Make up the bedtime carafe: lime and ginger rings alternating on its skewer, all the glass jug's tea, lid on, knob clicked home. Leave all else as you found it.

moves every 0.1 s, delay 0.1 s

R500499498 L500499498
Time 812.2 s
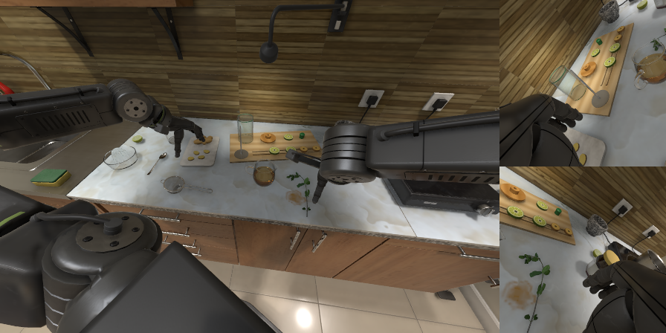C544 R546580317500600500557500582081t513490603i518589604m503590605r489590602l476588586e585504252 L453580356500600500443500418081t513510603i518411604m503411605r489410602l476412586e389531281

B504497505
B515490517
R502500499 B528482532
B539476544
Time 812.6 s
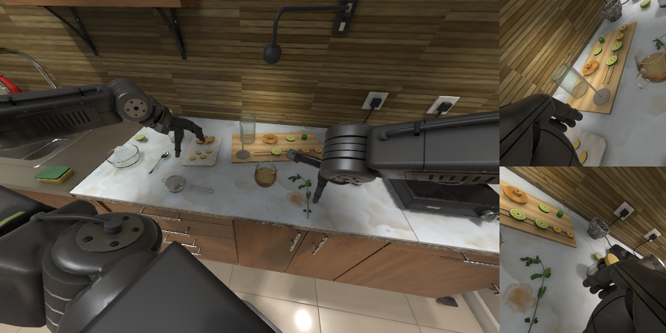C544 R547580318500600500557500582081t513490603i518589604m503590605r489590602l476588586e586504251 L454579356501600500443500418081t513510603i518411604m503411605r489410602l476412586e391531283

B544473549
B543473547
B535478539
B522486526
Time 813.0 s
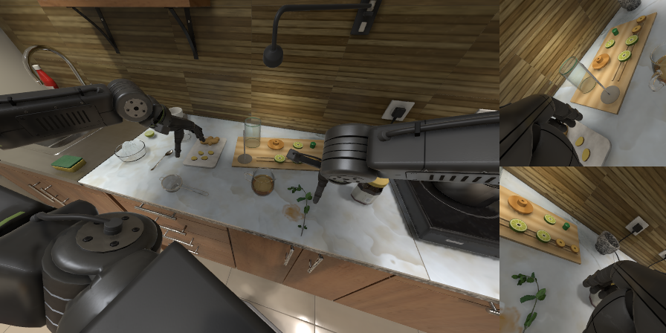C544 R546581317499600500557501582081t513490603i518589604m503590605r489590602l476588586e581504249 L452580356500600500443499418081t513510603i518411604m503411605r489410602l476412586e386531282

B510494512
B509492513
B518482526
B530470542
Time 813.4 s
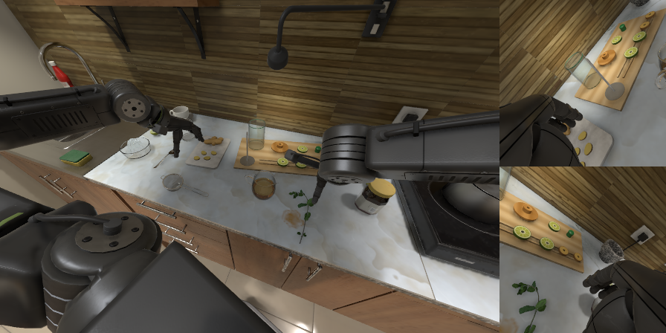C544 R546580317501600500557499582081t513490603i518589604m503590605r489590602l476588586e585504251 L453580355501600500443500418081t513510603i518411604m503411605r489410602l476412586e390531282

L512499502 B537464550
B538464551
B532469544
B522479531
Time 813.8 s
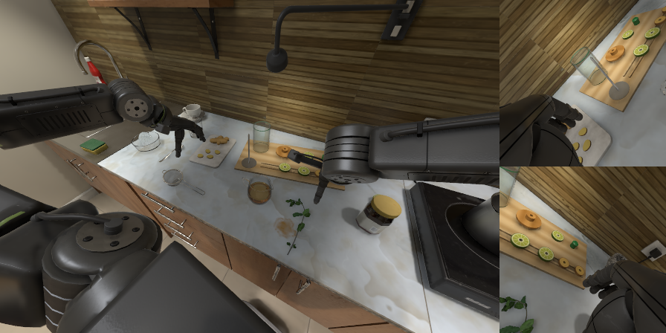C544 R546581317499600500557501582081t513490603i518589604m503590605r489590602l476588586e581504250 L453579356499600500443499418081t513510603i518411604m503411605r489410602l476412586e385531283

B509491514
hold
hold
hold
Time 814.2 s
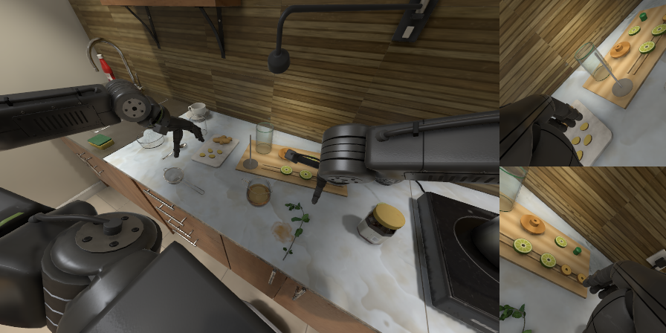C544 R546580317500600500557500582081t513490603i518589604m503590605r489590602l476588586e584504252 L452580355500600500443500418081t513510603i518411604m503411605r489410602l476412586e389531280

hold
hold
hold
hold
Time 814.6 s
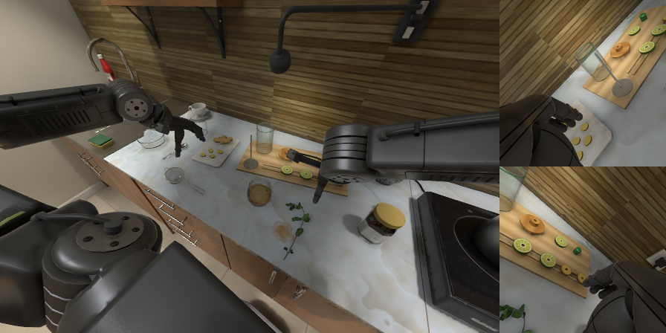C544 R546581317500600500557500582081t513490603i518589604m503590605r489590602l476588586e584504252 L453580356500600500443500418081t513510603i518411604m503411605r489410602l476412586e389531281

hold
Lm500501500
Li498500500m500513500r500507501l500501501
R502500499 Li497500500m500540488r500532497l501517506
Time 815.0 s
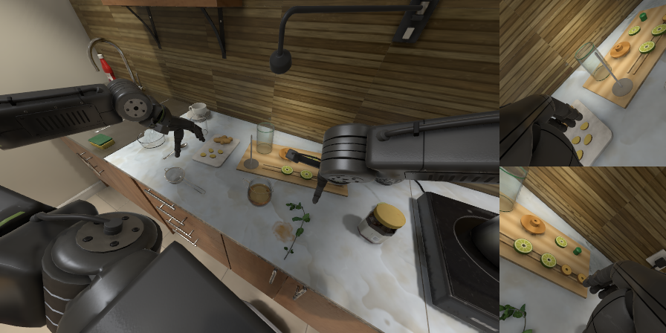C544 R546580317500600500557500582081t513490603i518589604m503590605r489590602l476588586e585504252 L453580356500600500443500418081t513510603i518411604m503411605r489410602l476412586e389531281

Li496500500m501547471r501553476l505544499
Li497500500m502536460r502547460l506553476
Lm502516469r501524458l504536460
Li499500500l502513468
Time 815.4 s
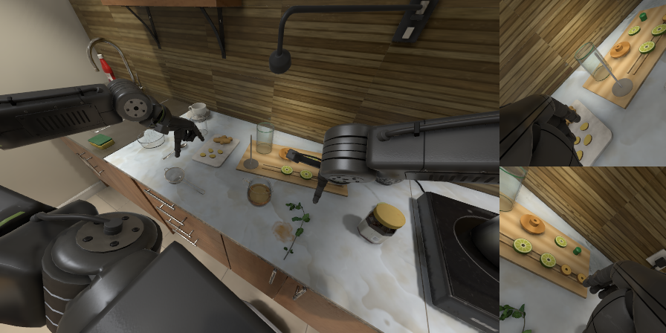C544 R546580317500600500557500582081t513490603i518589604m503590605r489590602l476588586e585504252 L453580356500600500443500418062t513510603i514411604m505461572r491465573l482463576e389531281

Lm500501495r500500493l500501486
Lr501500498
R505499494501500501500 L506501499500500499500t500495501i500505501m500500499r501500498l500499496
R513498486502500502500 L516503500499500498500
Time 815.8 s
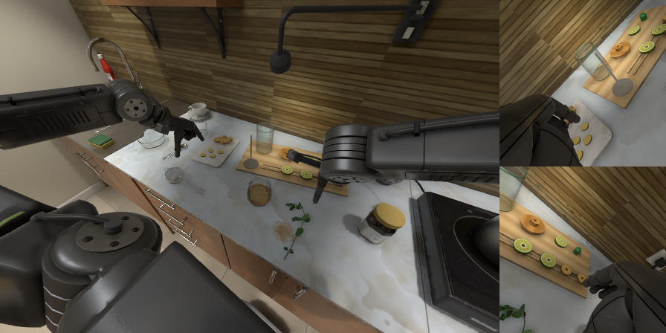C544 R546580317500600500557500582081t513490603i518589604m503590605r489590602l476588586e585504252 L453580356500600500443500418061t513511603i513411604m505463563r492467558l482468553e389531281

R525497475503500504500 L530506500497500496500t500495501
R536497464504500505500 L544509501496500495500t500496501i500504501
R545496456504500506500e545502444 L554512502496500494500t500492502i500508502m500500498r500500499l500500499
R549496452504500507500e547507433 L560514502495500493500t500498500i500503500m500500499r499500500l501500500
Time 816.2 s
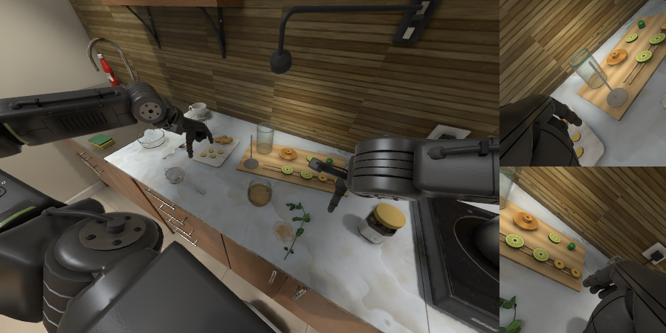C544 R553580311496600503557500582081t513490603i518589604m503590605r489590602l476588586e593504244 L461581356504600497443500418052t513505605i513417605m505463563r492466555l482467550e391533288

R550496450505500507500e546514423 L562515503495500492500t500495501i500505501r500500499
R549496448505500508500e543524415 L563515503495500492500t500492501i500508501m500500497r500500498l500500498
R549496447505500508500e538535409 L563515503495500492500t500502499i500497499m500500501r500500501l500500501
R548496447505500508500e535553404 L564514503495500491500t500502499i500499499m500500501r500500501l500500501
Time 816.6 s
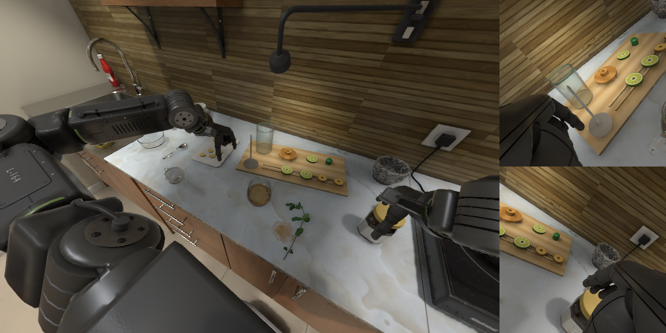C544 R571578294487599510557500582081t513490603i518589604m503590605r489590602l476588586e609508220 L484587358513599490443499418040t513497606i513426607m505463560r492467554l482467549e397544306

R548496447505500507500e527570402 L564515503495499491500t500498500i500502500m500500501r500499499l500500499
R549497446505500507500e512580403 L563516504495499492500t500503499i500496499m500500501r500499500l500500501
R549497445505500507500 L562519507495499492500r500500501
R548497444505500507500 L560522510495500492500l500500501
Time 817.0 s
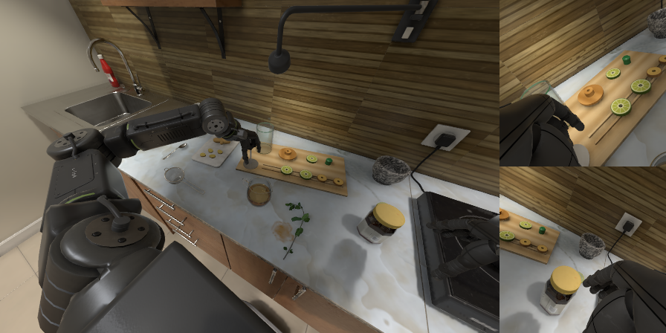C544 R587577277478596516557500582081t513490603i518589604m503590605r489590602l476588586e618529188 L505593360522596484443499418043t513499605i513423606m505463562r492466554l482467549e409559321

R546497444505500507500 L557527514495500491500
R545498445505500507500 L554530517496500491500e545531517
R544498447504499507500e462561455 L549532519496500492500
R541498451504499507500e464542465 L544532520496500493500
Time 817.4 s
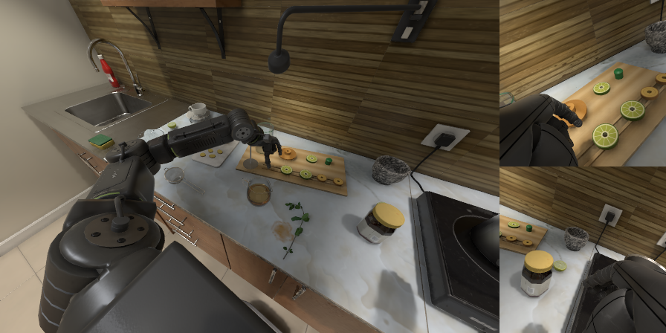C544 R602576260470593522557499582081t513490603i518589604m503590605r489590602l476588586e611557161 L524601365531592478443499418049t513502604i513419605m505463562r492466556l482467550e425572330

R535498457503499506500e470523472 L535530517497500494500
R527498466503500504500e477509480 L522527511
R518498477e486502487 L510520506
L502512502
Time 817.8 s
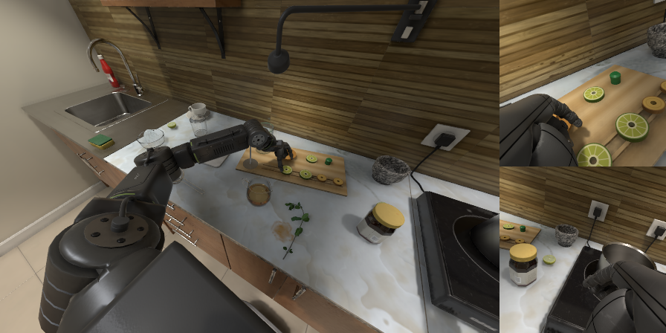C544 R613575247463589526557499582081t513490603i518589604m503590605r489590602l476588586e600568151 L536611370537589474443500418049t513502604i513419605m505463562r492466556l482467550e437579332

R503499495500500501500
hold
hold
L499499500
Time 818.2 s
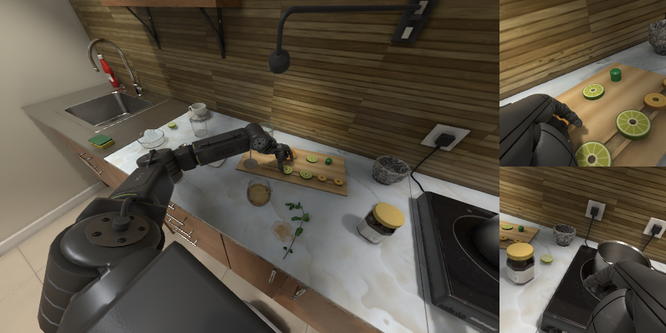C544 R615575245463589526557500582081t513490603i518589604m503590605r489590602l476588586e598568149 L537613370537589474443500418049t513502604i513419605m505463562r492466556l482467550e438581332

hold
hold
R498499499
L498498500
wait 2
R499499499 L499499499
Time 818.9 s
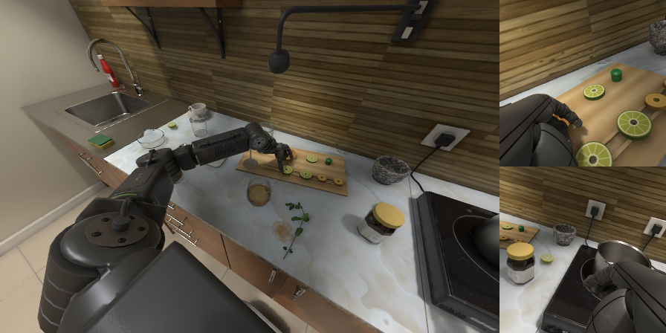C544 R615575245462589526557500582081t513490603i518589604m503590605r489590602l476588586e598568149 L536613371537589475443500418049t513502604i513419605m505463562r492466556l482467550e438581332

hold
R499499499
L499501499t500496500i500504500
L499505499i500504501
L499509500t500492501i500509501m500500499r500500498l500500499
L499512500t500497500i500503500m500500501r500500499l501500500
L499513500t500496500i500504500m500500499
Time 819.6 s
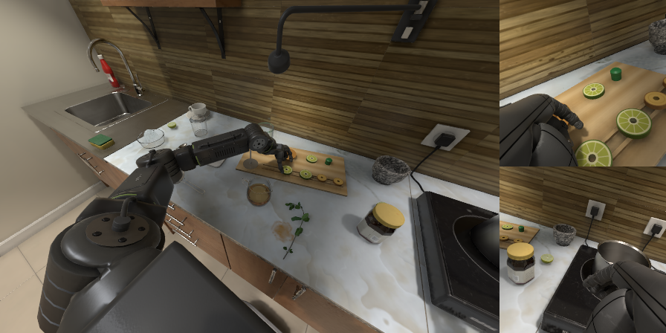C544 R615575245462589526557500582081t513490603i518589604m503590605r489590602l476588586e598568149 L536614371537589475443500418042t513498604i513423606m505463562r492466556l482467550e438581332

L499512499t500501500i500499500m500500501r500500501l500500501
L499510499
hold
hold
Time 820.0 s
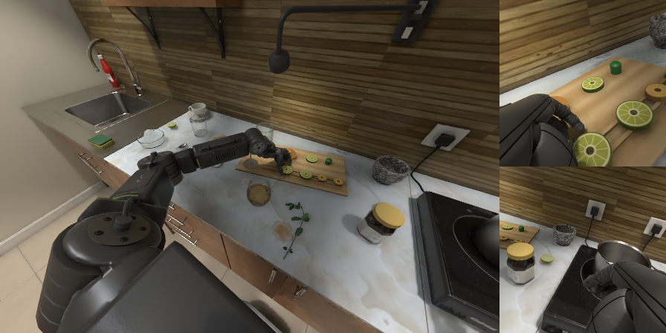C544 R615575245462589526557500582081t513490603i518589604m503590605r489590602l476588586e598568149 L536618371537589475443500418039t513496605i513425606m505463563r492466555l482467550e438583331

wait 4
Lt500497500i500503500
hold
hold
Lt500497500i500503500
hold
Lt500497500i500503500
Lt500497500i500503500
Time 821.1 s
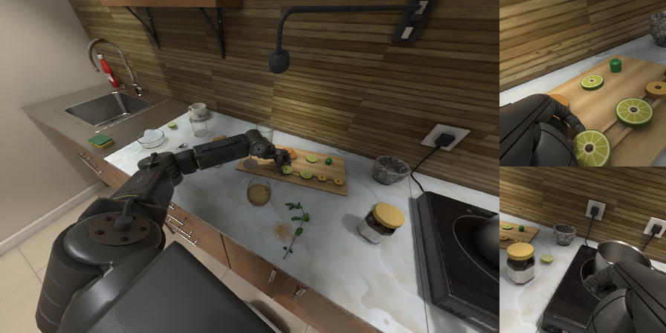C544 R615575245462589526557500582081t513490603i518589604m503590605r489590602l476588586e598568149 L536619371537589475443500418034t513493605i513429606m505463563r492466556l482467550e438583331

Lt500497500
Lt500497500i500504500
Lt500501500
Lt500498500i500502500m500500499l500500499
Lt500492499i500506499m500500498r500500498l500500498
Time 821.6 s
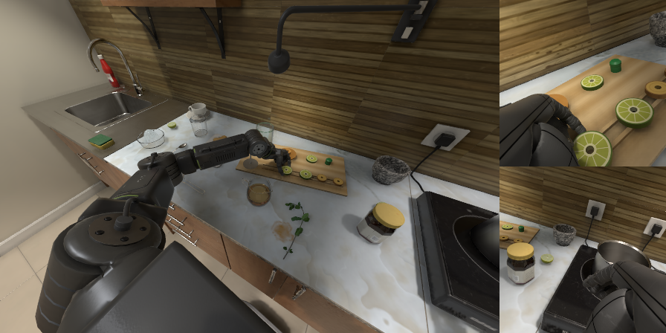C544 R615575245462589526557500582081t513490603i518589604m503590605r489590602l476588586e598568149 L536619371537589475443500418030t513491605i513432606m505463563r492466556l482467550e438583331

Lt501487498i501510498m500500497l501500498
Lm500500497r500500497l501500498
L498493500t501487498i501513498m500500497l501500498
L497482501m500500497r500500498
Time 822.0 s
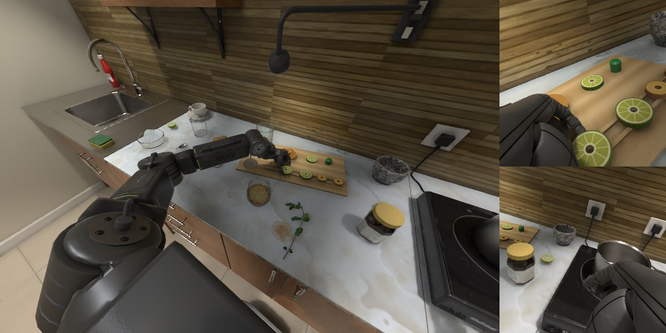C544 R615575245462589526557500582081t513490603i518589604m503590605r489590602l476588586e598568149 L536619371537589475443500418027t513488604i513433605m505463560r492466554l482467548e438583331

L492468504t500488499r500500498l500500498
L483456508m500500497r500500498l500500498
L474448513
L468444516499500500500m500500498r500500498l500500498
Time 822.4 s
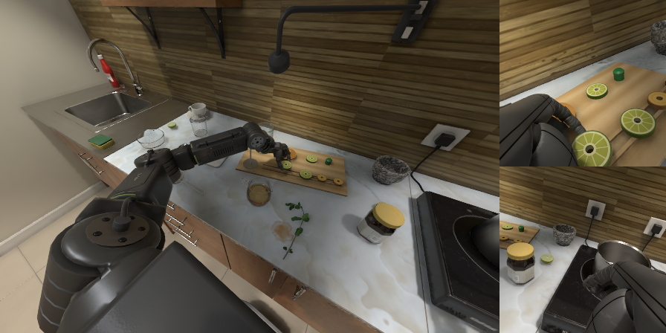C544 R615575245462589526557500582081t513490603i518589604m503590605r489590602l476588586e598568149 L534611372537589475443500418027t513488604i513434605m505463557r492467551l482467546e436580332

L466442517m500500498r500500498
L466441517
L464443515
L460448511500500500500m500499499r499499499l500499499
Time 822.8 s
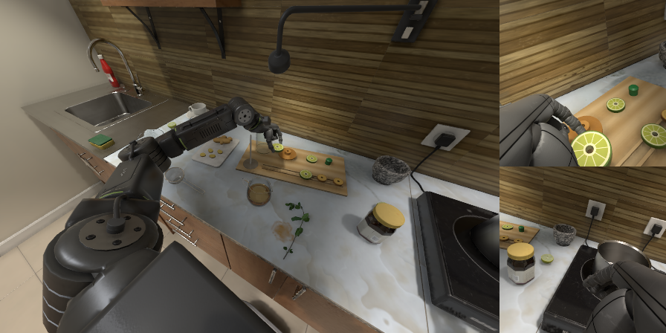C544 R615575245462589526557500582081t513490603i518589604m503590605r489590602l476588586e598568149 L525595377537589474443500418027t512488605i513434605m505463554r492467549l482467544e430571332

L456461506
L452480503
L455497502
L462505504m500500499r500499499l500499499
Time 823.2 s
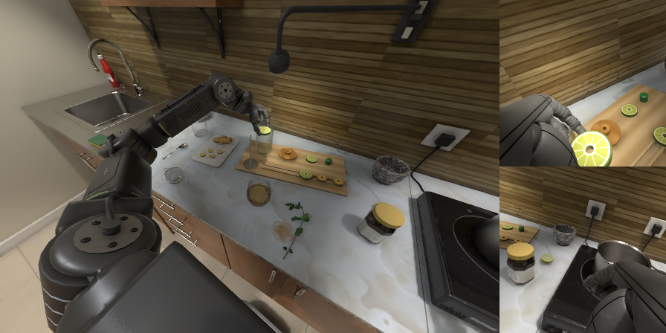C544 R615575245462589526557500582081t513490603i518589604m503590605r489590602l476588586e598568149 L510578380537589474443500418027t512488605i513434605m505462553r491466548l482466543e423565330

L475506504
L487504503
L495502500
hold
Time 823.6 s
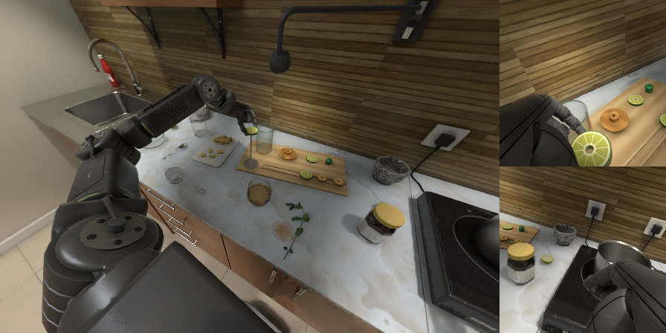C544 R615575245463589526557500582081t513490603i518589604m503590605r489590602l476588586e598568149 L500580382537589474443500418027t512488605i513434605m505462552r491465547l482465543e416563326

hold
L499499499
L499500499
L500503500
L500506500
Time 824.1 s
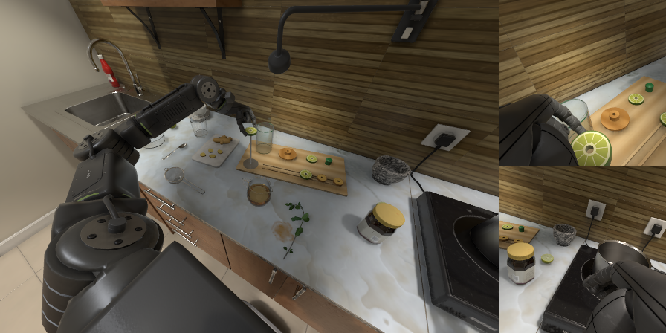C544 R615575245463589526557500582081t513490603i518589604m503590605r489590602l476588586e598568149 L499580382537589474443500418027t512488605i513434605m505462552r492465547l482465543e416563326

L500511500
L499515499e497499498
L499520499
L499524499
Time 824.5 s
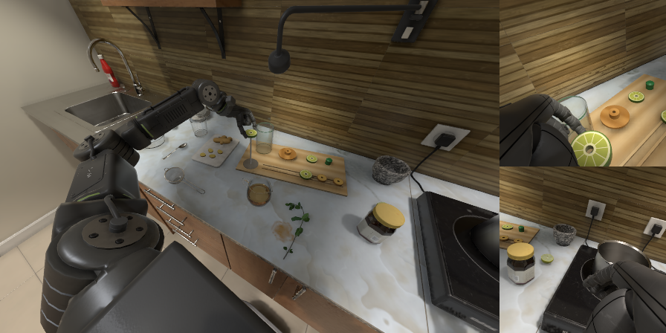C544 R615575245463589526557500582081t513490603i518589604m503590605r489590602l476588586e598568149 L500583382537589474443500418027t512488605i513434605m505462552r492465547l482465543e416563326

L500534499
L500544499
L500552499
L499556499
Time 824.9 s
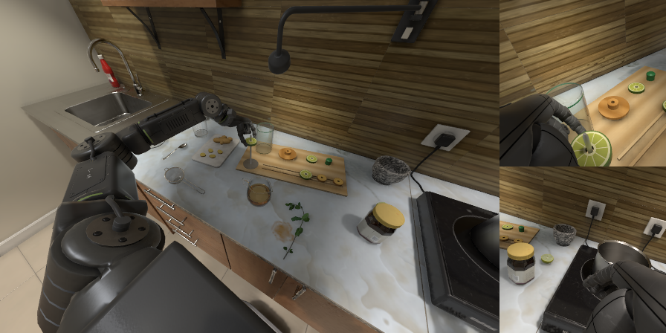C544 R615575245463589526557500582081t513490603i518589604m503590605r489590602l476588586e598568149 L500594382537589474443500418027t512488605i513434605m505462552r492465547l482465543e414565325

L499553499t502487498r500499500
L499549499
L499538499
L499527499
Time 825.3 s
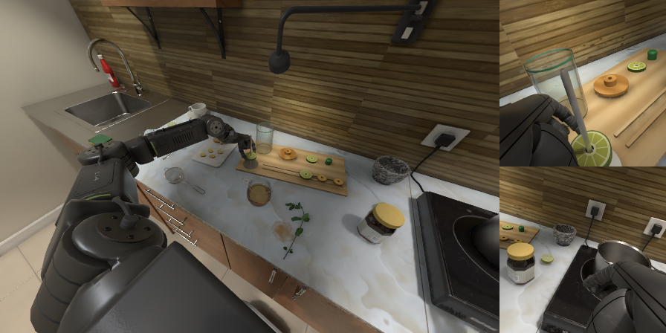C544 R615575245463589526557500582081t513490603i518589604m503590605r489590602l476588586e598568149 L500610382537589474443500418027t513488604i513434605m505462552r492465547l482465543e415570324

L499514499
L499506499
hold
hold
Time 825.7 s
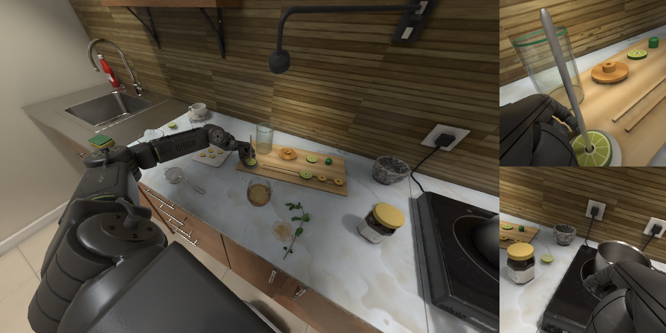C544 R615575245463589526557500582081t513490603i518589604m503590605r489590602l476588586e598568149 L500619382537589474443500418027t513488604i513434605m505462552r492464547l482465543e416572323

hold
hold
L500499499
L501499499
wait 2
Lt500488498
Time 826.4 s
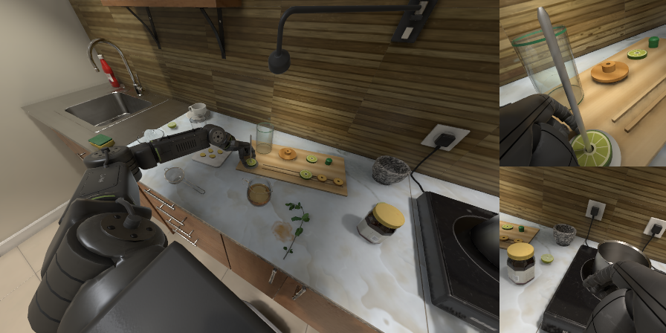C544 R615575245463589526557500582081t513490603i518589604m503590605r489590602l476588586e598568149 L500619382537589474443500418027t513488604i513434605m505462552r492464547l482465543e416572323

hold
hold
L499499499t500494500i500506500
L499498499t501500500i500500501
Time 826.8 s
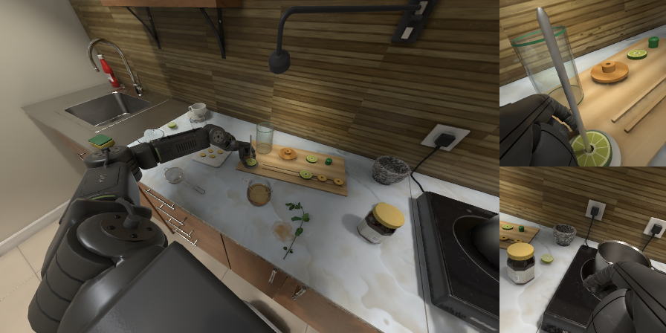C544 R615575245463589526557500582081t513490603i518589604m503590605r489590602l476588586e598568149 L500619382537589474443500418027t513488604i513434605m505462552r492464547l482465543e416572323

L498497499t500501500i500499500
L497495500t500501500i500499500
L494486503t500502500i500499499
L491474506t500503500i500498500
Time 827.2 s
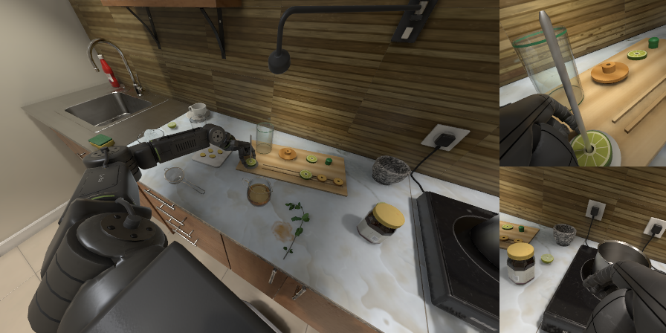C544 R615575245463589526557500582081t513490603i518589604m503590605r489590602l476588586e598568149 L500619382537589474443500418030t513490604i513431606m505462552r492464547l482465543e415572323

L490458507t500506500i500494500m500501504r500500501l500501503
L491445505t500505500i500495500m500500505r500502505
L494435502t500503500i500497500m500500506r500501504l500502505
L497431500m500500505l500501502
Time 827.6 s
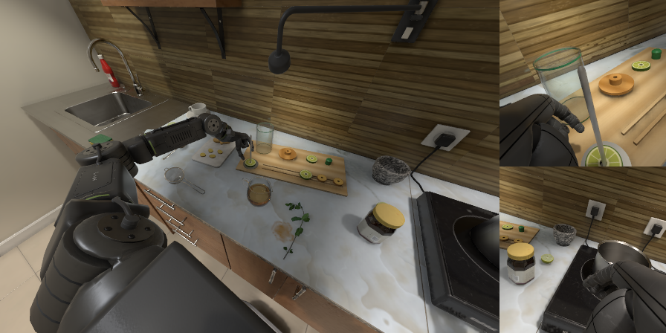C544 R615575245463589526557500582081t513490603i518589604m503590605r489590602l476588586e598568149 L497607384537589474443500418037t513495605i512427605m505463555r492465549l482466545e414568323

L505430497m500500504r500500502l500500501
L514435494m500501503l501500501e514490512
L531453488m500500502r500500502e521496515
L547477483r500500502e527502517
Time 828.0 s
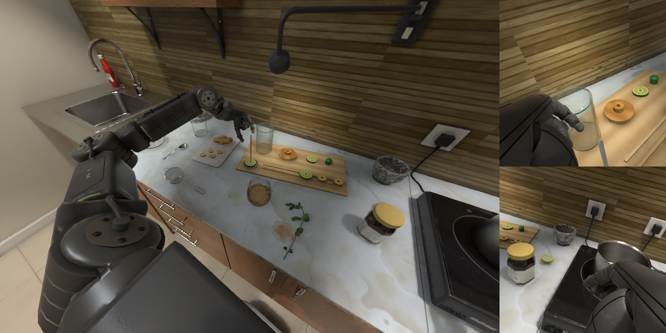C544 R615575245463589526557500582081t513490603i518589604m503590605r489590602l476588586e598568149 L498585384537589474443500418038t513496604i512426605m505463561r492466552l482467547e416564326

L557502480m500500501l500500501e532511517
L560519479r500500502l500500501
L560528478l500500501
L559532478l500500501
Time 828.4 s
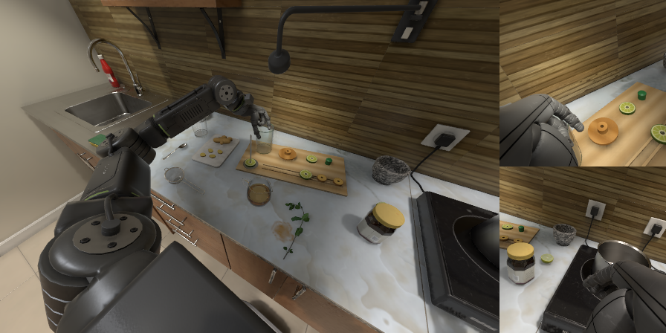C544 R615575245463589526557500582081t513490603i518589604m503590605r489590602l476588586e598568149 L512580379537589474443499418038t513496604i512426605m505463562r492466554l482467548e425566331

L558533478r500501501l500500501
L558534478
L559533478
L559533479
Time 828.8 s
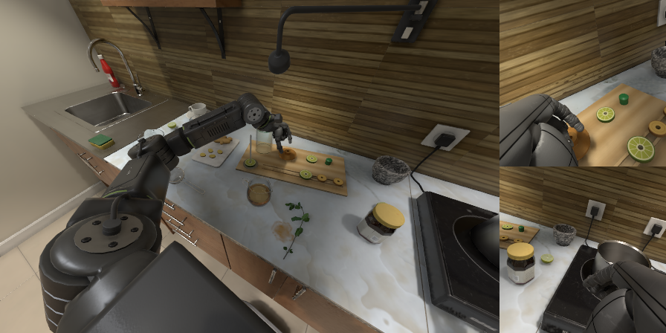C544 R615575245463589526557500582081t513490603i518589604m503590605r489590602l476588586e598568149 L532591373537589474443499418038t513496604i512426605m505464562r492466556l482467549e438573335

L558533479
L558533479
L555532480e547516496
L549530481
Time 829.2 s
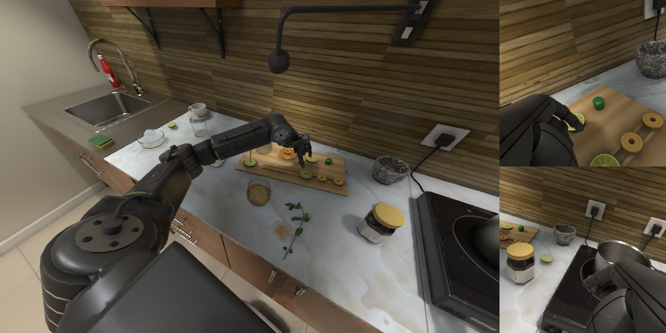C544 R615575245463589526557500582081t513490603i518589604m503590605r489590602l476588586e598568149 L552602366537589474443499418038t513496604i512426605m505464562r492467556l482467550e454580336

L536527486
L521524491
L509517496
hold
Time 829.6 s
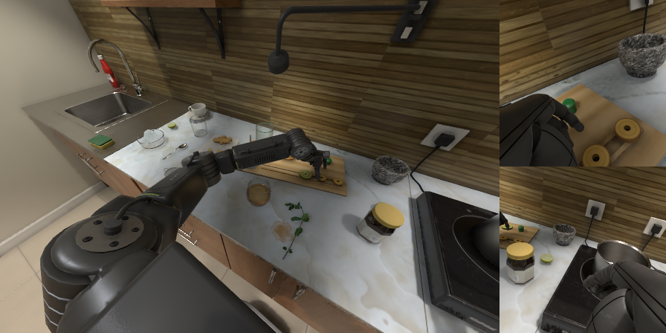C544 R615575245462589526557500582081t513490603i518589604m503590605r489590602l476588586e597568149 L568613360537589474443499418038t513496604i512426605m505464562r492467556l482467550e465585334

hold
hold
hold
hold
hold
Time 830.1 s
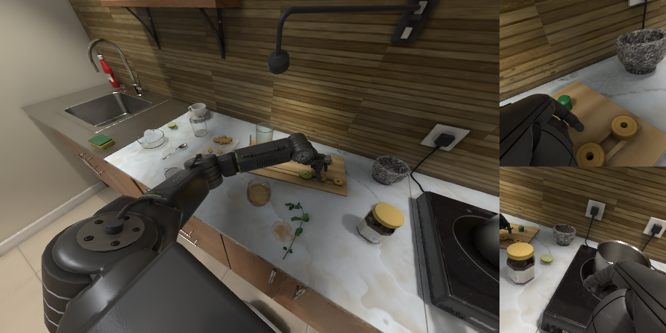C544 R615575245462589526557500582081t513490603i518589604m503590605r489590602l476588586e598568149 L569616360537589474443500418038t513496604i512426605m505464562r492467556l482467550e466586333

L498499501
L497499501
hold
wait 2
L499504500t500498500i500502500
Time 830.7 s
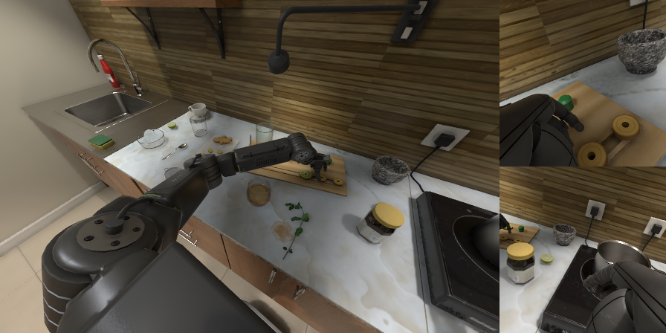C544 R615575245462589526557500582081t513490603i518589604m503590605r489590602l476588586e598568149 L569616360537589474443500418038t513496604i512426605m505464562r492467556l482467550e466586333

L499508500t500495500i500504500
L499511500i500504500
L499510500t500496500i500505500
Lt500496500i500505500
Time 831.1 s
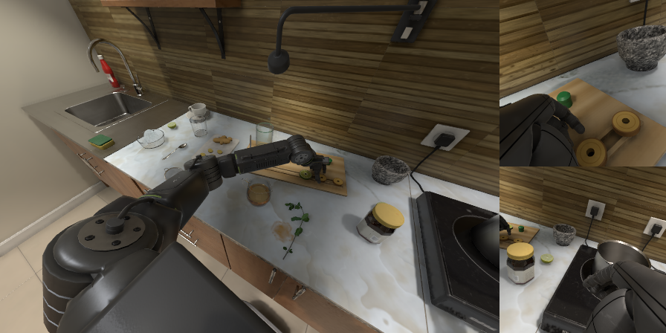C544 R615575245462589526557500582081t513490603i518589604m503590605r489590602l476588586e598568149 L569618361537589474443500418032t513491605i512430605m505464562r492467556l482467550e466587333

Lt500496500i500505500
Lt500496500i500505500
Lt500496500i500505500
Lt500496500i500505500
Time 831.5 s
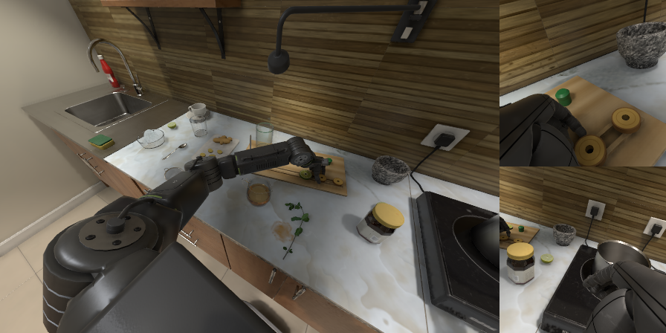C544 R615575245462589526557500582081t513490603i518589604m503590605r489590602l476588586e598568149 L569620361537589474443500418025t513487605i512436605m505464562r492467556l482467550e466587333

Lt500496500i500506500
Lt500496500i500506500
Lt500497499i501504499r500500499
Lt500493499i501507498m500500498r500500498l500500499
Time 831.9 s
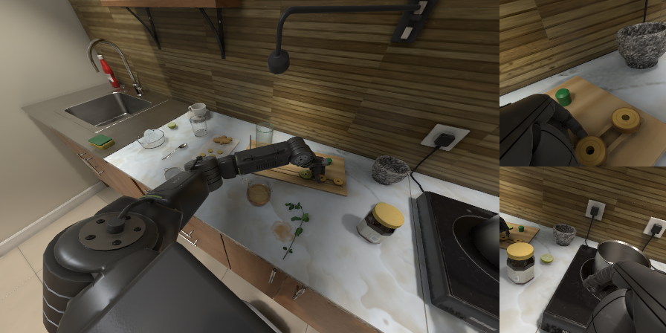C544 R615575245462589526557500582081t513490603i518589604m503590605r489590602l476588586e598568149 L569620360537589474443500418021t513485605i512440606m505464562r492467556l482467550e466587333

L498498500t501488498i502511497m500500497r500500497l501500498
L496488500
L491476502t501487498i501511498m500500497r500500497l501499498
L478466506m500500497l500500498
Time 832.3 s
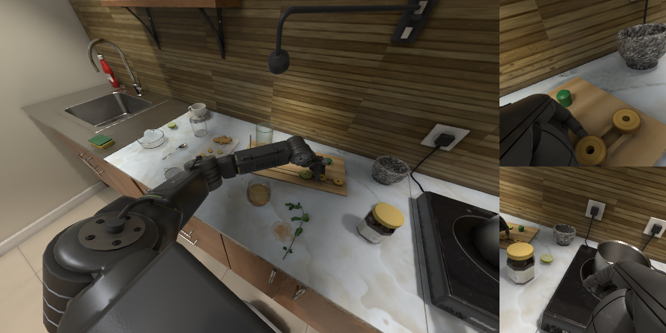C544 R615575245462589526557500582081t513490603i518589604m503590605r489590602l476588586e598568149 L569618361537589474443500418019t513484604i513441605m505463560r492467553l482467548e466587333

L463461511r500500498l500500498
L452459515i501512497m500500497r500500498l500500498
L446459516e455477507
L444459517m500500498r500500498l500499498
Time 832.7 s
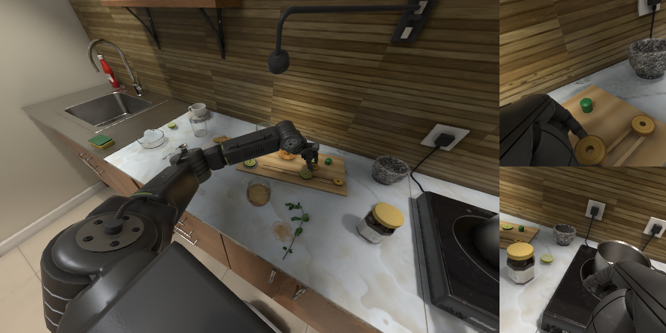C544 R615575245462589526557500582081t513490603i518589604m503590605r489590602l476588586e598568149 L557605364537589475444500417019t513483605i513441605m505463556r492467551l482467545e458582335

L444459517m500500498r500499498
L444458517
L444458517
L443459517m500499499r500499499l500499499
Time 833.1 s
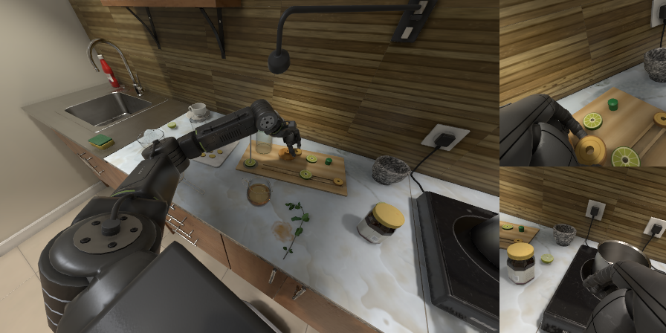C544 R615575245462589526557500582081t513490603i518589604m503590605r489590602l476588586e598568149 L542594369537589475443500418019t513483605i512441605m505463554r492466549l482466544e443575336

L443460517
L440466519
L438473519
L439487519r499499499
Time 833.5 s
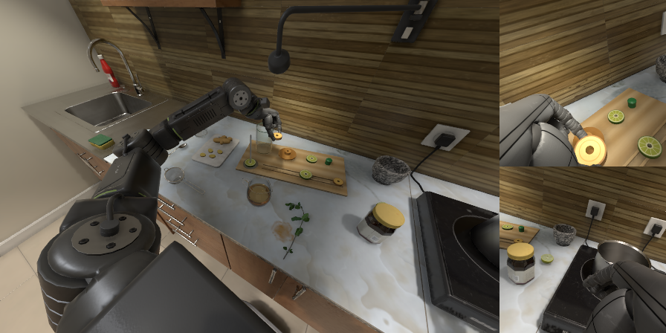C544 R615575245462589526557500582081t513490603i518589604m503590605r489590602l476588586e598568149 L520580376537589474443500418019t513483605i512441605m505462553r492465548l482465543e430567333

L444498517
L455507514
L467509510
L481507505
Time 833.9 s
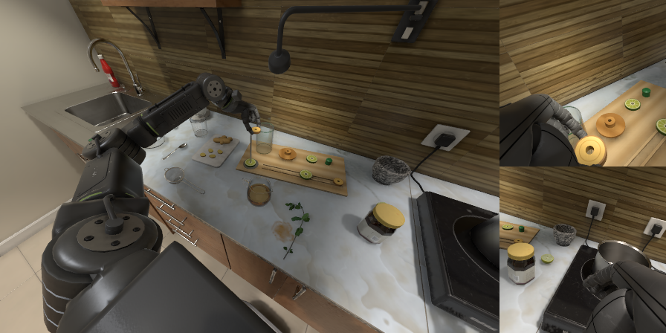C544 R615575245462589526557500582081t513490603i518589604m503590605r489590602l476588586e598568149 L504578381537589474443500418019t513483605i512441605m505462553r491464547l482465543e419564328

hold
hold
L499500499
hold
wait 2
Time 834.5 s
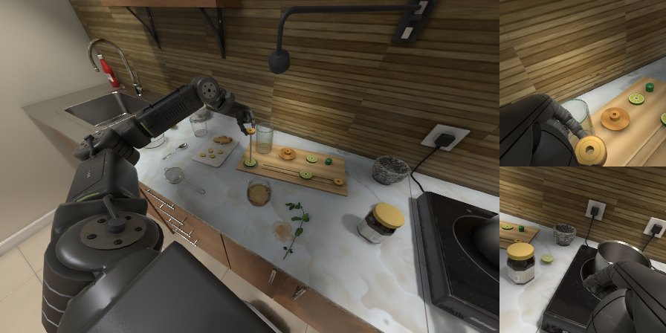C544 R615575245463589526557500582081t513490603i518589604m503590605r489590602l476588586e598568149 L500580382537589474443500418019t513483605i512441605m505462553r491464547l482465543e416563326

hold
hold
L500500498
hold
hold
L500499499
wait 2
L500503500
L500507501
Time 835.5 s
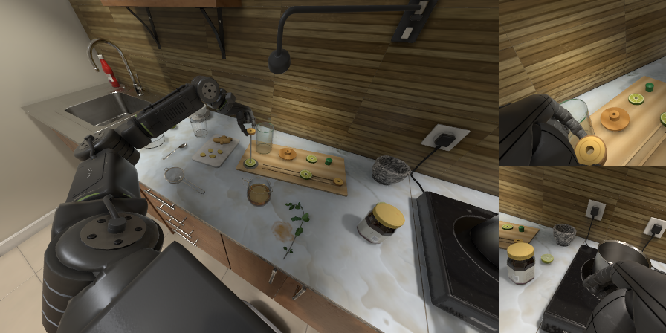C544 R615575245463589526557500582081t513490603i518589604m503590605r489590602l476588586e598568149 L500581382537589474443500418019t513483605i512441605m505462553r491464547l482465543e416563326

L500512501
L500515500
L500519499
L500523499
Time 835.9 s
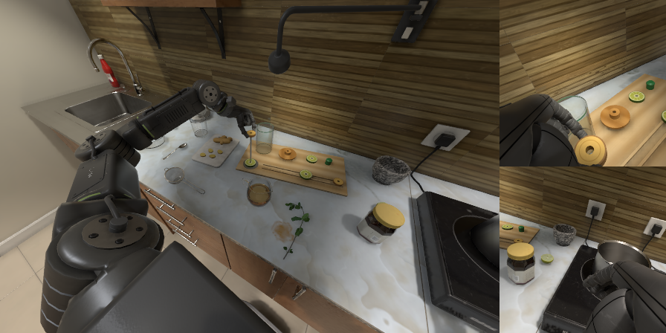C544 R615575245463589526557500582081t513490603i518589604m503590605r489590602l476588586e598568149 L500583382537589474443500418019t513483605i512441605m505462553r491464547l482465543e416564326

L499532499e495502496
L499541499e496505496
L499549499
L500553499
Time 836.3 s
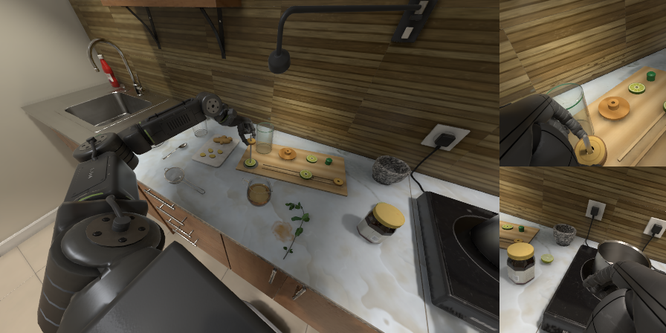C544 R615575245463589526557500582081t513490603i518589604m503590605r489590602l476588586e598568149 L500594382537589474443500418019t513483605i512441605m505462553r491464547l482465543e415565325

L500551499
L499546499
L499535499
L499525499
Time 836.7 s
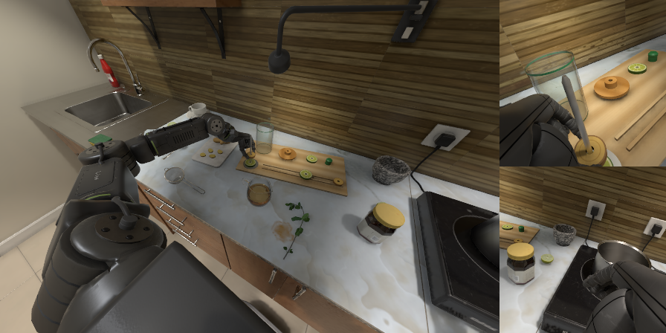C544 R615575245463589526557500582081t513490603i518589604m503590605r489590602l476588586e598568149 L500609382537589474443500418019t513483605i512441605m505462553r491464547l482465543e415569324

L499514499
hold
hold
hold
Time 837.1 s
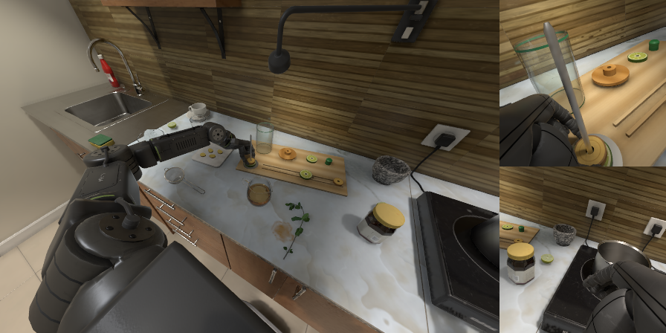C544 R615575245463589526557500582081t513490603i518589604m503590605r489590602l476588586e598568149 L500617382537589474443500418019t513484605i512441605m505462553r491464547l482465543e416572324

Lt501494499i501506499
L499499500t500501500i500501500
L499498500i500499500
L498495501t500501500i500498500
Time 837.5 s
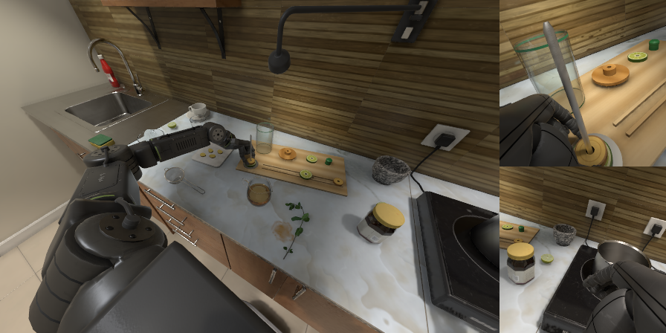C544 R615575245463589526557500582081t513490603i518589604m503590605r489590602l476588586e598568149 L500617382537589474443500418021t513485605i512441605m505462553r491464547l482465543e416572324

L494486503t500501500i500497500
L491474505t500502500i500497500
L489458506t500508500i500491500m500501503r500500502l500502502
L491445505t500512500i500487500m500501506r500501503l500501502
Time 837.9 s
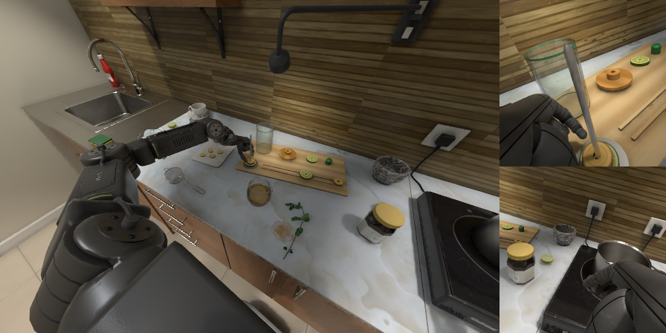C544 R615575245463589526557500582081t513490603i518589604m503590605r489590602l476588586e598568149 L498612384537589474443500418025t513487605i512437605m505462553r491464547l482465543e415570324

L495436502t499512500i500487500m500501506r500501506l500502505
L501433499m500500505r500501505l500500503
L514436494t500503500m500500504
L529444489l501500501
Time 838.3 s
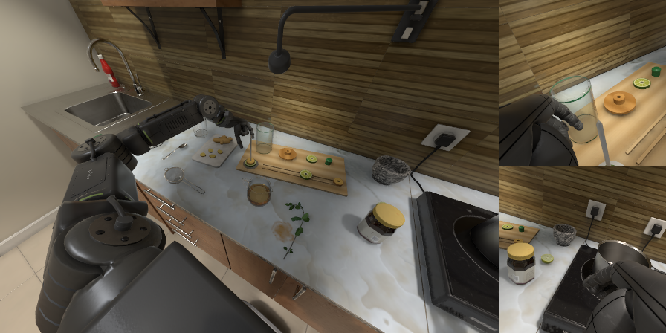C544 R615575245463589526557500582081t513490603i518589604m503590605r489590602l476588586e598568149 L497592385537589474443500418043t512499605i512423605m505464560r491466553l481466547e414565324

L545460483r500500502l501500501
L557476478e534505519
L563490476l500500501e538506519
L565500475l500500501
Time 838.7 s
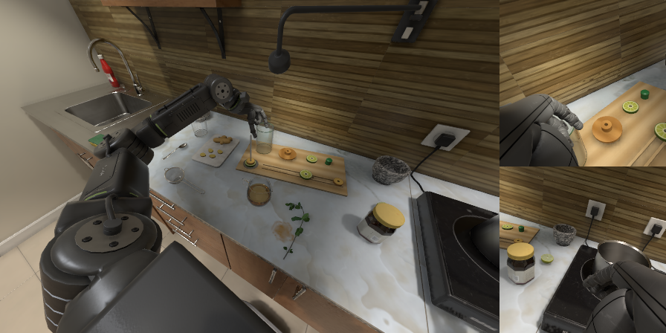C544 R615575245463589526557500582081t513490603i518589604m503590605r489590602l476588586e598568149 L512579379537589474443499418044t513499605i512423605m505464562r491466555l482466548e423565330

L564509476
L562519476
L556531478
L550541481
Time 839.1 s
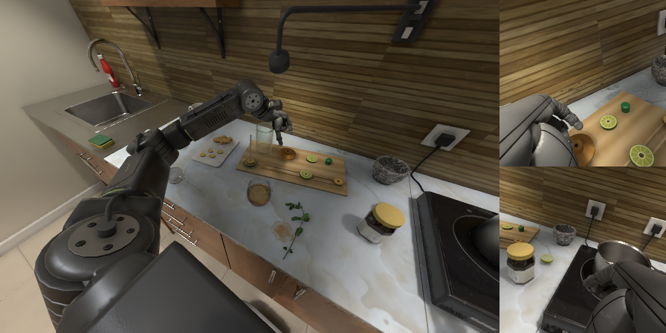C544 R615575245463589526557500582081t513490603i518589604m503590605r489590602l476588586e598568149 L533583372537589474443499418044t513499605i512423605m505464562r491466555l482466549e436568336

L543551483
L537557486
L531557487
L526554489501500499500
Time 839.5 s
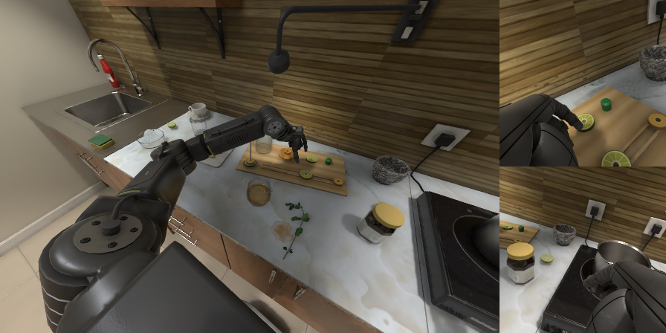C544 R615575245463589526557500582081t513490603i518589604m503590605r489590602l476588586e598568149 L547597368537589474443499418044t513499605i512423605m505464562r491466555l482466549e447576336

L518545492
L510535495
L503521498
hold
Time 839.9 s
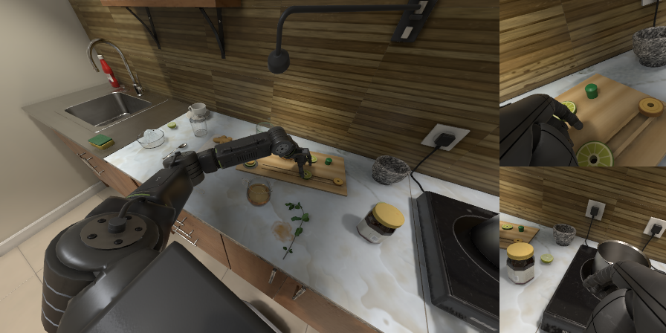C544 R615575245462589526557500582081t513490603i518589604m503590605r489590602l476588586e598568149 L555614365537589474443500418044t513499605i512423605m505464562r491466555l482466549e453584334

hold
hold
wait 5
L499503500t500497500i501504500l501501501e500498501
L498508500
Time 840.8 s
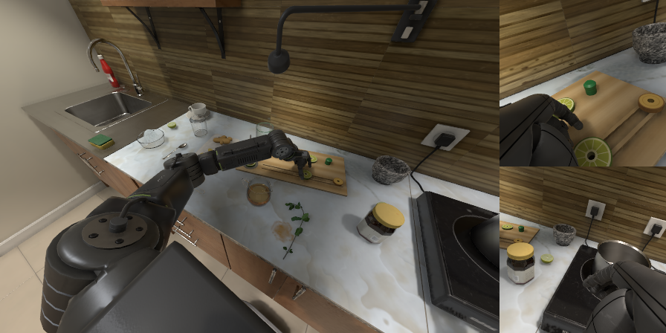C544 R615575245462589526557500582081t513490603i518589604m503590605r489590602l476588586e598568149 L555616365537589475443500418044t513499605i512423605m505464562r491466555l482466549e453585333

L498510500t500497500i500504500
L498510500t500497500i500505500
L499506500t500497500i500505500
Lt500497500i500505500
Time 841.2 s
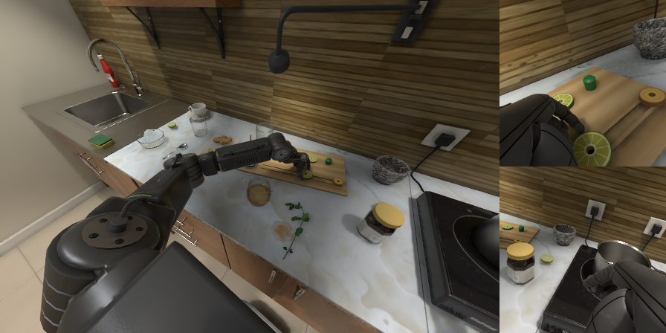C544 R615575245462589526557500582081t513490603i518589604m503590605r489590602l476588586e598568149 L554619365537589475443500418037t513496605i513429605m505464562r491466555l482467550e453585333

Lt500497500i500505500
Lt500497500i500505500
Lt500497500i500505500
Lt500497500i500505500
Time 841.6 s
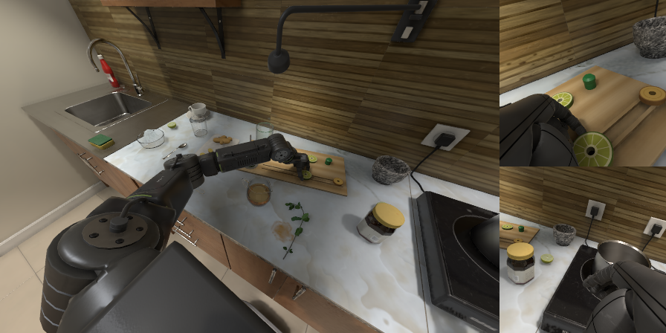C544 R615575245462589526557500582081t513490603i518589604m503590605r489590602l476588586e598568149 L554619365537589475443500418031t513493605i513434605m505464562r491466555l482467550e453586333

Lt500499500i500502500
L499498500t500494500i500506499m500500499r500500499l500500499
L497488500t501489499i501510498m500500497r500500497l500500498
L493475501t501488499i501511498
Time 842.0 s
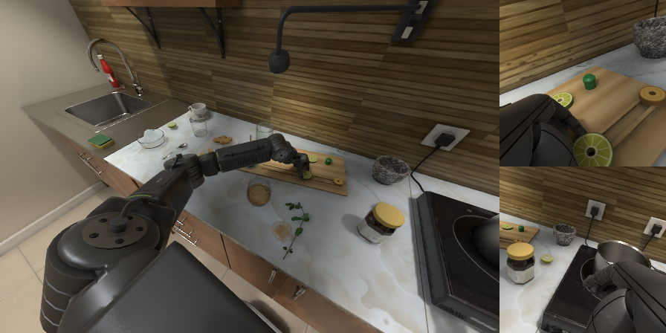C544 R615575245462589526557500582081t513490603i518589604m503590605r489590602l476588586e598568149 L555619365537589475443500418030t513492605i513436605m505464562r491466555l482467550e453586333

L482463503t500486498i501512498m500500497l501500498
L470456505i501513498m500500497r500500498l501499498
L460452507r500500498
L455450509m500500497r500500498l500500498
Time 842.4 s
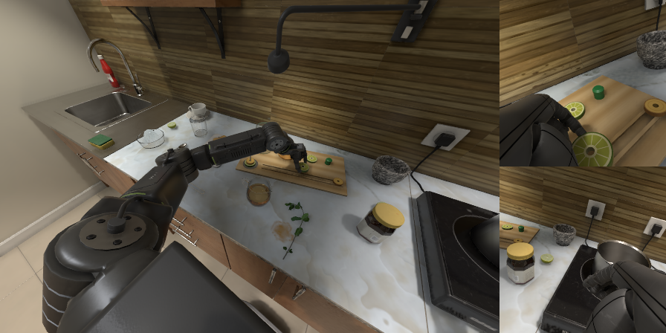C544 R615575245462589526557500582081t513490603i518589604m503590605r489590602l476588586e598568149 L548608366538589475443501418027t513490604i512437605m505464558r491466552l483467547e448582334

L452449509
L451450510m500500498r500500498l500500498
L449453512
L446458514m500499498r500499498l500499498
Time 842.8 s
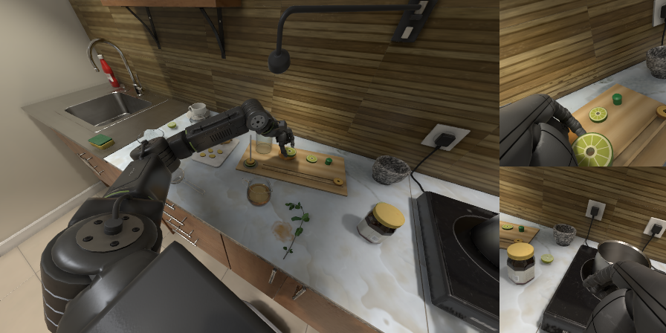C544 R615575245462589526557500582081t513490603i518589604m503590605r489590602l476588586e598568149 L533591369538589475443501418027t512490604i512437605m505463555r492466550l482467545e437574334

L442467518e463476489
L440475521e464478487
L442485523r500499499l500499499
L447493523
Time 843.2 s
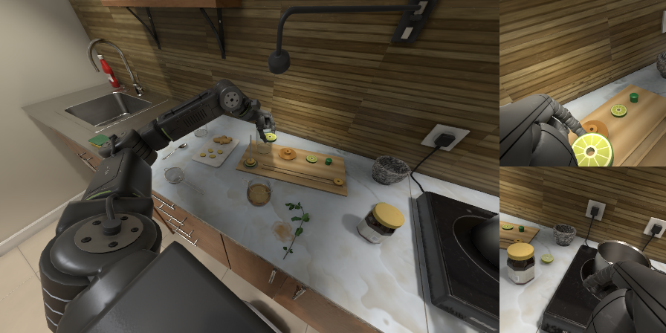C544 R615575245462589526557500582081t513490603i518589604m503590605r489590602l476588586e598568149 L517581374538589475443501418028t512490604i512437605m505463553r492465548l482466543e424566331

L458499519
L469501515
L481502508
hold
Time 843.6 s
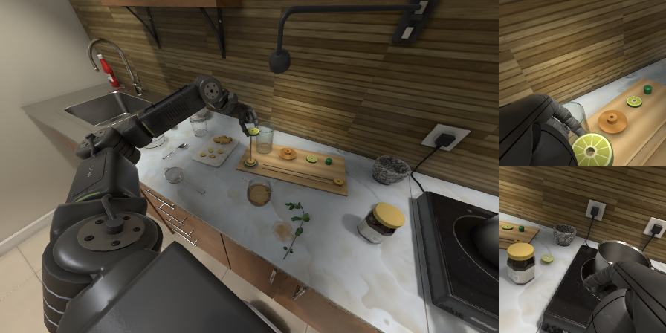C544 R615575245463589526557500582081t513490603i518589604m503590605r489590602l476588586e598568149 L501580381538589474443501418028t512490604i512437605m505463553r492464548l482465543e417562327

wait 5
L500500499
hold
hold
L501500500
L501501500
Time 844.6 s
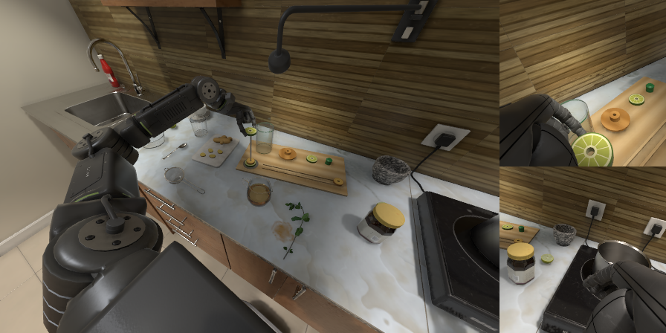C544 R615575245463589526557500582081t513490603i518589604m503590605r489590602l476588586e598568149 L500580382538589475443500418028t512490604i512437605m505463553r492464548l482465543e416562326

L502502501
L501503500
L500507500
L499512499
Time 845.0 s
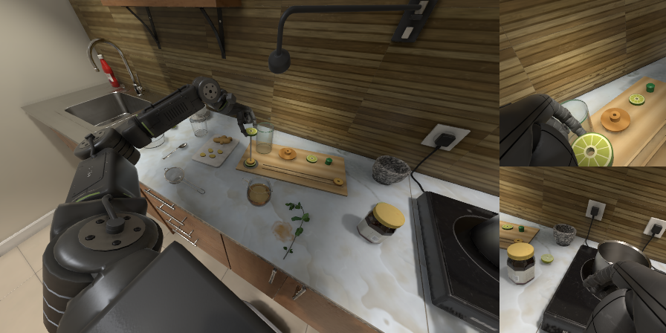C544 R615575245463589526557500582081t513490603i518589604m503590605r489590602l476588586e598568149 L500581383538589475443500418028t512490604i512437605m505463553r492464548l482465543e416563326

L499517499
L499520499
L500528499
L500537499
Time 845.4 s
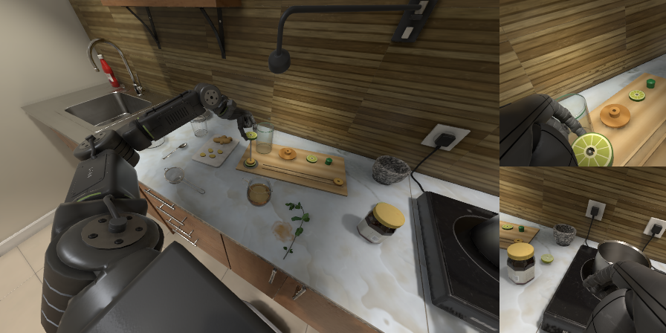C544 R615575245463589526557500582081t513490603i518589604m503590605r489590602l476588586e598568149 L500585383538589475443500418028t512490604i512437605m505463553r492464548l482465543e416564326

L500546499
L499551499
L499551499
L499547499
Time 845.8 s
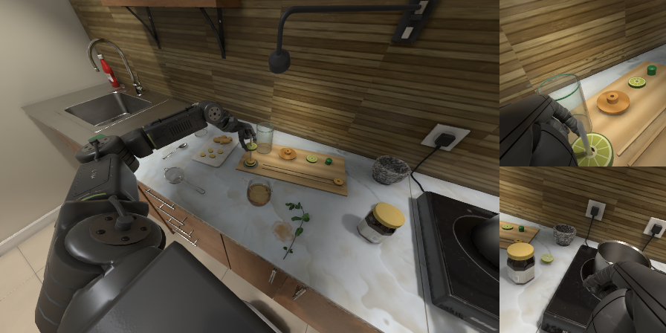C544 R615575245463589526557500582081t513490603i518589604m503590605r489590602l476588586e598568149 L501600383538589474443500418028t512490604i512437605m505463553r492464548l482465543e415567325

L499537499
L500525499
L499514499
hold
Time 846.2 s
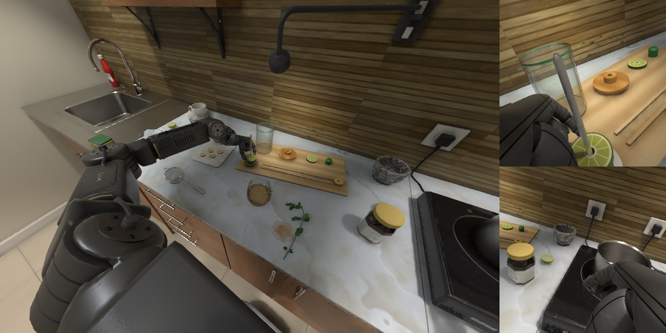C544 R615575245463589526557500582081t513490603i518589604m503590605r489590602l476588586e598568149 L501614382538589474443500418028t512490604i512437605m505463553r492464548l482465543e416571324

hold
Lt499487499r500499499
hold
hold
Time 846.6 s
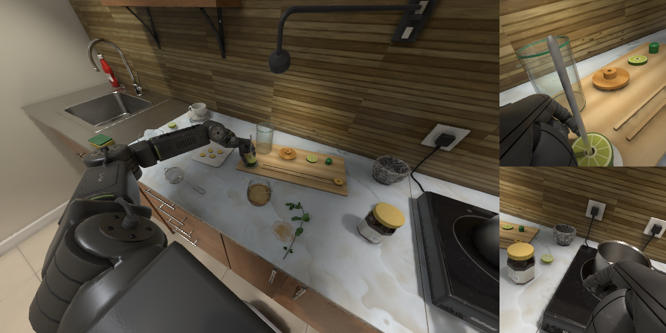C544 R615575245463589526557500582081t513490603i518589604m503590605r489590602l476588586e598568149 L500616383538589475443500418028t512490604i512437605m505463553r492464547l482465543e416572324

L500498500t500494499i501506499
L499497500t501500500i500500501r500501500
L499497500t501501500i500499500
L498495500t501501500i500499500
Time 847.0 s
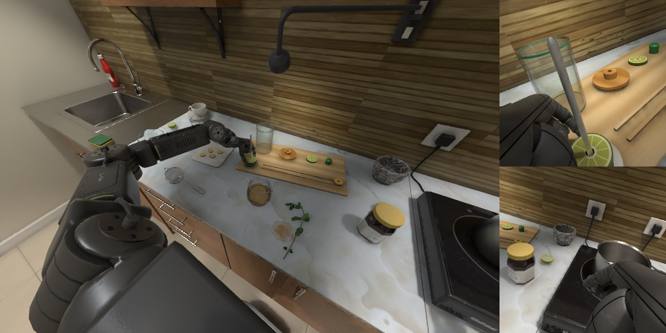C544 R615575245463589526557500582081t513490603i518589604m503590605r489590602l476588586e598568149 L500615383538589475443500418029t511491604i512436606m505463553r492464547l482465543e416572324

L495486502t501502500i500498499
L491475505t500502500i500498500
L490461506t500508500i500489500m500501503r500501502l500501503
L491449505t500507500i500489500m500500505r500501505e497483502
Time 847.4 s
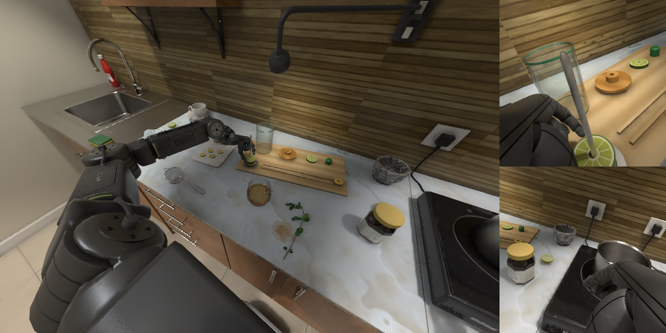C544 R615575245463589526557500582081t513490603i518589604m503590605r489590602l476588586e598568149 L499612383538589475443501418032t512493604i512434605m505463553r492465547l482465543e415570324

L494439503t500504500m500500505r500501504l501502505e499481504
L499436500t501500500m500500505l500500503
L513441495m500500504r500500502l500500503
L528451489m500500503
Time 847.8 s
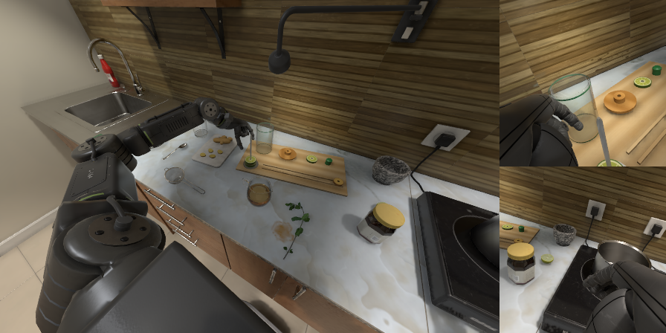C544 R615575245463589526557500582081t513490603i518589604m503590605r489590602l476588586e598568149 L497594385537589475443501418043t512499604i512423605m505463559r492466551l482467547e415564325

L544474484m500500502r500500502
L553496480r500500502
L558513478l501500501
L559520477r500500502l501501501
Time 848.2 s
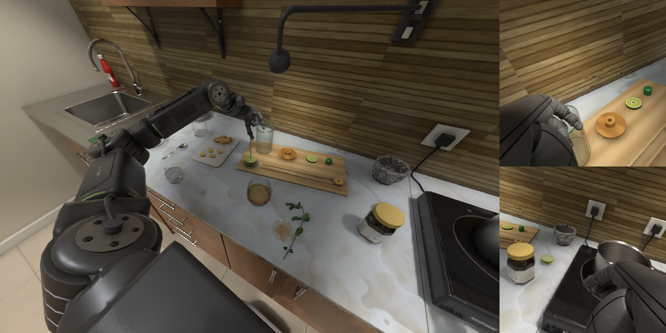C544 R615575245463589526557500582081t513490603i518589604m503590605r489590602l476588586e598568149 L509582381537589474443500418043t513498604i512423605m505463562r492466554l482466549e422565330

L559523477
L559524477
L559524478
L559524478e545515508
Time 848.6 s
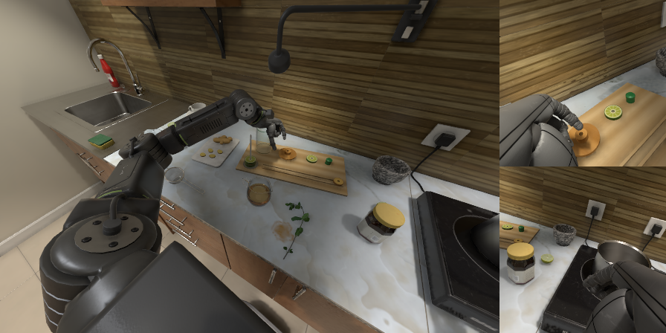C544 R615575245463589526557500582081t513490603i518589604m503590605r489590602l476588586e598568149 L529590374537589474443500418043t513498604i512423605m505463562r492466555l482467550e434571334

L559524478
L559524477500500500500
L559524478
L559524478
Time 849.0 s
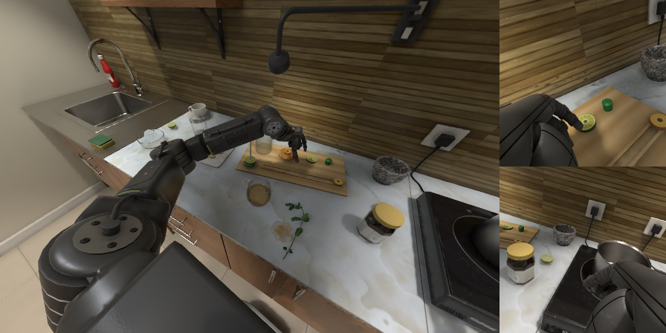C544 R615575245463589526557500582081t513490603i518589604m503590605r489590602l476588586e598568149 L549598367537589474443500418043t513498604i512423605m505463562r492466555l482467550e449577336

L559524478
L558524478
L555522479
L548521481
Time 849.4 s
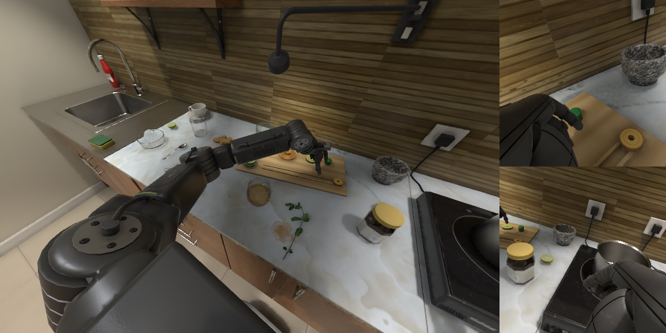C544 R615575245463589526557500582081t513490603i518589604m503590605r489590602l476588586e598568149 L569607360537589474443499418043t513498604i512423605m505463562r492466555l482467550e467582335

L534521487e533506490
L520521492e519505493
L508515497
hold
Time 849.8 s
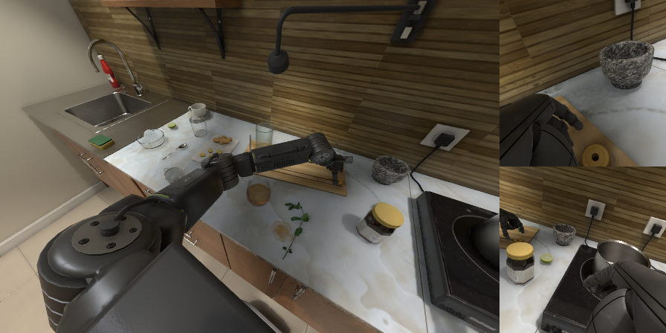C544 R615575245462589526557500582081t513490603i518589604m503590605r489590602l476588586e597568149 L583614356537589474443500418043t513498604i512423605m505463562r492466555l482467550e479584332

hold
hold
hold
hold
hold
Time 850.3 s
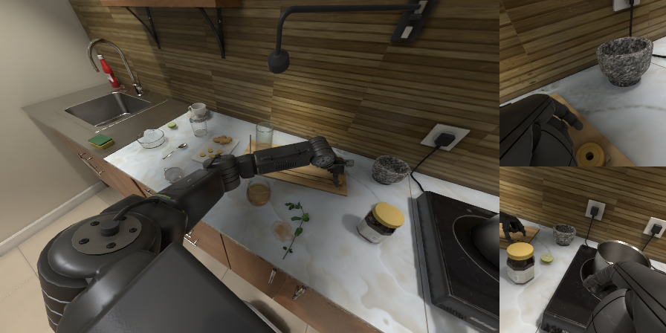C544 R615575245462589526557500582081t513490603i518589604m503590605r489590602l476588586e598568149 L584616355537589474443500418043t513498604i512423605m505463562r492466555l482467550e480584331

L497499501
hold
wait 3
L499503500t500495500i501505500
L498508500
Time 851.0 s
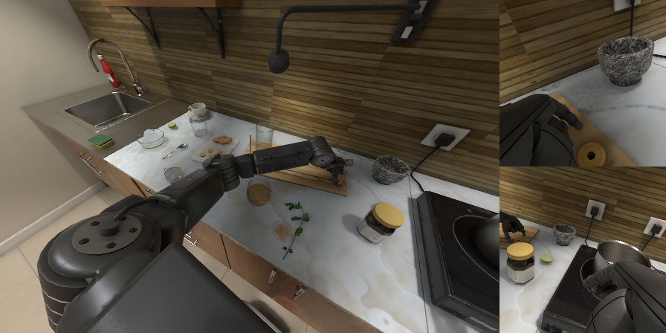C544 R615575245462589526557500582081t513490603i518589604m503590605r489590602l476588586e598568149 L583616356537589474443500418043t513498604i512423605m505463562r492466555l482467550e479584332

L498510500i500505500
L498509500t500496500i500505500
L499506500t500496500i500505500
Li500505500
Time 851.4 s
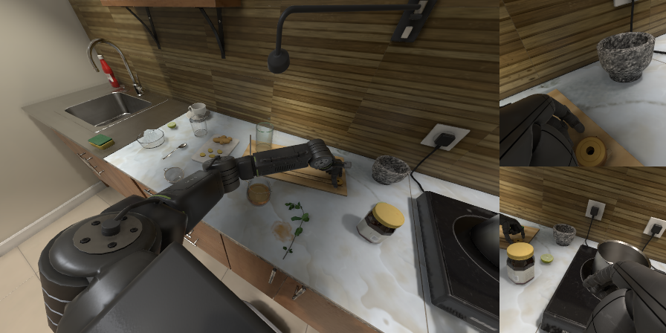C544 R615575245462589526557500582081t513490603i518589604m503590605r489590602l476588586e598568149 L583619356537589474443500418035t513493604i513429605m505463562r492466555l482467550e479586331

Lt500496500i500505500
Lt500496500i500505500
Lt500496500i500505500
Lt500496500i500505500
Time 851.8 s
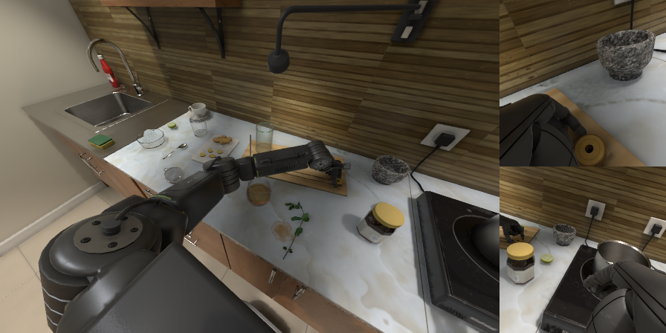C544 R615575245462589526557500582081t513490603i518589604m503590605r489590602l476588586e598568149 L583619356537589474443500418027t513489604i513435605m505463562r492466555l482467550e479586331

Lt500496500i500505500
Lt500496500i500505500
Lt500499500i500502500
Lt500494499i501506499m500500499r500500499
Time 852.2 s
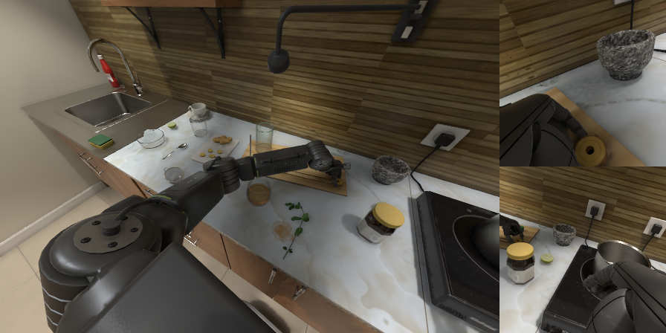C544 R615575245462589526557500582081t513490603i518589604m503590605r489590602l476588586e598568149 L583619356537589474443500418022t513486605i513440606m505463562r492466555l482467550e479586331

Lt500489498i501510497m500500497r500500497l500500498
L498497500t500488498i501511497
L495488501t501487498i501512497m500500497l501500498
L490477503m500500497r500500498l501500498
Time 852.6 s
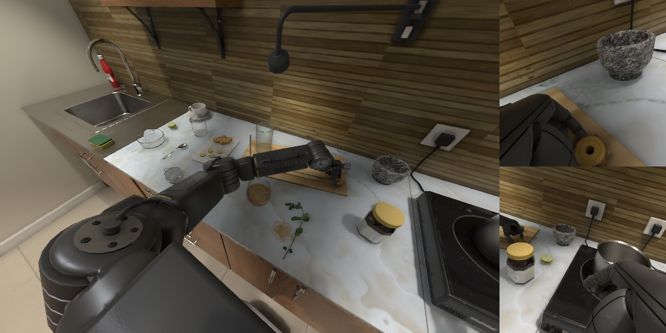C544 R615575245462589526557500582081t513490603i518589604m503590605r489590602l476588586e598568149 L583619356537589474443500418020t512484604i513441605m505463560r492466553l482467548e479586331

L476470508r500500498
L461468514m500500497r500500498l500500498
L448469518
L442470520m500500498r500500498l500500498
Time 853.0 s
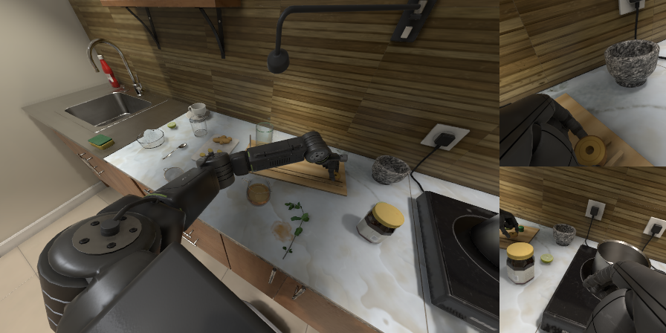C544 R615575245462589526557500582081t513490603i518589604m503590605r489590602l476588586e597568149 L577611358537589475443500418019t512484604i513441605m506463557r492466551l483467546e473583333

L439471521m500500498r500500498e448484509
L439470522
L439470522
L439470522m500499499r499499499l500499499
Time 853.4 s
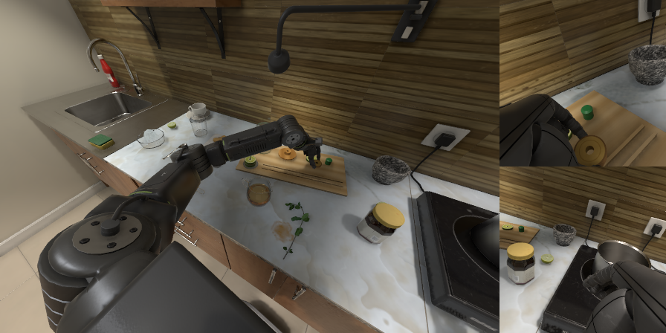C544 R615575245462589526557500582081t513490603i518589604m503590605r489590602l476588586e598568149 L558602365538589475443500418019t513484604i513441605m506463554r492466549l483467544e457579336

L439471521
L439471521
L439470521
L439470522r500499499l500499499
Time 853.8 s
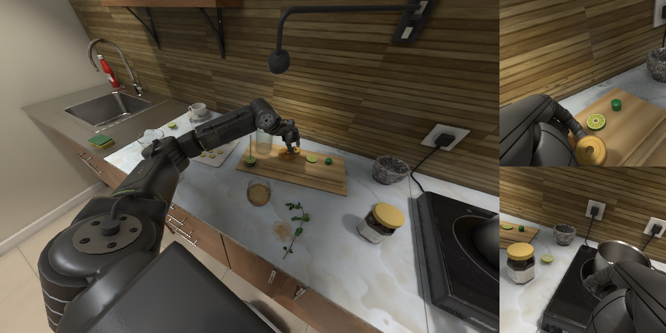C544 R615575245462589526557500582081t513490603i518589604m503590605r489590602l476588586e598568149 L538592372537589475443500418020t513484604i513441605m506462553r491465548l482466544e441573336

L440470522
L440472521
L441479517
L444487512
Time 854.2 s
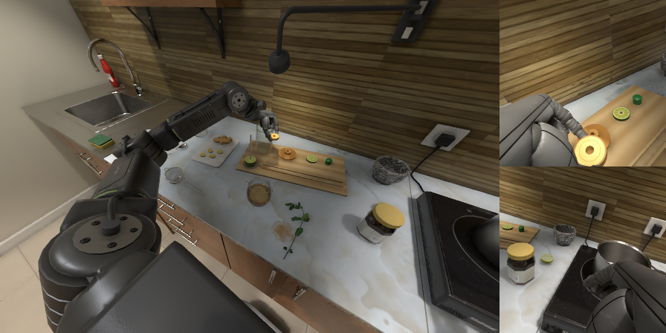C544 R615575245462589526557500582081t513490603i518589604m503590605r489590602l476588586e598568149 L519583379537589474443500418020t513484604i513441605m506462553r492465547l482465543e428567332

L453496507
L464501503
L479503500
L490501499
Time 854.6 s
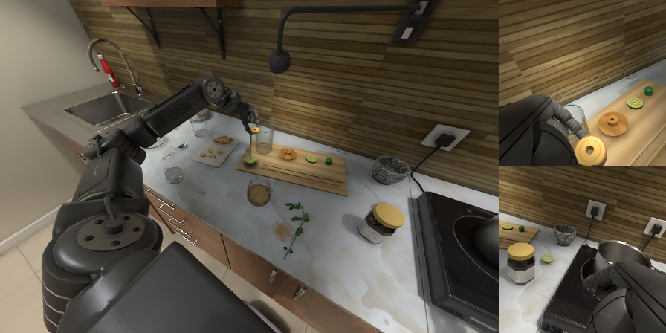C544 R615575245463589526557500582081t513490603i518589604m503590605r489590602l476588586e598568149 L502580382537589474443500418020t513484604i513441605m506462553r492465547l482465543e418564327

hold
hold
hold
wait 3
L500500498
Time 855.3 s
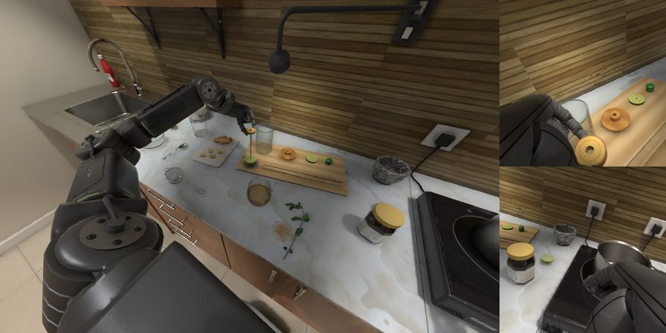C544 R615575245463589526557500582081t513490603i518589604m503590605r489590602l476588586e598568149 L500580382537589474443500418020t513484604i513441605m506462553r492465547l482465543e416563326

hold
hold
hold
L500503500e500499500
L500507501e500500500
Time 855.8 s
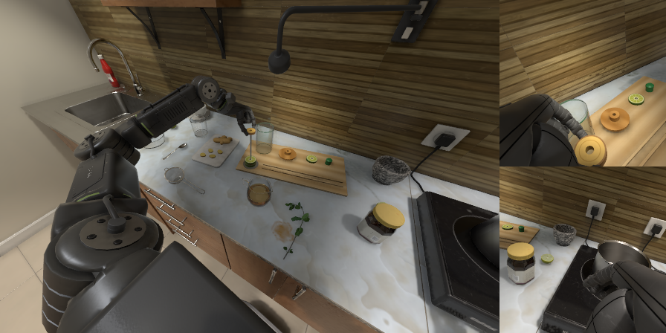C544 R615575245463589526557500582081t513490603i518589604m503590605r489590602l476588586e598568149 L500581382537589474443500418020t513484604i513441605m506462553r492465547l482465543e416563326

L500511501e499501499
L500514500e498503498
L500517499e498503498
L500520499e498503498
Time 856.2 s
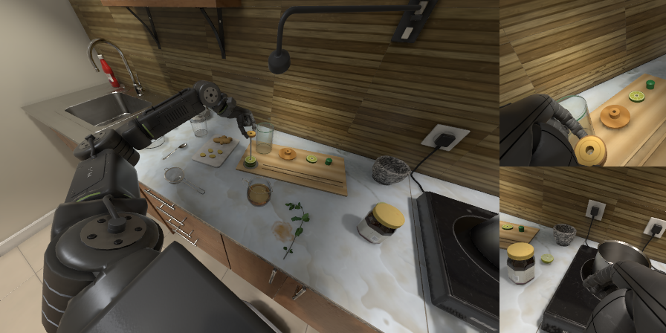C544 R615575245463589526557500582081t513490603i518589604m503590605r489590602l476588586e598568149 L500584382537589474443500418020t513484604i513441605m506462553r492465547l482465543e416563326

L499528499
L499536499
L499544499
L499547499
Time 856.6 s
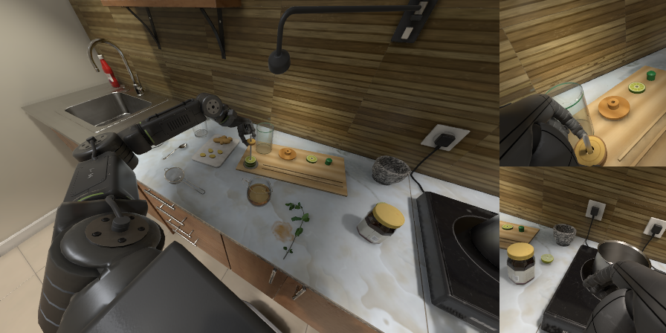C544 R615575245463589526557500582081t513490603i518589604m503590605r489590602l476588586e598568149 L500594383537589474443500418020t513484604i513441605m506462553r492465547l482465543e415565325

L500546499
L499541499
L499531499
L499522499
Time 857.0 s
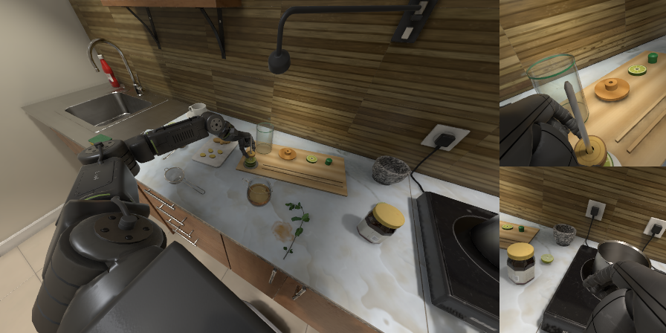C544 R615575245463589526557500582081t513490603i518589604m503590605r489590602l476588586e598568149 L500609382537589474443500418020t513484604i513441605m506462553r492465547l482465543e415569324

hold
L500505499
hold
hold
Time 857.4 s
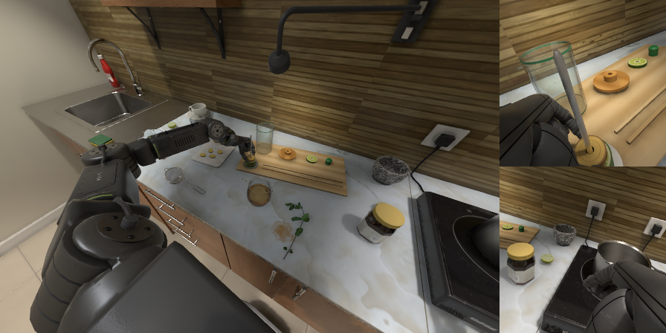C544 R615575245463589526557500582081t513490603i518589604m503590605r489590602l476588586e598568149 L500614382537589474443500418020t513484604i513441605m506462553r492465547l482465543e415570324

L499499499t502491498i501509498
Lt500497500i500503500
L498497500t500501500i500499500
L498495501t499501500i500499500
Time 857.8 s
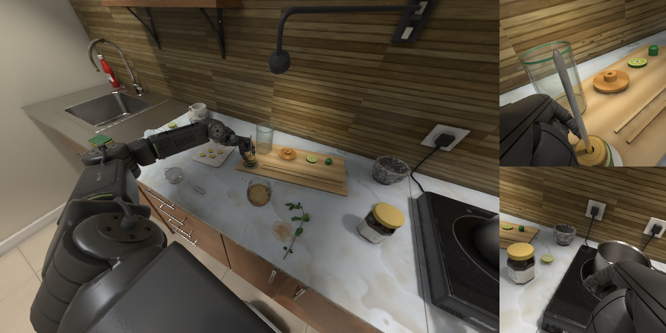C544 R615575245463589526557500582081t513490603i518589604m503590605r489590602l476588586e598568149 L500614382537589474443500418021t513485605i512441605m506462553r492465547l482465543e415570324

L495486503t500502500i500498500
L492476505t500502500i500498500
L493460505t500505500i500494500m500500501r500500501l500500501
L496448504t500510500i500488500m500501504r500502503l501502502
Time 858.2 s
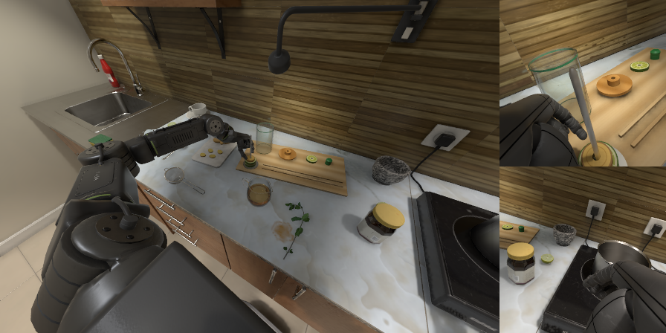C544 R615575245463589526557500582081t513490603i518589604m503590605r489590602l476588586e598568149 L498609384537589474443500418024t513487605i512438605m506462553r492465547l482465543e415569324

L502439501t500512500i500485500m500502506r500501505l500501504
L508435499m500501506r500501503l500501503
L514434498m500500505r500500502
L520437498r500500502l500500503
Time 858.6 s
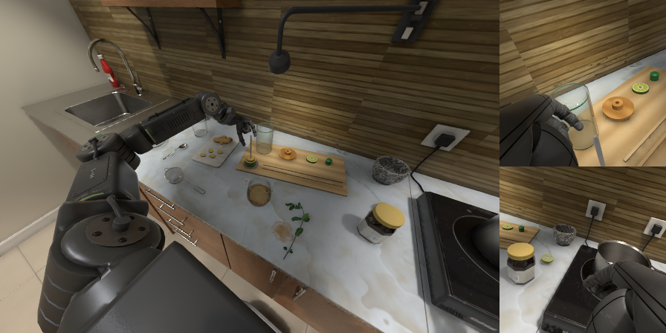C544 R615575245463589526557500582081t513490603i518589604m503590605r489590602l476588586e598568149 L499592384537589474443500418042t512498605i512424605m506464559r492466551l482467546e416565325

L533452498m500500502e532495520
L546472500r500500502e541499522
L555498502r500500502
L557518503l501500501
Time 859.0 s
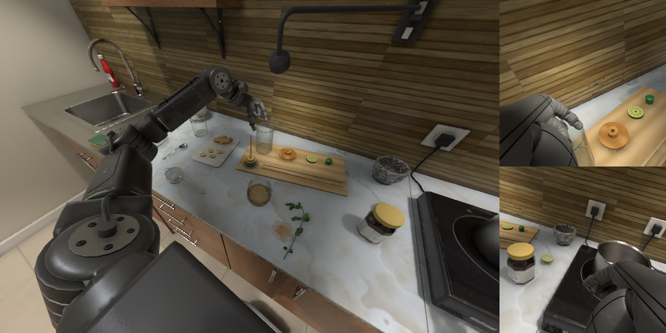C544 R615575245463589526557500582081t513490603i518589604m503590605r489590602l476588586e598568149 L511574385537589474443500418044t513500605i512422605m506464562r492466554l482467549e425563332

L556532503
L554539503r500500501
L554541503
L554542504
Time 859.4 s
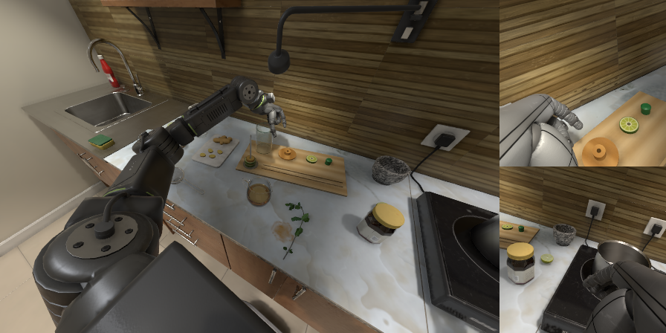C544 R615575245463589526557500582081t513490603i518589604m503590605r489590602l476588586e598568149 L530584386537589474443499418044t513500605i512422605m506464562r492466555l482467550e440568337

L554542504
L553543504
L553543503
L552543503
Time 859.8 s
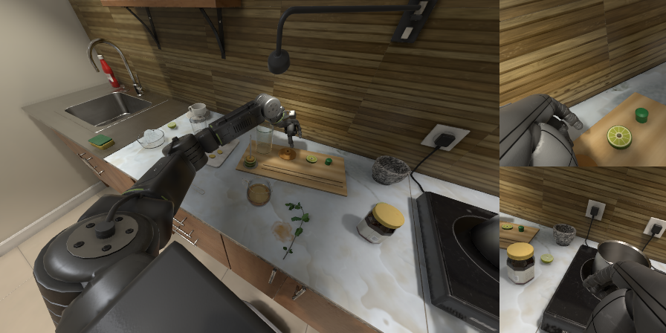C544 R615575245463589526557500582081t513490603i518589604m503590605r489590602l476588586e598568149 L545596388537589474443499418044t513500605i512422605m506464562r492466555l482467550e455574338

L549540503
L544538503
L531533502
L518528501
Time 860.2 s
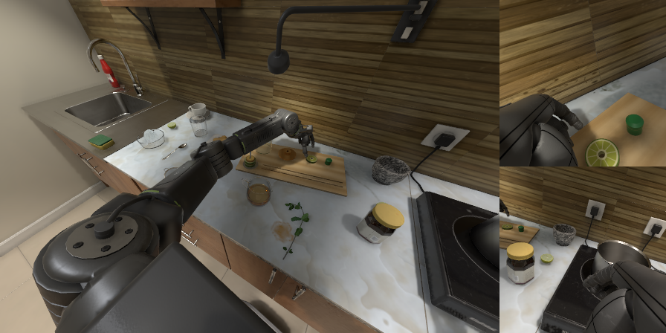C544 R615575245463589526557500582081t513490603i518589604m503590605r489590602l476588586e598568149 L562609389537589473443499418044t513500605i512422605m506464562r492466555l482467550e473577336

L506519500
L501510500
hold
hold
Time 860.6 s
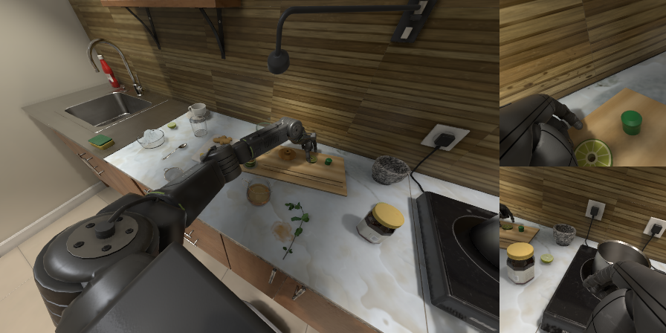C544 R615575245462589526557500582081t513490603i518589604m503590605r489590602l476588586e597568149 L567617390537589474443500418044t513500605i512422605m506464562r492466555l482467550e480578334

hold
hold
L498504499i500501500
L497508499t500495501i500506501r500500499
L497510500t500498500i500502500r500501500
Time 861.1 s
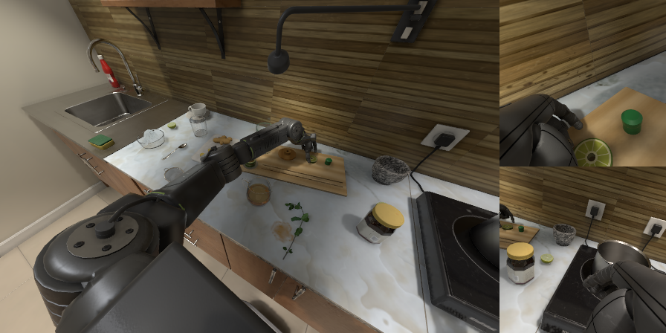C544 R615575245462589526557500582081t513490603i518589604m503590605r489590602l476588586e598568149 L567618390537589474443500418044t513500605i512423605m506464562r492466555l482467550e480579334

L498509500i500502500r500501500
L499506500t500495500i501505500m500500499r500500499l500500499
Lt500501500i500499500m500500501r500499500l500501500
Lt500496500i500504500m499500500
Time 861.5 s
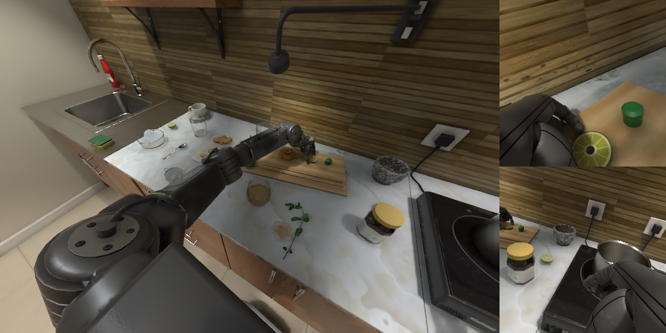C544 R615575245462589526557500582081t513490603i518589604m503590605r489590602l476588586e598568149 L567621390537589474443500418039t513497605i513428606m506464562r492467555l482467549e480580333

L499500499t500500499i500497500m500500501r500500501l500500501
Lt500501500i500499500
Lt500495500i500504500m500500499r500500499l500500499
Lt500491500i500509499m500500497r500500497l501500498
Lt500492500i500508499
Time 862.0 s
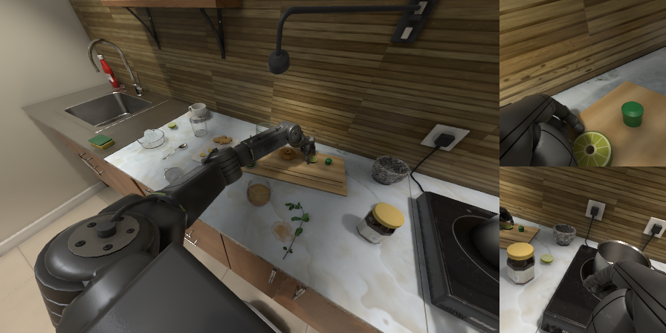C544 R615575245462589526557500582081t513490603i518589604m503590605r489590602l476588586e598568149 L567621390537589474443500418038t513497605i513428606m505464562r492466555l482467550e480580333

L498494499t500492500i501507500m500500497l501500498
L496483499t500492500i501506500m500500497r500500498l500500498e492492505
L487470498r500500498l500500498
L473461497i500506499m500500497r500500498l500500498
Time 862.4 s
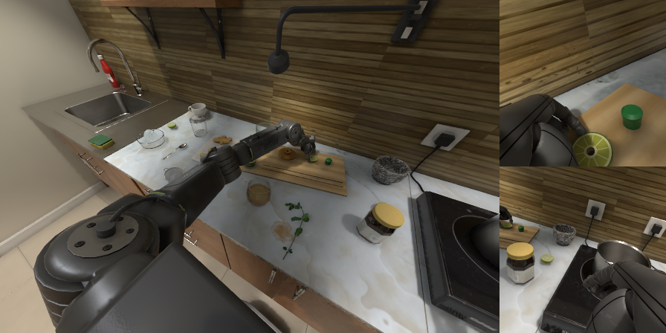C544 R615575245462589526557500582081t513490603i518589604m503590605r489590602l476588586e598568149 L567619390537589474443500418029t513490605i513434605m505464558r492466552l483467547e479579334

L461457494i500507499r500499498l500499499
L453454494m500499499l500499499
L450453493i500506499
L449453493
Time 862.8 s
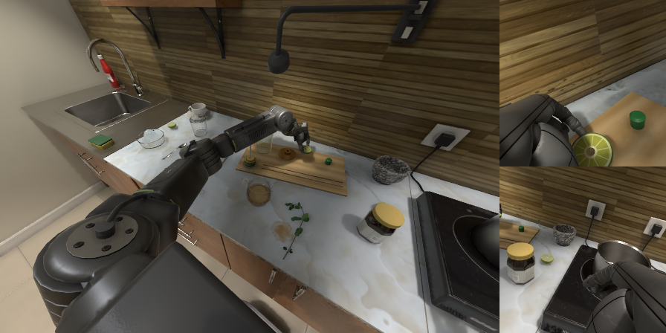C544 R615575245462589526557500582081t513490603i518589604m503590605r489590602l476588586e598568149 L555604388537589475443501418029t513490605i513435605m505463556r492466550l482466545e466576337

L448454493
L447455493
L444459493
L441464492
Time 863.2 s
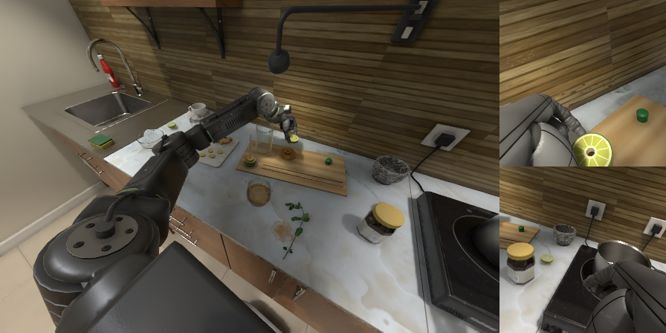C544 R615575245462589526557500582081t513490603i518589604m503590605r489590602l476588586e598568149 L538589386537589475444501417029t513490605i512435605m505463556r492465550l482466545e450572338

L437471493e450484490
L435479493e447485485
L435488494e447485481
L439495495
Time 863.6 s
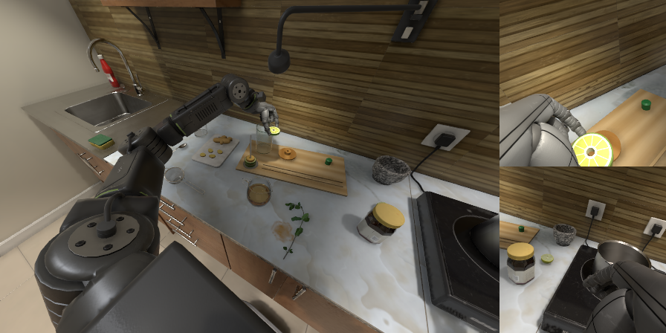C544 R615575245462589526557500582081t513490603i518589604m503590605r489590602l476588586e598568149 L518580384537589475443501417029t513490605i512435605m505463556r492465550l482466545e433567335

L448500496
L459501497
L473501498
hold
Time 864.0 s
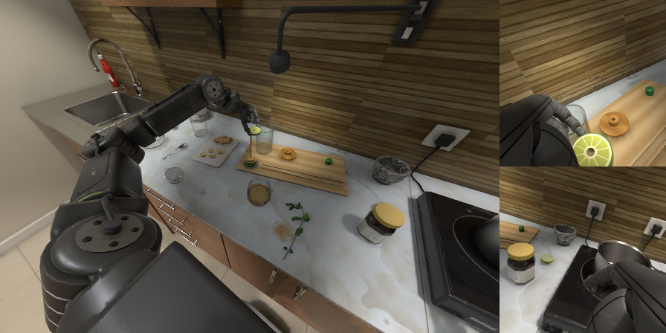C544 R615575245463589526557500582081t513490603i518589604m503590605r489590602l476588586e598568149 L502580382537589475443500418029t513490605i512435605m505463556r492465550l482466545e419563328

hold
L498499499
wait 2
L500503499
L501506500
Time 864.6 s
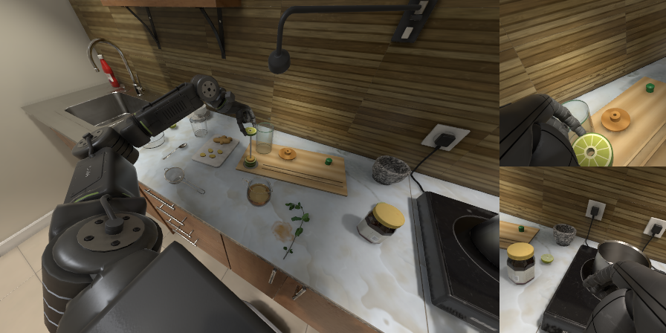C544 R615575245463589526557500582081t513490603i518589604m503590605r489590602l476588586e598568149 L499580382537589474443500418029t513490605i512435605m505463556r492465550l482466545e416562326

L501511500
L501515500
L500521499
L499527499
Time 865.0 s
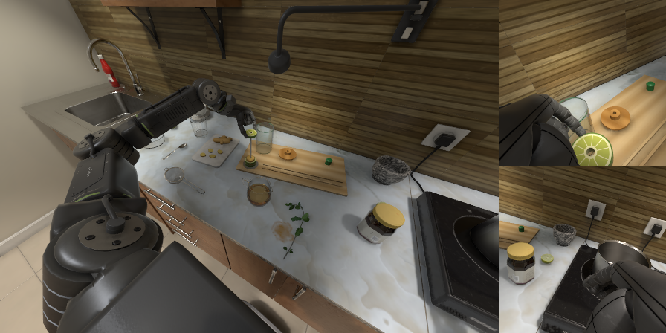C544 R615575245463589526557500582081t513490603i518589604m503590605r489590602l476588586e598568149 L500583383537589474443500418029t513490605i512435605m505463556r492465550l482466545e416563326

L499538499
L499547499
L500551499
L500549499
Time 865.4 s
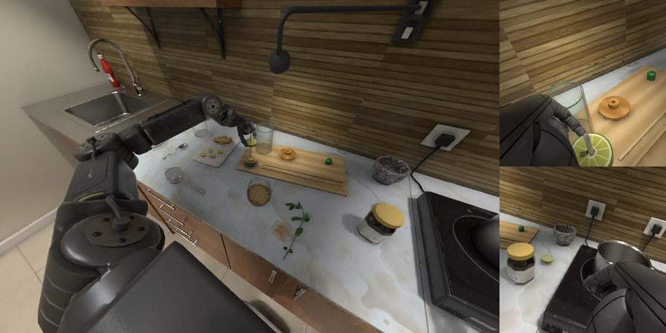C544 R615575245463589526557500582081t513490603i518589604m503590605r489590602l476588586e598568149 L500595383537589474443500418029t513490605i512435605m505463556r492465550l482466545e415565325

L499540499
L499529499
L499516498
hold
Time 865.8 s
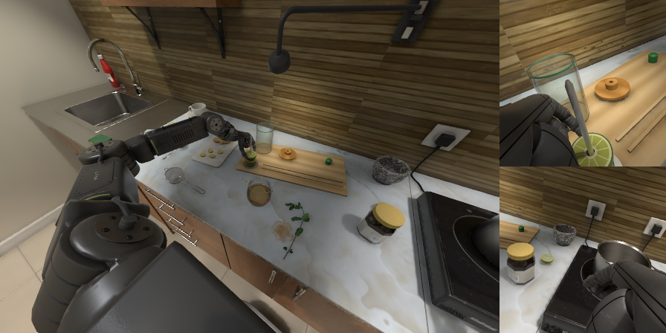C544 R615575245463589526557500582081t513490603i518589604m503590605r489590602l476588586e598568149 L500608383537589474443500418029t513490605i512435605m505463556r492465550l482466545e415569324

hold
hold
hold
Lt500497500i501502500
L499498500t499500500i500501500
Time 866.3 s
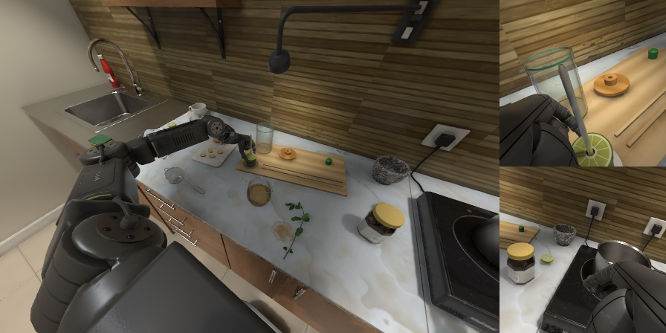C544 R615575245463589526557500582081t513490603i518589604m503590605r489590602l476588586e598568149 L500611382537589474443500418029t513490605i512435605m505463556r492465550l482466545e415569324

L499497500t500501500i500499500
L498494501t500502500i500498500
L495486503t501502500i500498500
L491476505499500498500t500503500i500497500
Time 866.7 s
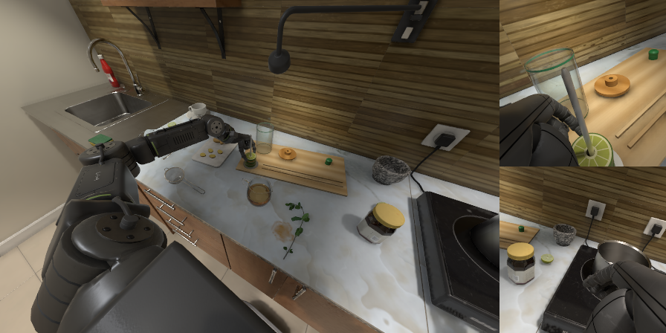C544 R615575245463589526557500582081t513490603i518589604m503590605r489590602l476588586e598568149 L500610383537589474443500418032t513492605i512433605m505463556r492465550l482466545e415569324

L488463506498499495500t500506500i500492500m500500502r500500502l500500501
L488453505496499491500t500504499m500501504r500500503l500501502
L490449503494498487500m500500505
L493451500493499486500i500498500m500500504r499500503l501501502
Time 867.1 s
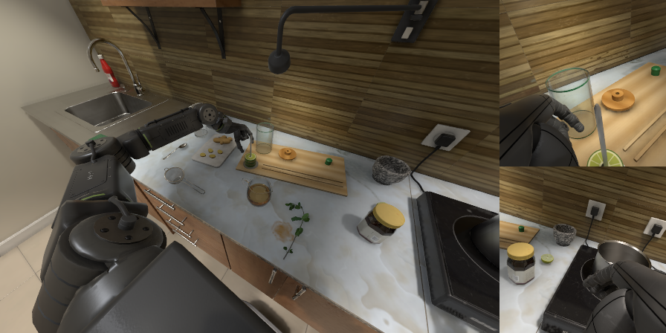C544 R615575245463589526557500582081t513490603i518589604m503590605r489590602l476588586e598568149 L497600384541587473444501417039t513497605i512427605m505463558r492466551l482466546e413566323

L496461499494499488500l501501502
L497471499496499490500r500500502l500500501
L498483499497499494500m500500501l500500501
Ll500500501
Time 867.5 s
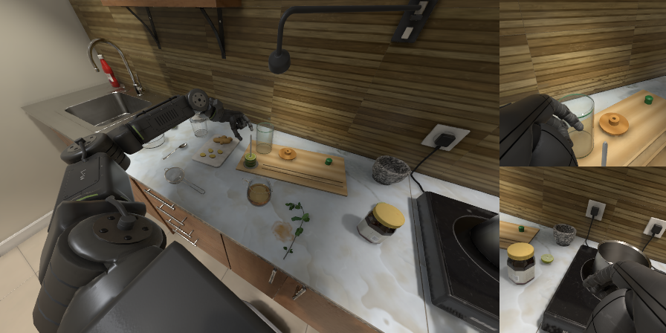C544 R615575245463589526557500582081t513490603i518589604m503590605r489590602l476588586e598568149 L496585385555577468445504416041t513497604i512425605m505463562r492466554l482468549e412563323

Lr500501501l500500501
L500498499
L500499499
hold
Lt499500501i501499501m500500501
Lt499503501i502495501m499500510
Lt499508500i504491500m499491527
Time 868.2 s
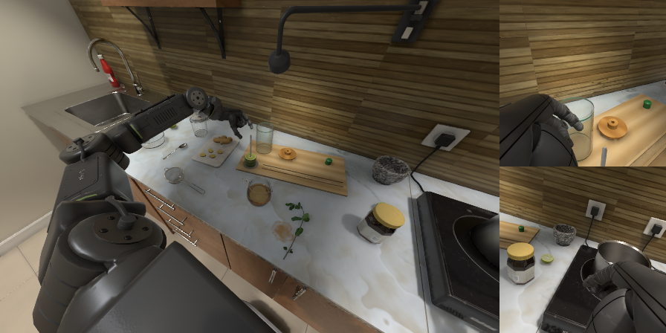C544 R615575245463589526557500582081t513490603i518589604m503590605r489590602l476588586e598568149 L496584385556576467446503416041t513497604i513424605m505463562r492467556l482468550e411563322

Lt500511499i505489499m499465539
Lt500510498i506491498m501453531
Li504495499m501461517
Lm501476503
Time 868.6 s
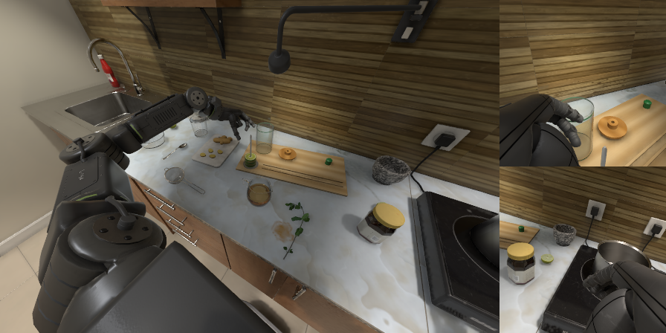C544 R615575245463589526557500582081t513490603i518589604m503590605r489590602l476588586e598568149 L496584385556576467446503416071t512508604i518413605m504435602r492467556l482468550e411563322

Lt500501500m500489500
Lm500494499
hold
hold
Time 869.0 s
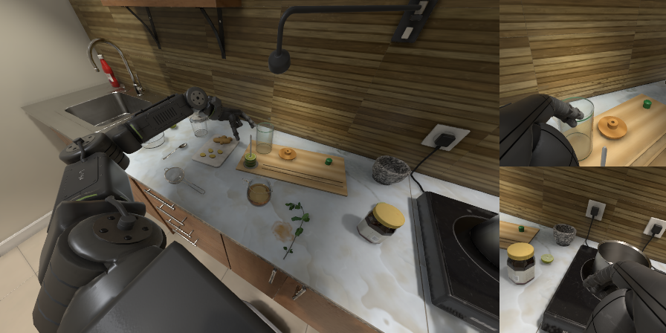C544 R615575245463589526557500582081t513490603i518589604m503590605r489590602l476588586e598568149 L496584385556576467446503416081t512511603i520411604m505411605r492467556l482468550e411563322

L501501498t500490501i500505501m500506500
L503503497t500484501i500511501m500511500
L504504496t500485501i500512501m500512500
L504504496t500488500i500511500m500512500
L504504496t500487500i500511500m500512500
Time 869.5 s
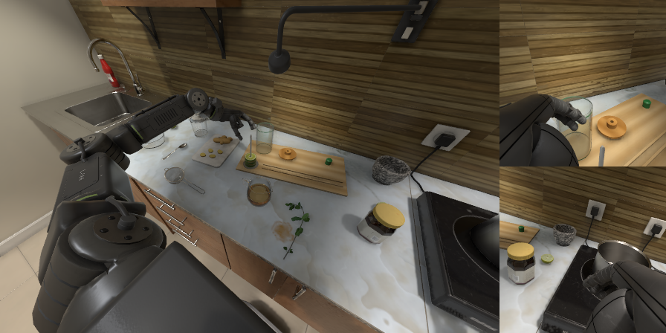C544 R615575245463589526557500582081t513490603i518589604m503590605r489590602l476588586e598568149 L496585384556576467446503416064t512497604i520421606m505420605r492467556l482468550e411563322

L504504496t500486500i500511500m500512500
L504504496t500487500i500511500m500512500
L505504496t500496500i500512500m500512500
L505504496t500497500i500506500m500505500
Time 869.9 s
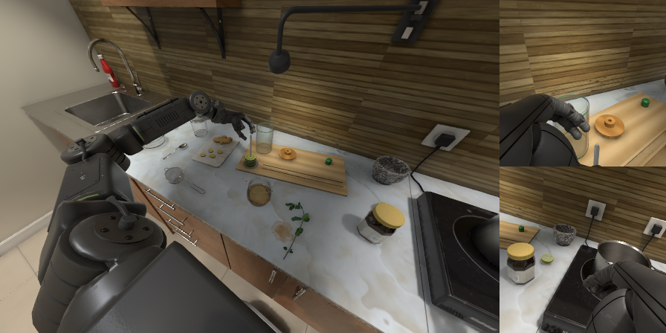C544 R615575245463589526557500582081t513490603i518589604m503590605r489590602l476588586e598568149 L498586383556576467446503416035t512482605i520434606m505434605r492467556l482468550e412564322

L504504496t500498500i500506500m500505500
L503504497t500496499i500502499m500501499
L502504498t500499500i500502500m500502500
L501503499t500498500i500502500m500501500
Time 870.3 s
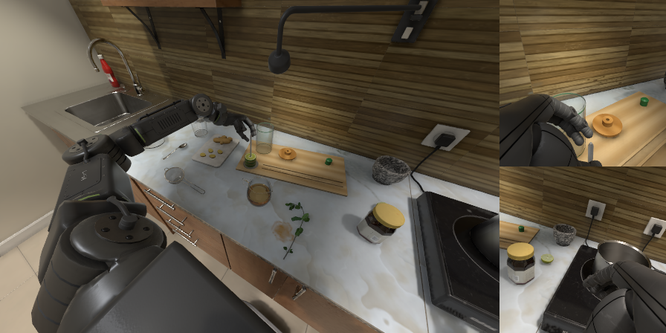C544 R615575245463589526557500582081t513490603i518589604m503590605r489590602l476588586e598568149 L499588382556576467446503416025t512479605i520442606m505441605r492467556l482468550e412564322

L500503499t501494499i500504499m500503499r500499498l500499499
L499502499t501500500i500501500m500501500r500499500l500500501
L499502499t500502500i500499500l500500501
Lr500500501
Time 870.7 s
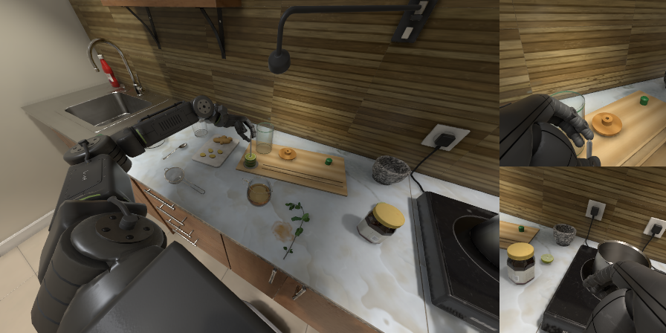C544 R615575245463589526557500582081t513490603i518589604m503590605r489590602l476588586e598568149 L500589382556576467446503416017t513475604i520446605m505444605r492466555l482467549e412565322

hold
hold
Lt500497500i500503500m500503500
Lt500495500i500505500m500505500
Li500505500
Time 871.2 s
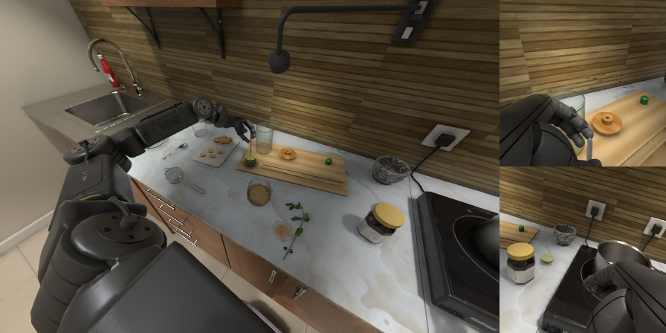C544 R615575245463589526557500582081t513490603i518589604m503590605r489590602l476588586e598568149 L500589382556576467446503416020t513477604i520445605m505445605r492466556l482467550e412565322

Lt500496500i500505500m500505500
Lt500496500i500505500m500505500
Li500505500m500505500
Lt500496500i500506500m500505500
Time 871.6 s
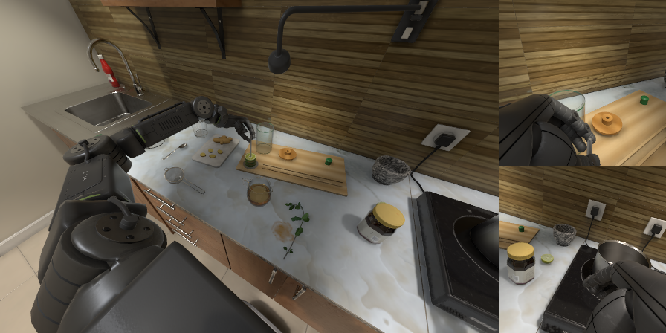C544 R615575245463589526557500582081t513490603i518589604m503590605r489590602l476588586e598568149 L500589382556576467446503416008t513472604i520451605m505451605r492466556l482467550e412565322

Lt500496500i500506500m500505500
Lt500496500m500505500
Lt500499499i499502499m500501499
Lt500494498i499503498m500502498r500500499l501500499
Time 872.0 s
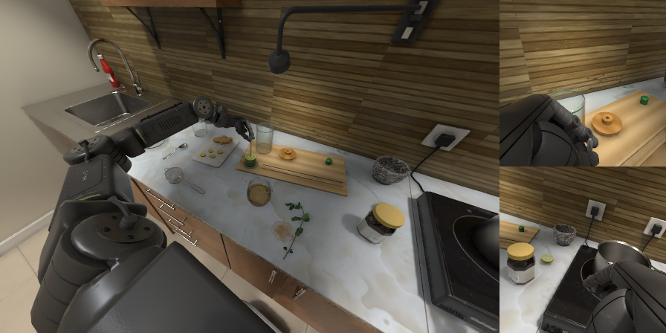C544 R615575245463589526557500582081t513490603i518589604m503590605r489590602l476588586e598568149 L500589382556576467446503416001t513469605i521456606m505456606r492466556l482467550e412565322

Lt501490496i498505497m500503497r500500497l501500498
Lt501488496m500504498
Li499505498l501500498
Lm500505498r500500498l501500498
L500496499r500500498
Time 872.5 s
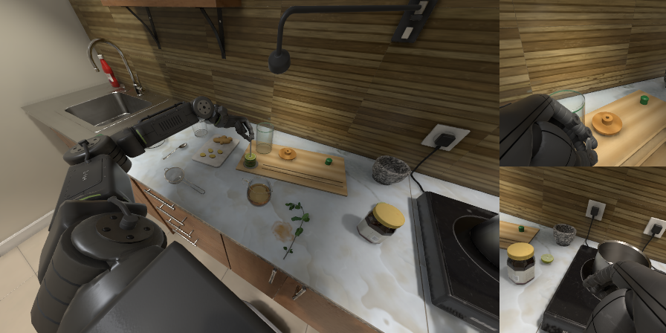C544 R615575245463589526557500582081t513490603i518589604m503590605r489590602l476588586e598568149 L500589382556576467446503416000t513468604i520457605m505455605r492466553l483467548e412565322

L500494499r500500498l500500498
L500491499
L499488499r500500498l500500498
L500482500
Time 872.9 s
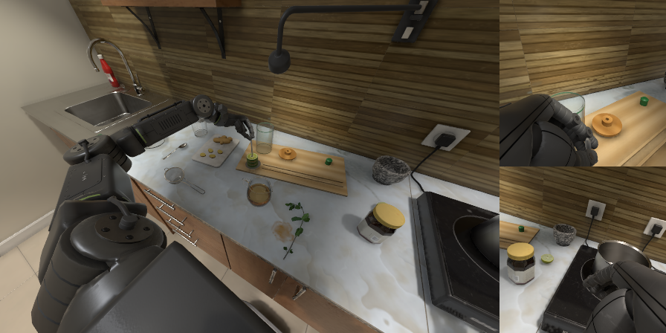C544 R615575245463589526557500582081t513490603i518589604m503590605r489590602l476588586e598568149 L500588382556576467446503416000t513468604i520457605m506455605r492466551l483467546e412565322

L500474501e503492504
L501465503r500499498l500499499e506493506
L502457504
L504451506
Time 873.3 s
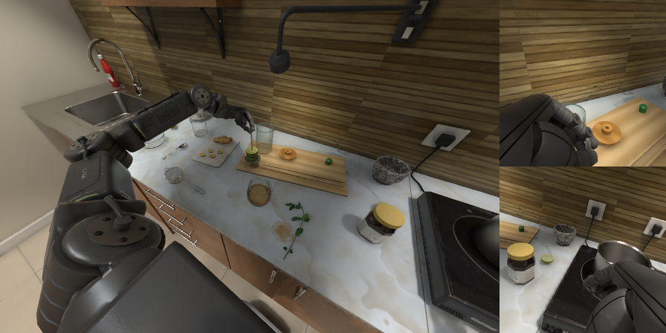C544 R615575245463589526557500582081t513490603i518589604m503590605r489590602l476588586e598568149 L500579383556576467446503416000t513468604i520457605m506455605r492466549l482467544e413563323

L505447507
L506446510i498504499m499506497r499499499l500499499
L507447513
L510453518e533487519
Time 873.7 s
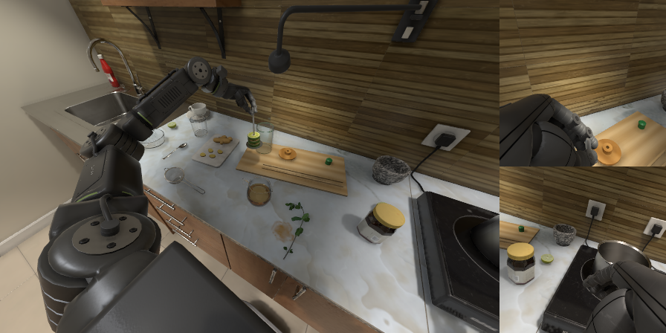C544 R615575245463589526557500582081t513490603i518589604m503590605r489590602l476588586e598568149 L502562386556576467446503416000t513468604i520457605m506455605r492465548l482466543e419561328

L513461524e536481519
L517473529e537479517
L519484532e537477516
Re500499499 L519496534e536480513
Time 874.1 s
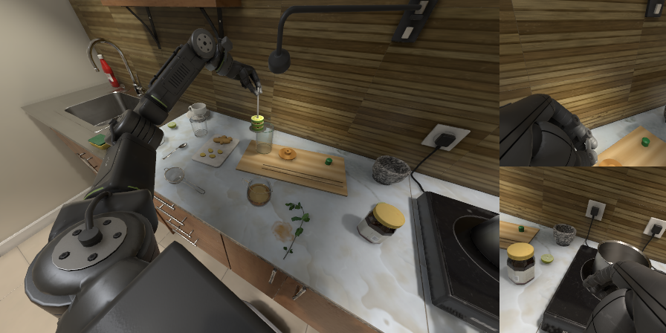C544 R615575245463589526557500582081t513490603i518589604m503590605r489590602l476588586e598568149 L506551394556576466445503416000t513468604i519456605m505456605r491464547l482465543e431556335

L518505533e537485510
L514510527
L511512521
L507511514
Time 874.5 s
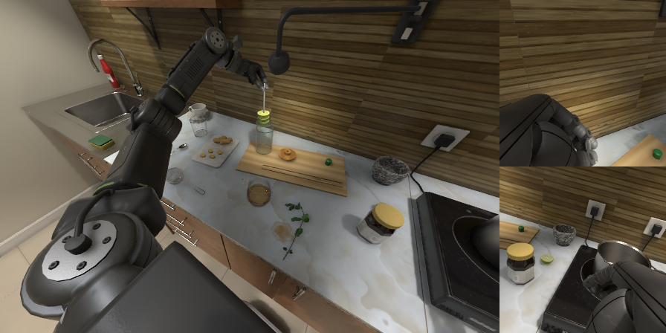C544 R615576245463589526557500582081t513490603i518589604m503590605r489590602l476588586e598568148 L512553405555576466445503416000t513468604i519457605m505456605r491464547l482465543e443551339

L504508508
hold
hold
hold
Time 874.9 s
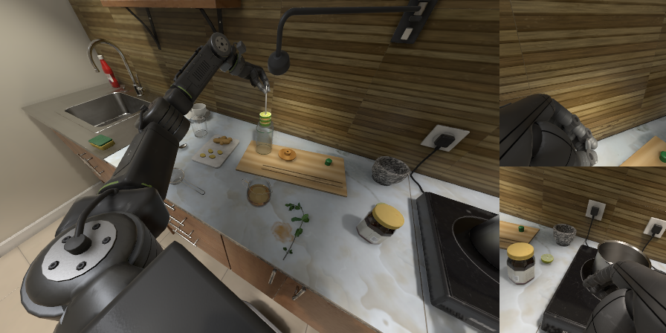C544 R615576245463589526557500582081t513490603i518589604m503590605r489590602l476588586e597568148 L514555408556576467446503416000t513468604i519457605m505456605r491464547l482465543e447551340

hold
L499502499
L499504499
L499507498
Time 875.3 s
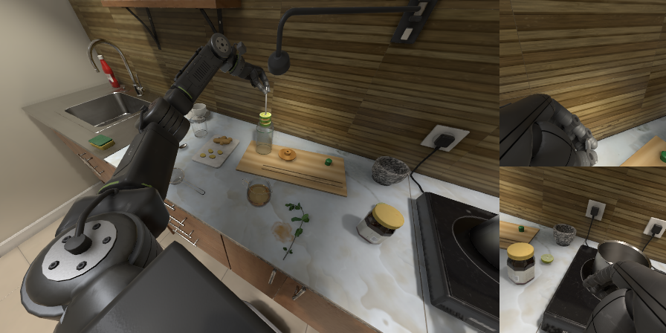C544 R615576245463589526557500582081t513490603i518589604m503590605r489590602l476588586e598568148 L514556408556576467446503416000t513468604i519457605m505456605r491464547l482465543e447551340

L499508498
L499509498
L499509499
L499509499
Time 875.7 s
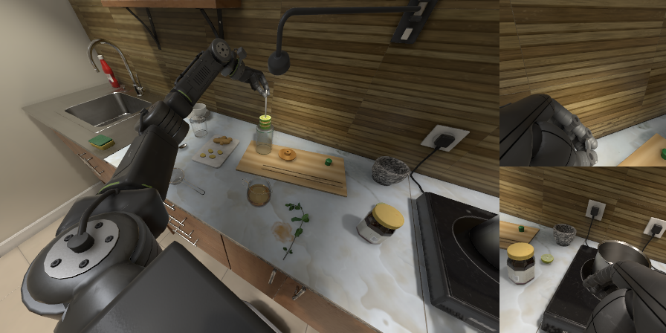C544 R615576245463589526557500582081t513490603i518589604m503590605r489590602l476588586e598568148 L514559408556576467446503416000t513468604i519457605m505456605r491464547l482465543e446553340

L499510499
L499514499
L499519499
L499527499
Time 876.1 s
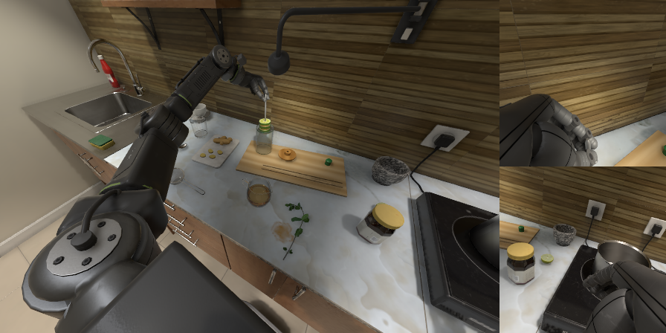C544 R615576245463589526557500582081t513490603i518589604m503590605r489590602l476588586e598568148 L514563408556576467446503416000t513468604i519457605m505456605r491464547l482465543e446555340

L499534498
L499537498
L500536498
L500531498
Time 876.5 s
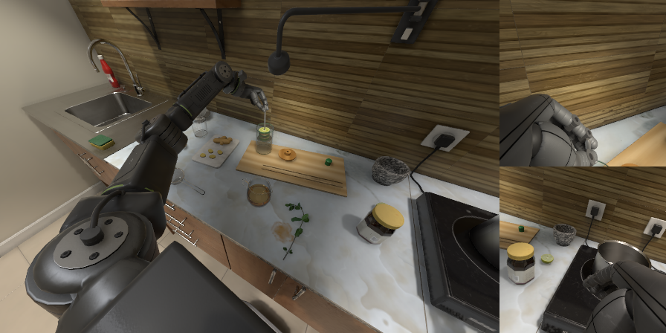C544 R615576245463589526557500582081t513490603i518589604m503590605r489590602l476588586e598568148 L514573408556576467446503416000t513468604i519457605m505456605r491464547l482465543e444560339

L501526497
L501521496e496508498
L502519496t503490496i500504498
L501516496
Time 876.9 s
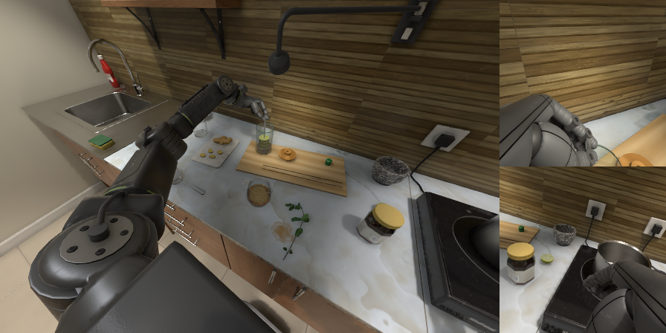C544 R615575245463589526557500582081t513490603i518589604m503590605r489590602l476588586e598568148 L514584407556576467446503416000t513468604i519457605m505456605r491464547l482465543e442564338

L501512496
hold
Lt501490497i499503499
hold
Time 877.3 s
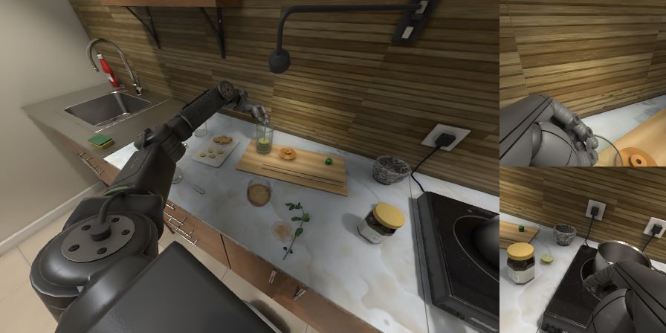C544 R615575245463589526557500582081t513490603i518589604m503590605r489590602l476588586e598568148 L515587407556576467446503416000t514468604i521457605m505456605r491464547l482465543e441566337

hold
L500500499t501495498i499501499m500503498
Lt500500499i500501500m500501500
Lt500501500i500499500m500499500
L499499499t500502500i500499500m500498500
Lt500502500i500498500m500497500
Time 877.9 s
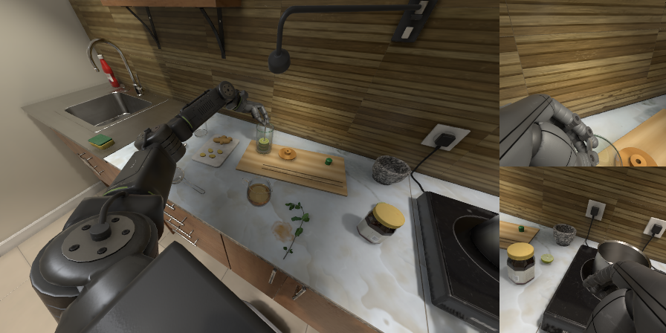C544 R615575245463589526557500582081t513490603i518589604m503590605r489590602l476588586e598568149 L515587407556576467446503416002t513470604i521456605m505455605r491464547l482465543e442566337

Lt500502500i500497500m500496500
Lt500508500i500489500m500490500r500500501l500500501
Lt500514500i500484500m500485500r500501505l500501505
Lt500518500i500481500m500482500
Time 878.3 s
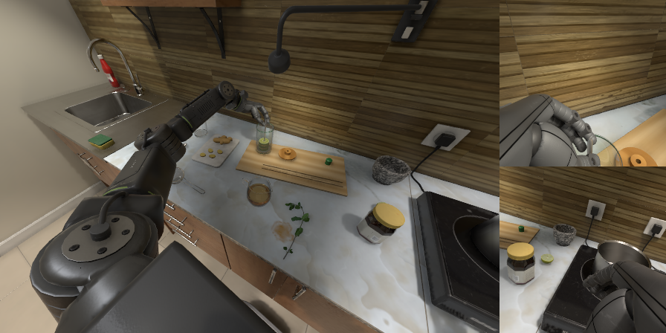C544 R615575245463589526557500582081t513490603i518589604m503590605r489590602l476588586e598568149 L515587407556576467446503416013t513474604i521449605m506448605r491465548l482465544e442566337

Lt499520500i499481500m500482500r500501503l500501502
Lt499519500i499482500m500482500r500500502l500500501
Lt500512500l500500501
Lt500505500i500493500r500500502
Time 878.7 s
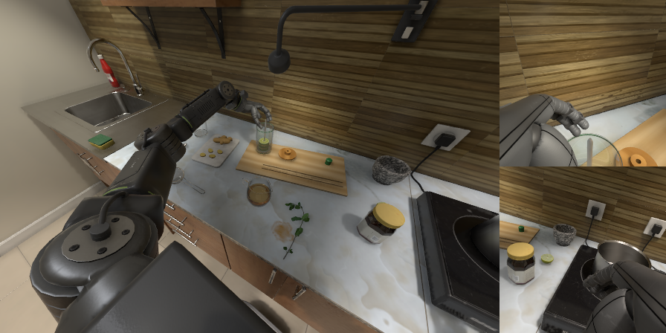C544 R615575245463589526557500582081t513490603i518589604m503590605r489590602l476588586e598568149 L515587407556576467446503416059t512497604i520426606m506426605r491466552l481467547e442566337

Ll501500501
L498494500r500500502l501500501
L495484501
L492471498l500500501
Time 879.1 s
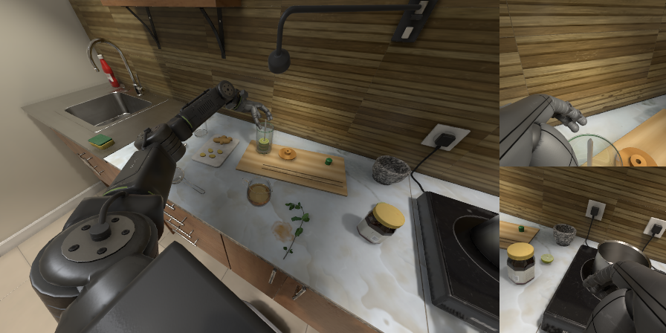C544 R615575245463589526557500582081t513490603i518589604m503590605r489590602l476588586e598568149 L515587407556576467446503416066t512500604i520421606m506422605r491466554l482467549e442566337

L488459490501501500500r500501501
L486458476500502500500
L484465460500503500500
L483483448499503500500e450493481
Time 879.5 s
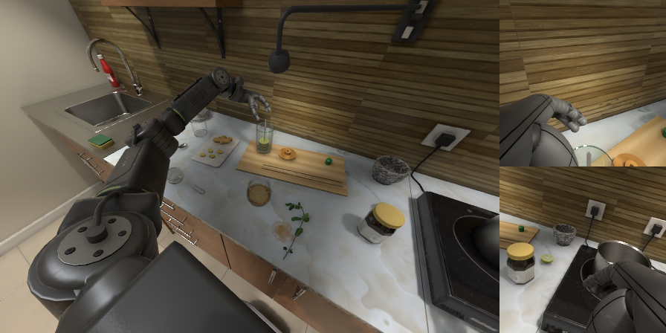C544 R615575245462589526557500582081t513490603i518589604m503590605r489590602l476588586e598568149 L511575403555577467445504417066t512500604i520421606m506421605r491466556l482467550e438562337

L483503442499504500500l501501500
L484518441498504500500
L485528442498504501500
L486531442498504501500
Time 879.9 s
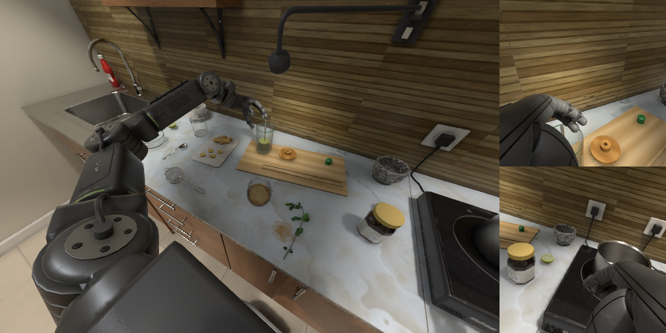C544 R615575245462589526557500582081t513490603i518589604m503590605r489590602l476588586e598568149 L507574387554577465443504418066t512500604i520421606m506421605r491467556l482467550e421560330

L486532442498505501500
L485532442
L485532443499505500500
L485531445499504500500
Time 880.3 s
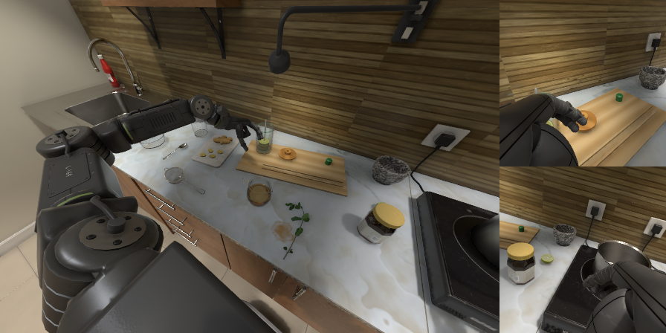C544 R615575245462589526557500582081t513490603i518589604m503590605r489590602l476588586e598568149 L502586366552577462439502421066t512500604i520421606m506421605r491467556l482468550e407557320

L487529450499504500500
L489524458498503501500
L492518467
L494512478
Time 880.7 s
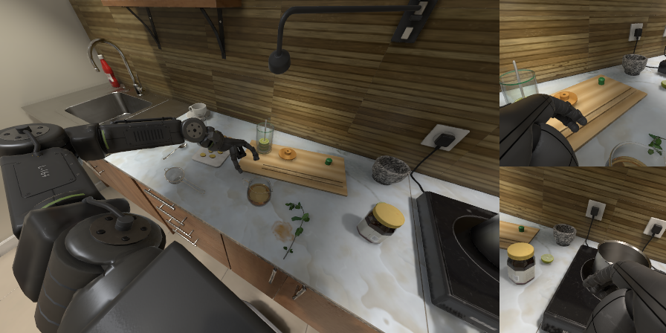C544 R615575245462589526557500582081t513490603i518589604m503590605r489590602l476588586e598568149 L498595351550577459436501423066t512500604i520421606m506421605r491467556l482468550e400550311

L496506488500501500500
hold
hold
hold
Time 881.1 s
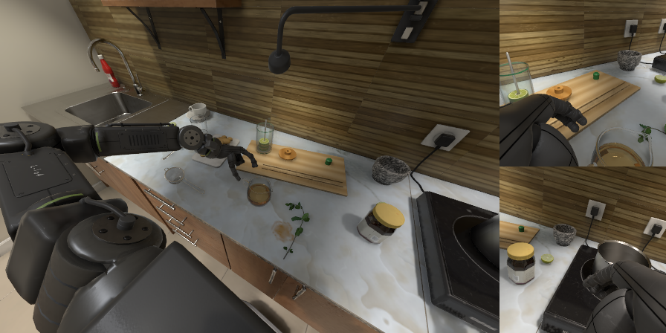C544 R615575245463589526557500582081t513490603i518589604m503590605r489590602l476588586e598568149 L497597346549577459435501424066t512500604i520421606m506421605r491467556l482468550e398548309

hold
Lt500504500i500495499m500498500r500500501
Lt500514497i499484494m499489497r500499512l500501504
Lt500524491i498475488m499479493r497478536l499495524
Lt499525488i498476487m498473488r497443538l495466538
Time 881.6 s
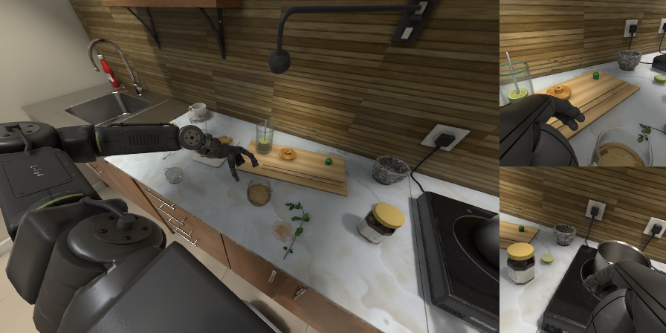C544 R615575245463589526557500582081t513490603i518589604m503590605r489590602l476588586e598568149 L497597346549577458435500424075t512504604i520416604m505418605r492467558l482468550e398548309

Lt499518488i499483489r498425518l490434522
Lt501509492m499487492l491435500
Lt501504495l496460484
Lr501491495l501487489
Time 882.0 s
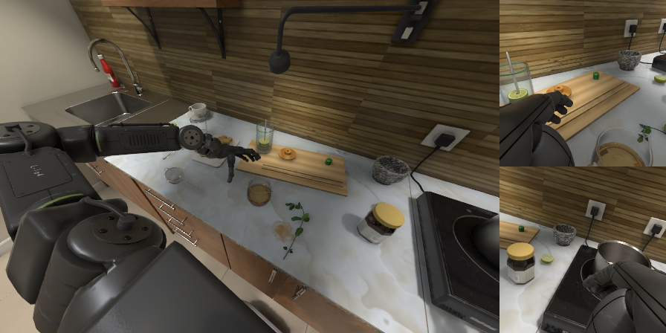C544 R615575245463589526557500582081t513490603i518589604m503590605r489590602l476588586e598568149 L497597346549577458435500424081t512530590i518391590m504391592r489394591l473404580e398548309

L500501499t500498502i499502503m500503503r500503503l504504504
L504506496t500496504i499505504m500505504
L508513492t500496504i500505504m500505504r500505504l501505504
L511518489t500496503i500507505m500506504r500505504l500505504
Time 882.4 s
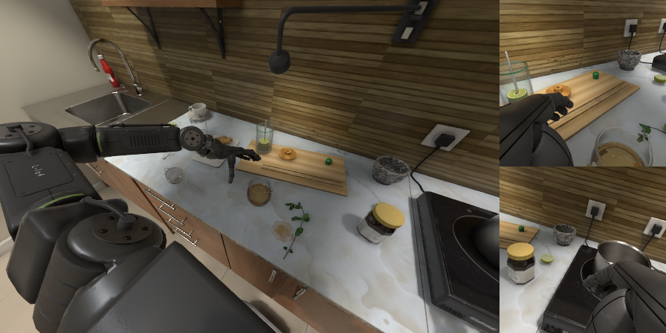C544 R615575245463589526557500582081t513490603i518589604m503590605r489590602l476588586e598568149 L497598346549577459435500424081t513529591i518392592m504392594r489393591l476404580e398548309

L512520488t500497502i500505504m500505504r500505504l500508505
L512519489t500497502i500505504m500505504r500506504l500508505
L512519489t500497503i500506504m500505504r500506504l500505503
L512518489t500496503i500506504m500506504r500506504l500501501
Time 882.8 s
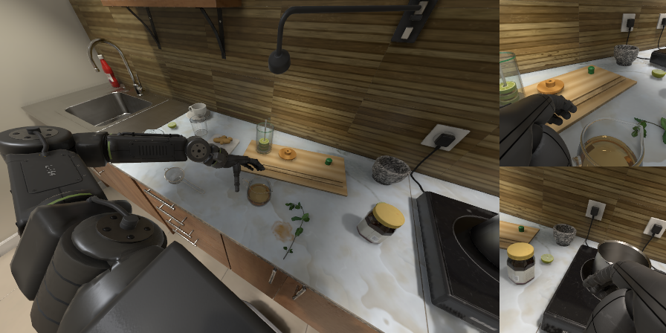C544 R615575245463589526557500582081t513490603i518589604m503590605r489590602l476588586e598568149 L501604343549577458435500424081t513525595i518399597m504398598r489399596l477413586e400551312

L511518489t500496503i500506504m500506504r500506503
L510517489t500494503i500506504m500506503r500506503
L509515490t500495503i500507504m500506503r500506503l500503501
L506510493t500495502i500508503m500506502l500503502
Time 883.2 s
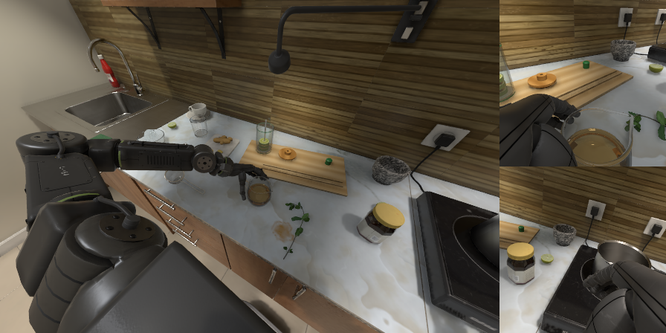C544 R615575245463589526557500582081t513490603i518589604m503590605r489590602l476588586e598568149 L506611339549576458435500424081t513519599i518406602m504406603r489407601l477414587e402555314

Lt500495502i500503501m500505501r500505501l500501500
Lt500494503i500501500m500505501r500505500l500498499
Li500498499m500505500r500504500
Lt500496502m500506500r500504500l500498499
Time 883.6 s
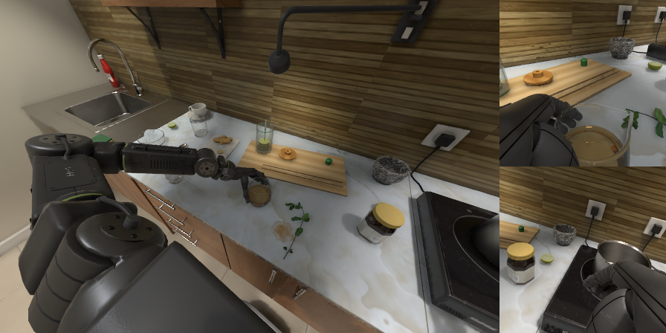C544 R615575245463589526557500582081t513490603i518589604m503590605r489590602l476588586e598568149 L507613338549577458435500424081t513513602i518411604m504413605r490414602l477415587e403557315

Lt500495502i500498500m500505500r500505500
Lt500495501m499500500
Lt500499500m500501500r500501500l500501501
Lt500482503i500509502m500506500r500499500l500503502
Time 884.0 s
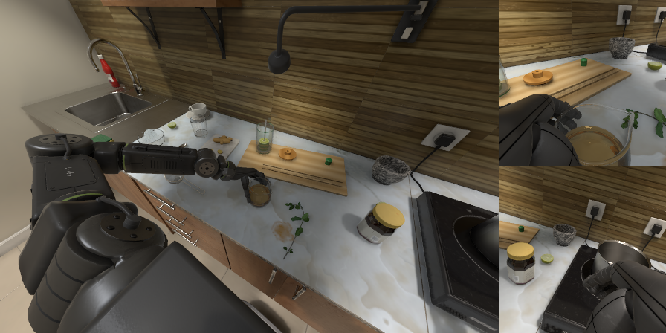C544 R615575245462589526557500582081t513490603i518589604m503590605r489590602l476588586e598568149 L507613338549577458435500424081t513508604i518408603m503415605r490419602l477414587e403557315

Lt501463502i499519504m500512500
Lt502450497i499525503m500515500
Lm500518500
Lt502451493i500527503m501523498r500508501l500504502
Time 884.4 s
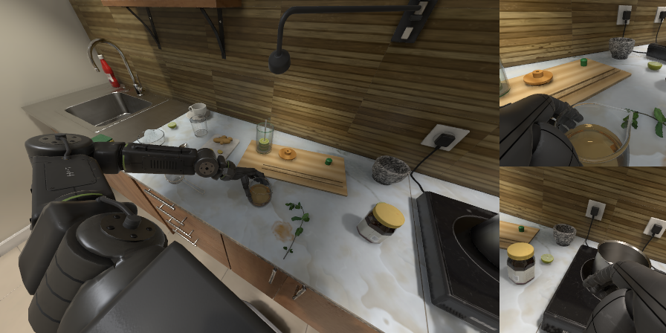C544 R615575245463589526557500582081t513490603i518589604m503590605r489590602l476588586e598568149 L507613338549577458435500424075t513502605i517414605m503415605r489417602l476417588e403557315

Lm501524498
hold
hold
L499493499
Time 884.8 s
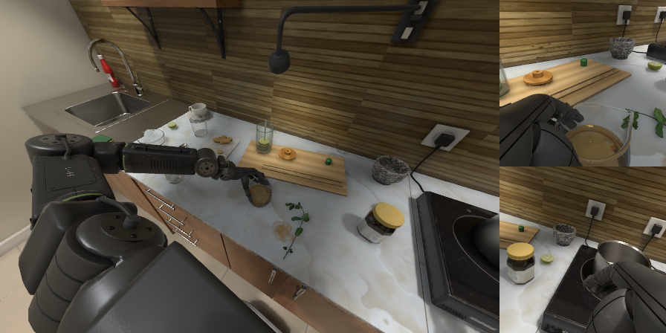C544 R615575245462589526557500582081t513490603i518589604m503590605r489590602l476588586e598568149 L507613338549577459435500424075t513503605i518415605m504416605r489419603l476421590e403557315

L499485500
L498474504
L496467510500499500500
L491468523500497500500
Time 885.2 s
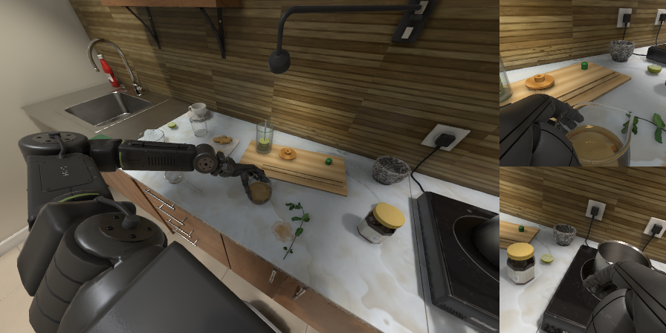C544 R615575245462589526557500582081t513490603i518589604m503590605r489590602l476588586e598568149 L507608339549577458435500424075t513503605i518415605m504416605r489419603l476421590e402556314

L486473537500496500500
L483481547500495499500
L481486552500494499500
L481489554500493500500
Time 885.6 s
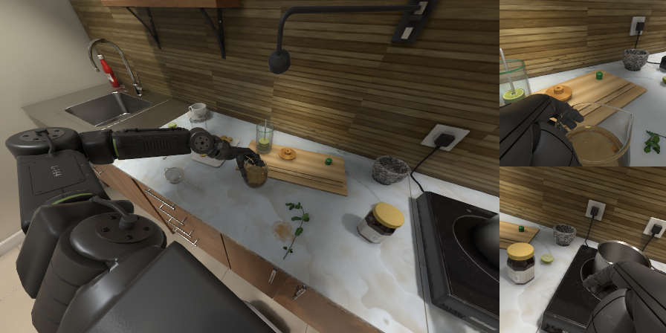C544 R615575245463589526557500582081t513490603i518589604m503590605r489590602l476588586e598568149 L502600351551576460439500421075t513503605i518415605m504416605r489419603l476421590e402553314

L480490554500493500500
L480490554500493500500t501451494m500522498r501505500
L480490554501493500500
L480490554501493500500
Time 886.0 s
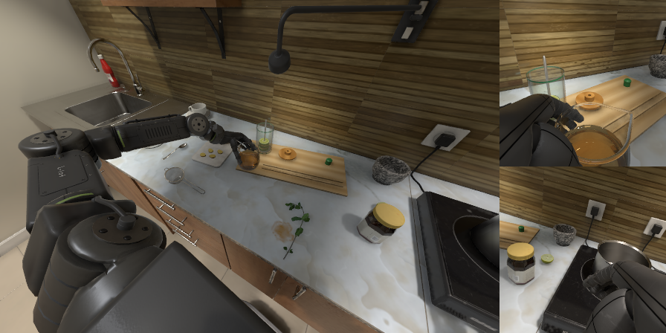C544 R615575245463589526557500582081t513490603i518589604m503590605r489590602l476588586e598568149 L497597367554576463444500417075t513503605i518415605m503416605r489419603l476421590e404555316

L481490554501493500500
L481491554501493500500e519510517
L481491554500493500500r501506500e523510519
L481490554501493500500
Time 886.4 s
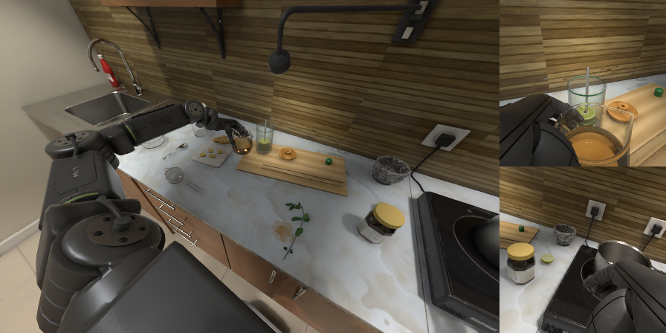C544 R615575245463589526557500582081t513490603i518589604m503590605r489590602l476588586e598568149 L490594388557576468451500413075t512503605i518415605m503416605r489419602l476421590e408560320

L481490552501493501500
L483491548501493501500
L485492542500494501500t503451494i499525503r501507501
L488494533500495500500
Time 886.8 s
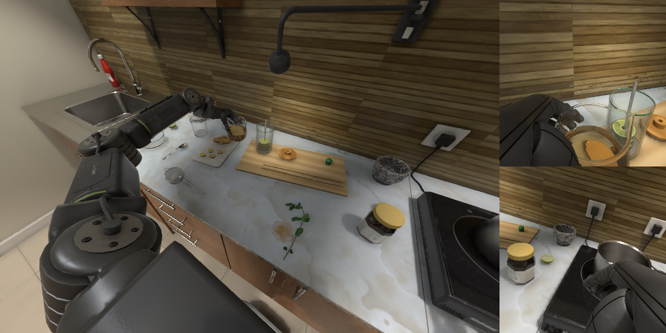C544 R615575245463589526557500582081t513490603i518589604m503590605r489590602l476588586e598568149 L483591405559576472458500409075t512503605i518415605m503416605r489419602l476421590e417563327

L491495525501496500500
L494496515
hold
hold
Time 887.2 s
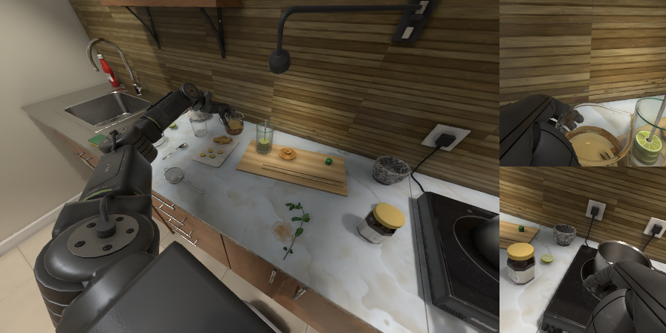C544 R615575245463589526557500582081t513490603i518589604m503590605r489590602l476588586e598568148 L480590413560576475461500408075t512504605i517415605m503417605r490420603l476421590e425564331

hold
hold
L503499498500500502500
L506499498501501503500t504450494r500506500
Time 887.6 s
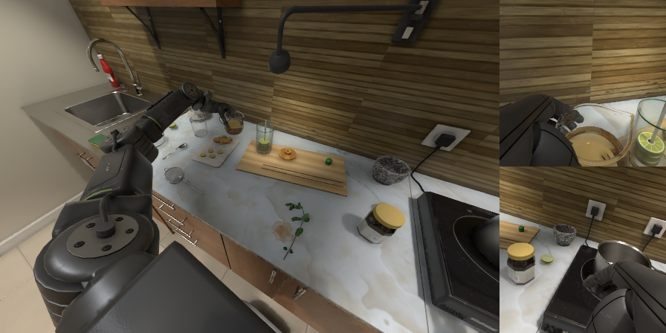C544 R615575245463589526557500582081t513490603i518589604m503590605r489590602l476588586e598568149 L480590414560576475461500408075t512504605i517415605m503417605r490420603l476421590e426564332

L511499498502501504500
L514499498503502505500
L517498499503503507500
L518498499504504509500
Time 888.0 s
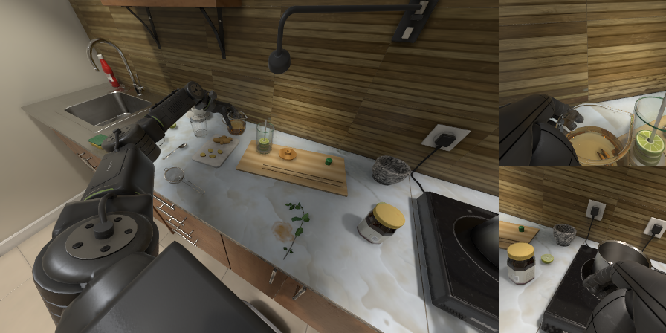C544 R615575245463589526557500582081t513490603i518589604m503590605r489590602l476588586e598568148 L483591414556579476460500408075t512504605i517415605m503417605r489420602l476421590e427563332

L518497499504505511500
L519496500506506512500
L517494501507508514500
L517492502508509516500
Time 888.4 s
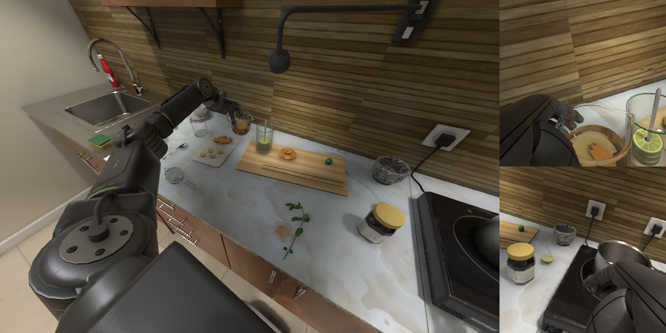C544 R615575245463589526557500582081t513490603i518589604m503590605r489590602l476588586e598568148 L490590414543587477454499411075t513504605i517415605m503417605r489420602l476421590e431562335

L515491502509510517500
L513490502510510517500
L511490502511510517500
L510490502511510516500
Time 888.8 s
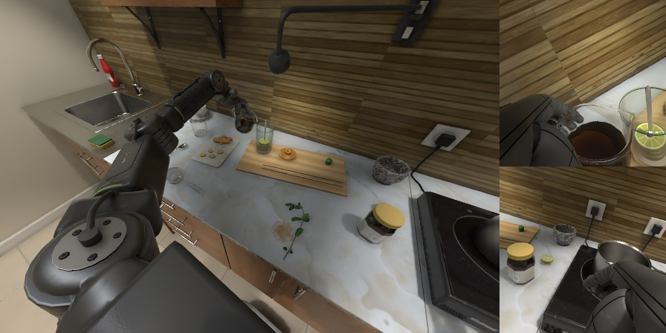C544 R615575245463589526557500582081t513490603i518589604m503590605r489590602l476588586e598568148 L493589415526595481446498416075t513504605i517415605m503417605r489420602l476421590e438559337

L509491501510509515500
L509491500509508513500
L507492500508507511500
L506493500508507509500
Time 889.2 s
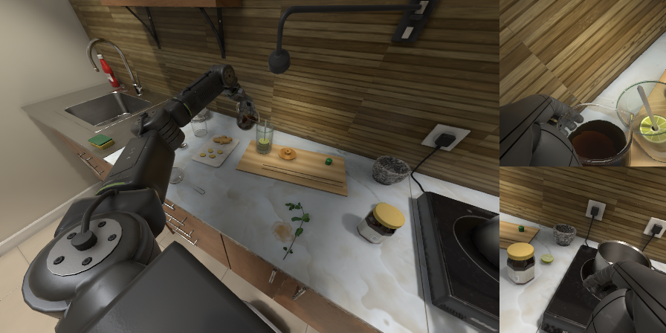C544 R615575245463589526557500582081t513490603i518589604m503590605r489590602l476588586e598568148 L496586417505600492437497422075t513504605i517415605m503417605r489420602l476421590e443556339

L505494500507506508500
L504494499506505507500
L503494499506504507500t501451494i500524503r501506501
L503494499506504506500
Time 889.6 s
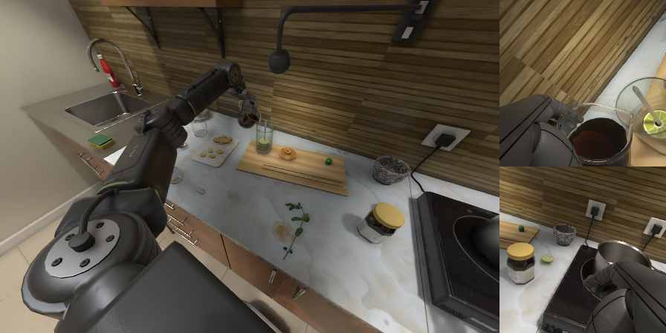C544 R615575245463589526557500582081t513490603i518589604m503590605r489590602l476588586e598568148 L498585417496600498433496426075t513504605i517415605m503417605r489420602l476421590e445555339

L503494500506504506500
L503494500506504506500e503494501
L503495499506505506500
L503495499506505506500
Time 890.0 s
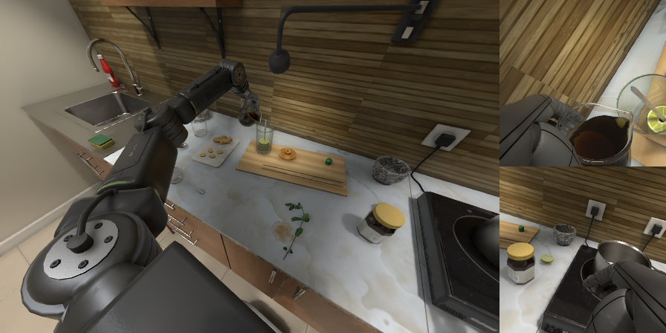C544 R615575245463589526557500582081t513490603i518589604m503590605r489590602l476588586e598568148 L499583418488599506429496429075t513504605i517415605m503417605r489420603l476421590e446554340

L503495498506504506500
L503494498506504505500
L504495498506504505500
L503495499506504505500
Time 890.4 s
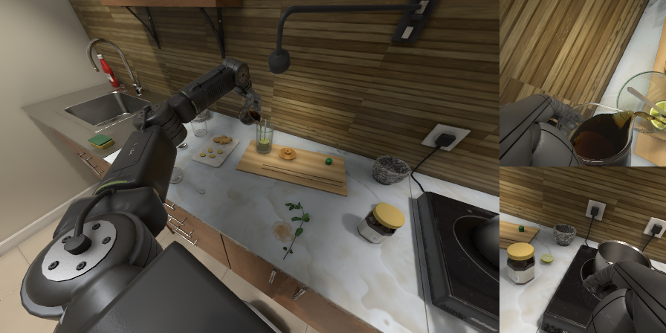C544 R615575245463589526557500582081t513490603i518589604m503590605r489590602l476588586e598568148 L500582418483598513426496433075t513504605i517415605m503417605r489420603l476421590e446553340

L504495498506505506500
L503495498506505506500
L503495498506505505500t500451494r501505500
L503495498506504505500
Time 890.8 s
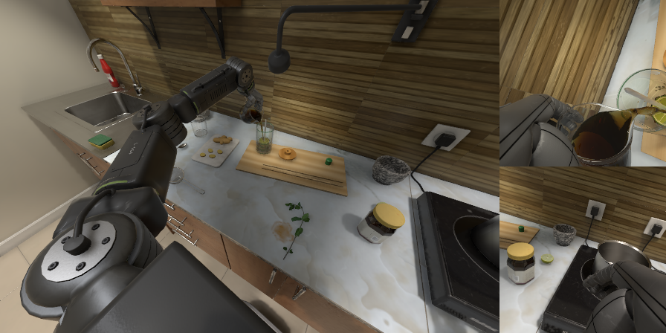C544 R615575245463589526557500582081t513490603i518589604m503590605r489590602l476588586e598568148 L501581418477595521423495437075t513504605i517415605m503417605r489420603l476421590e446552340

L503495498507504505500
L504495498507504505500
L503495498507504505500
L503495498507504505500
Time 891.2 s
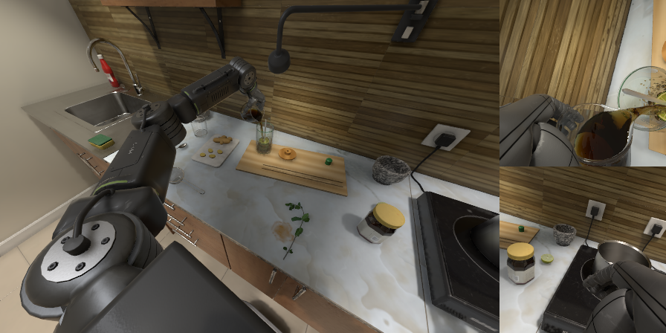C544 R615575245463589526557500582081t513490603i518589604m503590605r489590602l476588586e598568148 L502580418472591530420495440075t513504605i517415605m503417605r490420603l476421590e445552339

L503495497506505505500
L503495497507505505500
L503495497507505505500
L503496497507504504500
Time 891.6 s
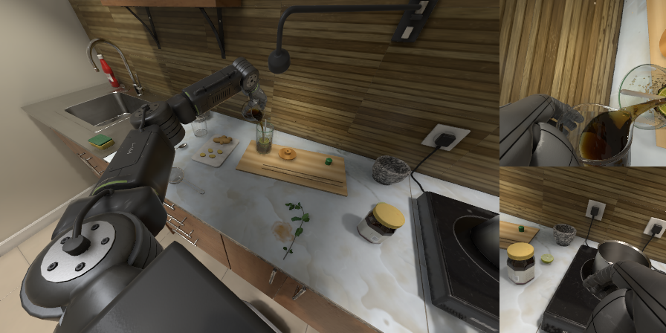C544 R615575245463589526557500582081t513490603i518589604m503590605r489590602l476588586e598568148 L503579418469587538417495444075t513504605i517415605m503417605r490420603l476421590e444552339

L504496497507504504500
L504496496507504504500
L503496496507504504500
L503496496507504504500
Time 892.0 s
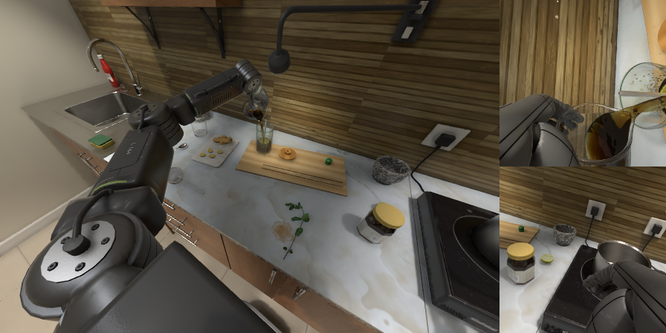C544 R615575245463589526557500582081t513490603i518589604m503590605r489590602l476588586e598568148 L505577418467582546415495448075t513504605i517415605m503417605r490420603l476421590e443552339

L502497497507504504500
L503497497507505504500
L503497496507505504500
L503497496507505504500
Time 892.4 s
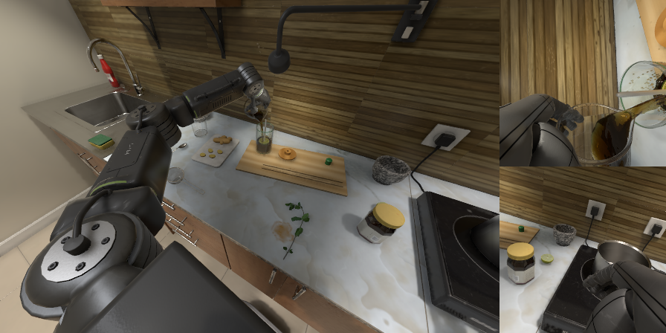C544 R615575245463589526557500582081t513490603i518589604m503590605r489590602l476588586e598568149 L506576418465576554413495452075t513504605i517415605m503417605r490420603l476421590e442553339

L503497496508504504500
L503497496508504504500
L503497496508504504500
L502497496507504504500
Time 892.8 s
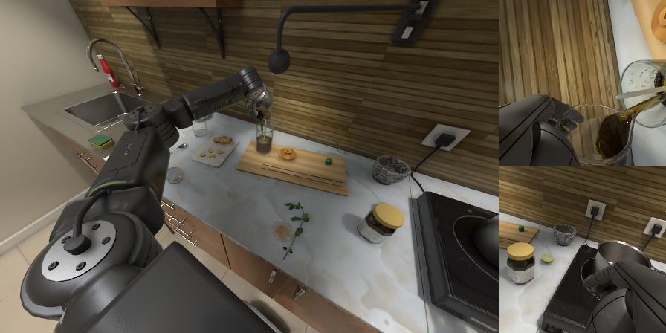C544 R615575245462589526557500582081t513490603i518589604m503590605r489590602l476588586e598568149 L507576417465570563411495456075t513504605i517415605m503417605r490420603l476421590e441553339

L502498496507504503500
L502498495507505503500
L502498495508505503500e495499499
L502497495508505503500
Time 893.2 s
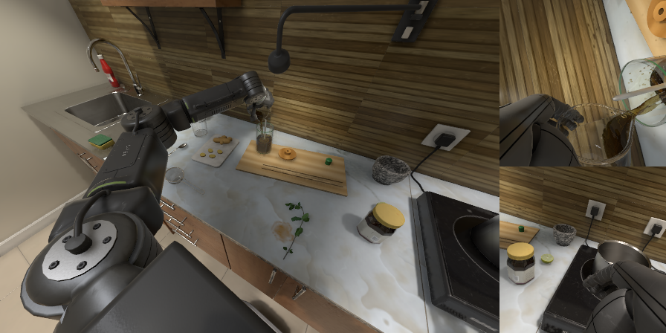C544 R615575245462589526557500582081t513490603i518589604m503590605r489590602l476588586e598568149 L508575416465563570409494460075t512504605i517415605m503417605r490420603l476421590e439554338

L502497495509504503500
L502498495509505504500
L502498495510505504500
L503498494511506504500
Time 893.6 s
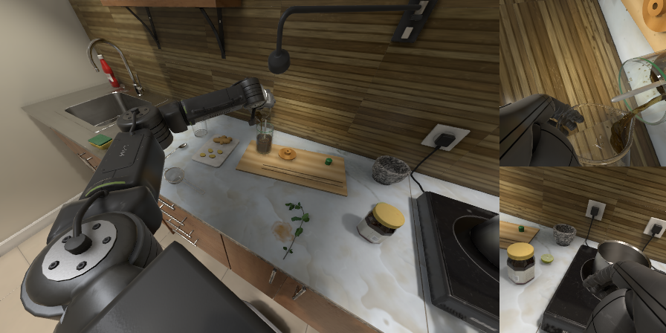C544 R615575245462589526557500582081t513490603i518589604m503590605r489590602l476588586e598568149 L509574415467554578407494464075t512504605i517415605m503417605r490420603l476421590e437554338

L503498493512507503500i500523503m500521499r500506501
L502499493512507503500
L502499493512507503500
L501499494511506503500
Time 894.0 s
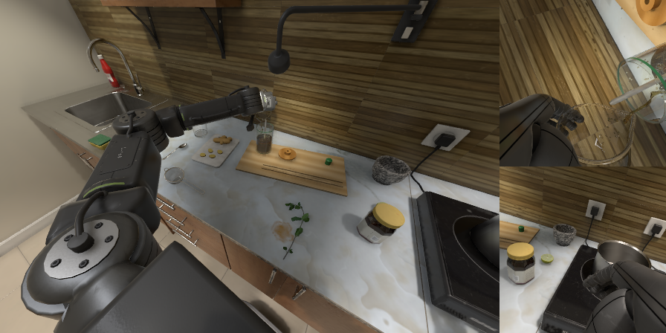C544 R615575245462589526557500582081t513490603i518589604m503590605r489590602l476588586e598568149 L510574414471542586405495471075t512504605i518415605m503417606r489420603l476421590e434555337

L501499494510505503500
L501500494508504502500
L501499496505503501500
hold
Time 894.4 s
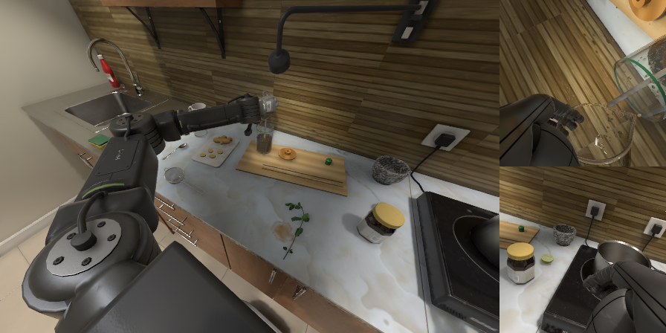C544 R615575245462589526557500582081t513490603i518589604m503590605r489590602l476588586e598568149 L511573412475531592403495476075t512504605i518415605m503417606r489420603l476421590e432557336

L499499499
hold
hold
hold
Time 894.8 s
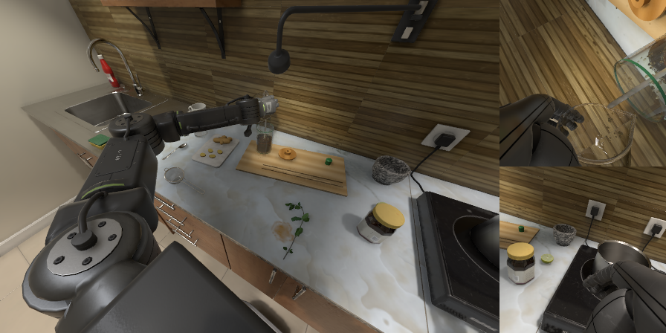C544 R615575245462589526557500582081t513490603i518589604m503590605r489590602l476588586e598568149 L511573412476530592403495477075t512504605i518415605m503417606r489420603l476421590e432557335

hold
hold
L498499501497498499500
L497499503494496498500
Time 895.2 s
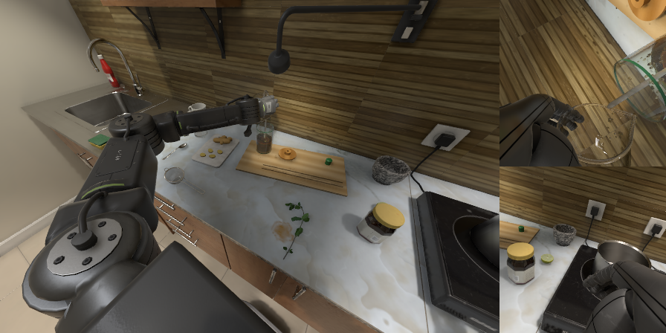C544 R615575245463589526557500582081t513490603i518589604m503590605r489590602l476588586e598568149 L511573412476530592403495476075t512504605i518415605m503417606r489420603l476421590e432557335

L496498505490494497500
L496498506486493497500
L495499507484491496500
L495500507482490495500
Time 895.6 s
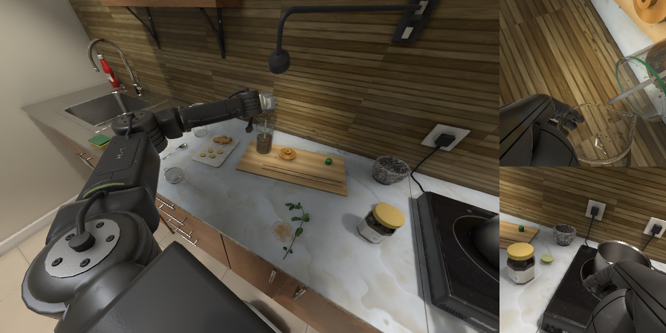C544 R615575245463589526557500582081t513490603i518589604m503590605r489590602l476588586e598568149 L510574414471542586405495471075t512504605i518415605m503417606r489420603l476421590e434556336

L494500507482490494500
L493500506482490492500
L490499504483491489500
L487499502484491486500
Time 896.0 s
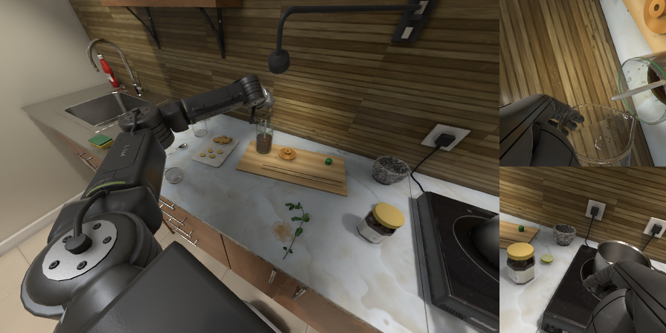C544 R615575245463589526557500582081t513490603i518589604m503590605r489590602l476588586e598568149 L508575416466561572408495461075t512503605i518415606m503417606r489420603l476421590e438554338

L485498501484491484500t502452495i499522503m500522498e494495499
L483499500484490483500
L484499500484490483500
L484501500485490483500
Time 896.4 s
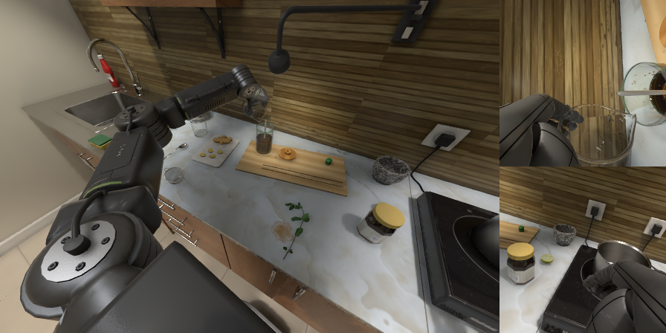C544 R615575245463589526557500582081t513490603i518589604m503590605r489590602l476588586e598568149 L504575416471576557412502453075t512504605i517415606m503417606r489420603l476421590e437552337

L484502500485491483500
L484504500485491482500
L484505500484491482500
L484505501484491482500
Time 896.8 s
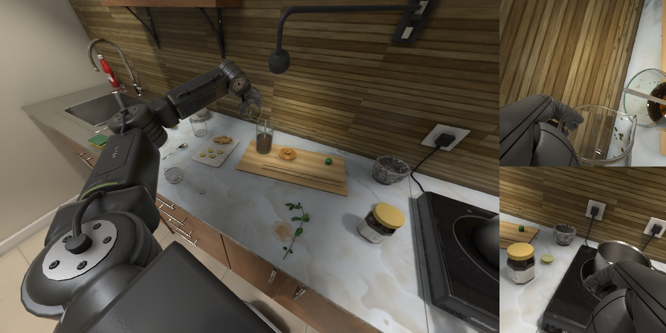C544 R615575245462589526557500582081t513490603i518589604m503590605r489590602l476588586e598568149 L500577416482590540419510442075t512504605i517415606m503418606r489421603l476421590e434553336

L485505500484491483500
L485506500485491483500
L485506500485490483500
L484507500485490483500
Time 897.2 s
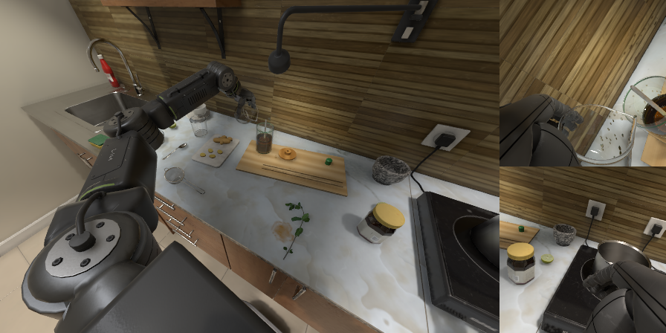C544 R615575245462589526557500582081t513490603i518589604m503590605r489590602l476588586e598568149 L495579415501598519429514431075t512504605i517415606m503418606r489421603l476421590e431554335

L484507500484491483500
L484507500484491483500
L484507500484491483500t503451495i501521503m500520498r501504500
L484507500484490483500
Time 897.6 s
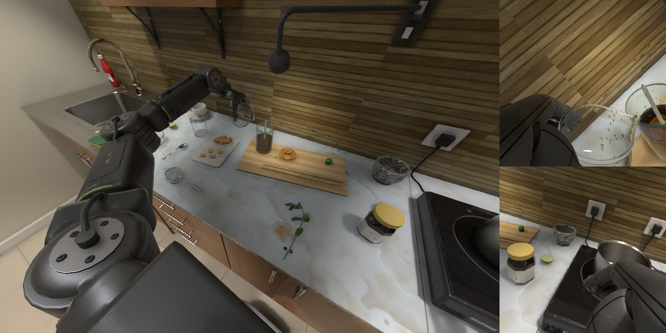C544 R615575245463589526557500582081t513490603i518589604m503590605r489590602l476588586e598568149 L491582415517598504439514422075t512504605i516415606m503418606r489421603l476421590e429556334

L484507500485490482500
L484507499485490482500r500505501
L484508499485491483500
L484508499484491483500
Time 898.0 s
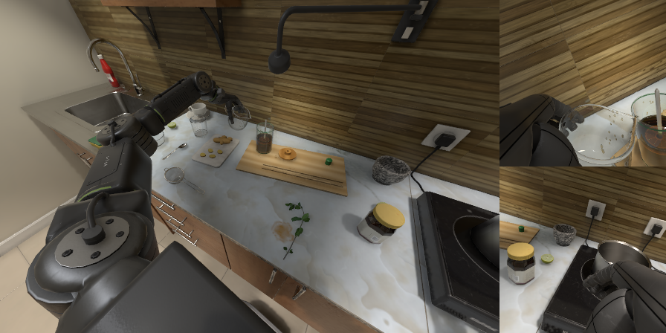C544 R615575245463589526557500582081t513490603i518589604m503590605r489590602l476588586e598568149 L486585415540591489452510413075t512504605i517415606m503418606r489420603l476421590e427558333

L485507499485492484500e496504497
L487507499487492486500
L490505499490494489500
L493504497493496492500
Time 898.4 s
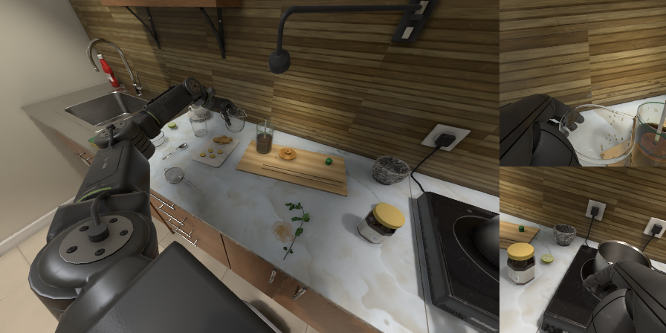C544 R615575245463589526557500582081t513490603i518589604m503590605r489590602l476588586e598568149 L482587414557580479462503408075t512504605i517415606m503418606r489420603l476421590e425560332

L499504489496499495500
L505505478498501498500
L511508463499504500500
L515509452500506500500
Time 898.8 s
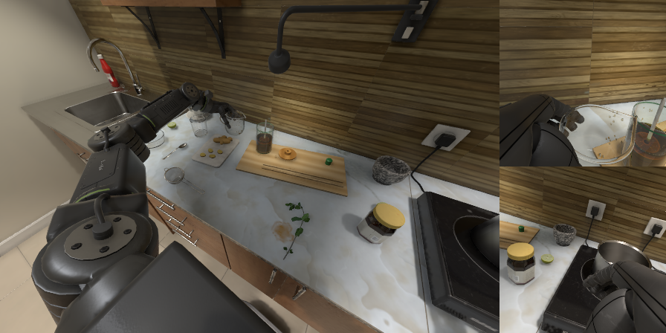C544 R615575245463589526557500582081t513490603i518589604m503590605r489590602l476588586e598568148 L482589412561575477464501407075t512504605i517415606m503418606r489420603l476421590e422561330

L518511444500508500500
L519512440500508500500
L520513438500509500500
L520514437499509500500
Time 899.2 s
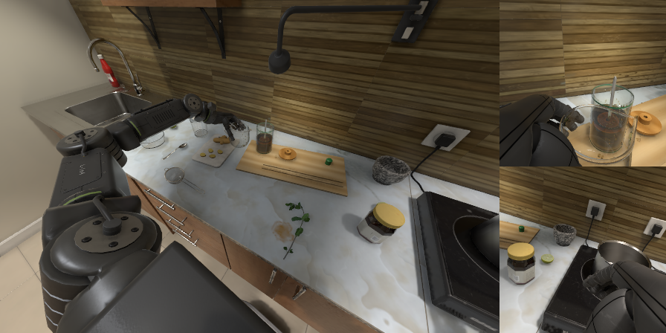C544 R615575245463589526557500582081t513490603i518589604m503590605r489590602l476588586e598568149 L488593393559576472456501410075t512504605i517416606m503418606r489420603l476421590e412560323

L520514437499509500500
L520514437499509500500
L520513437500509500500t504451495i499520503r500504500
L521513437500509499500
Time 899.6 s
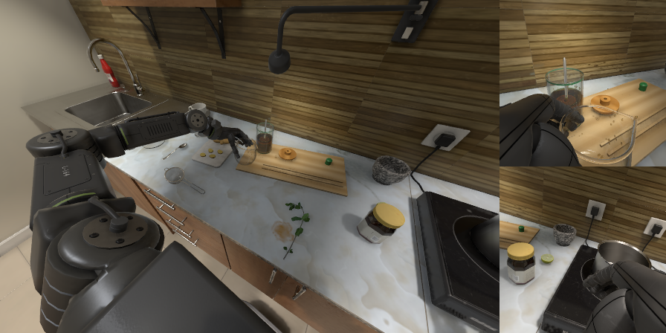C544 R615575245462589526557500582081t513490603i518589604m503590605r489590602l476588586e598568149 L494597375556576467449500414075t512504605i518416606m503418606r489420603l476421590e405556317

L521513437500509499500
L520513438500509500500
L518513443500508500500
L516512450500507500500
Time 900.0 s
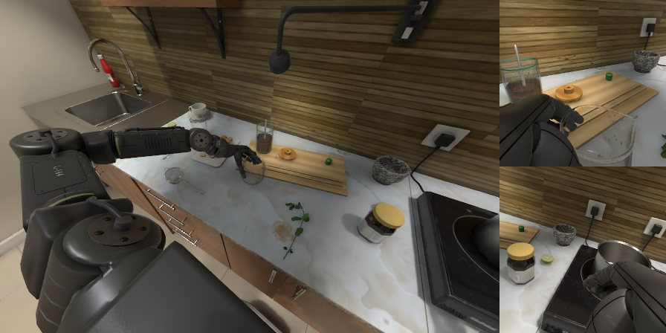C544 R615575245463589526557500582081t513490603i518589604m503590605r489590602l476588586e598568149 L502603352553576461440501420075t513504605i517415606m503418606r489421603l476421590e402554314

L513512462
L509514473499504500500
L505516484
L502517491r501505500
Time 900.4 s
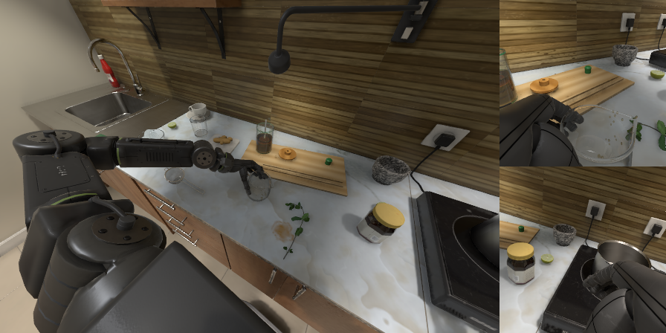C544 R615575245463589526557500582081t513490603i518589604m503590605r489590602l476588586e598568149 L506607341551576458436500423075t513504605i517415606m503418606r489421603l476421590e402555314

L500515496
L499513498
L499508499
Lt501450495
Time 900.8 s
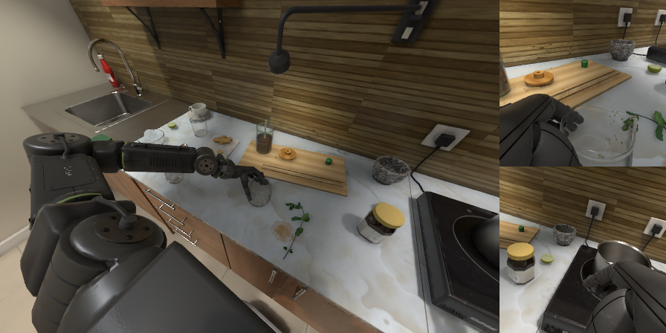C544 R615575245463589526557500582081t513490603i518589604m503590605r489590602l476588586e598568149 L507612339550575457435500424075t514505605i517415606m503419606r489422603l476421590e403557315

hold
hold
hold
L500499500500500500500
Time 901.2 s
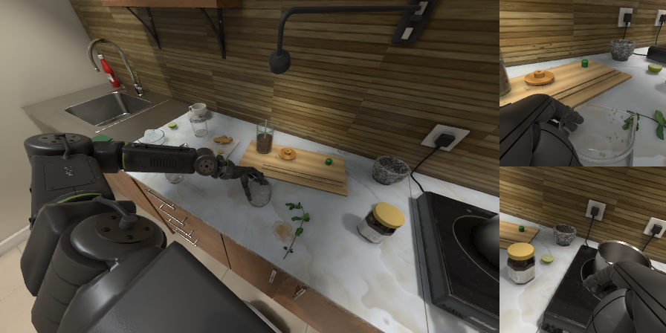C544 R615575245463589526557500582081t513490603i518589604m503590605r489590602l476588586e598568149 L507613339550575457435500424075t514505605i516415606m503419606r489422603l476421590e403557315

Lt499450495i501520503m500519498
hold
hold
hold
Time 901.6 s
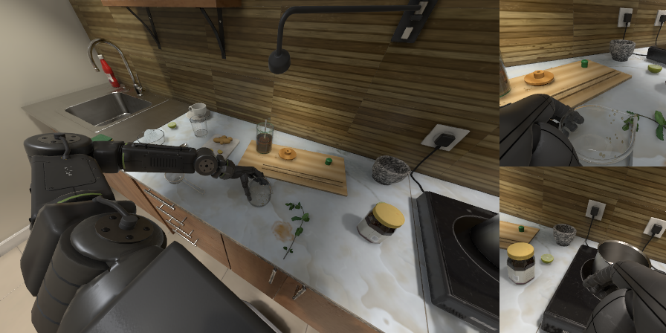C544 R615575245463589526557500582081t513490603i518589604m503590605r489590602l476588586e598568149 L507612339550575457435500424075t513505605i517416606m503419606r489422603l476421590e403557315

hold
hold
hold
hold
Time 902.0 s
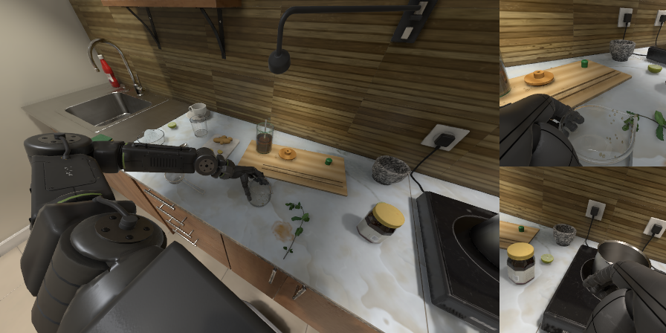C544 R615575245463589526557500582081t513490603i518589604m503590605r489590602l476588586e598568149 L507612339550575457435500424075t513505605i517416606m503419606r489422603l476421590e403557315

Lt499474502i501509502m500510500r500502500
Lt501500500i500501500m500501500r500501500
Lt500501500i500499500m500499500r500499500l500499500
Lt500501500i500498500m500498500r500498500l500498499
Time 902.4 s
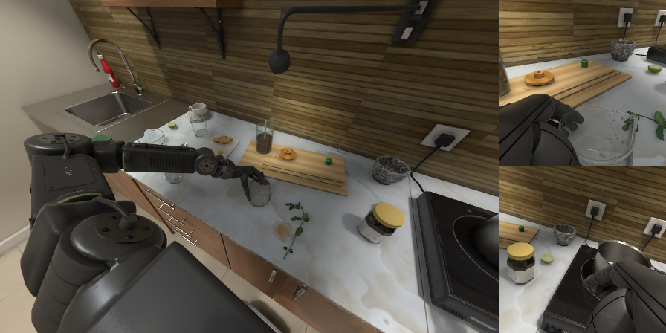C544 R615575245463589526557500582081t513490603i518589604m503590605r489590602l476588586e598568149 L507612339550575457435500424078t513507604i517416606m503418606r489421603l476421590e403557315

Lt499500500i500498499m500498500r500497500l500497499
Lt501500500i500498499m500497500r500497500
Lt500507497i500491495m500491497r500487498l499490494
Lt501508496i501487493m500491497r500487497l500488493
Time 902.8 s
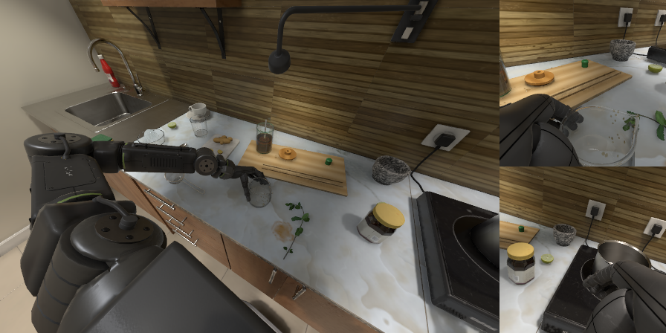C544 R615575245463589526557500582081t513490603i518589604m503590605r489590602l476588586e598568149 L507612339550575457435500424081t513510603i517414605m503415606r489418603l476418589e403557315

Li501487492m500493497
Lt500502498i501494496r500496498
Lt500499500i500502500m500498499l500499499
hold
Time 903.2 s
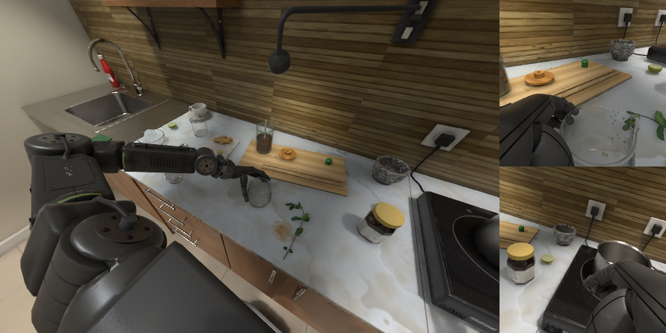C544 R615575245463589526557500582081t513490603i518589604m503590605r489590602l476588586e598568149 L507612339550575457435500424081t513517600i518403599m503406603r489406600l476407582e403557315

hold
hold
hold
hold
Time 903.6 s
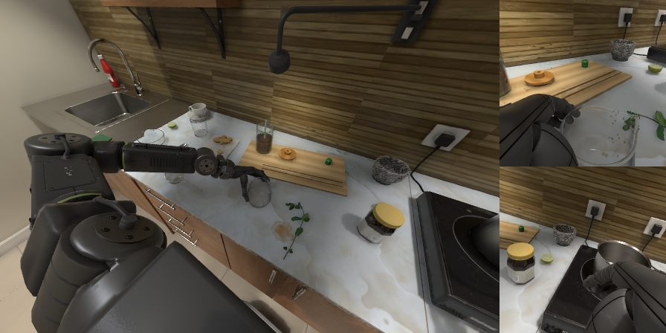C544 R615575245463589526557500582081t513490603i518589604m503590605r489590602l476588586e598568149 L507612339550575457435500424081t513515601i518406601m503405603r489405600l476407582e403557315

L497496501
L492490505
L485481511
L479471516
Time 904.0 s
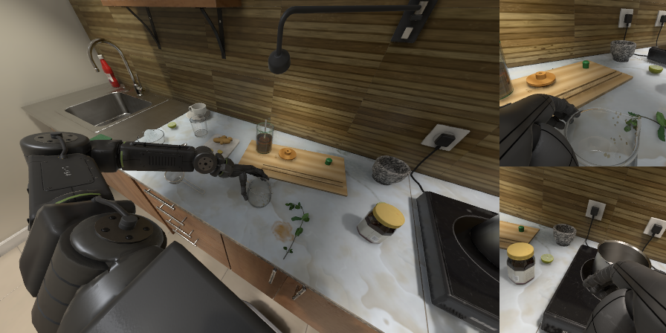C544 R615575245462589526557500582081t513490603i518589604m503590605r489590602l476588586e598568149 L505611340550575457435500424081t513515600i518406601m503405603r489405600l476407582e402556315

L482465521502500502500
L493464526504500504500
L509471531506499508500
L525480537508498510500
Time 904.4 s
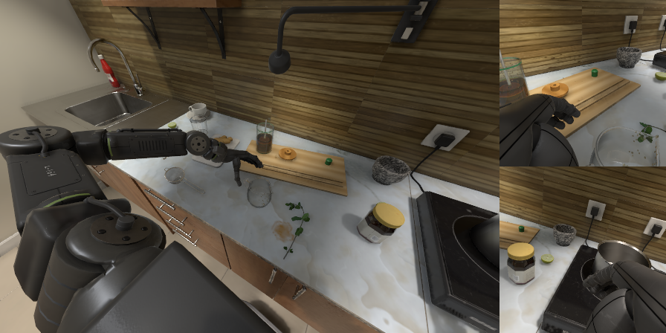C544 R615575245463589526557500582081t513490603i518589604m503590605r489590602l476588586e599568149 L501600348548578459435500424081t513515600i518406601m503405603r489405600l476407582e400552312

L533488540509497511500
L535492538509497511500
L530494532508497509500
L523496523507498507500
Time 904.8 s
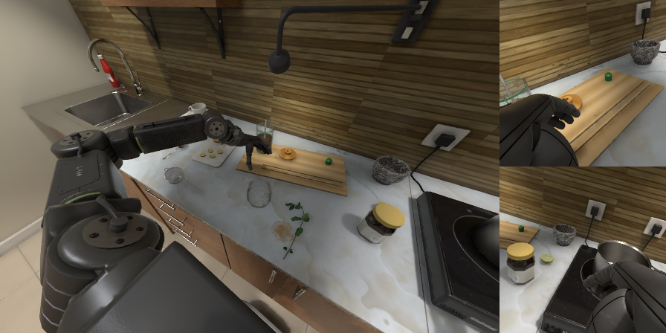C544 R615575245463589526557500582081t513490603i518589604m503590605r489590602l476588586e598568149 L509596359540585466436499423081t513515600i518406601m503405603r489405600l476407582e410560321

L515497515
L508498507503499502500
hold
hold
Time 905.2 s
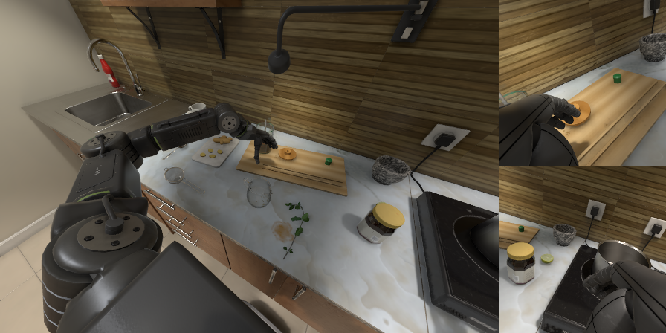C544 R615575245463589526557500582081t513490603i518589604m503590605r489590602l476588586e598568149 L515596366535590472438499422081t513515600i518406601m503405603r489405600l476407582e418564327

hold
hold
Lr500501500
Lt500499502i501502502m501502501r500519502l501507504
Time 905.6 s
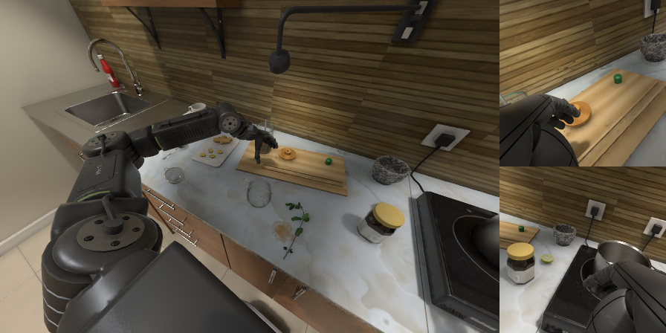C544 R615575245463589526557500582081t513490603i518589604m503590605r489590602l476588586e598568149 L516596366535590473438500421081t513515600i518406601m503405603r489405600l476407582e418565327

Lt500497503i502504503m501503502r501547492l503532507
Lt500495502m502504502r502557467l505555491
Lm501504502r502539458l505551468
Li501502501r501516468l503527463
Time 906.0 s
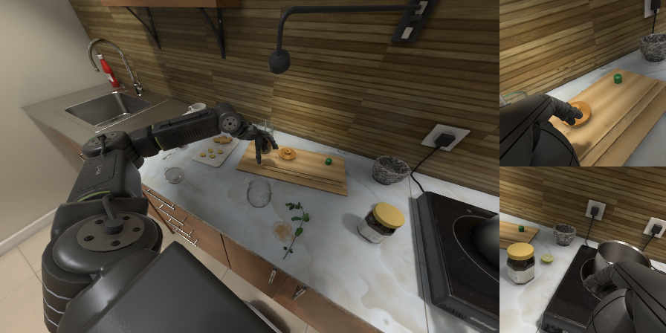C544 R615575245463589526557500582081t513490603i518589604m503590605r489590602l476588586e598568149 L516596366535590473438500421081t513511603i519410604m505409604r490460581l480452584e418565327

Ll501506475
Lr500500497l501500493
Lr500500495l501500497
Lr500499497
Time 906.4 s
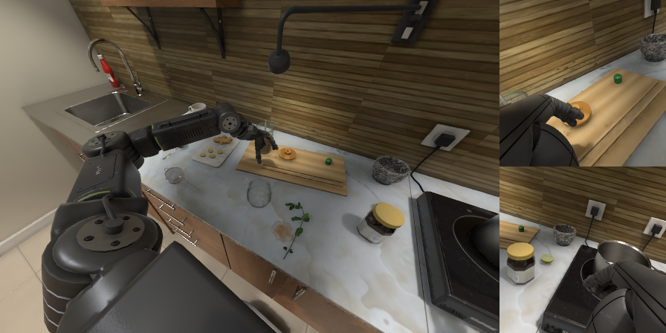C544 R615575245463589526557500582081t513490603i518589604m503590605r489590602l476588586e598568149 L516596366535590473438500421081t513510603i520411604m505411605r491466559l482467552e418565327

hold
Lr500500499l500500499
hold
hold
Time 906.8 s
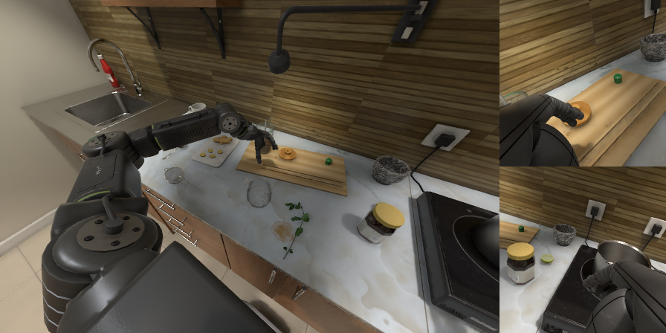C544 R615575245463589526557500582081t513490603i518589604m503590605r489590602l476588586e598568149 L516596366535590473438500421081t513510603i520411604m505411605r491466557l482467550e418565327

L506499506502500502500t499489502i500505501m500505500
L515499514503499505500t499483502i500510501m500510500
L526499524506499508500t500483502i500513501m500512500
L534500531507498510500t500488500i500511500m500512500e548507522
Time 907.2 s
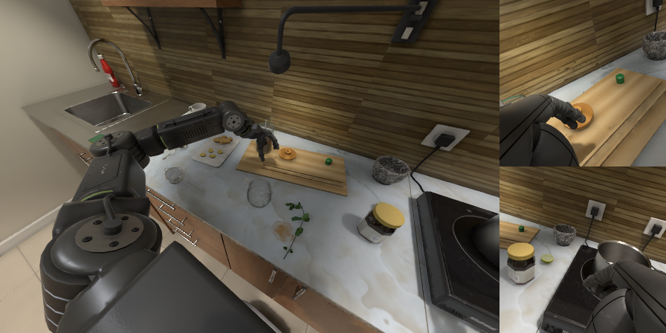C544 R615575245463589526557500582081t513490603i518589604m503590605r489590602l476588586e598568149 L518596369532591474439499421068t512499605i520419606m505418605r491466556l482467550e421565329

L539504536509498511500t500492500i500510500m500512500e555504522
L541509539510497512500t500497500i500509500m500510500
L539516540511497513500t500497500i500504500m500505500
L536523539511497513500t500501500i500499500m501500500
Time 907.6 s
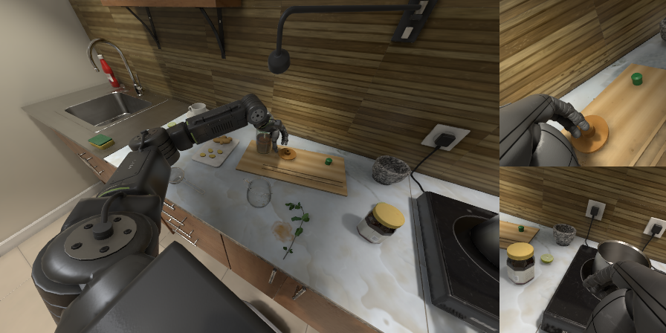C544 R615575245463589526557500582081t513490603i518589604m503590605r489590602l476588586e598568149 L529597380522596482440499420047t513490605i520430606m505430605r491466556l482467550e438567336

L531527536511498512500t500495499i500501499m500502499r500500499
L525528531510498510500t500499500i500502500m500502500
L516526521507498507500t500498500
L509523512505499504500t500501500i500501500
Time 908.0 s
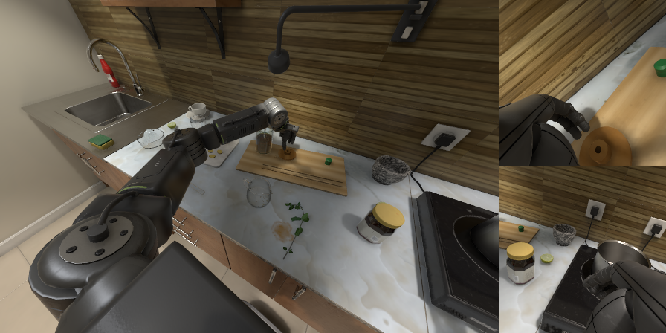C544 R615575245463589526557500582081t513490603i518589604m503590605r489590602l476588586e598568149 L540606394507600494442499418042t513487605i520433605m505433605r491466555l482467550e456569339

L503515505
hold
hold
hold
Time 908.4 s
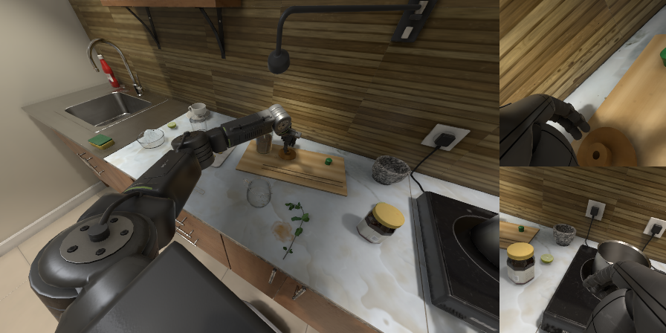C544 R615575245463589526557500582081t513490603i518589604m503590605r489590602l476588586e598568149 L541611396505600497443500418042t513488605i520433605m505433605r491466555l482467550e461571339

hold
L499505499t500497500i500503500m500503500
L499511499t500495500i500505500m500505500
L498514499i500505500m500505500
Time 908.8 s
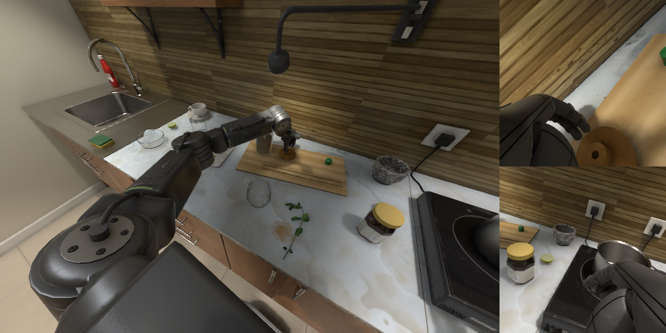C544 R615575245462589526557500582081t513490603i518589604m503590605r489590602l476588586e598568149 L542612396505600497443500418039t513487605i520435605m505435605r491466555l482467550e461571339

L499512500t500496500i500505500m500505500
L499508500t500496500i500505500m500505500
Lt500496500i500505500m500505500
Lt500496500i500505500m500505500
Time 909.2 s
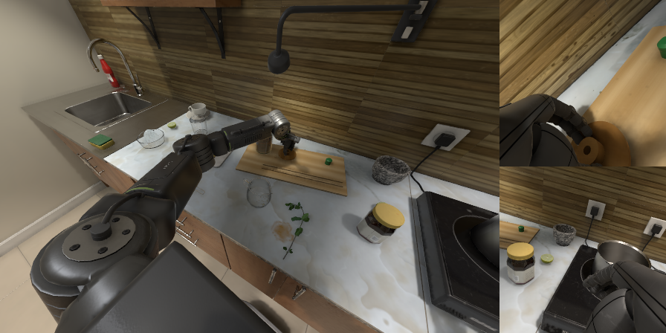C544 R615575245462589526557500582081t513490603i518589604m503590605r489590602l476588586e598568149 L542616396505600497443500418028t513482605i520441605m505441605r491466555l482467550e462573338

Lt500496500i500505500m500505500
Lt500501500i500505500m500501500
Lt500496499i500502500m500502499
Lt501488497i499503499m500505498r500499498l500500499
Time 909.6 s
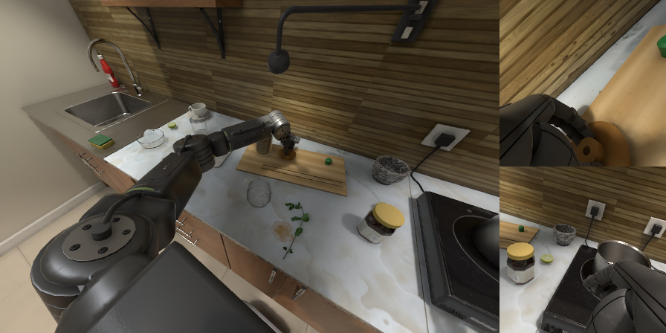C544 R615575245462589526557500582081t513490603i518589604m503590605r489590602l476588586e598568149 L542616396505600497443500418024t513481605i520445606m505444606r491466555l482467550e462573338

L498498499t502481495i499505498m500507497r500500497l500500498
L499489499t501486497i499504499m500506498l501500498
L499476500t501487497i499506498m500507497r500500498l501500498
L501461502r500500498l501499498
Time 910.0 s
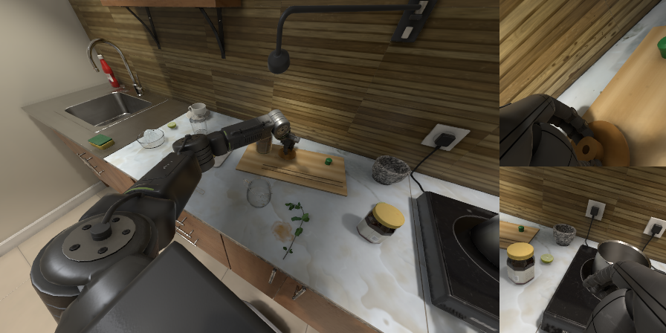C544 R615575245462589526557500582081t513490603i518589604m503590605r489590602l476588586e598568149 L541615396505600497443500418021t513478604i520445606m505444606r491466553l482467548e461573338

L502450504i499507498r500500498l500500498e508476506
L503442506e511471506
L503438507r500500498l500500498
L502436507t501485496m499508497r500500498
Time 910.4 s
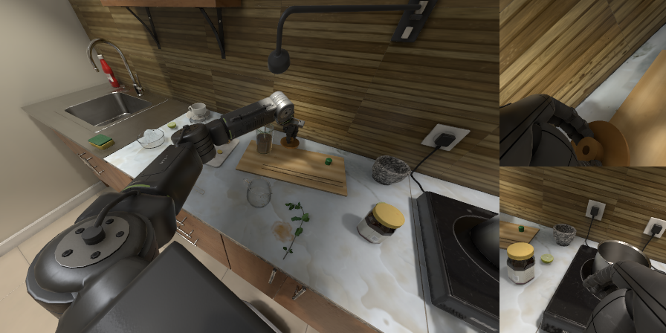C544 R615575245462589526557500582081t513490603i518589604m503590605r489590602l476588586e598568149 L542599398505600497443500418021t513479604i520445605m506445605r492466551l482467546e463566340

L498437508t501483495i499508498m499509497r500499498l500499498
L487441510t501481495m499510497r500499498
Re501500501 L473449511e491469502
L457464512r500499499l500499499e473473502
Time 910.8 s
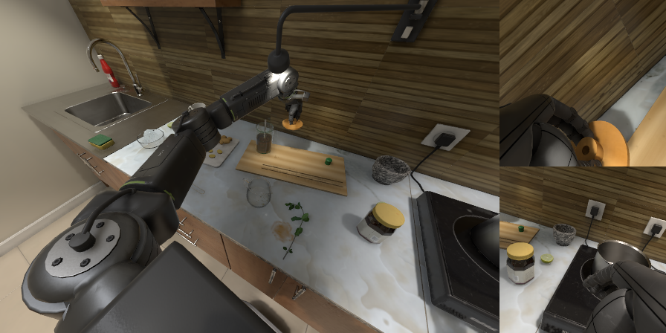C544 R615575245462589526557500582081t513490603i518589604m503590605r489590602l476588586e598568149 L541579401505600497443500418021t513478604i520445605m505445606r492466548l482466544e466556341

L446479513i499509497m500510496e460479500
L442491512
L446497510
L458505507t501485495i498507498m500509496r500499499
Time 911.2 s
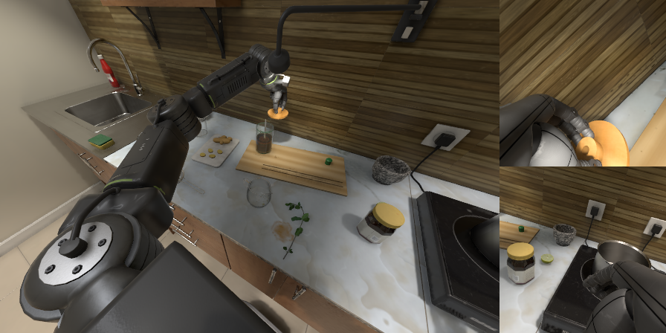C544 R615575245462589526557500582081t513490603i518589604m503590605r489590602l476588586e598568149 L525571405505600497443501418020t513478605i521446605m505445606r492465548l482465543e455549341

L472510504t501487496i498505498m500507497
L485509502
Li499505499
Lt501487497
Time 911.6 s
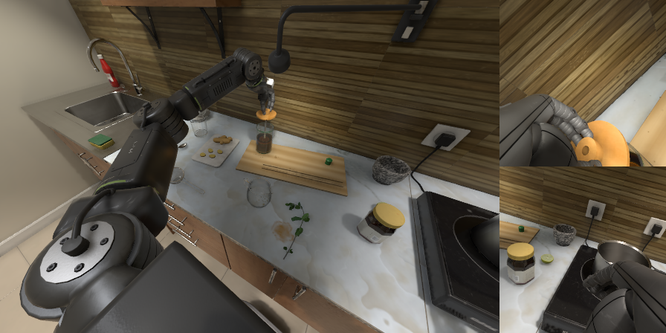C544 R615575245463589526557500582081t513490603i518589604m503590605r489590602l476588586e598568149 L515574406505600497443500418021t513479604i519445605m505445605r492464547l482465543e447551340

hold
hold
L500503499
L501506499
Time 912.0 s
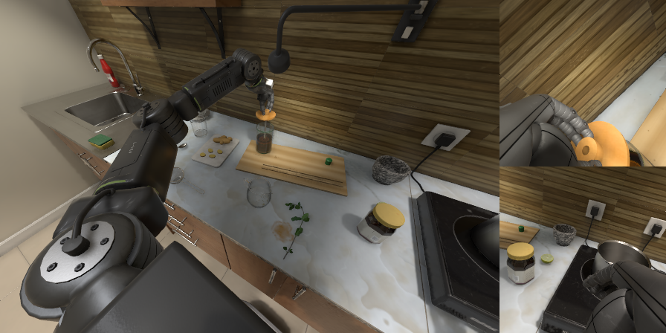C544 R615575245462589526557500582081t513490603i518589604m503590605r489590602l476588586e598568149 L515574406505600497443500418021t513479604i520445605m505445605r492464547l482465543e446551340

L501511499
L501514499
L500516499
L499517498
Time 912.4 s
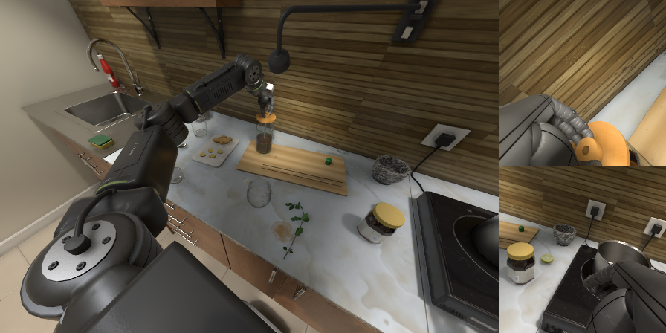C544 R615575245462589526557500582081t513490603i518589604m503590605r489590602l476588586e598568149 L516578406505600497443500418021t513479604i520445605m505445605r492464547l482465543e446552340

L499516499
L499515499
L499513499
L499511499
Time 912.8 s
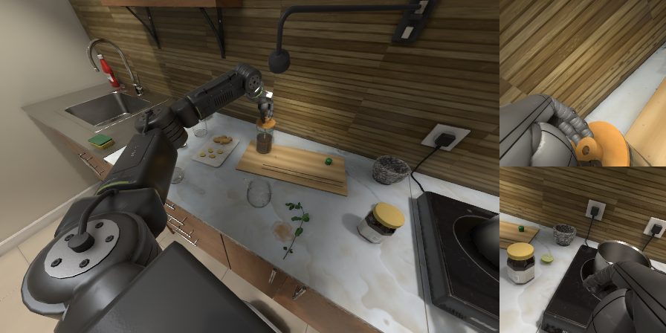C544 R615575245463589526557500582081t513490603i518589604m503590605r489590602l476588586e598568149 L516584406505600497443500418021t513479604i520445605m505445605r492464547l482465543e445555340

L499509499
L499507499
L499504499
hold
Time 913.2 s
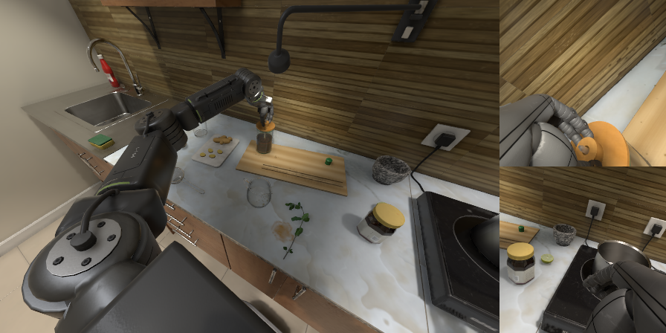C544 R615575245463589526557500582081t513490603i518589604m503590605r489590602l476588586e598568149 L516587406505600497443500418021t513479604i520445605m505445605r492464547l482465543e445556339

hold
hold
hold
Lt500493499i500503499m500503499
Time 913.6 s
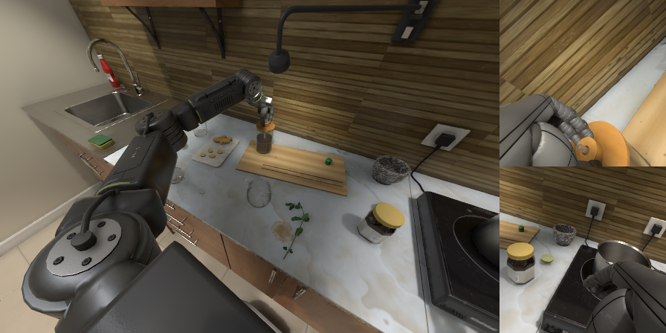C544 R615575245463589526557500582081t513490603i518589604m503590605r489590602l476588586e598568149 L516587406505600497443500418021t513479604i520445605m505445605r492464547l482465543e445557339

Lt500499500i500501500m500501500
Lt500501500i500499500m500499500
Lt500501500i500498500m500498500
Lt500502500i500497500m500498500
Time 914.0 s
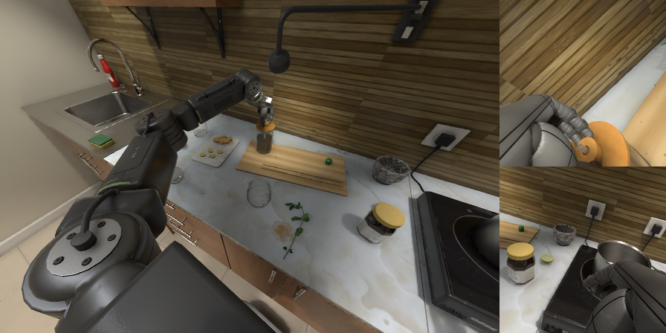C544 R615575245462589526557500582081t513490603i518589604m503590605r489590602l476588586e598568149 L516587406505600497443500418024t513481605i520444606m505443606r492464547l482465543e445557339

Lt500503500i500497500m500497500
Lt500508500i500492500m500492500r500500502l500501502
Lt500505500r500501503l501502503
Lr500502506l501502504
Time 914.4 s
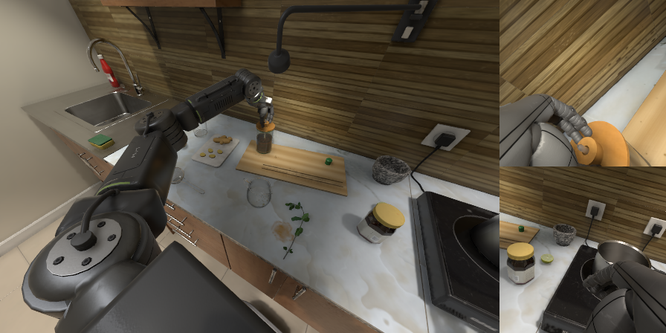C544 R615575245462589526557500582081t513490603i518589604m503590605r489590602l476588586e598568149 L516587406505600497443500418031t512484605i520440606m505440606r492464547l482465543e445557339

Ll500501502
Li500499500r500500503l500500502
Lr500500503
L500493499m501500500r500500502
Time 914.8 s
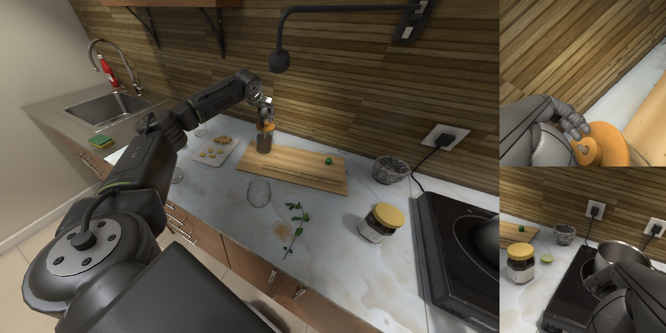C544 R615575245463589526557500582081t513490603i518589604m503590605r489590602l476588586e598568149 L516587406505600497443500418040t512487605i520435605m505435606r492466553l482467547e445557339

L501482498l500500501
L511477491r500500501l500500501
L526480480501499500500l500500501
L542493473502499499500l500500501e518496503
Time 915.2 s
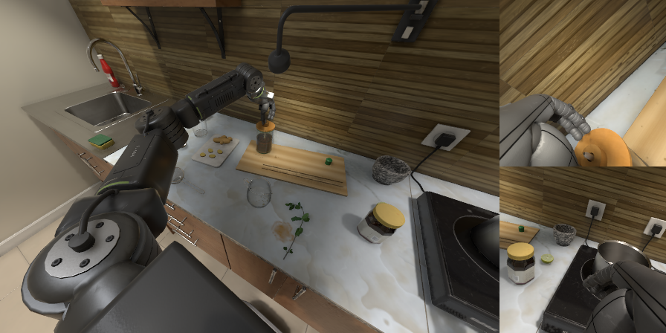C544 R615575245463589526557500582081t513490603i518589604m503590605r489590602l476588586e598568149 L518582405505600497443500418040t512487605i520435605m506435606r492466555l482467548e446555340

L552507473l500500501e524501502
L556519476502500498500
L558526479502500498500l501500501
L558530480503500498500
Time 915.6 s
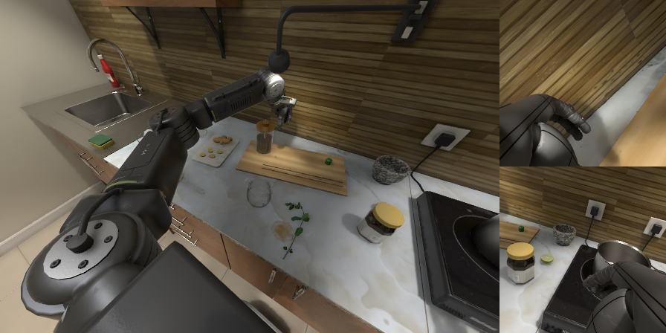C544 R615575245463589526557500582081t513490603i518589604m503590605r489590602l476588586e598568149 L535585397506600499444503417040t512487605i520435605m506435606r492466555l482467549e453555341

L558531481503500498500
L557531481503500498500
L557531482503500498500
L557531482503500497500e550512490
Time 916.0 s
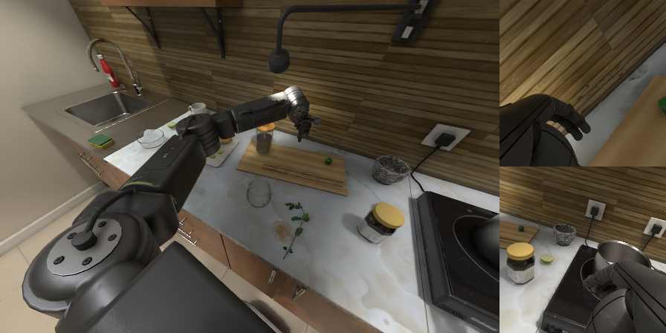C544 R615575245463589526557500582081t513490603i518589604m503590605r489590602l476588586e598568149 L555595391508600502444506418040t512487605i520435605m506435606r492466555l482467550e467560341

L557532482
L555530482503500498500
L552528483503500498500
L541526486
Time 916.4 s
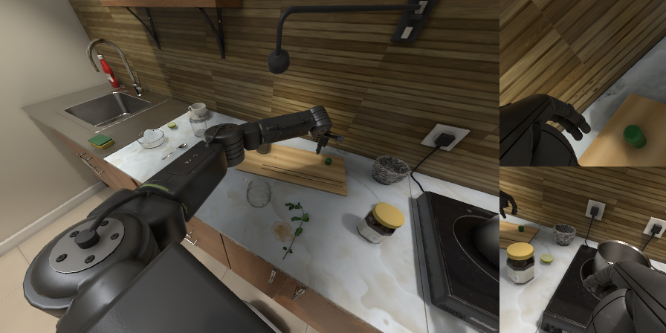C544 R615575245463589526557500582081t513490603i518589604m503590605r489590602l476588586e598568149 L574606386510599505444509418040t512487605i520435605m506435606r492466555l482467550e484564337

L527525491
L513520495
hold
hold
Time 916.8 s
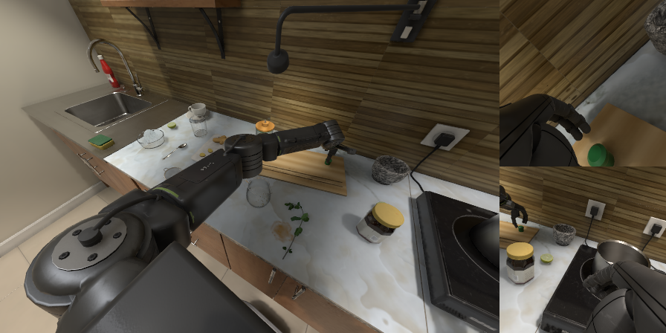C544 R614575245462589526557500582081t513490603i518589604m503590605r489590602l476588586e597568149 L583614383511599506444511418040t512487605i520435605m506435606r492466555l482467550e495567331

hold
hold
hold
hold
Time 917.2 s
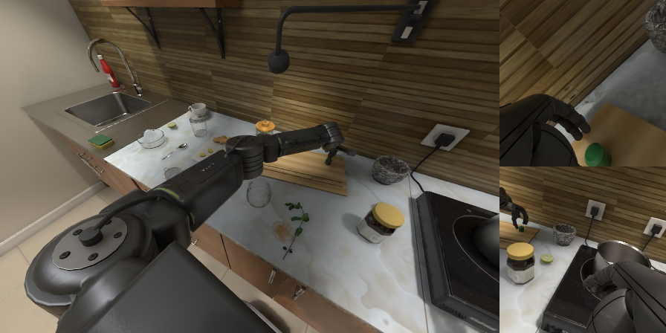C544 R615575245462589526557500582081t513490603i518589604m503590605r489590602l476588586e598568149 L584614383511599506444511418040t512487605i520435605m506435606r492466555l482467550e496568330

L498499500
L497499501
hold
hold
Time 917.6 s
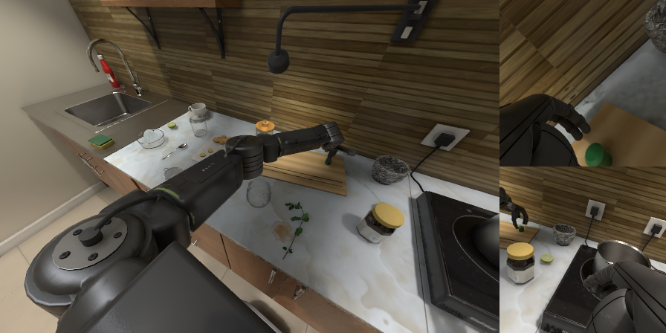C544 R615575245462589526557500582081t513490603i518589604m503590605r489590602l476588586e597568149 L583614383511599506444511418040t512487605i520435605m506435606r492466555l482467550e496568330

hold
L498505499t500497500i500503500m500504500
L498510499500500499500t500494500i500505500m500506500
L498513499i500505500
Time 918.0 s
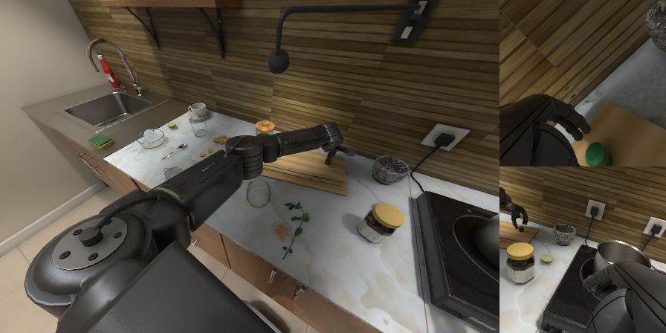C544 R615575245462589526557500582081t513490603i518589604m503590605r489590602l476588586e597568149 L583615384511599506444511418037t513486605i520436605m506436606r492466555l482467550e496568331

L498512499t500495500i500506500m500506500
L499508500t500495500i500506500m500506500
Lt500495500i500506500m500506500
Lt500495500i500506500m500506500
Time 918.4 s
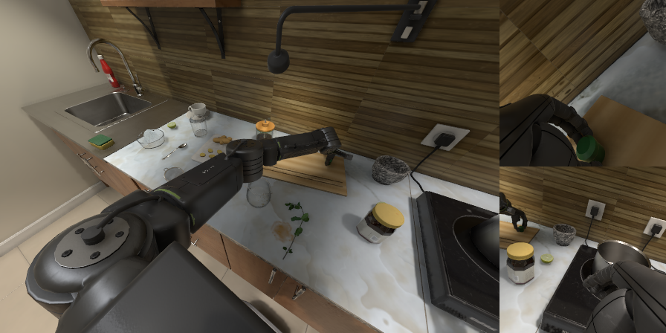C544 R615575245462589526557500582081t513490603i518589604m503590605r489590602l476588586e597568149 L583619383512599506444512418023t513479605i520443606m506444606r492466555l482467550e496570330

L498499499t500499500i500506500m500506500
Lt500497499i500502499m500502499
Lt501492498i499503499m499503498r500500499l500500499
Lt501486496i499504498m499504497r500500497l500500498
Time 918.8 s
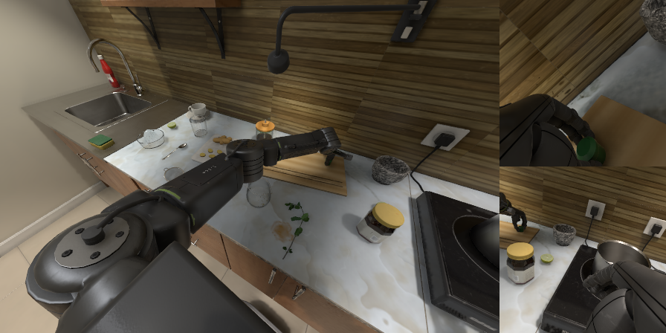C544 R615575245462589526557500582081t513490603i518589604m503590605r489590602l476588586e597568149 L583619384512599506444512418020t512479605i520447606m506447606r492466555l482467550e496570330

Lt501486496
Lt501486496i499506498m500506498l500500498
L498497500t501487497i499507498r500500498l501500498
L496488500t501491498i499505499m500504499r500500498
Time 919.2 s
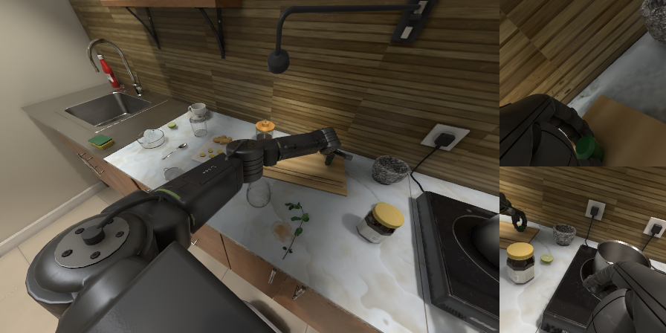C544 R615575245462589526557500582081t513490603i518589604m503590605r489590602l476588586e597568149 L583619383512599506444512418017t513477604i520446605m505447605r492466553l482467548e496571330

L491477502r500500498l500500498
L478468508r500500498l500500498e476486515
L463465514t500491498r500500498e461484520
L451465518
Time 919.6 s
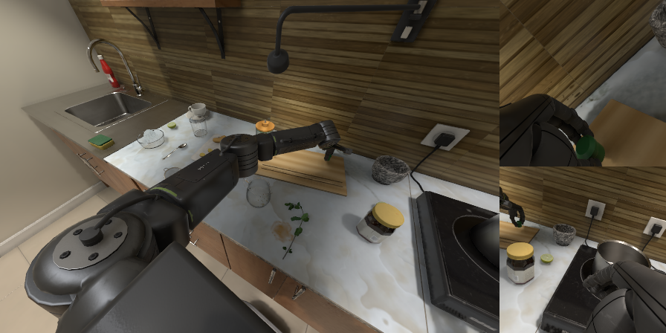C544 R614575245462589526557500582081t513490603i518589604m503590605r489590602l476588586e597568149 L579612385512599507444512418018t513477604i520446606m505447605r492466550l482467545e493568332

L445465520t500489497i500506498m500505498r499499498l500499499
L443465521t501488497i500507498l500499499
L443464522t501487497m500506498
L442464522r500499499l500499499
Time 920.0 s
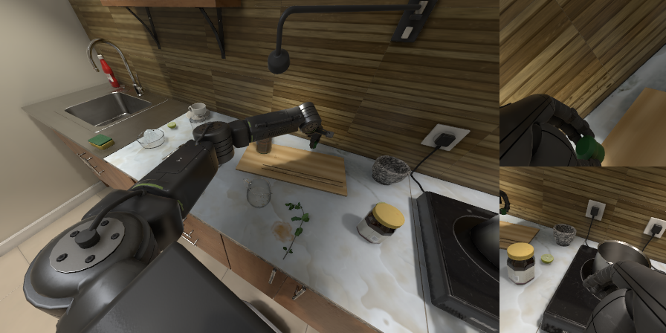C544 R615575245462589526557500582081t513490603i518589604m503590605r489590602l476588586e598568149 L563601391512599507444512418018t512477605i520447605m505447605r491465548l482466544e476564339

L442464521e454483506
L442464521i498506498r500499499
L443464521
L443465521t501489497i499505499m500505498r500499499
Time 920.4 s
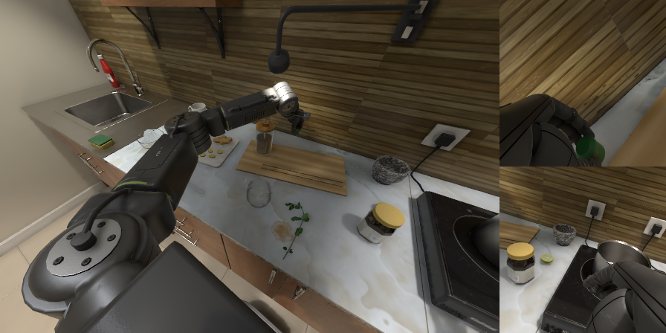C544 R615575245462589526557500582081t513490603i518589604m503590605r489590602l476588586e598568149 L544589398512599507444512418017t512477605i520447605m506447605r492465547l482465543e461558341

L444466521t501490497m500504498
L446471518t501491498
L449478514
L457490508
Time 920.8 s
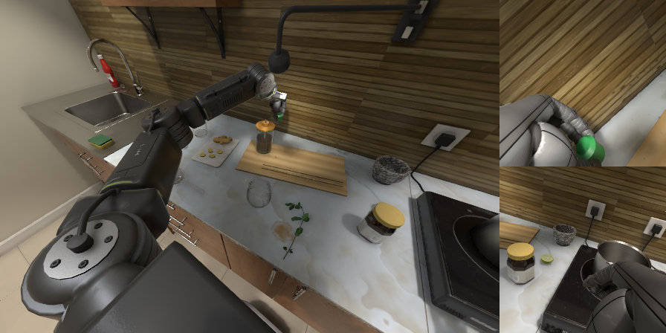C544 R615575245462589526557500582081t513490603i518589604m503590605r489590602l476588586e598568149 L526578405512599506444512418018t512477605i520446606m506447605r492464547l482465543e449555340

L467499502
L481502500
L491502499
L497500499
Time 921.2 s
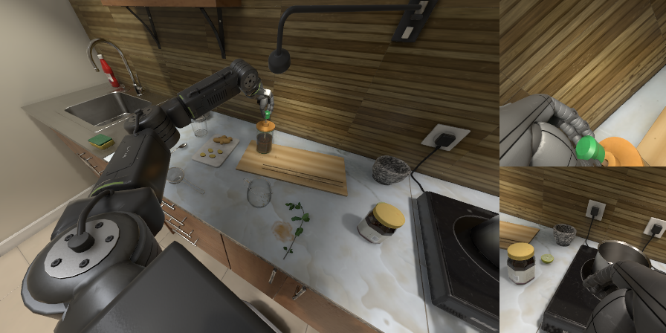C544 R615575245463589526557500582081t513490603i518589604m503590605r489590602l476588586e598568149 L516577406512599506444512418018t512478605i520447605m506447605r492464547l482465543e441554339

hold
hold
hold
L499502500
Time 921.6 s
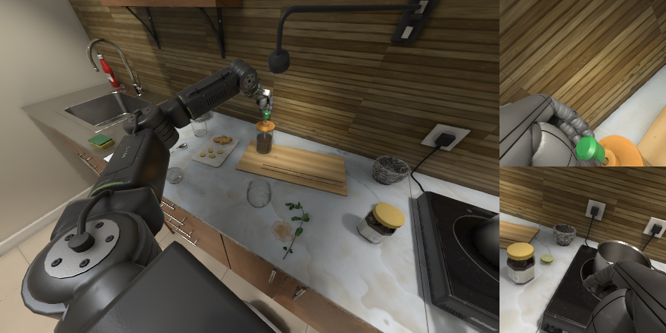C544 R615575245462589526557500582081t513490603i518589604m503590605r489590602l476588586e598568149 L515577406512599506444512418018t512478605i520447605m506447605r492464547l482465543e440554338

L499505500
L500507500
L500508499
L499508499t502490497m499503499
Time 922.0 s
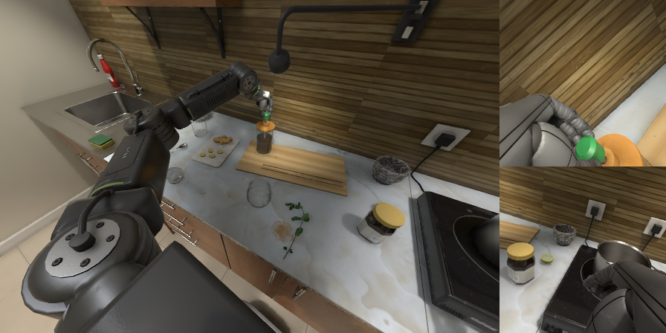C544 R615575245463589526557500582081t513490603i518589604m503590605r489590602l476588586e598568149 L515579407512599506444512418018t512478605i520447605m506447605r492464547l482465543e440555338

L499508499
L499506499
L499505499
hold
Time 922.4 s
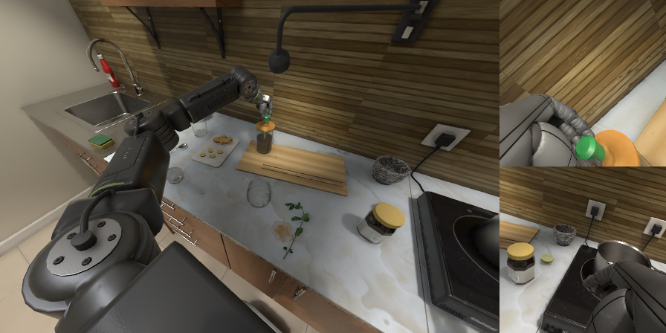C544 R615575245463589526557500582081t513490603i518589604m503590605r489590602l476588586e598568149 L515582406512599506444512418018t513477604i520446606m505447605r492464547l482465543e440556338

hold
hold
hold
hold
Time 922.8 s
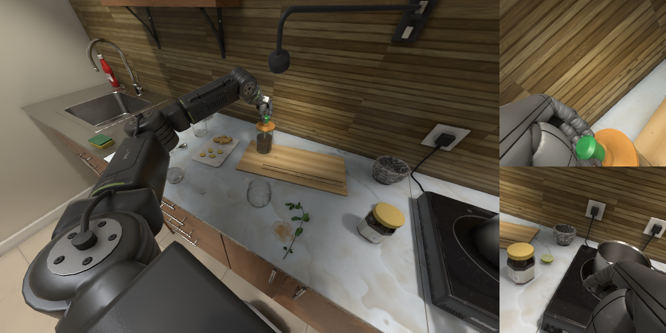C544 R615575245463589526557500582081t513490603i518589604m503590605r489590602l476588586e598568149 L515582406512599506444512418018t513477604i520446606m505447605r492464547l482465543e439556338

Lt500490498
L500500499
hold
hold
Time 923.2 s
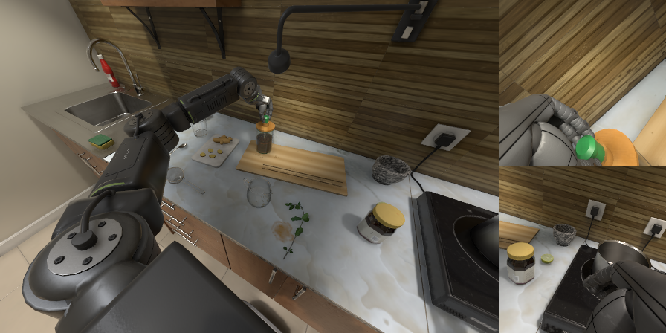C544 R615575245463589526557500582081t513490603i518589604m503590605r489590602l476588586e598568149 L515582406512599506444512418018t513477604i520446606m505447605r492464547l482465543e440556338

hold
L499499499t500495499i499503499m500502500
L499498499t501500500i500501500m500501500
L499497499t500501500i500499500m500499500
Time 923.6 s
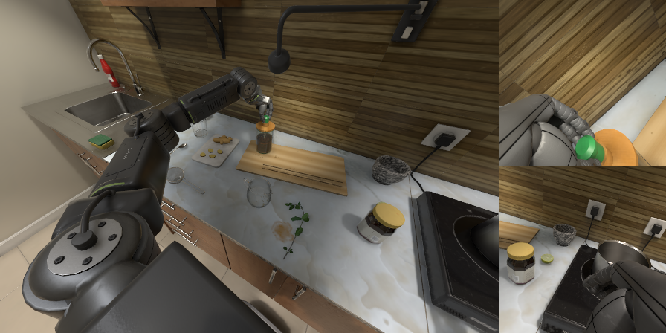C544 R615575245463589526557500582081t513490603i518589604m503590605r489590602l476588586e598568149 L515582406512599506444512418018t512477605i520446606m505447606r492464547l482465543e440557338

L499495499t500502500i500498500m500498500
L499490499t500502500i500497500m500497500
L499485499t500503500i500497500m500497500e503490502
L500482500499500501500t500507500i500491500m500491500r500501503l500500501e506488502
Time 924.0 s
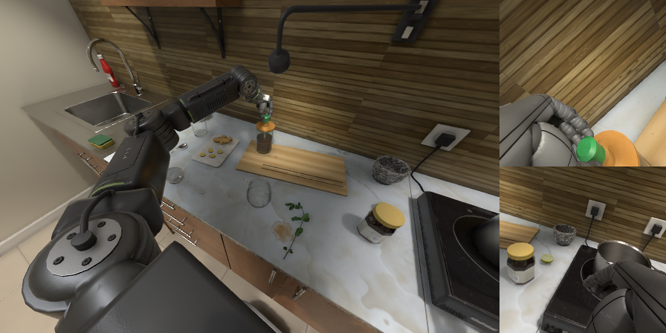C544 R615575245463589526557500582081t513490603i518589604m503590605r489590602l476588586e598568149 L515580406512599506444512418023t512480605i520444606m505444606r492464547l482465543e440556338

L501483501497500502500l500502505e511489503
L504487506495500504500t500504500m500493500r500502506l500501503
L508493512494500505500
L510497514494500505500r500500503l501501502
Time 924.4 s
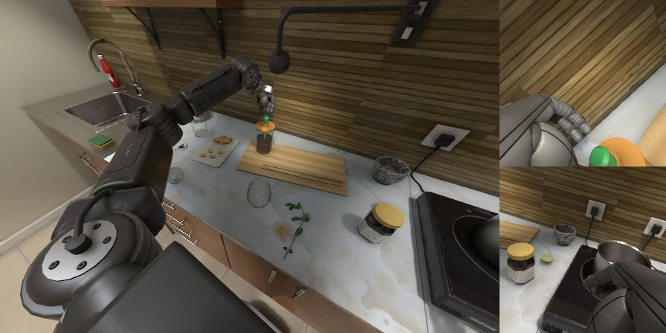C544 R615575245463589526557500582081t513490603i518589604m503590605r489590602l476588586e598568149 L516576408509600502444507418038t512486605i520436606m505436606r492466551l482466546e443553339

L509502512495500504500r500500502l501501503
L506505507r500500502
L502507503
L499509501r500500501l500500501
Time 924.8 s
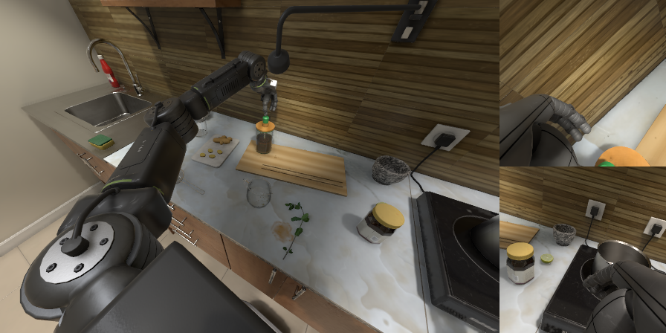C544 R615575245462589526557500582081t513490603i518589604m503590605r489590602l476588586e598568149 L519577411505600497443500418038t512486605i520435606m505435606r492466554l482467549e452551341

L499509500r500500501
L499510499
L499513500
L499513501
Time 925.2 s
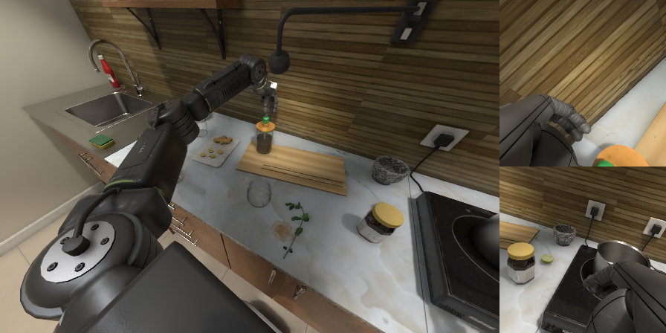C544 R615575245463589526557500582081t513490603i518589604m503590605r489590602l476588586e598568150 L519578412505600497443500418038t512486604i520435606m505435606r492466555l482467550e454552342

hold
hold
Lt502500501
Lt502499501
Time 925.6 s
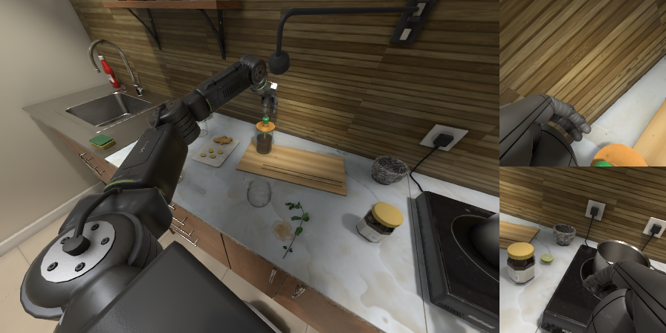C544 R615575245462589526557500582081t513490603i518589604m503590605r489590602l476588586e598568150 L519578412504600496444499417039t511487604i520435606m505435606r492466556l482467550e454552342

Lt503499501
L499513502
L499515502
L499516502
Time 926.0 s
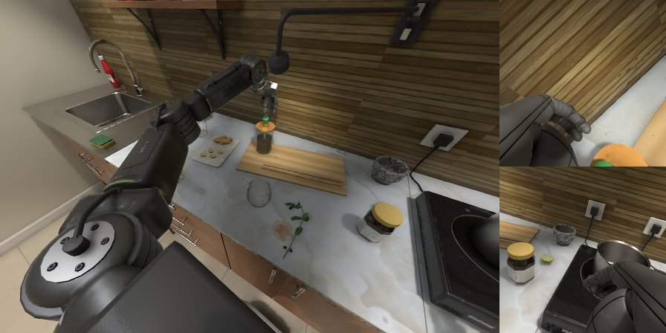C544 R615575245462589526557500582081t513490603i518589604m503590605r489590602l476588586e598568150 L519578412504600496443499417039t511487604i520435606m505435606r492466556l482467550e454552342

Lt504499501
hold
Lt505499501
L500516504
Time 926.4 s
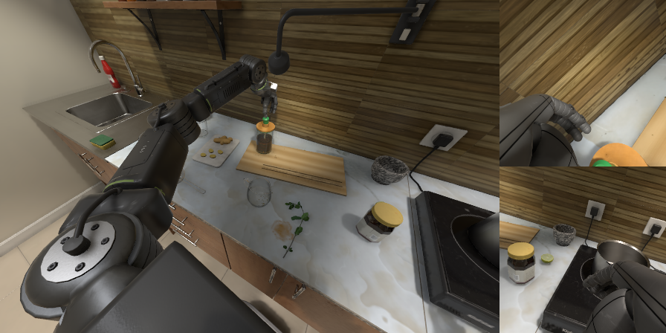C544 R615575246463589526557499582081t513490603i518589604m503590605r489590602l476588586e598568151 L519578412504600496443499418038t511485604i520435606m505435606r492466556l482467550e454552343

Lt505500501
hold
L500517504t505500501
L500519504t506500501
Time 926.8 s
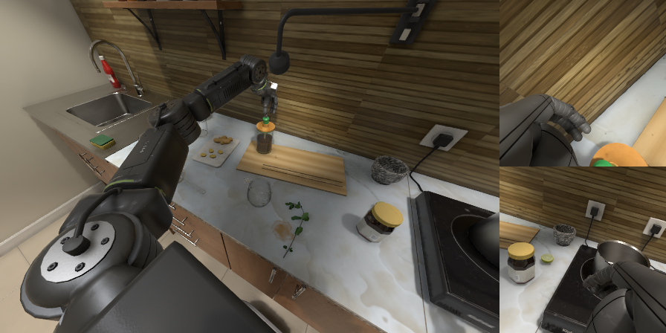C544 R615575246463589526557499582081t513490603i518589604m503590605r489590602l476588586e598568151 L519578412504600496443499418038t511486604i520435606m505435606r492466556l482467550e455552343

L500521504
hold
hold
L500521504t507501501
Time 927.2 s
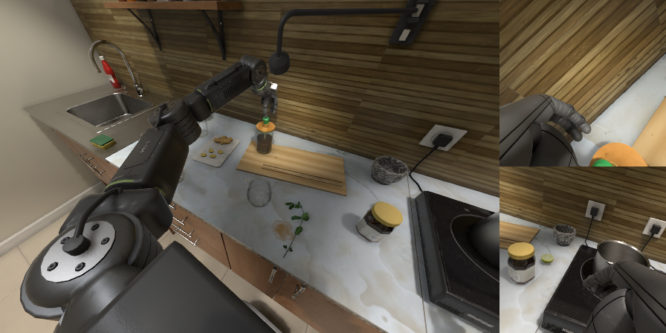C544 R615575246463589527557499582081t513490603i518589604m503590605r489590602l476588586e599568151 L519578412504600496443499418037t511485604i520435606m505435606r492466556l482467550e455552343

hold
L500521505501499499500
hold
Lt508502502
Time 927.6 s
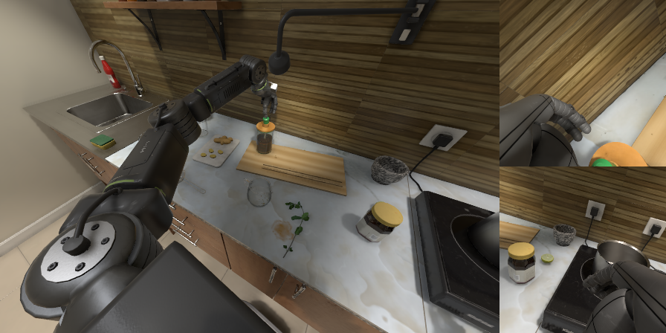C544 R615575246463589527557499582081t513490603i518589604m503590605r489590602l476588586e599568151 L519578412504600496444499417037t512485604i520435606m505435606r492466556l482467550e455552343

L501518504
L501513503t508503502
L501507503
L501501502
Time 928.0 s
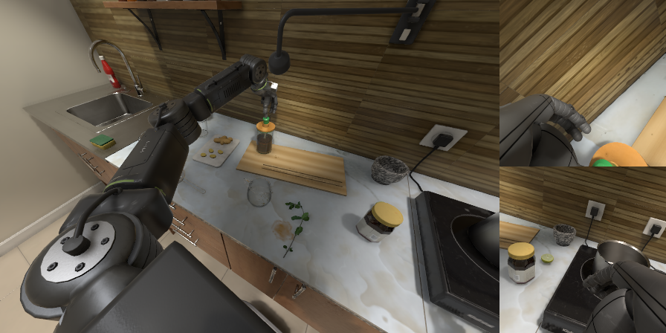C544 R615575246463589526557499582081t513490603i518589604m503590605r489590602l476588586e598568151 L519578412504600496444498417038t512485605i520435606m505435606r492466556l482467550e455552343

L501497501t508502501
L501496500
L501496499t505500500
L500497499t502499499
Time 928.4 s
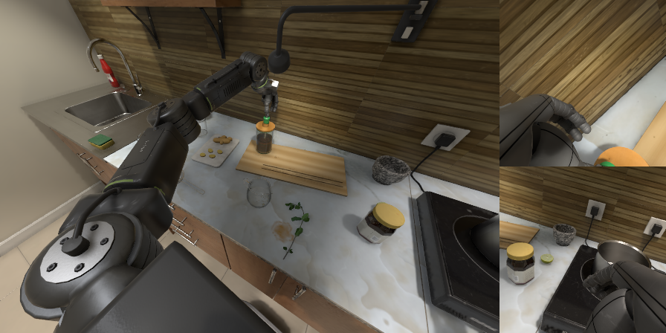C544 R615575245462589526557500582081t513490603i518589604m503590605r489590602l476588586e598568149 L519577411504600496444499417040t518488606i520435606m505435606r492466556l482467550e454551341

L500499500t496499499
L499503500t494499499
L500507501
L499509501t497499500
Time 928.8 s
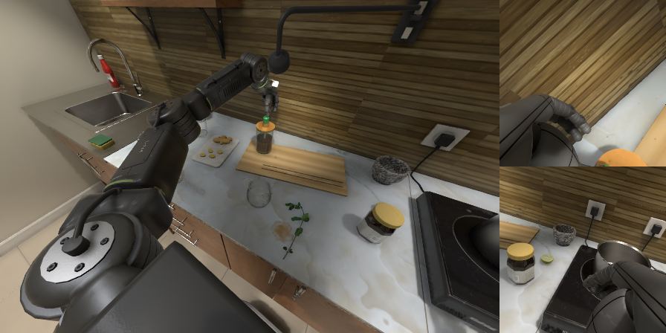C544 R615575245463589526557500582081t513490603i518589604m503590605r489590602l476588586e598568149 L520577411505600497444500417039t516487605i520435606m505435606r492466556l482467550e454551341

L499510501t498499500
L499513502t498499500
L499516503t498499500
L499518505
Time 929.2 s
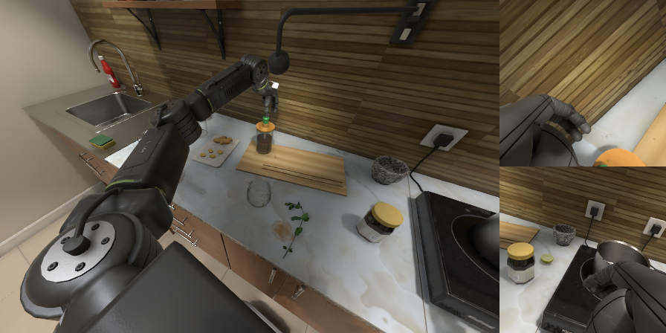C544 R615575245462589526557500582081t513490603i518589604m503590605r489590602l476588586e598568150 L520578412505600497444500417038t513486604i520435606m505435606r492466556l482467550e455552342

L498520505
L498520506
L498520505t498499501
hold
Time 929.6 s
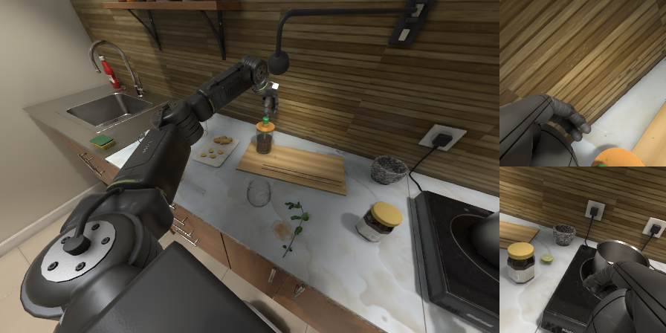C544 R615575246463589527557499582081t513490603i518589604m503590605r489590602l476588586e598568151 L520578413504600496444499417039t513486604i520435606m505435606r492466556l482467550e456552343

hold
hold
L499515506t498503502i500497500m500497500
L499509506t498509502i500493500m500493500
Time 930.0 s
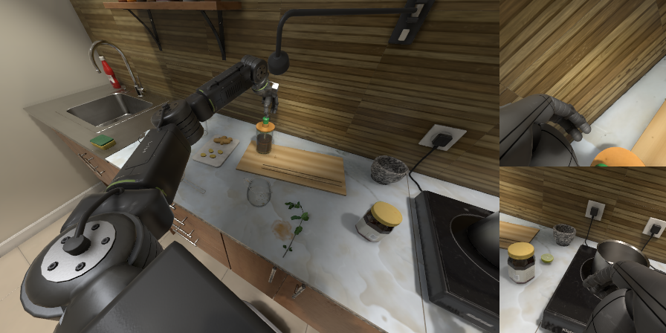C544 R615575246463589527557499582081t513490603i518589604m503590605r489590602l476588586e598568151 L520578413504600496444499417038t513486604i520435606m505435606r492466556l482467550e456552343

L498499505t498510501
L496488501t497511500
L488476489t497509499e479491498
L480465473t499503500e463487495
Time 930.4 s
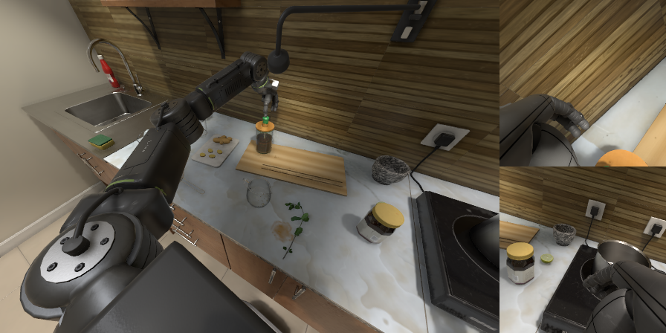C544 R615575245462589526557500582081t513490603i518589604m503590605r489590602l476588586e598568149 L519577412504600496444498417054t511495605i520429606m505428606r492466556l482467550e456551341

L471462459t501498500e451482492
L467465453t502496500e446479487
L469469456e452477485
L473472462e461477485
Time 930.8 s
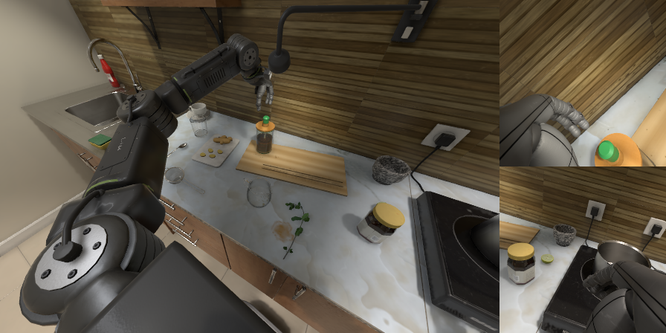C544 R615575245462589526557500582081t513490603i518589604m503590605r489590602l476588586e598568149 L513566402505600498444501417054t512495605i520428606m505428606r492466556l482467550e442546339

L479475471e472481487
L485478480e482483490
L491486488
L496492494
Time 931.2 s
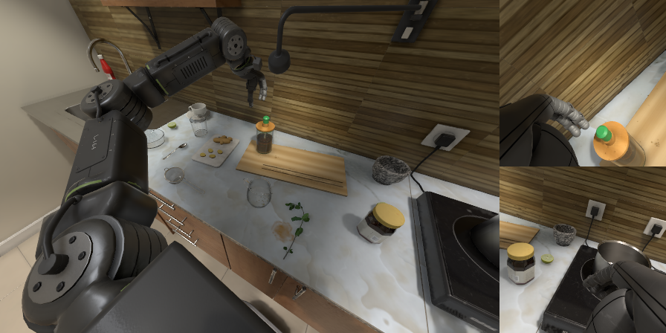C544 R615575245462589526557500582081t513490603i518589604m503590605r489590602l476588586e598568149 L505558391505600498444501417052t512493605i520428606m505428606r492466556l482467550e431539334

hold
hold
hold
hold
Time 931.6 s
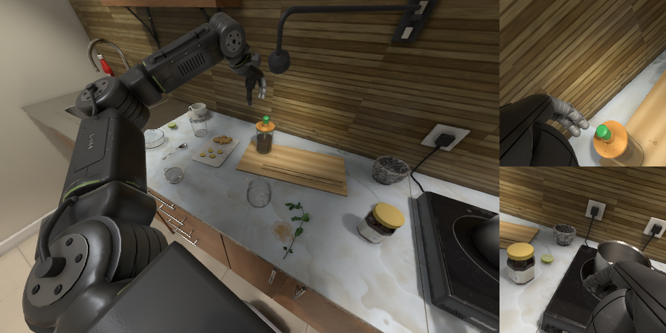C544 R615575245462589526557500582081t513490603i518589604m503590605r489590602l476588586e598568149 L504556390505600497444500417052t512493605i520428606m505428606r492466556l482467550e430538333

hold
hold
hold
L499500499
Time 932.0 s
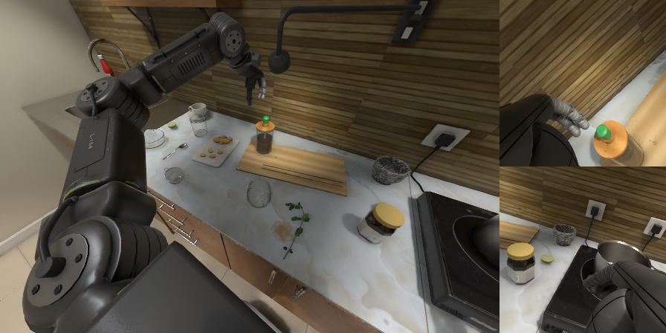C544 R615575245463589526557500582081t513490603i518589604m503590605r489590602l476588586e598568149 L504556390505600497444500417052t512493605i520428606m505428606r492466556l482467550e430538333

hold
hold
hold
hold
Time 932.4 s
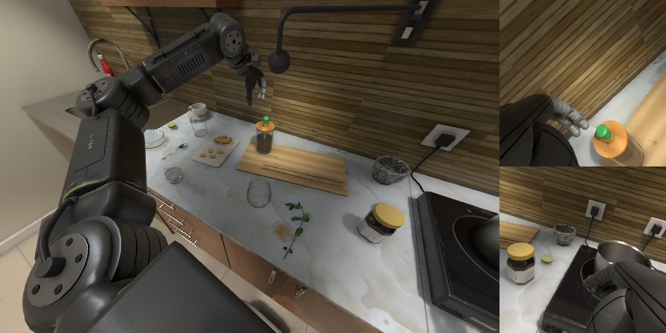C544 R615575245463589526557500582081t513490603i518589604m503590605r489590602l476588586e598568149 L504556390505600497444500417052t512493605i520428606m505428606r492466556l482467550e430538333

hold
hold
hold
hold
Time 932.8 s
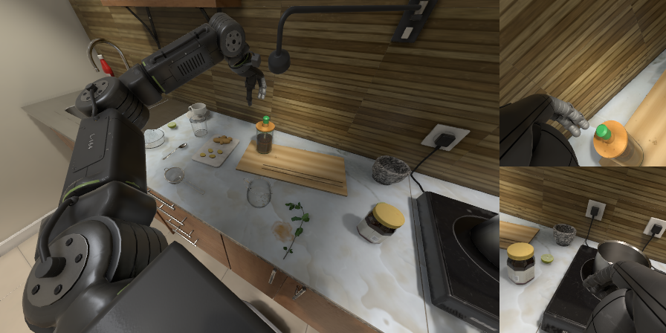C544 R615575245463589526557500582081t513490603i518589604m503590605r489590602l476588586e598568149 L504556390505600497444500417052t512493605i520428606m505428606r492466556l482467550e430538333

done
